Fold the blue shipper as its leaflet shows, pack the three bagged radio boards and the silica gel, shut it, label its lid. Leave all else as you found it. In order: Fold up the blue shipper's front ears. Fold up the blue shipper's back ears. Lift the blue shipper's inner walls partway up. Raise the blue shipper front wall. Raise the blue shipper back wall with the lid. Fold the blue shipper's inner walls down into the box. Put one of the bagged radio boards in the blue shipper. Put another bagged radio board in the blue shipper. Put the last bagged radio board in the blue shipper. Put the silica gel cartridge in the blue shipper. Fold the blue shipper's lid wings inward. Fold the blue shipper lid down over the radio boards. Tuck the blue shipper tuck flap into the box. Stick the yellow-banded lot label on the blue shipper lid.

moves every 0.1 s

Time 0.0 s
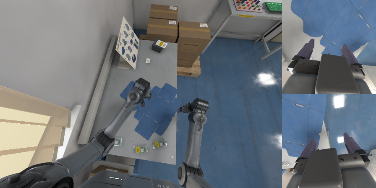C568 R586701288500600500599500486094e559654202 L502685312500600500599500486094e452648239

hold
R500497500 L500497500
R500491500e500491500 L500491500e500491500
R500483500e500482500 L500483500e500482500
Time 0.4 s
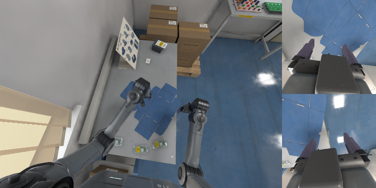C568 R586700288500600500599500486094e559655202 L502684312500600500599500486094e452650240

R500477501e500478500 L500477501e500478500
R500475500e500479500 L500475500e501479501
R500477500e500480500 L500477500e500480500
R500480500e500480500 L500480500e500480500
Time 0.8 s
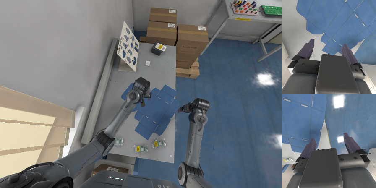C568 R586699288500600500599500486094e559655202 L502683312500600500599500486094e452649240

R500482500e500480500 L500482500e500480500
R500488500e500481499 L500488500e499481499
R500496500
L500500499
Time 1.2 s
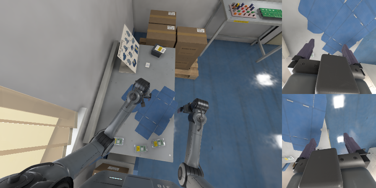C568 R586701288500600500599500486094e559653202 L502685312500600500599500486094e452648239

hold
hold
hold
B500500501
B501497505
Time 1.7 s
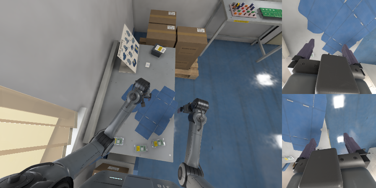C568 R586701288500600500599500486094e559654202 L502685312500600500599500486094e452648239

B502493512
B503489520
B505485528
B506481535
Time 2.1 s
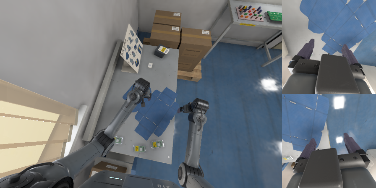C568 R585701288500600500599500486094e559653202 L502685312500600500599500486094e452648239

B508477541
B509473548
B510470554
B511467560
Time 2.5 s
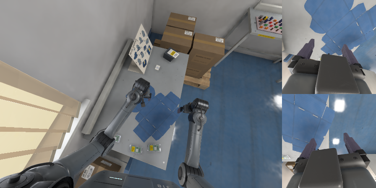C568 R586701288500600500599500486094e559653202 L502685312500600500599500486094e452648239

B512465564
B514463569
B515460573
B515459576
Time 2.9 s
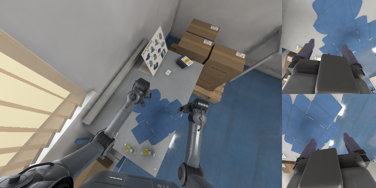C568 R585701288500600500599500486094e559654202 L502685312500600500599500486094e452648239

B515458578
B516457580
B516456581
B516456581
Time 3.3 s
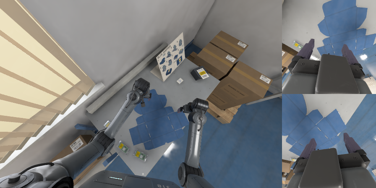C568 R586701288500600500599500486094e559654202 L502685312500600500599500486094e452648239

B516456581
B516456580
B516458577
B515460575
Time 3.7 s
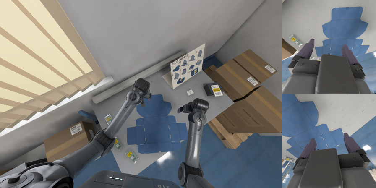C568 R586701288500600500599500486094e559653202 L503685312500600500599500486094e452648239

B514461572
B513463568
B512465563
B511468558
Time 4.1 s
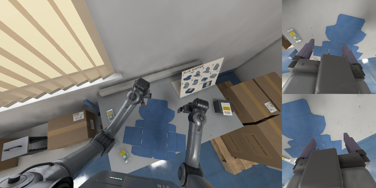C568 R586701288500600500599500486094e559654202 L503685312500600500599500486094e452648239

B510472552
B509475546
B507478540
B506482533
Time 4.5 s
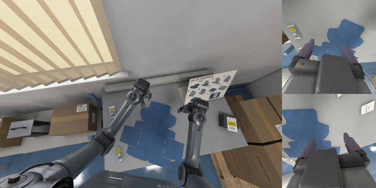C568 R586701288500600500599500486094e559654202 L502685312500600500599500486094e452648239

B504486525
B503490518
B502494511
hold
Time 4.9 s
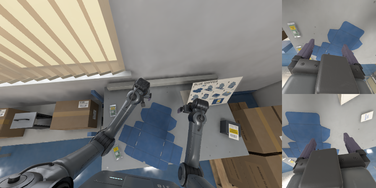C568 R586701288500600500599500486094e559654202 L503685312500600500599500486094e452648239

hold
hold
hold
hold
hold
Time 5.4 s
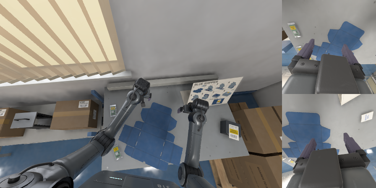C568 R586701288500600500599500486094e559654202 L502685312500600500599500486094e452648239

R499499502
R499497507502499498500
R497494513503498497500
R495491518504497496500
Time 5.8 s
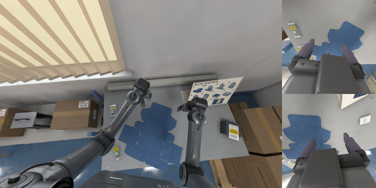C568 R584699292503600503599497488094e560653203 L502685312500600500599500486094e452648239

R493489524506496495500
R490487528507495494500
R487485531509494493500
R483483533510493492500
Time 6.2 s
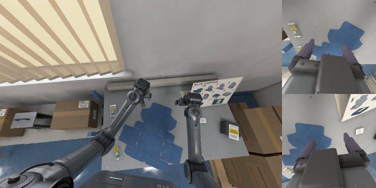C568 R580693305513598516599488495094e566653206 L502685312500600500599500486094e452648239

R478482534511492492500
R474483532511491493500
R470485529511489494500
R466488525512488494500e522492513
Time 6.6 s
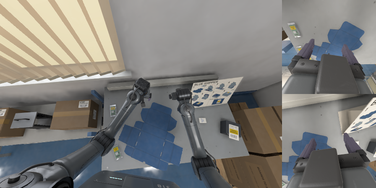C568 R567686319520592534597477507094e576650212 L502685312500600500599500486094e452648239

R463493519511488495500e526490513
R463500511509487497500e526489513
R462507502507486498500e527488511
R464514492505487499500e528486510
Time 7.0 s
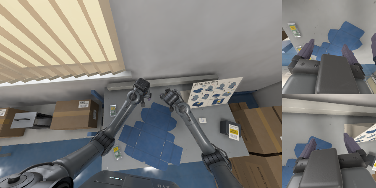C568 R551687322517585549593469522094e588645219 L502685312500600500599500486094e452648239

R469521483503488500500e528484509
R474528475501490502500e527483508
R479532468498493505500e525482508
R485534462496498508500e523482508
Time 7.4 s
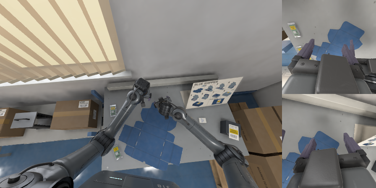C568 R540699311507586551590473533094e600637223 L502685312500600500599500486094e452648239

R490535458494502510500e521482508
R495534456492506511500e518483508
R500531455491510511500e516484508
R505529455490512510500e514485507
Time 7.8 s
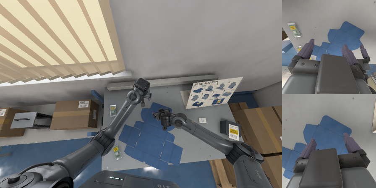C568 R539714291498591541597491524094e609629227 L502685312500600500599500486094e452648239

R510527455489513509500e513485506
R515524456488514507500e512485505
R518522456488515506500e511486504
R521520457489515504500e511486503
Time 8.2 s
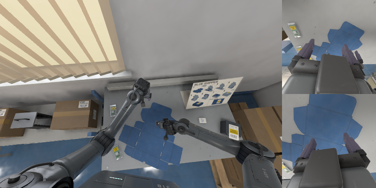C568 R546725271496597525600504503094e615622229 L502685312500600500599500486094e452648239

R523517458489515503500e510487503
R523514460489514502500e509488502
R523512464490513500500e508490501
R522510467491513500500e506491501
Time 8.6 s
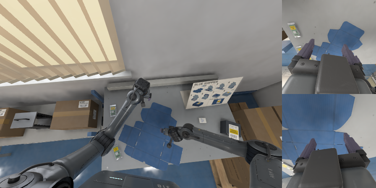C568 R556731254498599511598504481094e619617229 L502685312500600500599500486094e452648239

R520507471492512500500e506491501
R517505476493510499500e505493501
R513504481495508499500e503495501
R510502485496506499500e503496500
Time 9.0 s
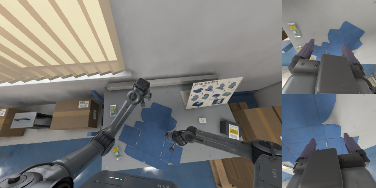C568 R563733243499600502594501466094e621614229 L502685312500600500599500486094e452648239

R507501490497504499500e502497500
R504501496
hold
R500500500
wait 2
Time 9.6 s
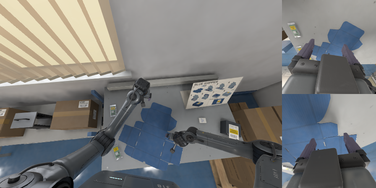C568 R564733242500600500593500464094e622613229 L502685312500600500599500486094e452648239

L496521482500503500460
L492541463500506500460
L490549454500506500460
L491548456500506500500
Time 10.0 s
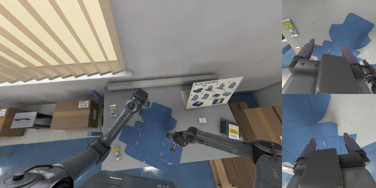C568 R564733241500600500593500464094e622613229 L500699299500600500598500479086e444652228

L492547458500507500460
L492548457500507500460
L491548457500506500467
L491545459500506499500
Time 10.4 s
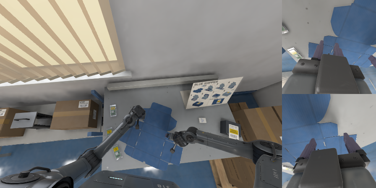C568 R564733242500600500593500464094e622613229 L496721280499600500595501469029e434654215

L493537466500505499500
L495527476500504500500
L498514488
hold
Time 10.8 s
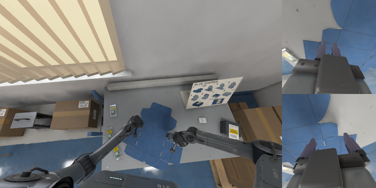C568 R564733242500600500593500464094e622613229 L493733269500600500593500464024e429653210

L500500500
hold
R500502500500500500460 L500501500
R500509499500500500460 L500509500
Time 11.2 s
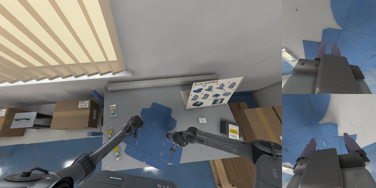C568 R564734242500600500593500464094e622613229 L493734269500600500593500464024e429653210

R500517498500500500460 L500517500
R500519499 L501519499
R500518500500500500460 L501518499
R500515500500500500460 L500515500
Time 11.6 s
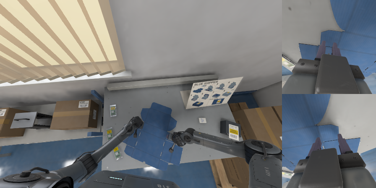C568 R564742241500600500593500464054e619618229 L493742269500600500593500464024e431653212

R500511500500500500467 L500511500
R500508500 L500508500
R500507500 L501507500
R500510500e495504503 L501509500499500500500
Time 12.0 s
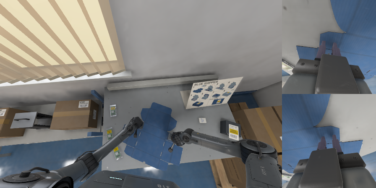C568 R564746241500600500593500464024e617620229 L494746269500600500593500464024e432654213

R500512500e494505504 L500512500
R500508501 L499508500
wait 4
L499501499
hold
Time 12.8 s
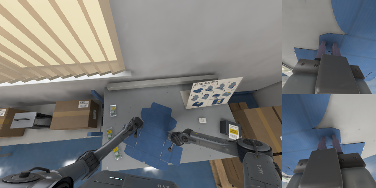C568 R564749241500600500593500464024e615621230 L494749269500600500593500464024e433654214

hold
R500502499 L499502499500500500500
R500504499 L499504499
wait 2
R502504508 L501505508
R504505519 L503505518
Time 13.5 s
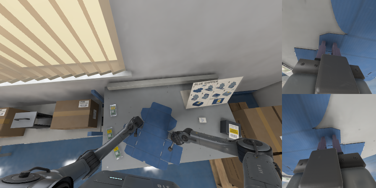C569 R565749242500600499593500464024e615621231 L494749270500600499593500464024e434654215

R507505535 L506505534
R509505546e490500516 L507505543
R507505540e489501516 L504505538
R500500501500500500500 L500500501500500500500
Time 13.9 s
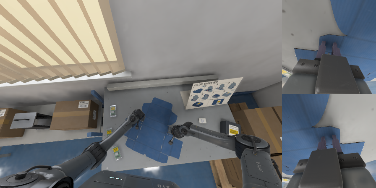C568 R567749253500600500593500464024e613621234 L497748284500600500593500464024e441653224

hold
R499499497
hold
R500500500
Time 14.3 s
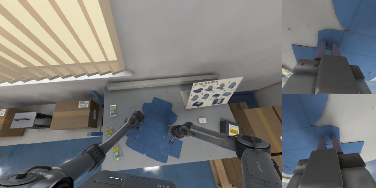C568 R567748252500600500593500464024e613621234 L496748280500600500593500464024e439653222

R500500500500500500532 L500500500500500500532
R499487497 L499487498
R497469492501500501500 L496469493500500499500
R494468480501500502500 L491468481499500498500
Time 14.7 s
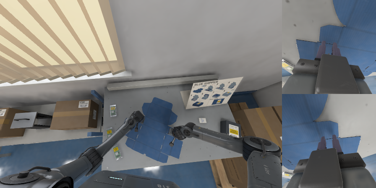C568 R566740250499600501593501464026e617617232 L495740278501600500593499464025e436654218

R489481464500501502500e514491486 L484481467499501498500
R484491454500501502500e509498485 L477491458499501498500
R482496452501500502500e506503482 L476495455499500498500
R484497453501500502500e505504482 L478497456499500498500
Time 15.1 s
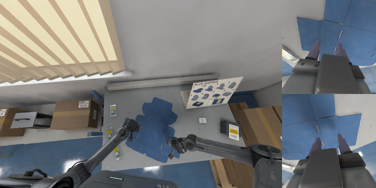C568 R559736230496600502593504463056e622616225 L486736260504600498593495463056e425652202

R485497453501500502500e503505483 L478498457499501498500
R485498453501501502500e501506483 L477498457499501498500
R484498453501501502500e500507484 L477497457
R486498459501500502500e498508487 L481498463499500499500
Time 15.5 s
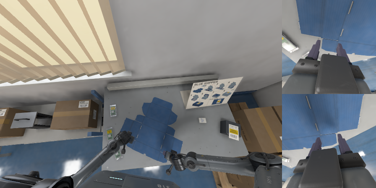C568 R552735210493600503592507462056e622619218 L476734241507600497592493462056e412645188

R489498469e499507487 L486499472499500498500
R495498483500500501500e500504489 L492499484
R498500493 L496499494
R500500500 L500500500
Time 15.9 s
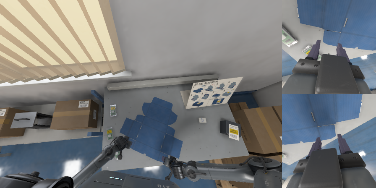C568 R550734203492600503592509462056e622621214 L473734235509600497592491462056e406641182

R500500501
hold
hold
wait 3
Le497501505
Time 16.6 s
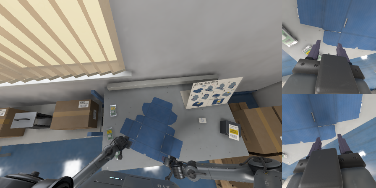C568 R550734203492600503592509462056e622621214 L473734235508600497592491462056e406641182

L501500501e489502514
Le483502523
Le482502527
Le483501528
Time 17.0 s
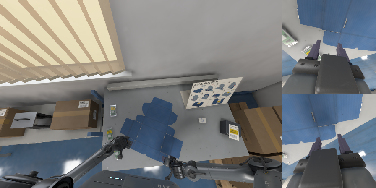C568 R550734203492600503592509462056e622621214 L473734235508600497592491462056e400642191

Le485501529
Le486500531
Le488500532
Le490499533
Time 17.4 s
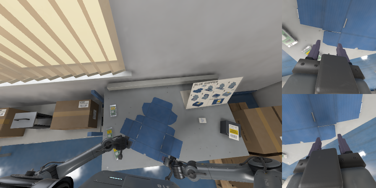C568 R550734203492600503592509462056e622621214 L473734235508600497592491462056e394642205

Le492498535
Le494497536
Le496496536
L500500499e497495537
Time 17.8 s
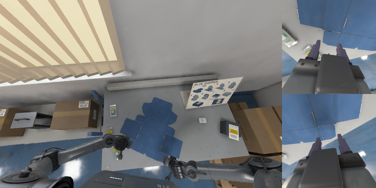C568 R550734203492600503592509462056e622621214 L473734235508600497592491462056e391641221

Le500495537
Le502494537
Le504493537
Le507492537
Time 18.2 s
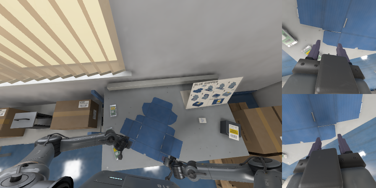C568 R550734203492600503592509462056e622621214 L473734235508600497592491462056e391638238

Le509491537
Le512490536
Le514489536
Le517488536
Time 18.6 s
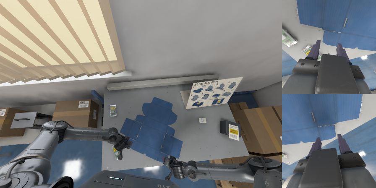C568 R550734203492600503592509462056e622621214 L473734235508600497592491463056e396633254

Le520487535
Le523486534
Le520489527
L499500500
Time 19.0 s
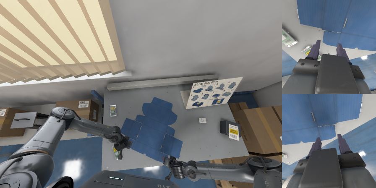C568 R550734203492600503592509462056e622621214 L473734235509600497592491463056e405628269

L499500499
hold
hold
R500512499 L500512500
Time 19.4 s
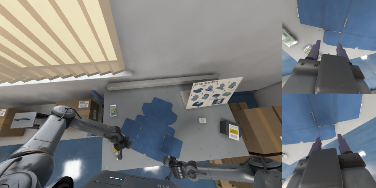C568 R550734203492600503592509462056e622621214 L473734235508600497592491462056e405627269

R499524498 L499524498e510507497
R498525498 L498525497
R499520500 L499520499
R500515500 L500515500
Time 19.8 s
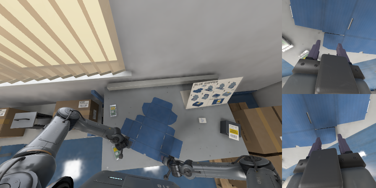C568 R549744203492600503592509462056e617626214 L472744234508600496592491462056e409631267

R500511499 L500511500
R500510500 L500510500
R500511501 L500511500
R500507500e495503503 L500507500
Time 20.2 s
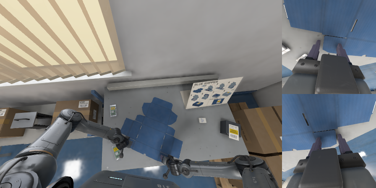C568 R549749203492600503592509462056e615628214 L472749234508600497592491462056e410633266

Re497502503
L500504500500501500500
hold
L500503500500500499500
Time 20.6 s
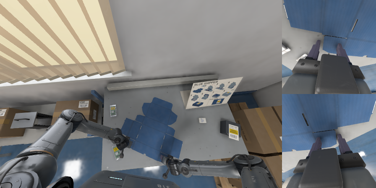C568 R549749203493600503592508462056e614629214 L472749234507600497592493462056e411633265

hold
hold
R494503502 L506503498
R490502504 L510502496e508503501
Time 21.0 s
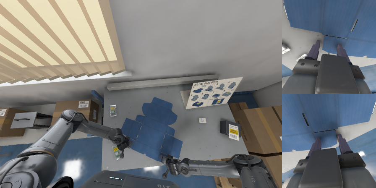C568 R549749203494600502592506462058e614629215 L473749234506600498592494462058e411633265

R489498504501500503500 L511498496499500497500
R493493503502500505500 L508493497498500495500
R495487502504500509500 L505486498496500491500
R493482503505500513500e517485486 L506481498495500487500
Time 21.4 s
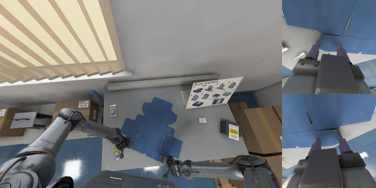C568 R547745203486599506592515463058e616627214 L474745233514599494591485462058e409632267

R490477504506500515500e519483482 L509477496494500485500
R487474505507500516500e518483482 L514474494493500484500e472486498
R481472508507500517500e515485483 L520472492493500483500e473491492
R475473510507500517500 L526473490493500483500
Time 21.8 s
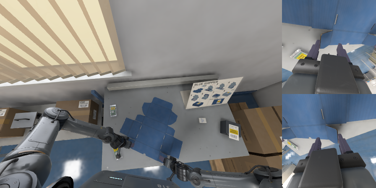C568 R543734205466593514586537465058e624620206 L479734231534593486586464464058e398626266

R469478513507500518500 L532478487493500482500
R466486514506500518500 L535486486493500482500
R465496514506500517500 L534497486493500483500
R467507513506500516500 L531507488494499484500
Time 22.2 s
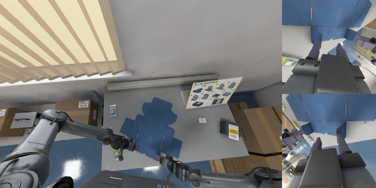C568 R529728211446581522575559470056e624620204 L492728226554581477575441469056e396626264

R473518510504500510500 L525518491496499490500e519518492
R477520509 L522520491e524517495
R488523505 L514523495
R495523502e485514505 L505523497
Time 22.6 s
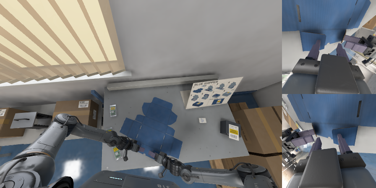C568 R521738214441577525571564471056e616629206 L500738223559577476571436471056e404634261

R498519500 L501518499
R501510501 L499510501501500501500
R509488498498500496500 L493488505502500504500
R519468497496500491500 L485468511503500508500e482479517
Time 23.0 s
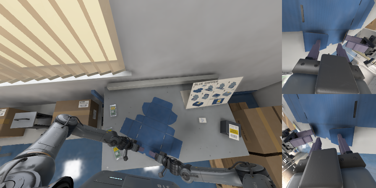C568 R524737213444580523574561470056e615630207 L498737224556580477574439470056e405635260

R527462504496500490500 L483462522504500510500
R533468511496500490500 L484468531504500510500
R537482519496500490500 L487481540504500510500
R538495527496500490500e514475512 L491495546504501510500e508483522
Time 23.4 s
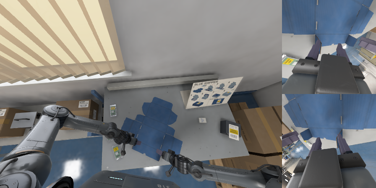C568 R539726219457589518582546466056e627616207 L492725239543588483582453466056e399624269

R537505533496500490500 L495505550504500510500e517488522
R537510535496500490500 L498509551504500510500e521492519
R536511533496500490500 L498511549504500511500e524495516
R536511534496500490500 L498512549504500511500e526496515
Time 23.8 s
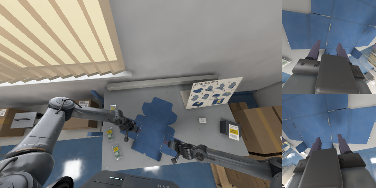C568 R555730234471595512588531464056e629609214 L490730261529595488588469464056e407620277

R534515535496500490500 L500515548504500510500e530498513
R530519535496500490500 L502519546504500510500e534501510
R524526532495500490500 L504525540504500510500e541507505
R518530528496500491500 L507530532504500510500
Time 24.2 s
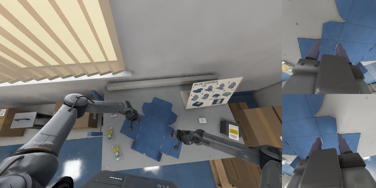C568 R568739249486599506591516462056e625612224 L492739280514599494591485463056e423621281

R510527518497500493500 L505527519503500508500
R504521506498500495500 L502521507502500505500
R500517501499500497500 L499517502
R499513500 L499513500
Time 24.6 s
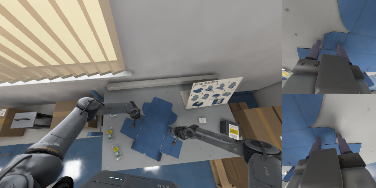C568 R570748252492600503592509462056e618618230 L493748284508600496592492462056e435626279

R500507500 L500507501
hold
hold
R495503503 L507503500
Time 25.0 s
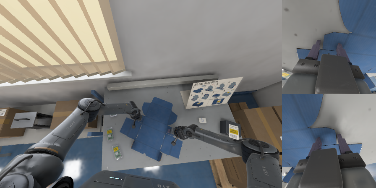C568 R569749252493600503592508462056e617619230 L493749284507600497592493462056e435626278

R490502505 L512502499500501499500
R490498506501500503500 L512498499499501497500
R492493505502500505500 L508493500498501495500
R496487503504500508500e513488493 L507487498497501491500e482491507
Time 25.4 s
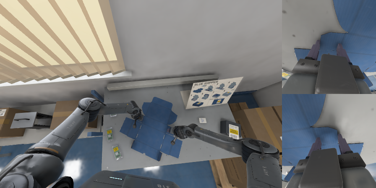C568 R568747253491599504592510462058e617619230 L495747284509600496592490462058e436626278

R493481502506500513500e518484488 L507481497495500487500
R490477504506500516500 L510477496494500485500
R487474505507500516500 L514474494493500483500
R481472508507500516500 L520472491493500483500
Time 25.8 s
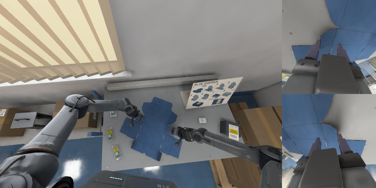C568 R566737254471595512588531463058e625612224 L497737283529595488588469464058e424622281

R474473510507500517500 L525473489493501483500
R468477513507500518500 L532478486493501482500
R464485514507499518500 L535486485493500482500e497506495
R464496514507500517500 L535497485494500482500e505512492
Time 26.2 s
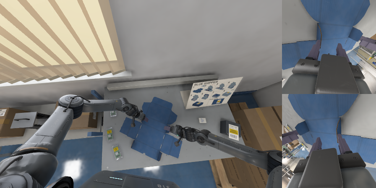C568 R553727260450584521578554468054e628609220 L510727278550584479578446468055e418621280

R468506512507500516500 L531507486494500484500
R474518509504500510500 L525518489496500491500
R477520509e480521513 L523520490
R487522506 L514522496500500498500
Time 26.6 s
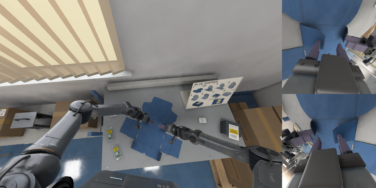C568 R542735264441577525571564470056e621618223 L520735273559577475571436470056e426628276

R494522503 L505522498
R498519500 L501518498
R502511499500500499500 L498510500501500501500
R509487495498500495500 L490488502502500505500
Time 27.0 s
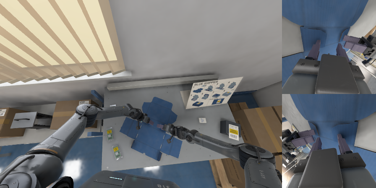C568 R542741264442578524572563470056e616623224 L520741273558578476572437470056e432632272

R517466489496500490515 L481466505504500510514e470476521
R523460482496500489500 L471460504505500511500e464471522
R526467473495500489500 L462467498505500511500e464473515
R529484462494500488500 L453484492504500512500
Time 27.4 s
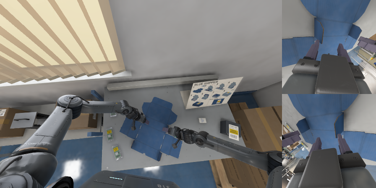C568 R553725254456588519581548466061e628609219 L506725273544588482581452466069e417621280

R531500458495500488500e513483485 L448499493504500513500
R533508456495500488500 L446507493505500513500
R533510457495500488500 L446510492505500512500
R532513457495500488500 L447513492504500512500e480494495
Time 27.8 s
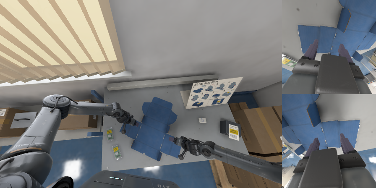C568 R567729235473596511588529463070e633604212 L482729270526596489588471463070e405616279

R530517459495500488500 L449518492505500512500e486497495
R525529466495500488500 L459529494505500512500e498507494
R517538475495500489500 L471538493504500511500e511516493
R509534486496500491500 L484534496504500509500
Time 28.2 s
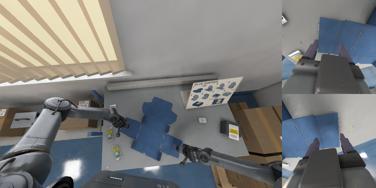C568 R577742221490599504592511462070e630609211 L466742267510599496592490462070e403619276

R503525495498500494500 L493525499503500506500
R501518499499500497500 L499518501501500503500
R500513500 L500513500
R500507500 L501506500
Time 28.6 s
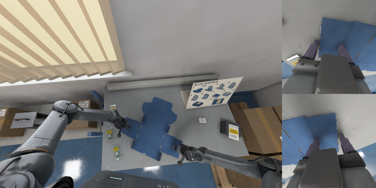C568 R577749220495600502592506461070e626616213 L465749268505600498592494462070e408624274

hold
hold
R493503504 L506502498
R487502506 L510501498500501499500
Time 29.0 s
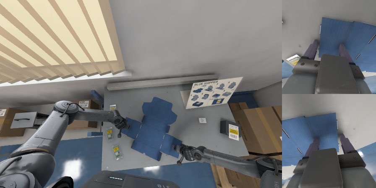C568 R577749220497600501592504461072e625616214 L465749267504600498592496462071e409624274

R486496507e498501506 L511495498
R490489505 L507488499
R491481505 L508482497e495491506
R490479505 L512479495
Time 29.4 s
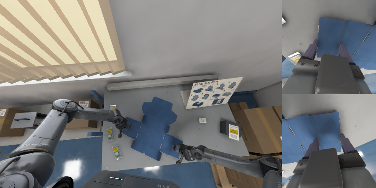C568 R575744221496600502592504461072e626614215 L467744267504600499592496461072e409623276

R486479507 L515479494
R485482507 L515482493
R491495504 L508496496
R500510501 L500510500498500496500
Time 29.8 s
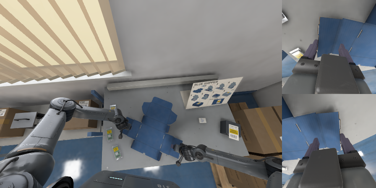C568 R573739222496600502592504461072e628612214 L468739267503600499592496461072e408621277

R504517499502500505500 L496517501498500495500
R504517499503500507500 L496517501497500494500
R505513498503500508500 L494513502496500492500
R507509497504500509500 L493508503496500490500e487496497
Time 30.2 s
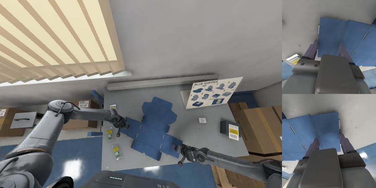C568 R576746221487599505591514461070e628613212 L465746268513599494591486461070e405622274

R505505498504500509500 L495504502497500491500
R501500500504500509500 L500501500497500491500
R493494503505500511500e504494497 L507495497496500489500
R488488505505500512500 L511488496495500488500
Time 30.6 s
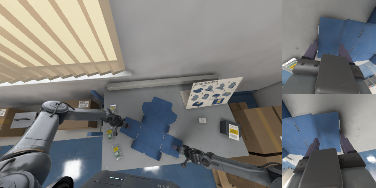C568 R575745221473595512588530463072e629612209 L466745267527596489588471463071e400620273

R488477506505500512500 L513477496494500488500
R485466507506500514500 L516466494494500486500
R482464509506500515500 L519464492494500485500
R483468508506499514500 L516468492494500486500e484488498
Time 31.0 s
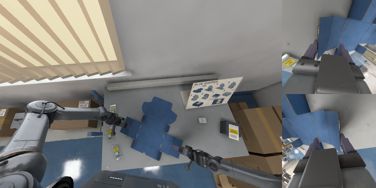C568 R570731224455587519581548466071e634603204 L471731265545588481581452466070e391615272

R483475507506500514500 L516475494494500486500e490492498
R482481507505500513500 L517481493495500487500e495498497
R478479509504500510500 L522480490496500491500
R474475511503500506500 L526475488497500495500
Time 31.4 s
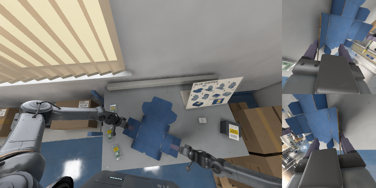C568 R561721227442578525571563470071e636600202 L480721262558578476572437470070e388613271

R469475514 L532474487499500497500
R465479515 L535479486
R462485515e495509514 L537486484e518508508
R461491516 L539491484e524511509
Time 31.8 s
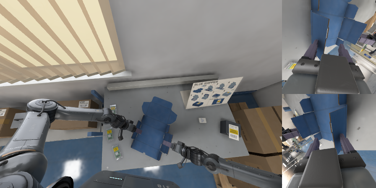C568 R546713234441577525571564470071e635601205 L496713255559577475571436470070e392614273

R461498517 L539498484e527515506
R467502513500499500500 L532502486500501500500e525514504
R497499498501493497500 L501499496504507499500e504498504
R529495484503486494500 L468494509508513499500
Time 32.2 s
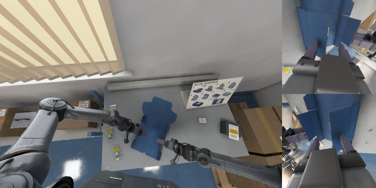C568 R539712236442579522575562477071e632606211 L502712252557578474568437462070e400618276

R542495477504483493500 L454494514510516499500
R541497477504483493500 L454496513510517499500
R534495480504483492500 L461495510509516500500e481477502
R525493483504483492521 L472493506509516500460e489480504
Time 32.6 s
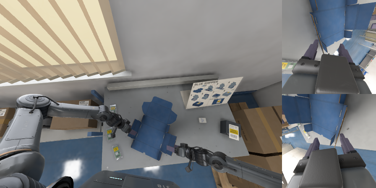C568 R556710226447584512585553502071e638594203 L483710257551581473555444438070e389607276

R506496484504483492500 L502495497510516499500e508493510
R488501484503484492500 L530500488510516500500
R481504485504484492500 L543504484510516500500
R481507486504483492500 L543506485510516499500
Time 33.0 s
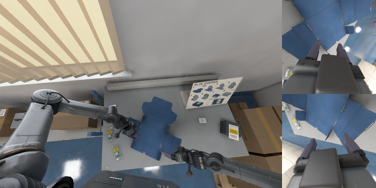C568 R551711220456589505587542527092e637595205 L496710252546585473536455418050e399608282

R480510485503483492500 L540512484509516500500
R482512486504484492500e488523521 L539516485509516500500e552516508
R484514487504484492500e485524521 L539519486510516499500e553515505
R484516489504483492500 L538521486510516499500e553515499
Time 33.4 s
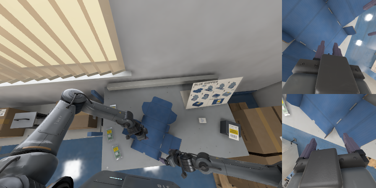C568 R543716214466594500581529551092e632605213 L513718245540588475513468406030e422615285

R483516488503483492500 L537522485510516500500e553514495
R485514489503485493500 L534520487510514500500e549512492
R491509493502491496500 L521512492506509499500
R497503497501497499500
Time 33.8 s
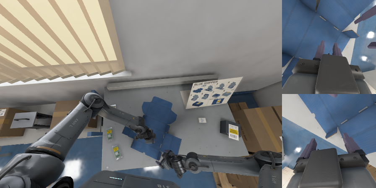C568 R538722210474597499572520566092e624615220 L525725240537591478496478402030e441621282

hold
L500499501
hold
hold
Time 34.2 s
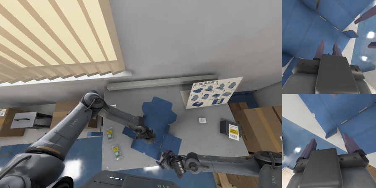C568 R538722210474597499572520566092e625615220 L525725240537591479496478402030e441621282

R498505500501493497500 L502511501504506500500
R497510499503487494500 L505523501508512500500
R497512498504485492500 L506527499508514500500e520511488
R498512497503484492500 L506526499508514500500e515514485
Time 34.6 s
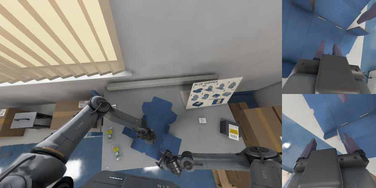C568 R537726209484599499560511579092e620619224 L527734241533593482479489403030e447623279

R498513499503484493500 L505525499509514500500e513515483
R498514500504485493500 L507524498509514499500e512515482
R499517499503487493500 L508523497506510499500e510516481
R500522499502489495500e484515502 L506520498503505500500e507515482
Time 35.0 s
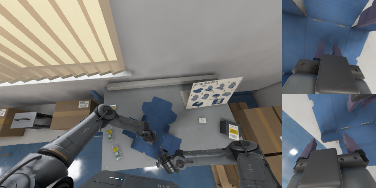C568 R536733209494600501542501591092e611626229 L530745240531594486462499407030e453630271

R500527500501494497500e488514493 L503516499e505511486
R501528501 L502512499501500500500
R504518508 L500506500
R507505516
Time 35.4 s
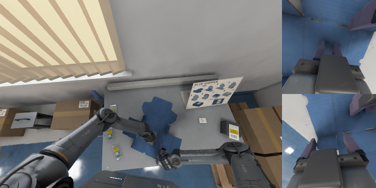C568 R537743211495600501539500592092e607630227 L531748240531594487462500408030e454633267

R508496514
R505491512
R504489511501500500500 L500506498
R505489512
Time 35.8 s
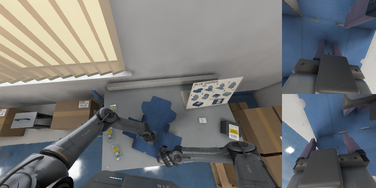C568 R539739215495600501538502592093e610628228 L531748240531594488462500408029e454633268

R506489514
R506489515
R507489516
R508490518
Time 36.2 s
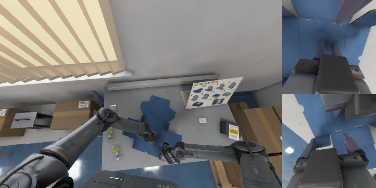C568 R542735221495600502539500592092e613624228 L530748240531594487462500408029e454633267

R506491515e505491506
R507493514e504492507
R508496517
R508498517
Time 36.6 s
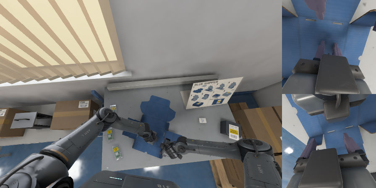C568 R545732229495600502539500592092e615621231 L530748240531594487462500408029e454633268

R507500516
R507502514 L500502497499500500493
R505503510502500499500 L499485496
R503502506504500498500 L497466494
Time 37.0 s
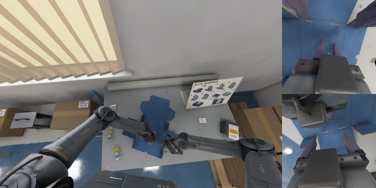C568 R547733234496600504538498592092e616619232 L530743239531594487461499408025e453632269

L493456494e482483522
L490457490e483484520
L486465480e483490513
L482476472500500500500e484497505
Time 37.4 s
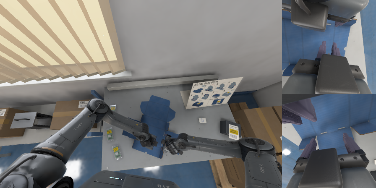C568 R547733235497600505539496592092e616619232 L525726232531594487461500408022e445626277

L484493473e490503498
R500501500 L490506479
L496507489
hold
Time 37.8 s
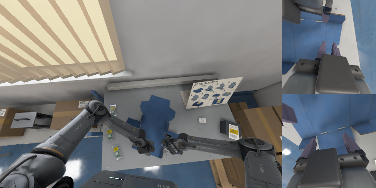C568 R547733234497600505539496592092e616619232 L521727225531594487462500408022e443628275

hold
hold
hold
R500500500501500500500
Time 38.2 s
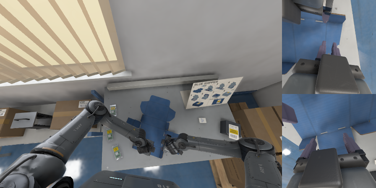C568 R547733235497600505539496592092e616620232 L521727225531594487462500408022e443628275

R499501500
hold
hold
hold
R500486499499499500500 L504504511500499500540
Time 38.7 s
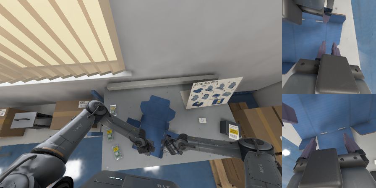C568 R547733235497600506539496592092e616620232 L521727225531594487462500408022e443628275

R500475497498497501500 L509508522500498500540
R498481488498497501500e506493500 L512508526500498499540
R494492475498497500500e501501498 L511509525500498499540
R490497469498497500500e499505495 L508511524500498500540
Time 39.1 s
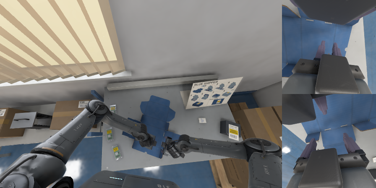C568 R546725229496600503535498594092e618617231 L525731236532594488464500407034e444628276

R491499468498497501500e498506494 L509513523500498500540
R492501469e498507493 L510518520500498500529
R492504471500499500500e496509493 L508522515500498500500
R494514479e492510497 L508523508500498500500
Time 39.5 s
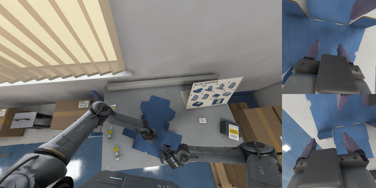C568 R542726215495600501532500595092e617621228 L529738244532594489467500406066e448629273

R497525490 L508522503
R500530496 L507516501
R500530499 L504511499
R499523500 L502511500
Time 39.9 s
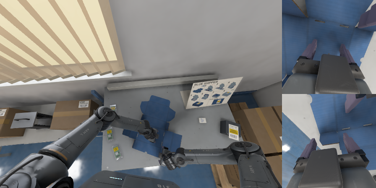C568 R541739212495600501532500595092e611626228 L532746245532594489468500405078e453633268

R500515501 L500512500
R501507500 L501507500
hold
hold
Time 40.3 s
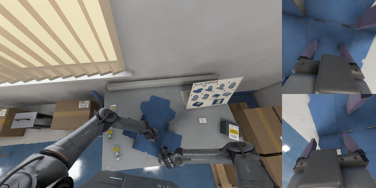C568 R541743212495600502532500595092e610628228 L533748245532594489468500405077e454633267

hold
hold
hold
R502499500
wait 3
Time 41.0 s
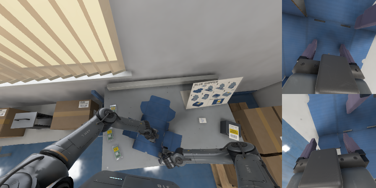C568 R541742213495600502532500595092e610628227 L533748245532594489468500405077e454633267

R504499508
R506499516e503494507
R506496515
R504493512 L500507499500500499500
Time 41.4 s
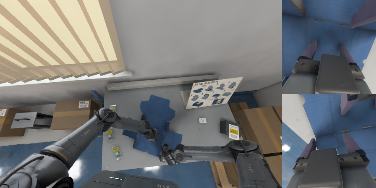C568 R543741217495600501531501595093e611626229 L533748246532594489469500405077e454633267

R504491512501500500500
R504489513
R506489516
R506490517
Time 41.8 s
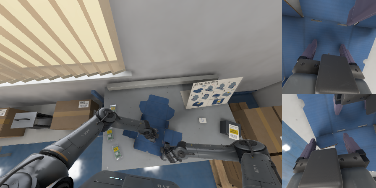C568 R544736221494600500531501595093e614623230 L533748246532594489469500405077e454633267

R504494511
hold
hold
hold
R503504495501496499500 L499509497
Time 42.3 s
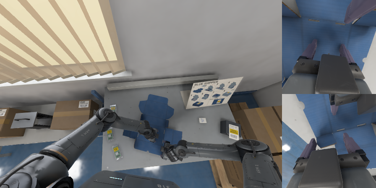C568 R545735222494600500531501595093e615622230 L532748246532594489469500405078e454633267

R505508487501493499500 L498511497
R503510489501495500500 L497511497
R501510495
R500505500
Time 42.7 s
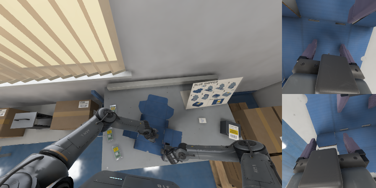C568 R546739219495600501525500597092e613623229 L532748246533594489469500405078e453633267

R502498503 L497511496
R502494506e503495505
R502492507e503494506
R502491509
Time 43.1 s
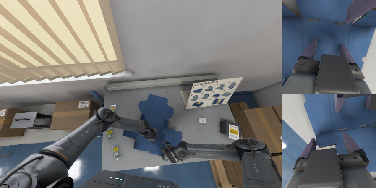C568 R546737221495600500524501597092e614622231 L532748246533594489469500405078e453633267

R504491511
R504490512
R504490514
R504491516
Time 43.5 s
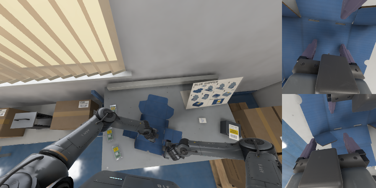C568 R548733225494600500524501597093e617619232 L532748246533594489469500405078e453633267

R504492516
R503495511
hold
hold
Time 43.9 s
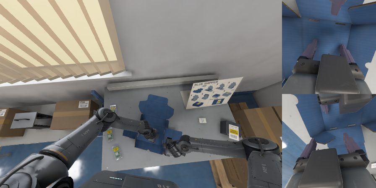C568 R549731228494600500525501597092e618617232 L532748246533594489469500405078e453633267

R502499510
R504498518501499500500
R505498523
R505501523
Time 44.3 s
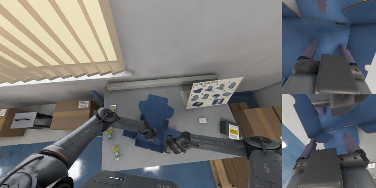C568 R550730234494600499523502597092e618615234 L532748246533594489469500405078e453633267

R504504521e496498509
R503506521
R502507518
R502508514 L497508496500500500460
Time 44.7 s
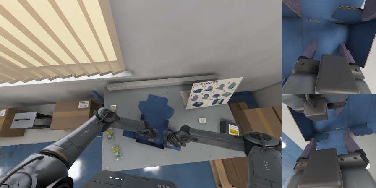C568 R551731243494600500523502597092e617614237 L532748245533594489469500405078e453633267

R501507508504500499500 L499491495500500500460e499494507
R499505502506500498500 L500471494500500500460
L503456495500500500500
L500455491500500501460
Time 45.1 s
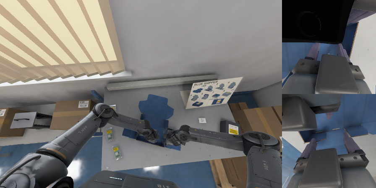C568 R551731245496600503523498597091e616614238 L533736244533594489469500405051e450629273

R499506499 L495463480500500500471e490490512
R499506498502501500500 L489473471e491495506
L488491471e494503498
L493506476
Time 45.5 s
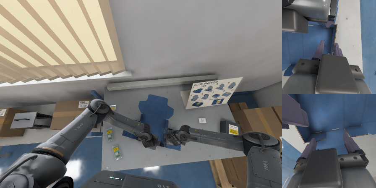C568 R552731245495600504523497597091e616614237 L530725234533594490469501405027e446627276

L496508486
hold
hold
hold
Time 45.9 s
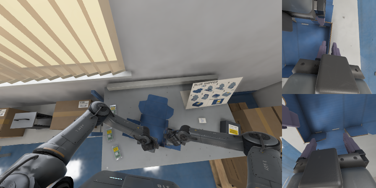C568 R552731245495600504524498597091e616614237 L529727230533594489469500405022e446629274

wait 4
L498501498
hold
hold
hold
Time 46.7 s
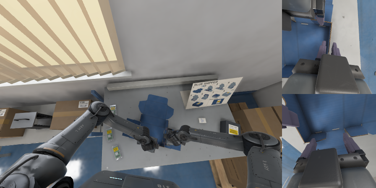C568 R552731245495600504524498597091e616614237 L529727230533594490469500405022e446629274

L499508497
L498516495
R498505498 L498518496
L499516499
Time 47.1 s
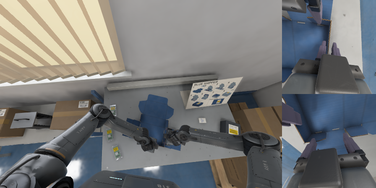C568 R552731245495600504523498597091e616614237 L528733229533594490469500405022e447631272

L499510499
hold
hold
L499500500500500500478
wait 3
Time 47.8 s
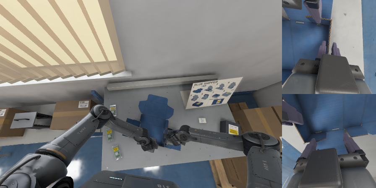C568 R552731245495600504523498597091e616615238 L529735229533594489469500405022e447632271

hold
hold
hold
R500505500
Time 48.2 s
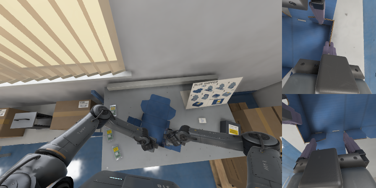C568 R551731245495600503523498597092e616615237 L529735230533594490469501405003e447632271

hold
L499504497
R500503501 L499508497
R503491508
R506479518501501499500 L499509497
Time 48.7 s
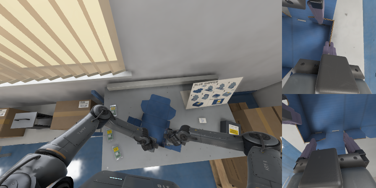C568 R552730246495600504524497597092e617614238 L529735230533594490469501405003e447632271

R509482530500500500500
R511492538e499489513
R512499541499500500500e495491516
R511504539
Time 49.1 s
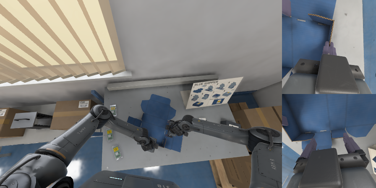C568 R556725262495600503524498597092e617608243 L529735230533594490469501405003e447632271

R508519527499500500500
R505533513499501500500
R502534503499500500500
R501526500
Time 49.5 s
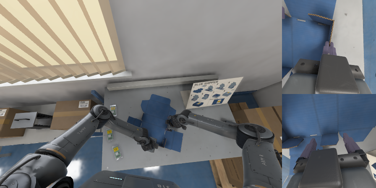C568 R558737270495600501524500597092e611614245 L529735230533594490469501405003e447632270

R501514499500500500500
R501504499
hold
hold
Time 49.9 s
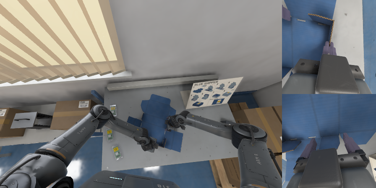C568 R558740270495600501524500597092e609616245 L529735230533594490469501405003e447632270

R504500494500504500500
R507500490500507500500
R505499488500505500500
R500497489e504497498
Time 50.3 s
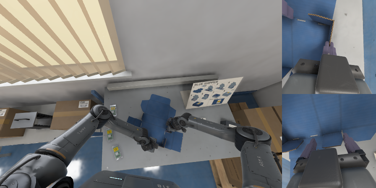C568 R560740266495600502531500595092e611616243 L529735230534594490469501405003e447632271

R498495490
R497494490
R497494489
R497494488
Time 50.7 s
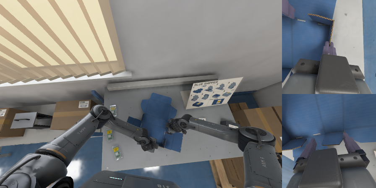C568 R559737264495600503531499595093e613614242 L529735229534594490469501405003e447632270

R498493487
R497493486
R496493486
R496493485
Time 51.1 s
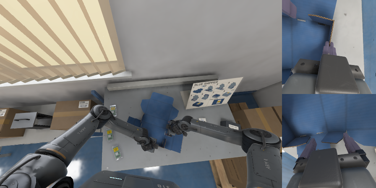C568 R558733260495600503531499595093e615613240 L529735229533594489469500405002e447632270

R496493484
R496494484
R497497488
R498500492
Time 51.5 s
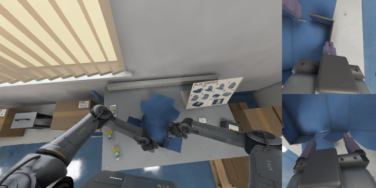C568 R557731257495600503531499595092e617612239 L529735229534594489469500405002e447632270

hold
hold
R497500486
R495499477498501500500
R494500474
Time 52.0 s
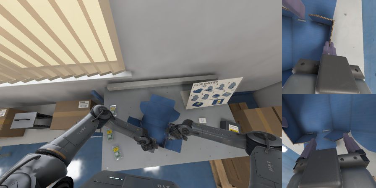C568 R556730253496600503532498595093e618612237 L529735229534594489469500405002e447632270

R493503476e500503498
R493505477
R493507479
R493509480
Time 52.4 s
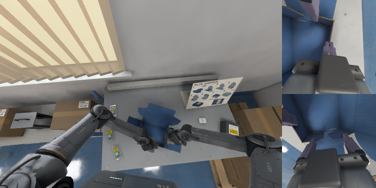C568 R553730246496600504532498595092e618614236 L529735229534594489469500405002e447632270

R493511482
R494510487495499502500
R496508492494499502500
R497508494495500502500
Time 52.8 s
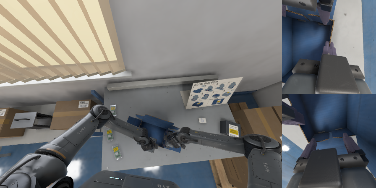C568 R551731240495600501532501595090e617616235 L529735229534594489469501405003e447632271

hold
hold
hold
R500507499499500500500 L499505500
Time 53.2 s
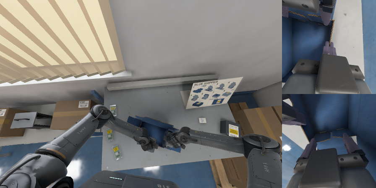C568 R551731240494600500532502595090e617616235 L529735229534594490469501405003e447632271

R500507498500500500500 L499501500500500501519
R500508498500500500500 Le504498501
hold
hold
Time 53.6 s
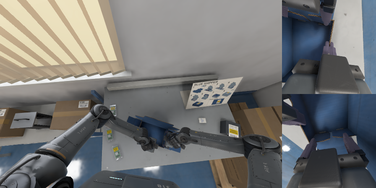C568 R551731240494600501532501595091e617616235 L529735229534594490469501405002e448632271

hold
hold
L498496500
L491477504498498501500
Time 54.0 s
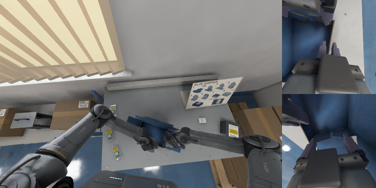C568 R551731240494600500532502595091e617616235 L528734229533594490469500405022e447631271

L482459509496494500518
L470463516491486500500e455485519
L461476520486478500500e443486512
L457484523484475500500e437487504
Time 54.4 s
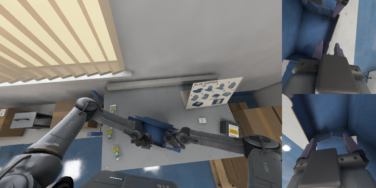C568 R551731240494600500532502595091e617616235 L517720236535592484489488401040e429625279

L456486524484474500500e436485498
L457487525484474500500e438483493
L457489526484474500500e442482489
L457492528484474500500e447481486
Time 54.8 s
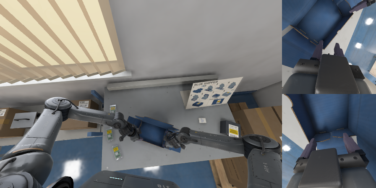C568 R551731240494600500532502595091e617616235 L498714248543588478527464411040e402618276

L457495530484475499500e453481484
L459499531484475499500e461483483
L460502532484474500500
L459508529484475500500
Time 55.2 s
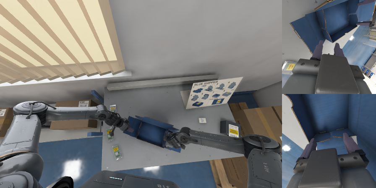C568 R551731240494600500532502595091e617616235 L480712262553582476558445439040e383610269

L460514526485476500500
L466518519487479500500
L474517513490483500500
L486511506495490500500
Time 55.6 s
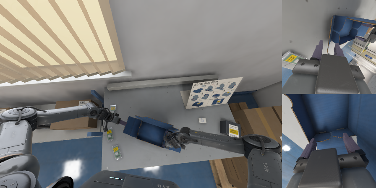C568 R551731240494600500532502595091e617616235 L465719271560577478572436473040e377610262

L495504502
L499500500500500500500
hold
L497504500
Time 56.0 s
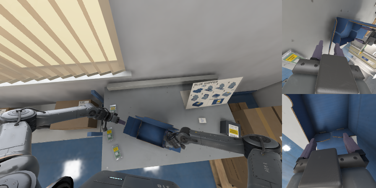C568 R551731240494600500532502595091e617616235 L464720272561577479572436475040e377610262

R500509499 L486525503e508508502
L477544505500499500500e515517502
L489539502
L508525496
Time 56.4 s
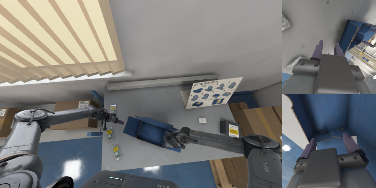C568 R551731240494600500532502595091e617616235 L459735273561576479572435476040e382616262

R500510499 L523512492
L527501490
L525489491
L522480493
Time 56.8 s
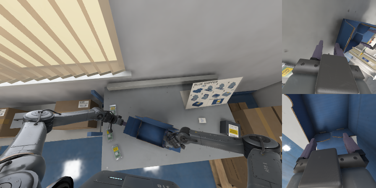C568 R551731240494600500532502595091e617616235 L470734269561576480573436476039e386620262

L522478493
L524480492
L526484491e506500506
L528487490
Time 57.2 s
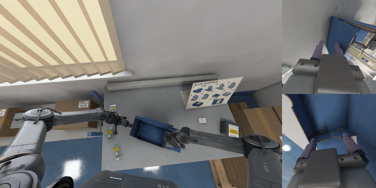C568 R551731240494600500532502595091e617616235 L482726265561577480573436476039e387619264

L530492489
L529497489
L526501491
L521506492
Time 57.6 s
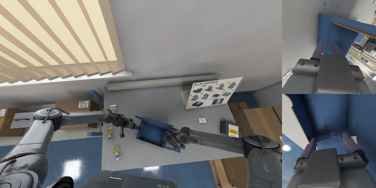C568 R551731240494600500532502595091e617616235 L494725261561577480573436476039e393624265

L516511493
L514515494500500501500
L508514496502500508500e519507506
L502510498504500515500e519502511
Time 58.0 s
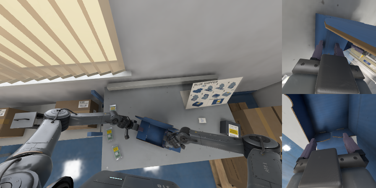C568 R551731240494600500532502595091e617616235 L500730259555581482578442475040e400628266

L500507499505501517500
L500507499506501518500
L499508499506500518500
L499510499506500518500
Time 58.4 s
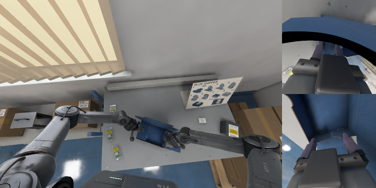C568 R551731240494600500532502595091e617616235 L500733259532594489589466471040e410629270

L498514499505500516500
L499518499504500514500
L498524499503500510500e530509498
L497527500502500508460e526508496
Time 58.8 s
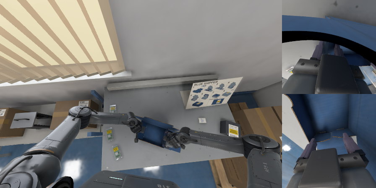C568 R551731240494600500532502595091e617616235 L500741259515599495594484469040e423633270

L497521500503500511500e530509494
L495511500505500514500e532507494
L494504501504500510500
L493501501
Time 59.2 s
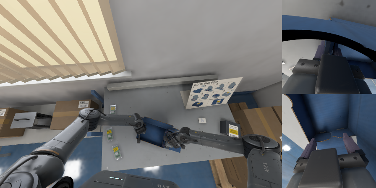C568 R551732240494600500532502595091e617616235 L499745259501600500595499469029e434635268

L493501501
L491501502
hold
hold
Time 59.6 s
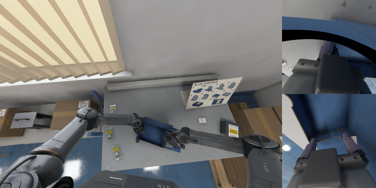C568 R551732240494600500532502595091e617616235 L497745260502600500595498469016e431635268

L496502500
hold
R500506499500501500500 L496502500500500502500
R503491500499506502500
R507474502497513505460e520480491
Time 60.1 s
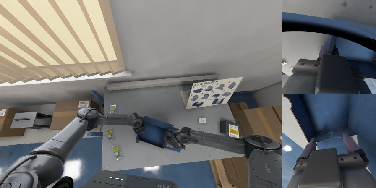C568 R551730240493600499536503593092e619614234 L497745260501600500595499469015e432635268

R509467500495519508460
R509471497494523510460
R513478493493525511500 L499502500
R518483492493526512500
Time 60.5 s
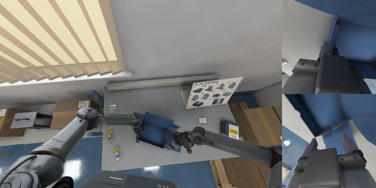C568 R556717239478597496563518576078e630604224 L497745260501600500595499469014e432635268

R523489491493526512462
R526495491493526512500
R527499493493525512500
R528502492493525511500
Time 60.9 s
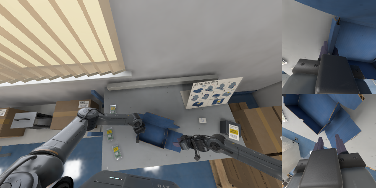C568 R567714235459591498582538543040e637594208 L497745260500600500595500469013e432635268

R528505493494526511500
R527507493494526511500
R526510494493525511500
R524513495493525511500
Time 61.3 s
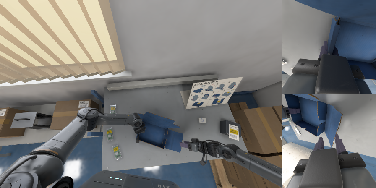C568 R579716232445583508584554504040e639590200 L497745260500600500595500469013e432635268

R521514495494524511500
R517513495495520509500
R510509497497512505500
hold
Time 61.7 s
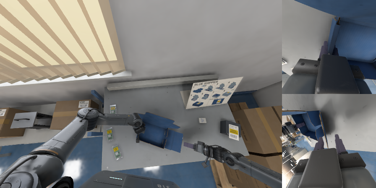C568 R586722230439577519573564477040e638593198 L497745260500600500595500469013e432635268

hold
R500500500
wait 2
R500501500
R499501500
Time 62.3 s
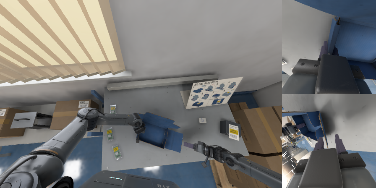C568 R586722230439577519573564477040e638594198 L497745260500600500595500469013e432635268

hold
hold
hold
R512523497e494517510
R521544494e487534515
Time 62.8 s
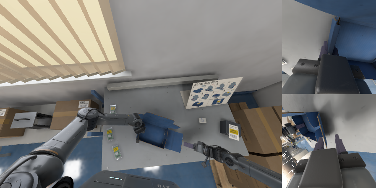C568 R588726230439577519573564476040e637597199 L497745260500600500595500469013e432635268

R507539498e486534513
R488525503
R476511508
R472500509
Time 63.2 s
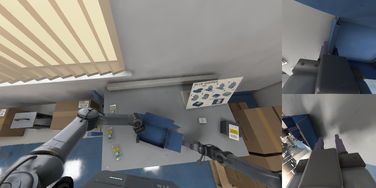C568 R585738231439576519573564477040e632608204 L497745260500600500595500469013e432635268

R474488508
R476479507
R477477507
R475479509
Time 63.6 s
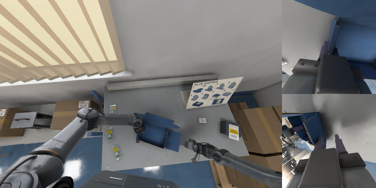C568 R574731234439577519573564476040e634604204 L497745260500600500595500469013e432635268

R472483509
R470487509
R468492509e497505509
R468496509e494509511
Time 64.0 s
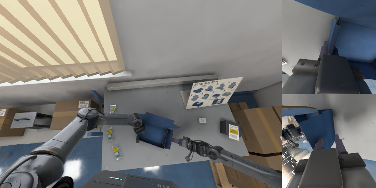C568 R561725239439577519573564476040e634604206 L497745260500600500595500468013e432635268

R473501508e493512510
R478506507
R482511506
R484514505500500499500
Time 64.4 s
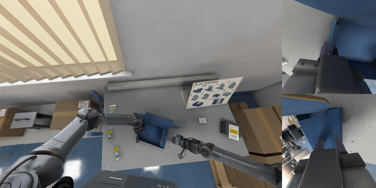C568 R551727242439577519573564476040e630609210 L497745260500600500595500468013e432635268

R490513503498500493500
R496510501496500486500
R498508500495500483500
R499507500494500483500
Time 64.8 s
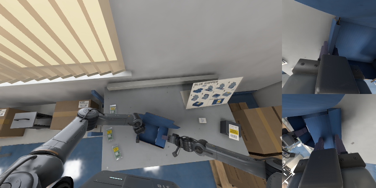C568 R548731243453587515583549473040e627613214 L497745260500600500595500468013e432635268

R499508500494500482500
R499510500494499482500e485511522
R499514500495499484500e482514522
R500519500496500486500e479517519
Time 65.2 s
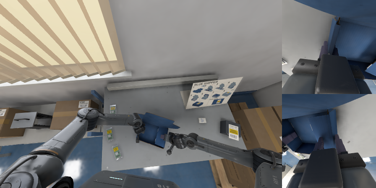C568 R548735243476597507592525471040e622618222 L497745260500600500595500468013e432635268

R500526499497500490500
R500528499497500493460
R501521498496500489500
R503511499496500486500
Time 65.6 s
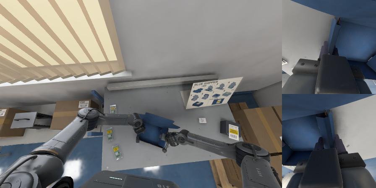C568 R548744243491600502595509470040e612626227 L497745260500600500595500469013e433635268

R505505498497500490500
R507502497
R508501497
R508501497
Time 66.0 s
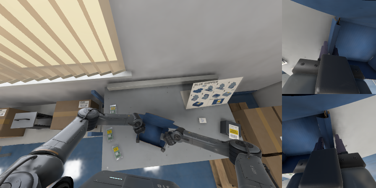C568 R550746242500600500595500470040e610627229 L497745260500600500595500469013e433635268

R505500498
hold
hold
hold
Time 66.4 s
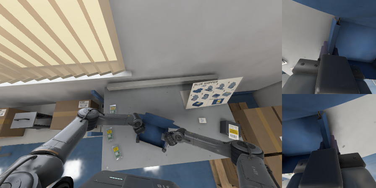C568 R552746242500600500595500469013e611627228 L497745260500600500595500469013e432635268

hold
hold
R501500499 L497502501
R504500499 L494501502
R506500498 L492501503
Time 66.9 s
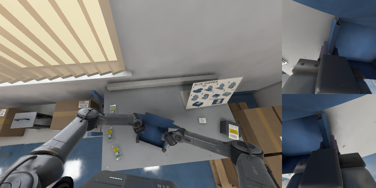C568 R551745242500600500595500469013e611627228 L497745260500600500595500469013e432635268

R509501497 L491502504
L490502504
R510502497 L490503504
R510505497e504497500 L490506504
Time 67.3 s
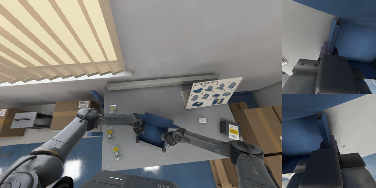C568 R551746242500600500595500469013e611627228 L497745260500600500595500469013e432635268

R510508497e502498500 L491509504
R509510497e501501499 L491512503
R509512497e500503498 L491514503
R509513497e500503498 L491514503
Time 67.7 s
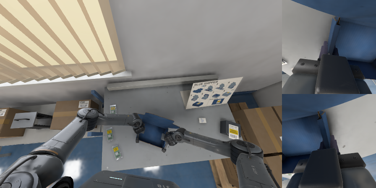C568 R551746242499600500595500469013e610627229 L497745260500600500595500469013e432635268

hold
hold
hold
hold
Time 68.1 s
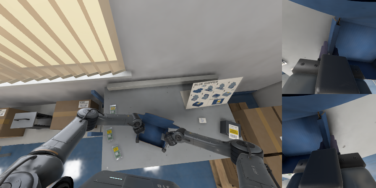C568 R551746242499600500595501469013e611627229 L497745260500600500595499469013e432635268

hold
hold
R509512497500500499511 L491512503500500501511
R510511497 L489512504
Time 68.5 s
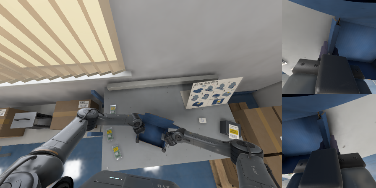C568 R551746242500600500595500469013e611627229 L496745260500600500595500469013e432635268

R511510496 L487511504
R513510496 L486510505
R515510495 L488505504
R511507496 L488504504
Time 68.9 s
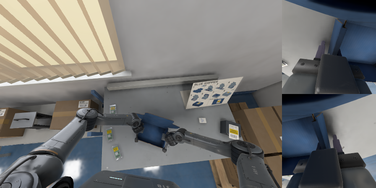C568 R553747242500600500595500469027e611627228 L495747261500600500595500469028e431635268

L488504504
R511506495 L488504504500500500506
R511506495500500500506
hold
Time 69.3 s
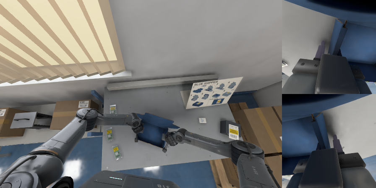C568 R553747242499600500595501469028e611627228 L495747261500600500595500469028e431635268

hold
hold
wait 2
R506504499 L493502502
R501502502 L498500501
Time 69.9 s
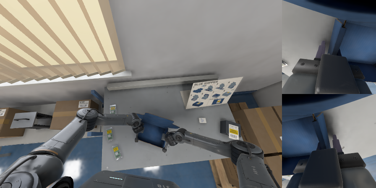C568 R552747242499600500595501470025e611627228 L495747261500600500595500469026e431635268

R497501503 L501499500
R495497503 L505496499e505498502
R496485502 L505484498e500494506
R499475501 L503474500
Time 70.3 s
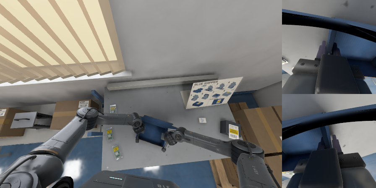C568 R551742243499600500595501469024e611626229 L496742260500600500595500469024e431635269

R500482501 L500482502
L500495500
hold
hold
hold
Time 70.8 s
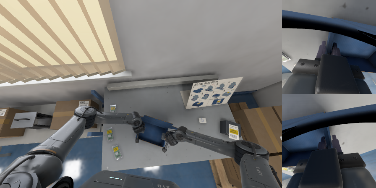C568 R551739243499600500595501469024e613625228 L496739260500600500595500469024e430633270

R500500500
hold
L501501500
hold
L501500500
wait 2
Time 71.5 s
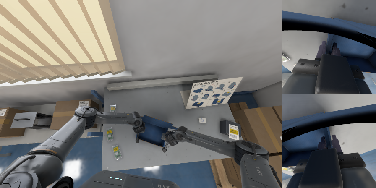C568 R551739243499600500595501469024e613625228 L497739260500600500595500469024e430634270

R500485502e504493504 L499485502
R500470503500499499500 L498470503500499500500
R501470504 L498470504
R502478500 L497478501500499501500
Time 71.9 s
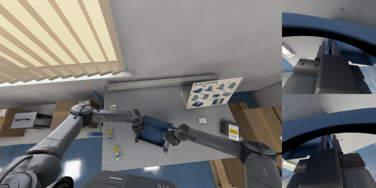C568 R551729244500600500595500470024e616621229 L496729261500600500595500470024e427631272

R506489497 L495489500
R508499498 L493498502
R506507499 L494506502
R501512499 L497512501
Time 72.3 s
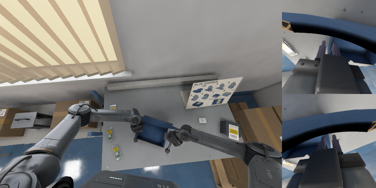C568 R554729243500600500595500470024e618619228 L493729262499600500595500470024e424631273

R500514499 L499515499
R500513499 L500514499e503502500
R501512499500500500500 L499512500
R501512499
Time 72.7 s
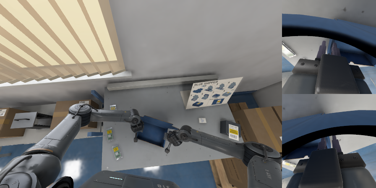C568 R553731243499600500595501470023e618620227 L494730262500600500595500470023e425631273

hold
hold
R502501499e499500504 L487495488
R503491498e503495503 L477480477500503501500
R502482497 L477482474500514500500
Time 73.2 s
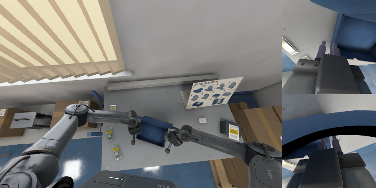C568 R554728243499600500595501470024e619618228 L488726257500600499595500468024e420630272

R505479498500500500500 L483494481501523500500
R505487498 L491500489500518500500
R502496498
hold
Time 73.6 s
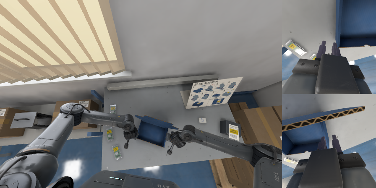C568 R555723242499600500595501470024e622616226 L484725252500600500585500447024e416628273

hold
hold
R500501501 L500500502 B498500501
R500501503 L500500504 B496499502
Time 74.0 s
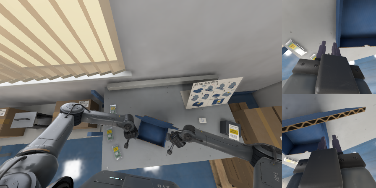C568 R555723242499600500595501470024e621616226 L484725253500600500585500447024e416628273

R500500505500501500500 L501501506500501501500 B494498504
R501500507 L502501509 B492498505
R502500509501502500500 L502500512500501500500 B489498506
R501500509 L501500514500502500500 B487497507
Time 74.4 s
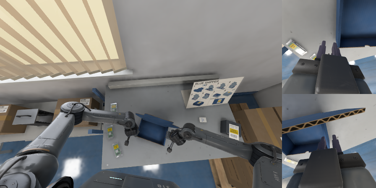C568 R556723246499600501595501468024e621616228 L484725257499600500584500446024e417627275

R501501509500501500500 L502500514 B487496508
R502500511500502500500 L503500515500501499500 B486496509
R502500512500502500500 L502500516501502500500e503494506 B486497509
R501501511 L501501514500502500500e505494507 B486497508
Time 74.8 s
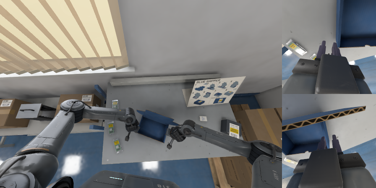C568 R556723250499600501594501466024e621616229 L485725263500600500582500443024e418625277

R502500511500501500500 L503500514500502500500 B487497508
R502500509500502500500 L503500513 B488497507
R501500507 L502500511500501500500 B490497506
R501500507500501500500 L501500509500501500500 B492498505
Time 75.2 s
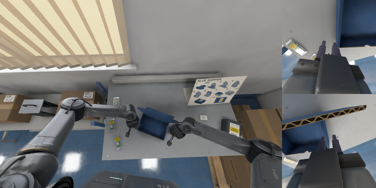C568 R557723254499600501593501464024e620616230 L486725269500600500581500442024e419624279

R501500506 L501500507 B494498504
R500500503 L501500504 B496499503
L501500501
R500500501
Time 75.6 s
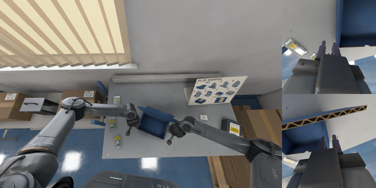C568 R557723255499600501593501464024e619616231 L487725270500600500581500442024e420623279

hold
hold
hold
L500500500
R500499500e501502500 L500499500e499502501
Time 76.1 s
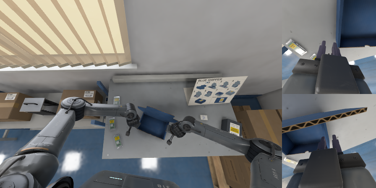C568 R557723255499600501593501464024e619616231 L487725270500600500581500442024e420623279

Re503504500 Le498505502
Re504507501 Le498508503
Re504509501 Le498510504
Re504510501 Le498511504
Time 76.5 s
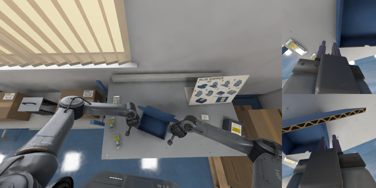C568 R557718255499600501593501464024e621613231 L487720270500600500581500442024e419622280

Re503510501 Le498510504
R500500500e502508501 L500501500e499508503
R500501500e501506501 Le500505502
hold
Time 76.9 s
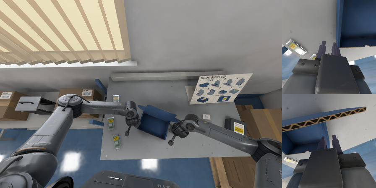C568 R557712255499600501593501464024e622611231 L487714270500600500581500442024e418620281

hold
hold
hold
R505493496501500504476 L492502492500514500500
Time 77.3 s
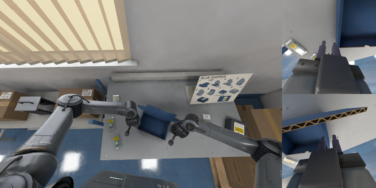C568 R557712255498600501593502464024e622611231 L487714270500600500579500439024e418620281

R511485492503501509500 L483503484500528500540
R514483490504501511500 L481504480500532499540
R512484491504500511500 L482504481500531499540
R511485492504500510500 L481503483500531500540e489493502
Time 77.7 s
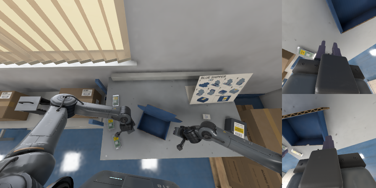C568 R563705251483598506591518464000e633601217 L478716262500600500542500409033e412618281

R513485491504500510500 L481503483500532500540e491492503
R514485492504500511500 L481503483500532500540e490493501
R514486494504500511500 L481503482500531500531e491494499
R515487498504500510500 L482503483500531500500e492493501
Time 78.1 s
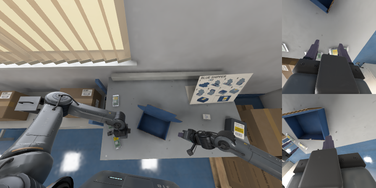C568 R569698248468594512587535465000e639589203 L470717254500600500495500400066e407614282

R517488502504500510500 L481503483500532500500
R517491508505501511500 L481503482500532500500
R516494512505500511500 L481502482500531500500
R514497516504500511500 L482503483500531500500e487499494
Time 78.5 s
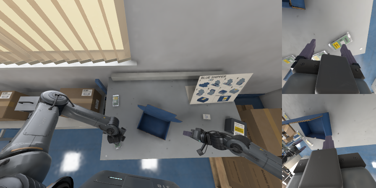C568 R576694252453586519580551468000e641581196 L461718246500600500448500414086e403612282

R513499518504500510500 L482503483500532500500e481503488
R511500516504500509500 L481503482500532500500e476505482
R508500512503500508500 L481503482500531500500e473506478
R506500510502500505500 L482503483500530500500e476503480
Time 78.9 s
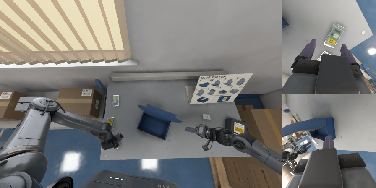C568 R581694258442578523573562471000e641582196 L453719238500600500415500448086e393613274

R505500507501500503500 L484502485500528500500e479501483
R502500504501500502500 L490501491500517500500e487500489
Le495500496
R500500500
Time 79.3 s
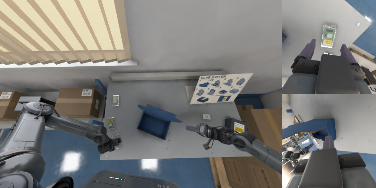C568 R582694260440577524571564472000e641582197 L449720235500600500406500467086e387614270

hold
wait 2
L500500501
hold
L500500501
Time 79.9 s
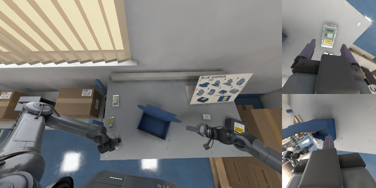C568 R582694260440577524571564472000e641582197 L449720235500600500406500466086e387614270

hold
hold
hold
L496506511500500500496
L492513523500499500500
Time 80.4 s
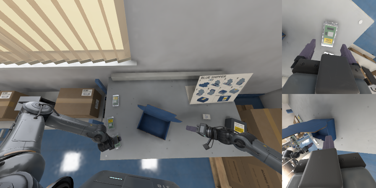C568 R582694260440577524571564472000e641582197 L448722239500600500406500466086e387613270

L491518526
L493520522500499500500
L496522514
L498522507
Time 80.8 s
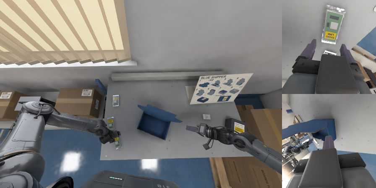C568 R582694260440577524571564472000e641582197 L446731247500600500406500465082e387613270

L499518502
L500513501500499500490
L500511501
L500510500
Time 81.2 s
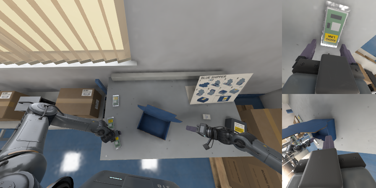C568 R582694260441577524571564472000e641582197 L446737248500600500407500464078e390616270

L500506499
hold
hold
L500500501501501500481
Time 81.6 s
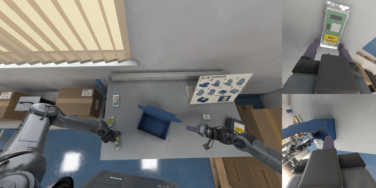C568 R582694260440577524571564472000e641582197 L446738248500600500407500464065e390617269

hold
L500500500500500500500
hold
L499497500
L499483500
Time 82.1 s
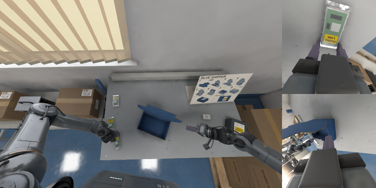C568 R582694260440577524571564472000e641582197 L446738248500600500406500465055e390617269

L500471500
L500479500
hold
L501500499
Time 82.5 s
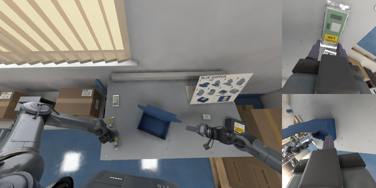C568 R582694260440577524571564472000e641582197 L445729248500600501406500465055e386613270

hold
L500502500
L500512500
L500521499
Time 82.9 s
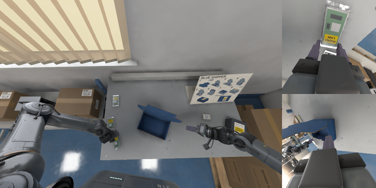C568 R582694260440577524571564472000e641582197 L446732248500600500406500465055e387614269

L500519499
L500513500500500500516
L500507501
hold
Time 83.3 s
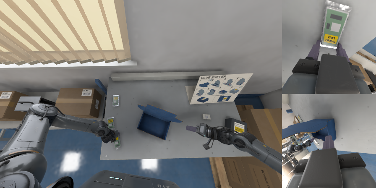C568 R582694260440577524571564472000e641582197 L446738248500600500406500465056e390617269

hold
hold
hold
L500500498
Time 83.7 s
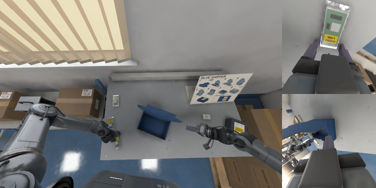C568 R582694260440577524571564472000e641582197 L446738248500600500406500465071e390617269

L504499490
L508498480
L510499476
L509501478
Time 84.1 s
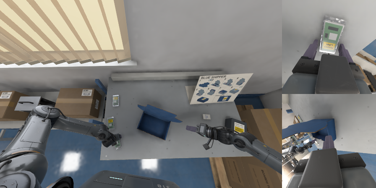C568 R582694260440577524571564472000e641582197 L448738240500600500406500465071e391620267

L505501486
hold
hold
L500500501500500500481
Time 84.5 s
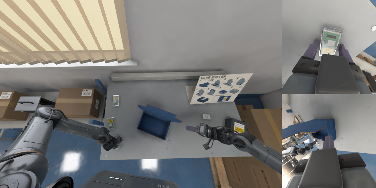C568 R582694260440577524571564472000e641582197 L450738237500600500406500465071e392622266

hold
hold
hold
hold
hold
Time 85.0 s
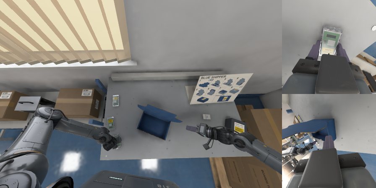C568 R582694260440577524571564472000e641582197 L450738237500600500406500465056e392622266

L500498500
L500484500500500500496
L500471500
L499479501
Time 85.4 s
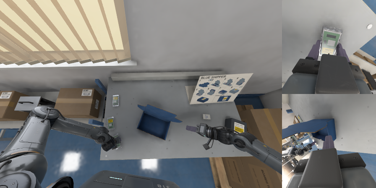C568 R582694260440577524571564472000e641582197 L450731237500600500406500465055e389619266

L500493500
hold
hold
L506487505500489500500e499497501
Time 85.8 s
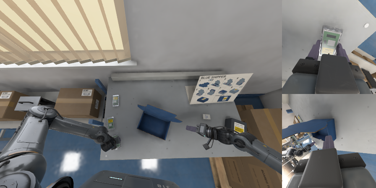C568 R582694260440577524571564472000e641582197 L450729237500600500406500465055e388618267

L513475511500479500500
L519478516500474500500
L522487517499471500500
L524491519500469500500
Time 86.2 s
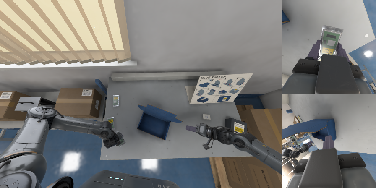C568 R582694260440577524571564472000e641582197 L457721243500600500426500432055e390620266

L525492520500469500500e519511505
L525492519500470500500
L524492520500470500500
L524492519500469500500
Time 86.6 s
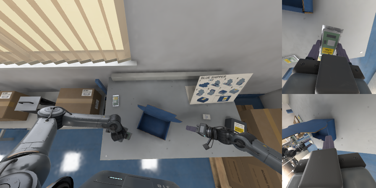C568 R582694260440577524571564472000e641582197 L468717252500600500465500406055e398624268

L524492519500469501500
L524493519500470501500e524506508
L525493519500470500500e526497517
L525493518500470500500e529489524
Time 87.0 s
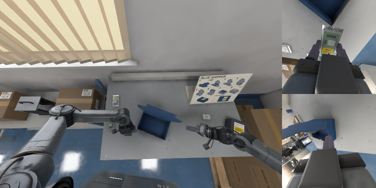C568 R582694260441577524571564472000e641582197 L479714260500600500511500401055e409626272

L527494516500469500500e532485526
L529496513500469500500e533486522
L529497510500470500500e533490517
L530498508500470500500e532495510
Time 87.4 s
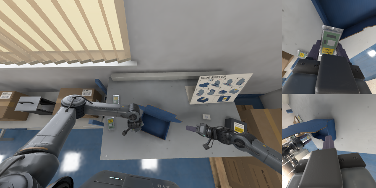C568 R582694260440577524571564472000e641582197 L492712266500600500555500416055e423621282

L531499507500470500500e529502502
L532500507500469499500e527507497
L532502506500470499500
L532511506500478500500
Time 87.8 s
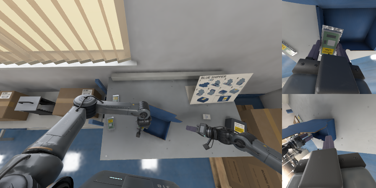C568 R582694260440577524571564472000e641582197 L506712269500600500587500450055e436623281

L532524506500485500500
L521539504500492500500
L507548501
L499541500
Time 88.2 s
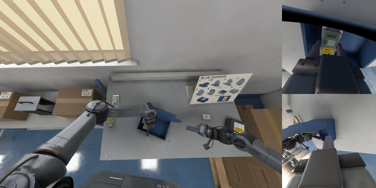C568 R582694260441577524571564472000e641582197 L515728271499600499593500463055e447628274

L498528500
L500517501
L500511501501500500515
L499506500
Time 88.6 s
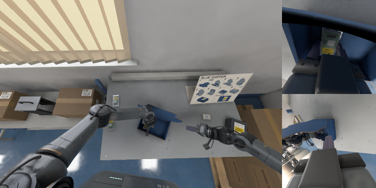C568 R582694260441577524571564472000e641582197 L515737271500600500593500463055e449631271

hold
hold
hold
R500500500
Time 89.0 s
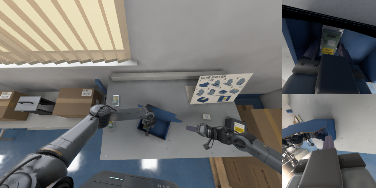C568 R582694260440577524571564472000e641582197 L515737271500600500593500463070e449631271

L500495500
L500473500
L498451501
L487445501500498500500e477486516
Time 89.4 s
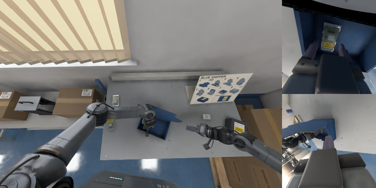C568 R582694260440577524571564472000e641582197 L515726271500600500593500463070e445629274

L473453500499494500516e468487514
L456473500499491500500e455493507
L443491500500489501500
L438501499500488501500
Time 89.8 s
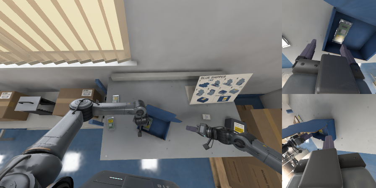C568 R582694260440577524571564472000e641582197 L497713271500600500597500475087e426626278

L438505499499488500500
L438506500499487500500
L439507499500487500500e442486483
L439508499500488500500
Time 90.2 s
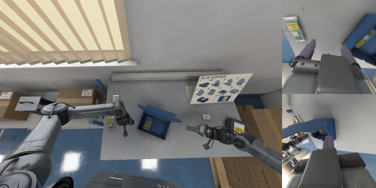C568 R582694260440577524571564472000e641582197 L469715271500600500600500495086e399622271

L439508500500488500500
L439507500500488500500
L442507499500489500500
L454506500500491500500e470479481
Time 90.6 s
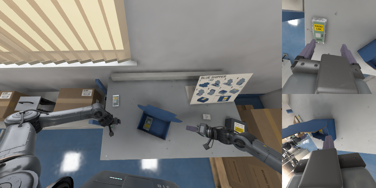C568 R582694260440577524571564472000e641582197 L442719271500600500599500513086e377613259

L468504500500493500500
L484502501
hold
hold
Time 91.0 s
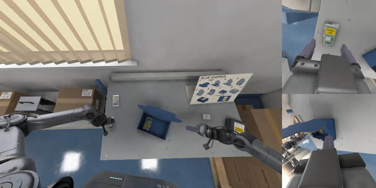C568 R582694260440577524571564472000e641582197 L434720271500600500598500519086e372609256

hold
L500511500500500500495
L501522500
L502525500500501500500
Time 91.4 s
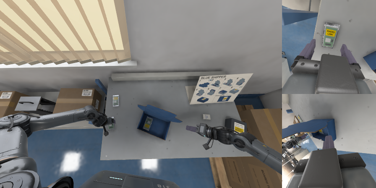C568 R582694260440577524571564472000e641582197 L434725271500600499598500519086e373611256

L501524501
L500520501501501500500
L500515500
L501511499
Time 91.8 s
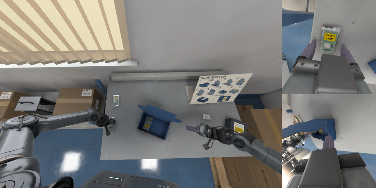C568 R582694260440577524571564472000e641582197 L434734271500600500598500517081e377616256

L500509500500500500491
L500509500
L500509500
L500506500
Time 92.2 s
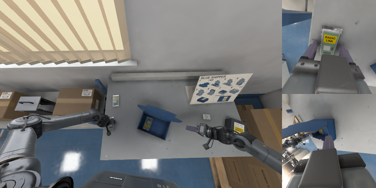C568 R582694260440577524571564472000e641582197 L434738271500600500598500517072e378618256

hold
hold
L500500500500500500480
hold
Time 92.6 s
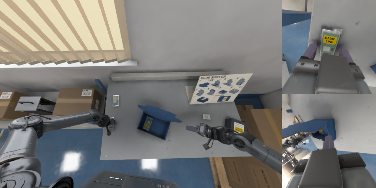C568 R582694260440577524571564472000e641582197 L434739271500600500598500517072e379618255

hold
hold
hold
hold
L500497500500500500496
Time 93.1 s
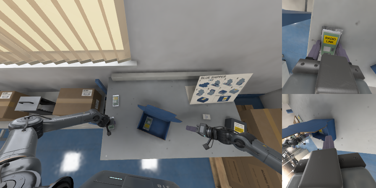C568 R582694260440577524571564472000e641582197 L434738271500600500598500517055e379618255

L500483500e494490504
L499471500
L499479501
L500493500
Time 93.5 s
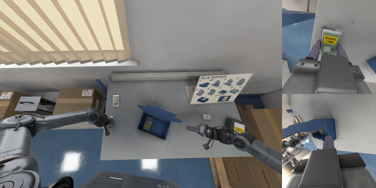C568 R582694260440577524571564472000e641582197 L434730271500600500598500517055e375613256

hold
hold
L519485500500504500500
L539470500500509500500
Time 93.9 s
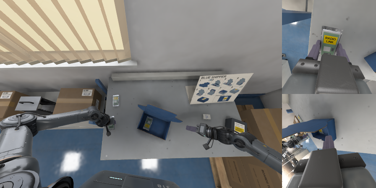C568 R582694260440577524571564472000e641582197 L440725271500600500599500513055e376614257

L554473501500512501500
L560483500500514501500e543519529
L564487499499514500500e551519529
L563487500499513500500e555517526
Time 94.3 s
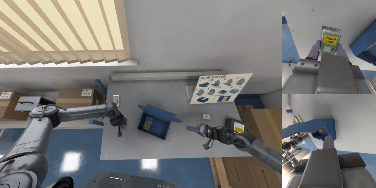C568 R582694260440577524571564472000e641582197 L466717271500600500600500493055e393621268

L562488500500513500500e558513523
L563488500500514500500
L563491500500514500500
L564495500500513500500e565499516
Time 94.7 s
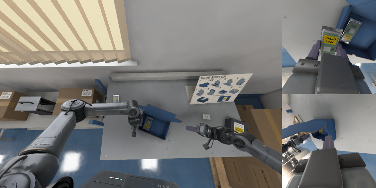C568 R582694260441577524571564472000e641582197 L494713271500600500596500472055e420626277

L562502499500510500500e566494513
L557512500500507500500e560498502
L537531499e539510489
L516546499e519516482
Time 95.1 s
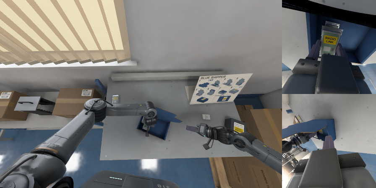C568 R582694260441577524571564472000e640582197 L515722271499600499593501463055e445626277

L503542500
L499528501501500499500
L499518500
L499512499500500500515
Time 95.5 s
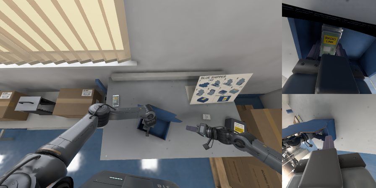C568 R582694260440577524571564472000e641582197 L515734271500600500593500463055e448630272

L499506500
hold
hold
R504501501 L500496500
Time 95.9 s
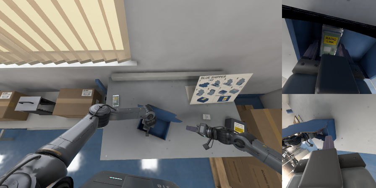C568 R582694260440577524571564472000e641582197 L515735271499600500593501463070e449631272

R523509509 L500477500
R542516517500499499500 L498457501
R542516517502491496500 L488452506e480486517
R534513513504481493500 L476459509500499500500e472485518
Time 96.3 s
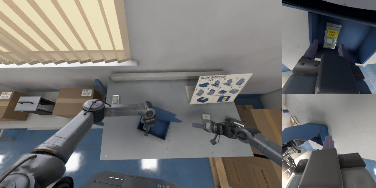C568 R598700266441579520576562480000e640586201 L512717272500600500593500463070e443627277

R528512512506476491500 L461475514500496500500
R527511511506474490540 L452491518499493500516
R527511510506473490540 L447499518499492501500
R527511511506473489540 L447500518500493501500
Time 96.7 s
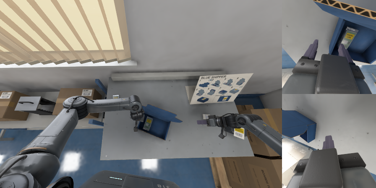C568 R610705271448585505585550519001e638591212 L491713280500600500596500473070e423623280

R528511510506474489540e492503529 L448500518500493500500
R527510510506474489540 L449501519500492500500
R527510511506473489540 L451502522500492500500e459485494
R527511510506473490540 L453503527500492500500
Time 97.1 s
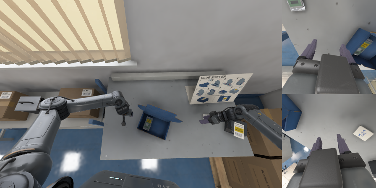C568 R622710275463593496576533556059e634592224 L469713289500600500599500485086e403617277

R527511511507473490534 L458504534500492500500
R528511510507474489500 L464507539500492500500
R528511510506474489500 L468508543500493500500
R528510511506473489500 L468508544500493500500
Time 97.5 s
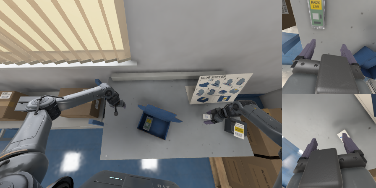C568 R635715280480598493550516585086e630594233 L453716307500600500600500496086e395613276

R527510511507473490500 L468508544500492500500
R527510510507474490500 L470508541500493500500
R526510509506476490500e495500509 L478506531501495500500
R522509509505479491500 L486504521501496500500
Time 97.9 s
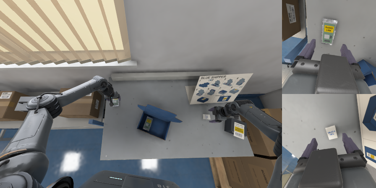C568 R646719284497600498515502599086e627595237 L441720323500600500600500506086e396612278

R513505505503488495500 L493502510
R504501501501496498500
hold
R500500500
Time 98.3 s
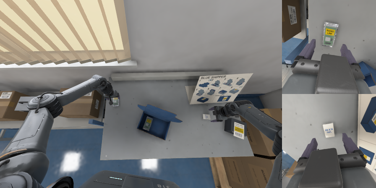C568 R648720285500600500508500600086e627595238 L440720325500600500600500507086e397612278

R500502500500501500484 L500502500500500500496
R500511499 L500511499
R500521500 L501521499e511507502
R499525500 L500525498
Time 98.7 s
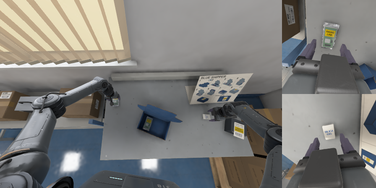C568 R649726285500600499509501600070e624599240 L440726324500600500600500507082e400614278

R499524500 L500523500500500501500
R500520500501500500500 L500519499
R501515500 L501515500
R501511500 L500511500
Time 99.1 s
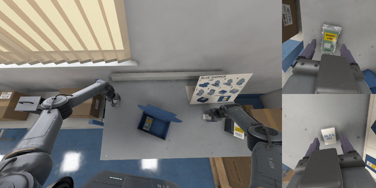C568 R649734285500600500509500600070e617608242 L440734324499600500600501507082e405618278

R499509501500500500490 L500509500500500500490
R500510500 L499509500
R500510500 L500510500
R500506499
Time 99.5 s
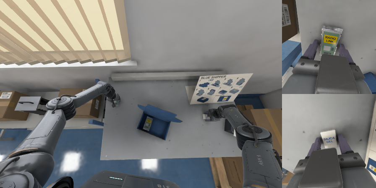C568 R648738285500600500509500600060e612614244 L440738324499600499600501507072e409620278

L500502500
R501500500
R500500500500500500481 L500500500500500500480
hold
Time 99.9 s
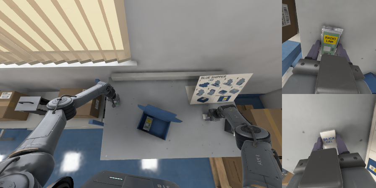C568 R648738285500600500509500600045e611615244 L440738324499600499600501507056e409620278

hold
hold
R500498500 L500497500
R500484500 L500483500500500500496
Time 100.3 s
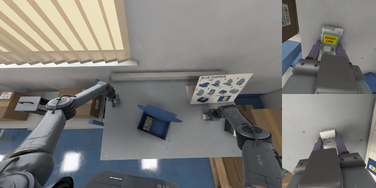C568 R648737285500600500509500600044e612614244 L440737324499600500600501507055e409620278

R501471500 L500471501
R501477501 L501479501
R499492500
L499500499500500500500
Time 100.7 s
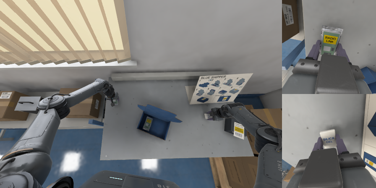C568 R648730285500600500509500600044e621604241 L440730324499600500600501507055e403616278

hold
hold
L500500500
R496494498500502500500 L505492492500501500500
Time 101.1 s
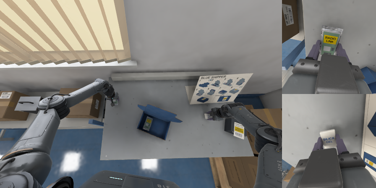C568 R648730285500600500509500600044e621604241 L440729324500600500600500507055e403616278

R490483495500504500500 L515478479500504500500e483490498
R483479490500509500500 L526474467500507500500
R474485486500514500500 L532482459500508500500
R469493484500516500500 L535490453499508500500
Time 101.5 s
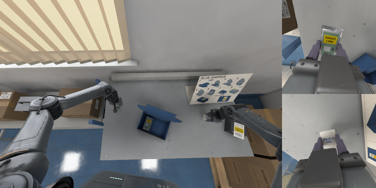C568 R639722280500600500525499597044e629596233 L452720308499600500600501496055e397614276

R468496484500516501500e510492486 L535491452499508500500
R468496485500517501500 L536490454500509500500
R469495484500517500500 L536491454500509500500e513508501
R468496482499517500500 L536491453499509500500e518508503
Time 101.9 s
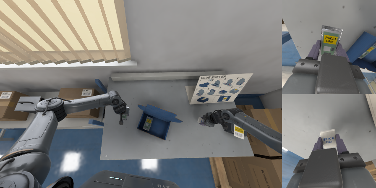C568 R625720273500600500549499587044e633593227 L468716287499600500599501483055e400618275

R468497483499517500500 L536491454499509500500e522511502
R468497484500517501500 L537491456500509500500e528514502
R468496484500517501500 L541492459500508500500e535515503
R469496483500517500500 L547494472500508500500e546512506
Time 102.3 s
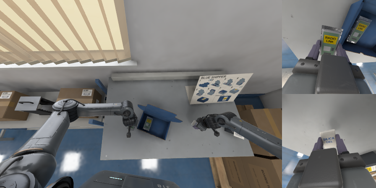C568 R610719265500600500570500571044e634593222 L486712268500600500595500470055e412623276

R469496484500517500500 L554496492500508500500e556500514
R469496485500517500500 L557500506500506500500e560495514
R468496485500517500500 L557505511500503500500e558498505
R468496484500517500500 L545518508e545504495
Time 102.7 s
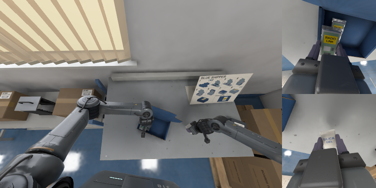C568 R596717258500600500587499550044e634594221 L510714270500600500593500463055e438623280

R468496483500516501500 L526534505e526512487
R467496483500516501500 L509539502e511515485
R467497483499517500500 L501531500
R467497484499517500500 L499520501
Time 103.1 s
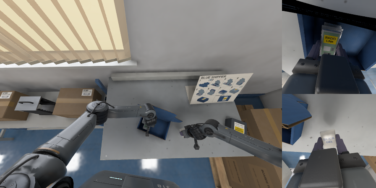C568 R582715251500600500596500526044e633597221 L515728271499600500593500463055e447628275

R468496485500517500500 L499513501
R468496484500517500500 L499509500500500500515
R469496483500517500500
R468496485500517500500
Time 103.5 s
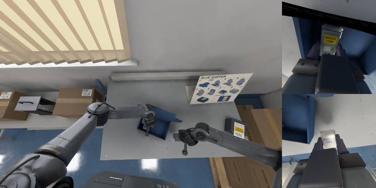C568 R568713244500600500600500500044e630603223 L515731271500600500593500463056e447629274

R468496485500517500500e488515511
R467496490500517500500e485516515
R467497499500517500500e480519518
R469498511500516500500e477519522 L499486500
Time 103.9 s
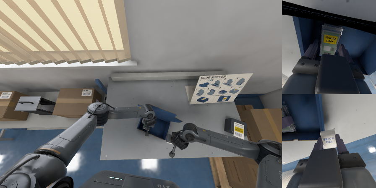C568 R553712242500600500597500475044e623611230 L514731271500600500593500463070e447629274

R474499522500514500500 L498461501
R477500528500510500500 L490448505498500496460
R479500530 L476451510495500489460e441483517
R482500523500501500500 L472466509495500488460
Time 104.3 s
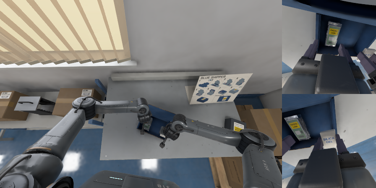C568 R543712254500600500593500463044e613617240 L507710274510599496592489463064e433624280

R491500510 L485484505
R501500500 L500497499499500498460
R504499499500500500500 L504500499500500500460
L499500501500500501470
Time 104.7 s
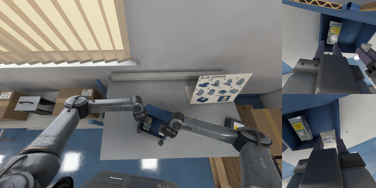C568 R542712255500600500593500463044e611617242 L506708274513599495592486463030e425622280

R499500500
hold
hold
hold
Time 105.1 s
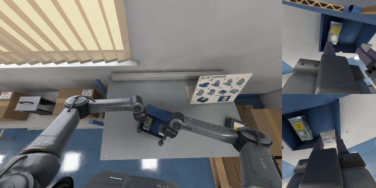C568 R542712255500600500593500463044e611617242 L506708274513599495592486463000e425622281

R492505512 L479490507497500492500
R485512521 L458480514494500484500
R482522520 L444475520493499481500
R492530510e486510503 L452475521493500481500e425473477
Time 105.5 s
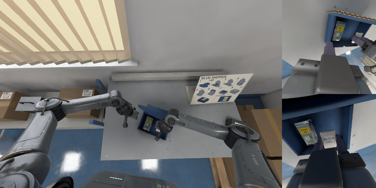C568 R537719262500600500593500463044e605620245 L489700281534593486587463466000e400617276

R500533502e490510499 L467480531493500481500e450475483
R501531501e492510497 L478486544493500481500
R501525501 L490492545494500483500
R501518500 L501497537495500487500
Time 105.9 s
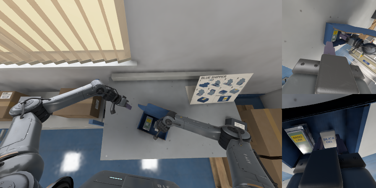C568 R537731262500600500593500463044e601624244 L481694298557579478573439471000e386610272

R501513499 L505499520497500493500
R501511500 L502500506
R499510499
R500509499500500500514
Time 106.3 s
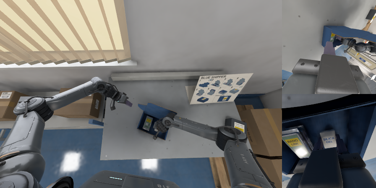C568 R537736262500600500593500463044e599626244 L482694301560576476571435472000e389610273

R501505500
hold
hold
hold
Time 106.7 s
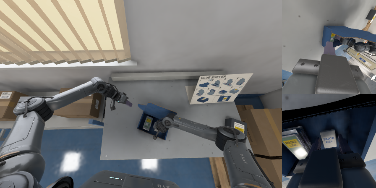C568 R537737262500600500593500463058e598627243 L482694301560576477571436472000e388610273

R500500501
hold
hold
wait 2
R500496500
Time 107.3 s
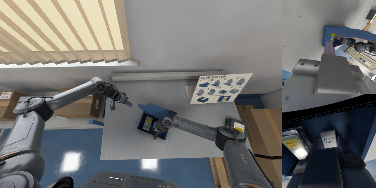C568 R537737262500600500593500463058e598627243 L482694301560577477571436472000e388610273

R500476500e509490503
R501454500500500501460e518482504 L500500500
R506446499502500505460e532476495
R513449494504500510460e545472481
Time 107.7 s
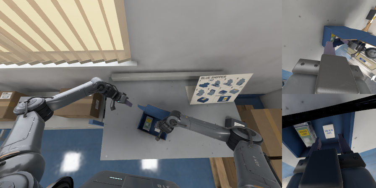C568 R538718262494600503593506463058e607620243 L481694301560577477571436472000e389610273

R526459487504500513500
R536467483505500515500
R541472481506500516500
R543476480506500517500
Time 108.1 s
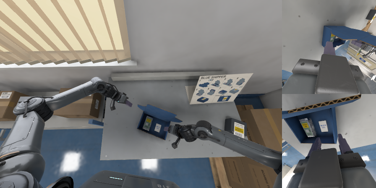C568 R554703254473596510589529464057e631603221 L482694301560576477571436472000e388610273

R545477483507500517500
R546478488507500516460
R544484505506500516464
R540490522506500516500
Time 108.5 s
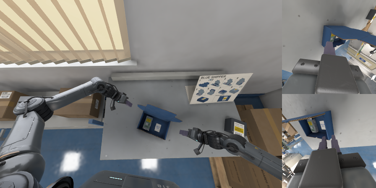C568 R574695253450585520579553469013e640583198 L482694301560576477571436472000e388610273

R531494529506500514500
R521498525504500510500
R509500514502500505500
hold
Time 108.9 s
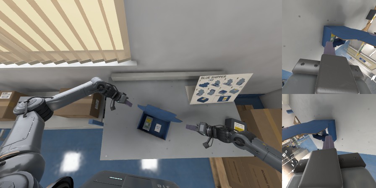C568 R582694262440577524571564472000e641583198 L482694301560577477571436472000e388610273

R499501500
hold
R500500500
hold
L504490497
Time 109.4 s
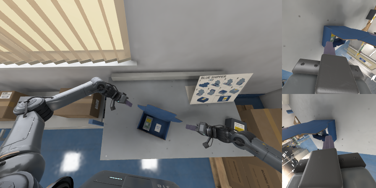C568 R582694262440577524571564472000e641583198 L482694301560577477571436472000e388610273

L510471492
L515458490
R500500500 L517456489
L521457489e501488508
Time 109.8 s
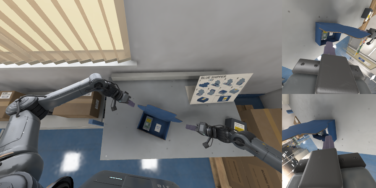C568 R582694262440577524571564472000e641583198 L489676296560577477571436472000e386606274

L527461491e508489513
L533465495
L538470497
L541474497
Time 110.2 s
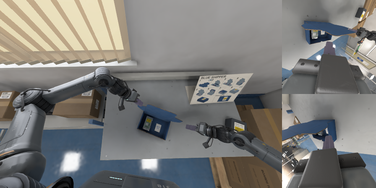C568 R582694261440577524571564472000e641583198 L504661294560577477571436472000e393603280

L543477496
L543489495
L541507491
L533519489
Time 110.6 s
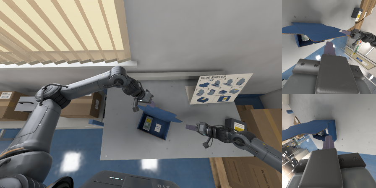C568 R582694262441577524571564472000e640583198 L522660291560577476571436472000e408606287

L520520492
L509514495
L501508494
L497507491
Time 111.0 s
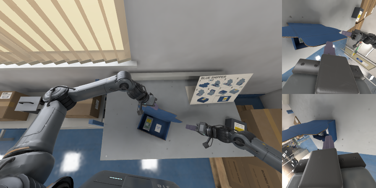C568 R582694262441577524571564472000e641583198 L526664288560576477571435472000e413610286

L496507488
L494508485e493502496
L493510481
L492514477
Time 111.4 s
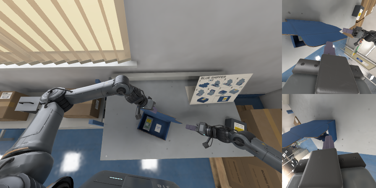C568 R581695262440577524571564472000e641583198 L523665283561576477570435471000e409611285

L491519475
L491525476
L492533477
L494535482
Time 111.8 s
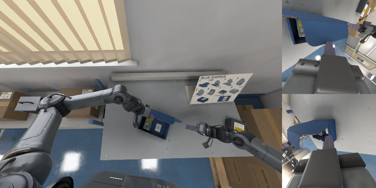C568 R582695261440577524571564472000e640583198 L520674273560576476571435472000e405615280

L496531489
L498517496
L500492502
L502474510
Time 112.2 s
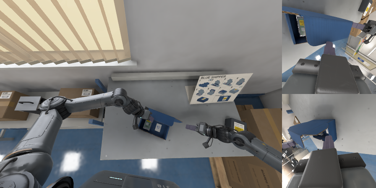C568 R582694261441577524571564472000e640583198 L520676272560576477571435472000e404618278

L505469516e505483515
L506470516
L504471512
L489479510
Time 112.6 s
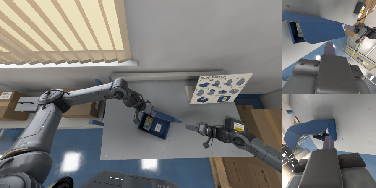C568 R582694262441577524571564472000e640583198 L521663278560576477571435472000e407611283

L464492514
L447503519
L444509521
L450518523e466489483
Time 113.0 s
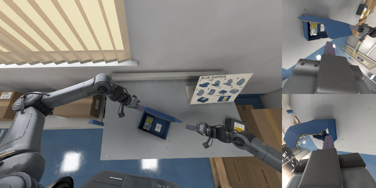C568 R582694261440577524571564472000e641583198 L499665287560577477571436472000e391606278

L457530526e477494486
L464539526e489501490
L472546523e498507494
L480548519e506511498
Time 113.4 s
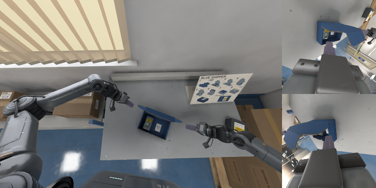C568 R582694262441577524571564472000e641583198 L484683298560576476571435472000e385605273

L489545513
L495533508
L499515503
hold
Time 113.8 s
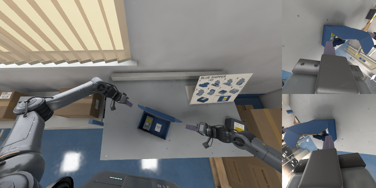C568 R582694261441577524571564472000e641583198 L482694301560576476571435472000e388610273

hold
hold
R496501507 L509501502
R492502513 L517503504
R492502516 L521503506
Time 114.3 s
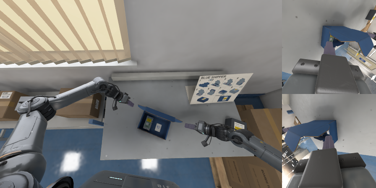C568 R580695264440577524571564472000e640585200 L486695302560576477571436472000e391611275

R492503515500501501500 L520503505
R490502511 L517502501
R489500505500500500500 L512500496
R490500498 L505500491
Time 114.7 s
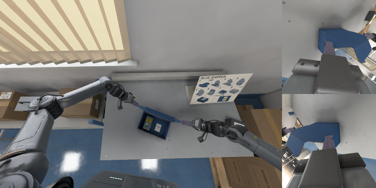C568 R576696269440577524571564471000e639588203 L493695302560577477571436472000e397613277

R488500492 L502500486
R486500489 L503500483
R485500488 L503500481
R482499487 L504500479
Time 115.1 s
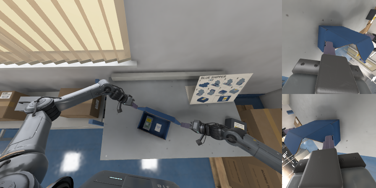C568 R573695264441577524571564471000e640587201 L492695297559577477572436472000e393614274

R480499487 L506500477e494501495
R478500488 L508500476e496502495
R476500491 L512500476
R474499495e498506508 L516500478
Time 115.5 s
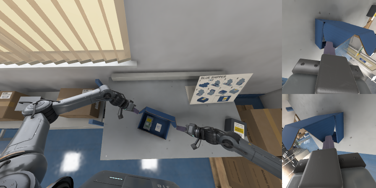C568 R564696260440577524571564471000e639589201 L495695287560577477571436472000e392615272

R473499499 L519500481
R474499505 L522499486
R480500506 L520499491
R499500501 L502500499
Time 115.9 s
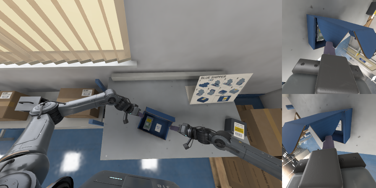C568 R553695261440576524571564471000e638593206 L504695280560577477571436472000e396619272

R518500494 L482500508
R528500494 L474500515
R532500498 L476500520
R533500503 L478501524
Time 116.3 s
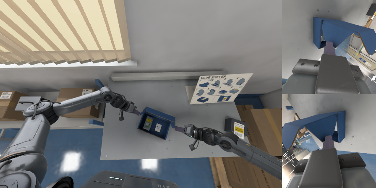C568 R564695259440576524571565471000e639588201 L495695286560577477571436472000e391616271

R529500506 L483500524
R516499515500503500500 L497498523500497501500
R504496524499506500500 L514496521500494500500
R493495528500508500500 L525495515500493500500e514503509
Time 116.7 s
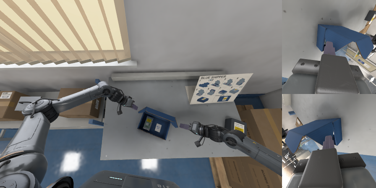C568 R571694265441576526569565468000e640587201 L494695296561576479572436475000e393615273

R486495525500508500500 L528495509500492500500e514504507
R489497514500505500500 L518497503
R496499505 L506499501500498500500
L500500500
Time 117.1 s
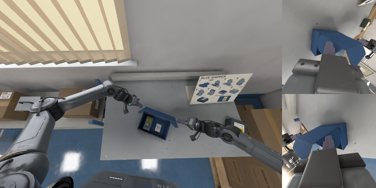C568 R567693272443576531567565463000e639589204 L501693299562577484574436481000e397616275

hold
hold
hold
R492500502500499499500 L507500495
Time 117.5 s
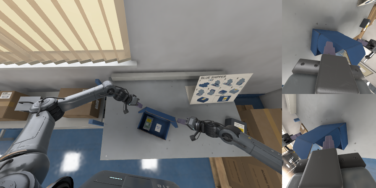C568 R567693272443576531567564463000e639589204 L502693298562577484574436481000e397616275

R484500505 L513500491
R482499505 L514500491500499500500
R484499504 L513500492
R487500503e498503509 L512500494500500500500
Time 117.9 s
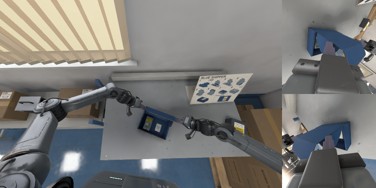C568 R560693274444577530568564463000e638592207 L507693295562577484574436481000e399618275

R490500501 L508501494
R487502490 L502503484
R483505477 L497505471
R480509470 L494510464
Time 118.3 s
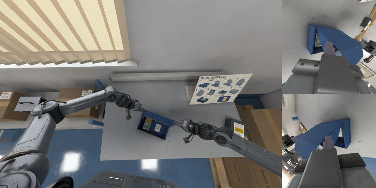C568 R558694268445577531568563463000e638592206 L505694288562577486575437481000e397619272

R480513471 L495514465
R481517474 L496518467
R482520476 L497520469e495508488
R483523479 L498523473e498508490
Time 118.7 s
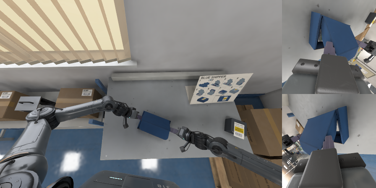C568 R553701256445578531568563463000e638594203 L500701277562577485575437481000e391621266

R485524483 L500525476
R486527486 L501527479
R488526489 L502526482
R490516495 L504516488
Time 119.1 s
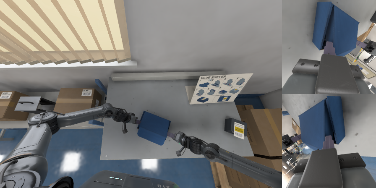C568 R550712249445578531568563463000e635602204 L498712270562577485575437481000e390625261

R492505499 L505506493
hold
hold
R505496496 L494497501
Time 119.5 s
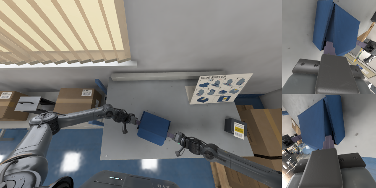C568 R550712249445577531568563463000e634603204 L498712270562577485575436481000e391626260

R515489494500498501500 L485493507
R519474498502493498500 L489494521500503499500
R517460506504488496500 L499496535501506498500
R514457511506481492500 L506496542501507498500
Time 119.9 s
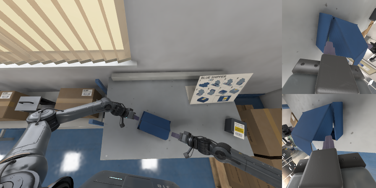C568 R558699250444579527575561476000e638592200 L495710281563576481572435476000e390623264

R509461511507475489540 L506498541501506498500e521494524
R503465513508472489540 L508502537501506498500e526495524
R498467517508472489540 L514506535501507498500
R493469521508472488540 L520510532501507498500
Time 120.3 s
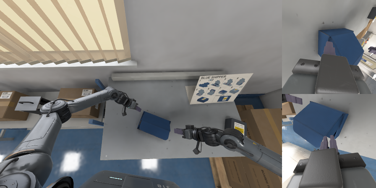C568 R558684256450586514586547517017e640585201 L500712297563574476567433468000e403621274

R488472524508472488540e496505534 L524514529501506498500
R481477525508473489540e492508544 L528516521502506498500
R477482525508473489540 L532516512502506499500
R471491521508472488535 L534515499501506499500
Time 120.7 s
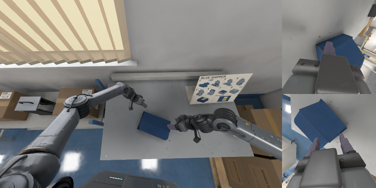C568 R550674267462592507577528557075e637588219 L514718304563572471561431461000e425622281

R467499519509473488500 L534514489501506498500
R464504516509473489500 L532513482502506498500
R465506515508473489500 L530512479502506498500
R468506514507476490500e460507550 L521508481501505499500
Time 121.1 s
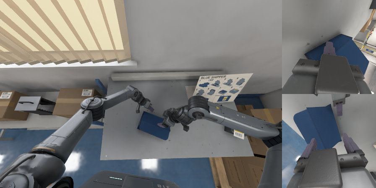C568 R534676274475597506549507587088e622595245 L528723296562571466554430454000e442625279

R473505511506480491500 L510504485500503499500
R484503506504489495500 L502502492
L500501497
R502500500500500500500
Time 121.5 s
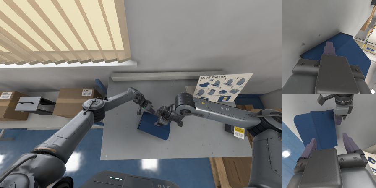C568 R529677276481598507537500593088e612596256 L529724293562570465553430453000e444626277

R501500500500500500500
R498502497 L499500500
R493513481 L498500496
R488524466500501500500 L498500493
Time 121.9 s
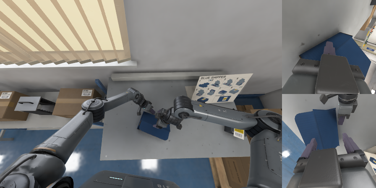C568 R527681271481598508537500593088e612598255 L529724292562570465553430453000e443626277

R486530464 L498500494
R489530471
R493526481
R496523488500500500497
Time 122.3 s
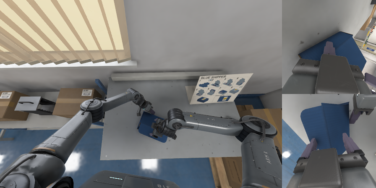C568 R522693260481598508537500593088e609608252 L528724291562570465553430453000e441627277

R498519494501500500500e497508496
R499516497502500499496
R500513500502500499500
R501512502502500499500
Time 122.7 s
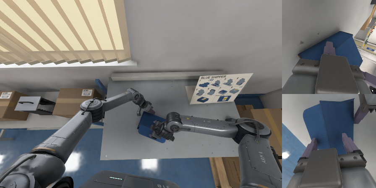C568 R522700258482598510537498593085e608612250 L528724291562570465553430453000e441627277

R502510504503500499493
R502508504503500499484
R501507504
R501507504502500499493 L500500499500501500500
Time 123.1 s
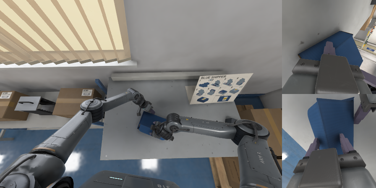C568 R523703259483598512537495593064e608613249 L528724292562570465553430453000e441627277

R501505505505500498500
R502504506507500498492
R501503505508500497494
R501504503509500496500
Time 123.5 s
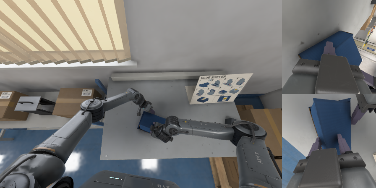C568 R523705261487597521537485592056e607615248 L528724292562570465553430453000e441626277

R499507501510500497500
R498509499511500496500
R498511497512500495500
R498512497513500495500
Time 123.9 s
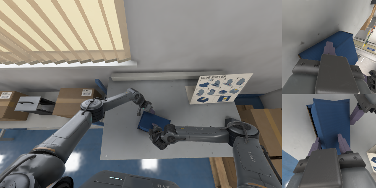C568 R522709259493593536535468588058e605618248 L528724292562570465553430453000e441626277

R499513497513500496500
R499512498512500496500
R501507501507500497500
hold
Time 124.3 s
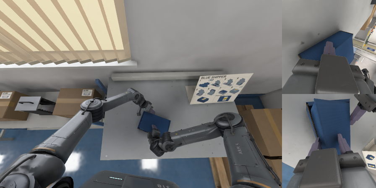C568 R522713258497588548533456583058e595616257 L528724292562570465553430453000e441626277

hold
hold
R498501500495499502516
R496502497488498505530
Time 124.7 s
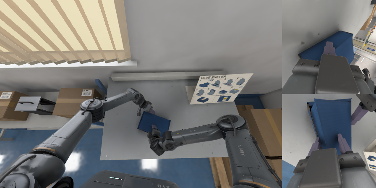C568 R521713258495590543533461586058e597617255 L528724292562570465553430453000e441627277

R496503494485499506500e522509474
R496505491484499506533 L500501498
R496505491484500506500
R498505494484500506500
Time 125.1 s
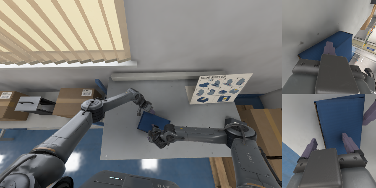C568 R520715254486597521535485593090e604620246 L529724291562570465553430453000e442627277

R499506497486500506500
R500508498488500504500
R500510498493500502500
R500510499
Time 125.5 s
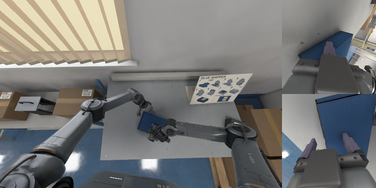C568 R520719254481598508535500594090e604620246 L528724291562570465553430453000e442627277

R500507499
hold
hold
R514482497499500500460 L492483513501502501528
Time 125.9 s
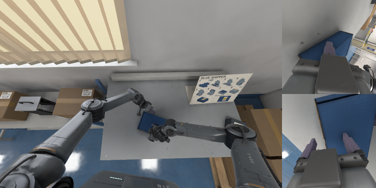C568 R520719253481598508535499594090e604621245 L528724292562570465553430452000e442627277

R530466495500500500460 L485467525503505502500
R546473497504501498460e541471480 L487467522509513503500e486473523
R557490492508501496500e544472467 L490477506515521506500e495472521
R562497488510501494500e544472455 L491483494517525507500e500473518
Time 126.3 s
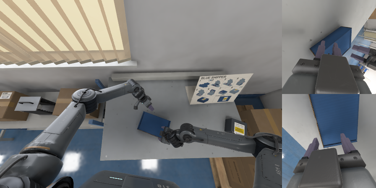C568 R542709250486598516536490593068e621609236 L522711298548580465543443430028e436616286

R564498490511501494469e539470450 L492483491517525507500
R563499492511501494500 L492484491516525507500
R563499492510502494500 L493485488516525508500
R562499491510502494500 L496487484517525508500
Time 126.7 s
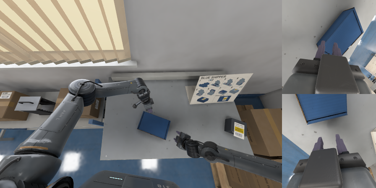C568 R570709246495595530537473589044e635596213 L519704293526593473516468407028e438605292

R562499492511501494500 L497489483517525507500
R563499492511501494500 L497490482517525507500
R563498492511501494500 L497490482516525507500
R563498492511501493500 L498490482516525507500
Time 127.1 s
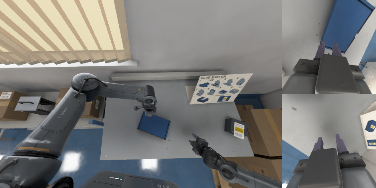C568 R598708242505589545534456583044e640586196 L517699286509599492480494402028e444598295

R558499493511501494500 L498491484515522507500e527485501
R535499496507501496500 L499495490509513504500e519490500
R511499499
hold
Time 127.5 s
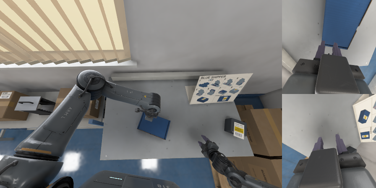C568 R611708241510585552533447579044e640582191 L517697282504600502464503407028e451593295

R498501500
L501500500500500500500
hold
hold
hold
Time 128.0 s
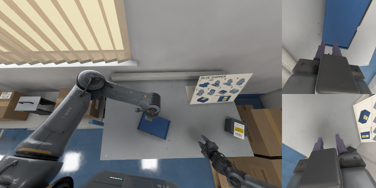C568 R611708240510585552533448579044e640583192 L517697282504600502464503407028e451593295

Re500499495
hold
Re499501493
hold
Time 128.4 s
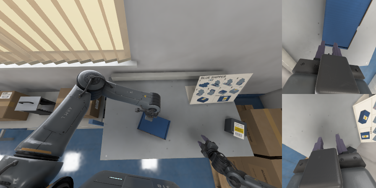C568 R611708240510585552533448579044e640583190 L517698282504600502464503407028e451594295

hold
Re500500495
R500500501
hold
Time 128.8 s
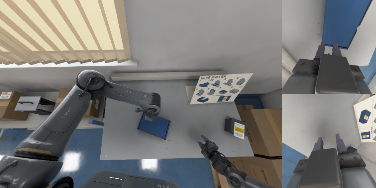C568 R611708240510585552533448579044e640583188 L517697282504600502464503407028e451593295

Re499501495
hold
hold
Re499501494
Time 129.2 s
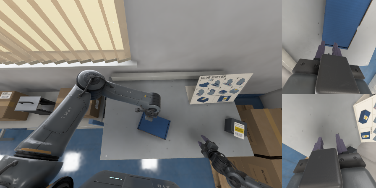C568 R611708241510585552533448579044e640583186 L517697282504600502464503407028e451593295

hold
hold
Re499501494
hold
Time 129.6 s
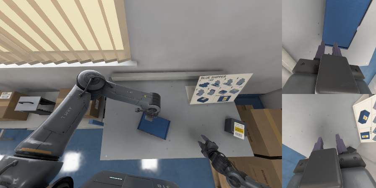C568 R611708241510585552533448579044e639584184 L517697282504600502464503407028e451593295

Re499500492
hold
Re498502492
Re498501489
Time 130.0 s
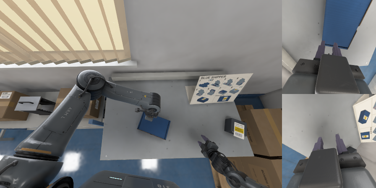C568 R611708241510585552533448579044e639585181 L517697282504600502464503407028e451593295

Re497503489
Re497502488
Re496503486
Re494505482
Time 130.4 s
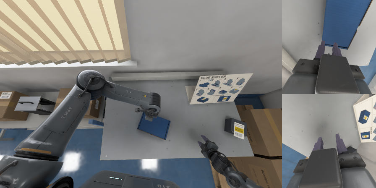C568 R611708241510585552533448579044e637586176 L517697282504600502464503407028e451593295

Re492506478
Re489508474
Re486510470
Re483512469
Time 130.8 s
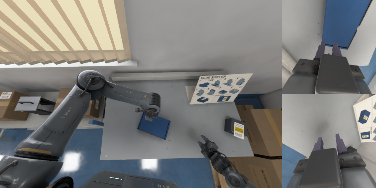C568 R611708240510585552533448579044e632589164 L517697282504600502464503407028e451593295

Re486510477
hold
hold
hold
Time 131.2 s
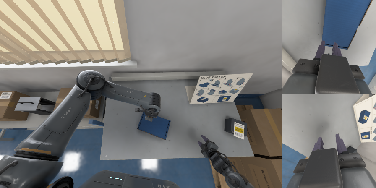C568 R611708241510585552533448579044e628592158 L517697282504600502464503407028e451593295

hold
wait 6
Re501500500 Le501501501
hold
hold
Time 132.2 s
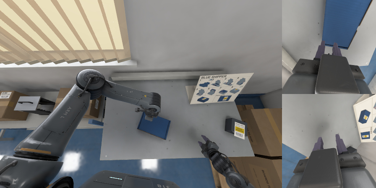C568 R611707241510585552533448579044e629591159 L517696282504600502464503407028e451593295

Re501499500 Le500502500
R500500500e500501498 Le500503501
Re490508483
Re480515473
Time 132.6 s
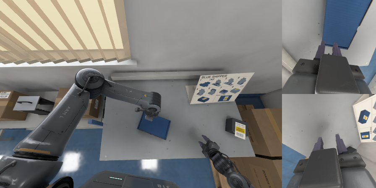C568 R611705241510585552533448579044e627591156 L517694282504600502464503407028e451591296

Re480515475
Re484513482
Re487510486
Re489509489
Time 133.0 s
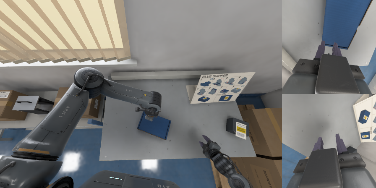C568 R611703240510585552533448579044e619595147 L517693282504600502464503407028e451591296

Re490509490
Re491508491
Re491507491
Re492507493
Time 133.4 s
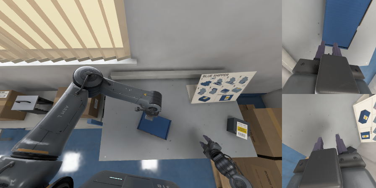C568 R611701240510585552533448579044e615597143 L517691282504600502464503407028e451589296

Re493507494
Re494506495
Re494506495
Re495505496
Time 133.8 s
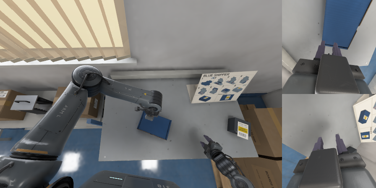C568 R611699241510585552533448579044e612598140 L517689282504600502464503407028e450588297

Re496505498
Re496504497
hold
Re497503498
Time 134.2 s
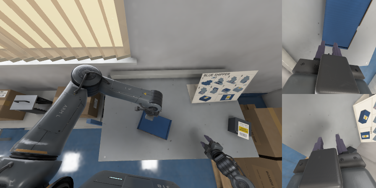C568 R611699241510585552533448579044e611598139 L517688282504600502464503407028e450588297

hold
hold
Re498502499
hold
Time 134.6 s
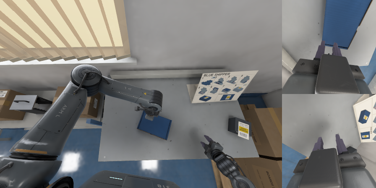C568 R611698241510585552533448579044e610599139 L517688282504600502464503407028e450588297

hold
hold
R527500497504500498500e487505491
R555500494509500495500e470515483
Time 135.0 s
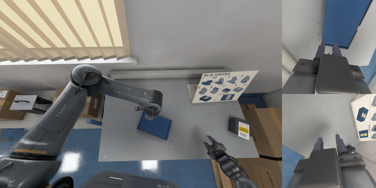C568 R619698240512582556531444576044e607600137 L517687282504600502464503407028e450587297

R565500490511501494500e462526486 L501500499
R563499491511501494500e463533495
R562499492510501494500e470536505
R562500492510502494500e488527512
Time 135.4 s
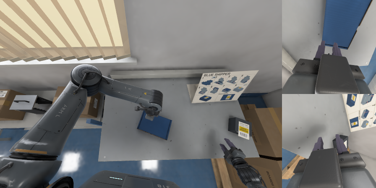C568 R647698236520570568527429565044e592613134 L517687282504600502464503407028e450587297

R562500491510502494500e507514515
R563498491510501494500e517508517
R563498492510501494500e522507521
R560499492510502494500
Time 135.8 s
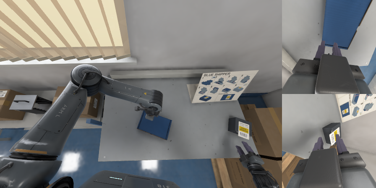C568 R675697232526557578521418553044e599618143 L517687282504600502464503407028e450587297

R547499494508502495500
R531500495505501496500
R515500497
hold
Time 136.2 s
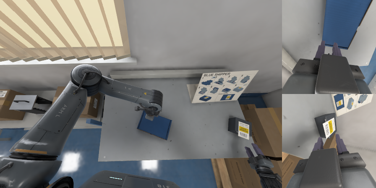C568 R686697230530550581517413547044e605619150 L517687282504600502464503407028e450587297

hold
hold
hold
hold
R504516510500501500500
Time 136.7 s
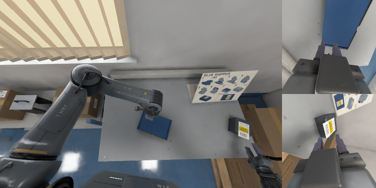C568 R686697230530550581517413547044e605619150 L517687282504600502464503407028e450587297

R508530521
R511528531500501500500
R513519532
R511510526
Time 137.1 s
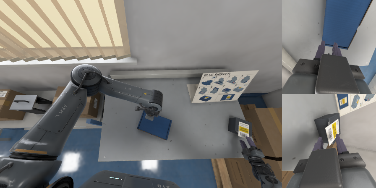C568 R691708242531550581518413546044e611625166 L517687282504600502464503407028e450587297

R507503518500501500476
R503500508
R501497502
R500496499
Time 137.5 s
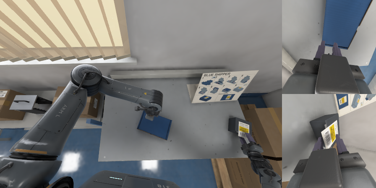C568 R693708247532550581518413546044e613626170 L517687282504600502464503407028e450587297

R500496500
hold
hold
R500500500500500500480
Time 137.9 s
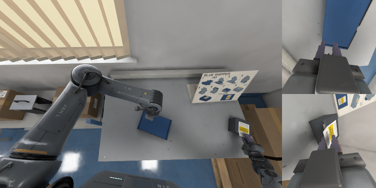C568 R693707247532550581518413546020e613626169 L517687282504600502464503407028e450587297

hold
hold
hold
R500499500
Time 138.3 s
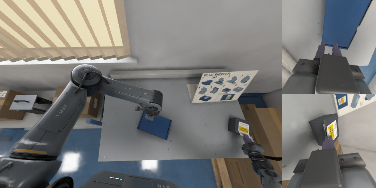C568 R693707247532550581518413546000e613626169 L517687282504600502464503407028e450587297

R499493499
R499484498
R498475495
R497469493
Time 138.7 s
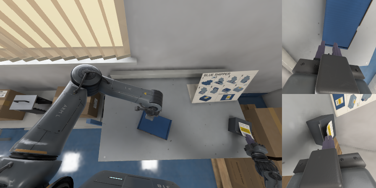C568 R692701246532550581519413546000e612623163 L517687282504600502464503407028e450587297

R498478495
hold
hold
hold
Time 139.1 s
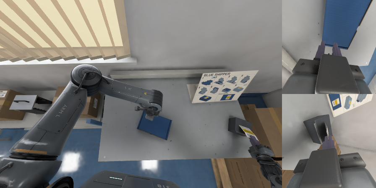C568 R692695245532550581518413546000e611621158 L517687282504600502464503407028e450587297

hold
hold
R485484502
R467469504e476497468
R452478503e468501468
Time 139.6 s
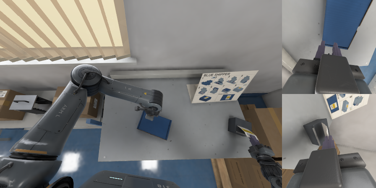C568 R685688246532550581518413546000e605620151 L517687282504600502464503407028e450587297

R443493505e464506474
R439499507e462508478
R438500507
R439501506500499500500
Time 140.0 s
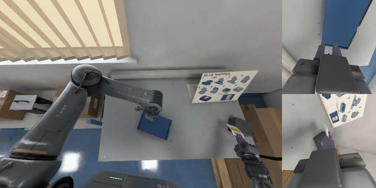C568 R659686248532550580519413547000e589623141 L517687282504600502464503407028e450588297

R439501507
R440500507
R439500506
R439500506
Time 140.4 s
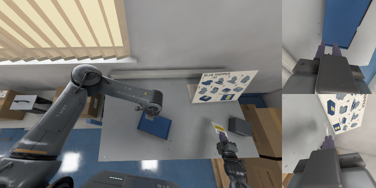C568 R632686251531550581518414547000e572624135 L517687282504600502464503407028e450587297

R439500507
R440500507
R440500507e455500499
R439501506500499500500e454498501
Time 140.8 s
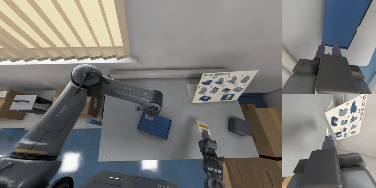C568 R604686254531550581518414547000e553624134 L517687282504600502464503407028e450587297

R439501506e455495502
R439500506e455492503
R439500507e466490502
R439500507e487492498
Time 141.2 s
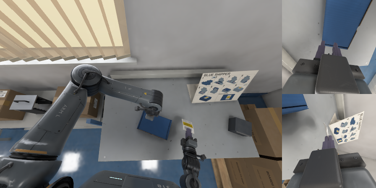C568 R577686257531550581518414547000e534621135 L517687282504600502464503407028e450587297

R440500507e498496497
R440501506e503502500
R439501506e502506504
R440500506e503511508
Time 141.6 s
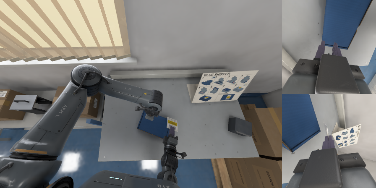C568 R550687260531550581518414547000e534621135 L517687282504600502464503407028e450588297

R444500506e500513511
R458500504500499500500e499511510
R473500503e496506507
R488500502
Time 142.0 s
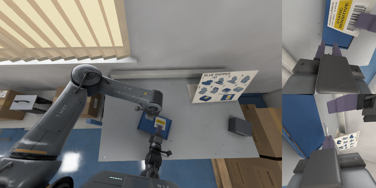C568 R531686262530550581517413547000e533626139 L517687282504600502464503407028e450587297

hold
R500500500
hold
R500503500 L501501499
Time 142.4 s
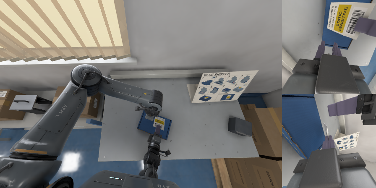C568 R530686262530550581517413547000e533626139 L517687282504600502464503407028e450587297

R500514500 L509507493
R499525499 L519513486
R499526495 L523516483
R497523491 L522517484
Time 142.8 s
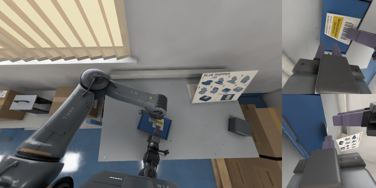C568 R530695261530550581517413547000e533628142 L524692277504600502464503407028e458592294

R497521491 L519519486
R497520492 L517522487500499500500
R498518493e505506505 L513525490
R498516495e510509506 L509526493500500500500
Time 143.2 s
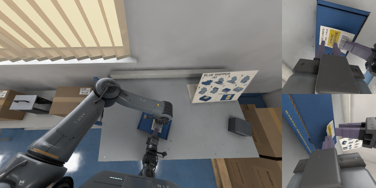C568 R529704258530550581517413547000e535630143 L531702271503600502465503406028e466599288

R499510498e507507504 L506521496
Re503502502 L503514498
L501510499498500500500
R499500500500500501516 L500509500497500501500
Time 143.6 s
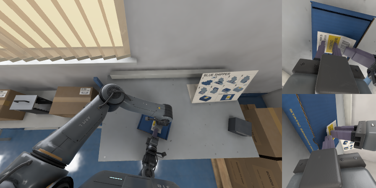C568 R528707257530550581517414547000e537632144 L533709270503600500465501406028e469603285

R499499500 L499507500
L499506499499500500500
hold
hold
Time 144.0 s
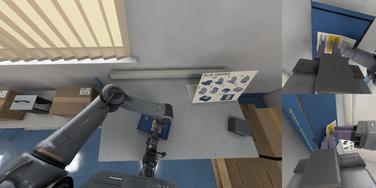C568 R529707257530550581518413547014e536632144 L533710270502600500465500406027e470603285

R499500498500500500500
R498501497
R496500491 L499507500502500499500
R493498483 L499504499505500498500
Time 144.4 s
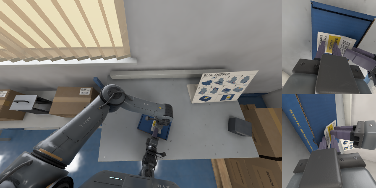C568 R528706256530550581518413547016e536631143 L533710270502600501465502406028e470603284

R491493473 L497494496
R489489467500500500540 L496482490500500499500
R490484463500500500540 L494485483499500500500
R494480461500500500540 L492497477498500500500e498501501
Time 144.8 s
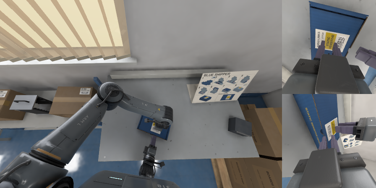C568 R523702243530550581518414547016e537623135 L532705266503600504465505406028e468602286

R508477463500500500540e526480477 L494509481
R522476468501500500540e547489483 L497515492
R533477476501500500528e559494491 L501514499
R538478480e563496498 L501510500
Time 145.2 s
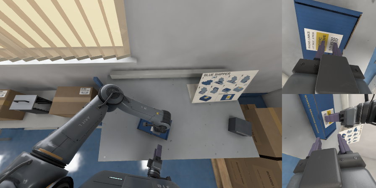C568 R531691228530550581518414547056e555616127 L530710261504600502465503406028e468605285

R539479482e563495503 L500506500502500499500
R538480482e558494507 L500505500504500498500
R529485485e542491505
R519490490e522490501 L499502500
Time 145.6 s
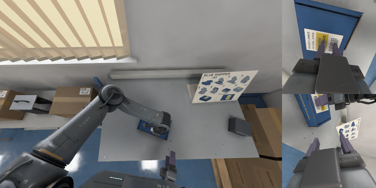C568 R546683220530550581518413547070e580612128 L530710261504600505465506407028e468605285

R509495495e508494499 L498486501
Re501499500 L495468503501500500540
L486461510501500500540
L477465515500500500540
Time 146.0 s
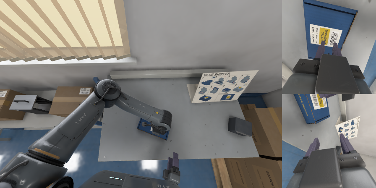C568 R549681219530550581518413547070e582610128 L527698263505600506465508407028e464598289

L470472518500500500540
L467478520500500500537
L465480521
L465480522e461480511
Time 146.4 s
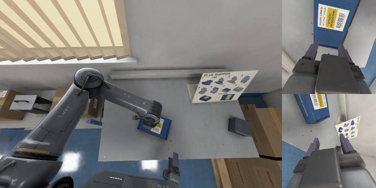C568 R549681219530550581518413547070e582611128 L513687272505600506465508407068e448590296

L465481521e463479508
L468483519e462481506
L475487514
L484491510
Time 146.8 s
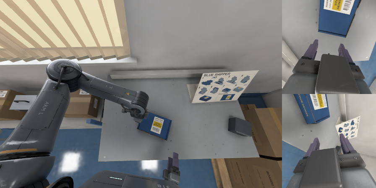C568 R549681219530550581518413547070e582611128 L499680280505600506465508407070e432582299

L493496505
L498499501
hold
hold
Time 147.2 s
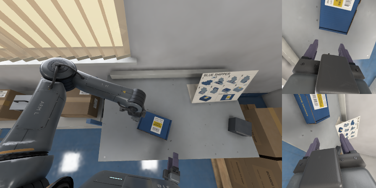C568 R549681219530550581518413547070e582611128 L497679281505600506465507407070e430581299

hold
hold
hold
hold
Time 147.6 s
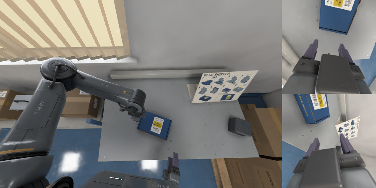C568 R549681219530550581518413547070e582611128 L497679281505600506465507407070e430581299

hold
hold
hold
hold
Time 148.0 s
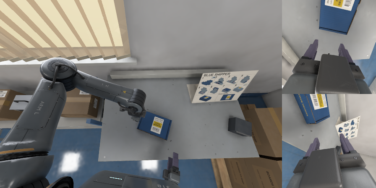C568 R549681219530550581518413547070e582611128 L497679281505600506465507407070e430581299

done
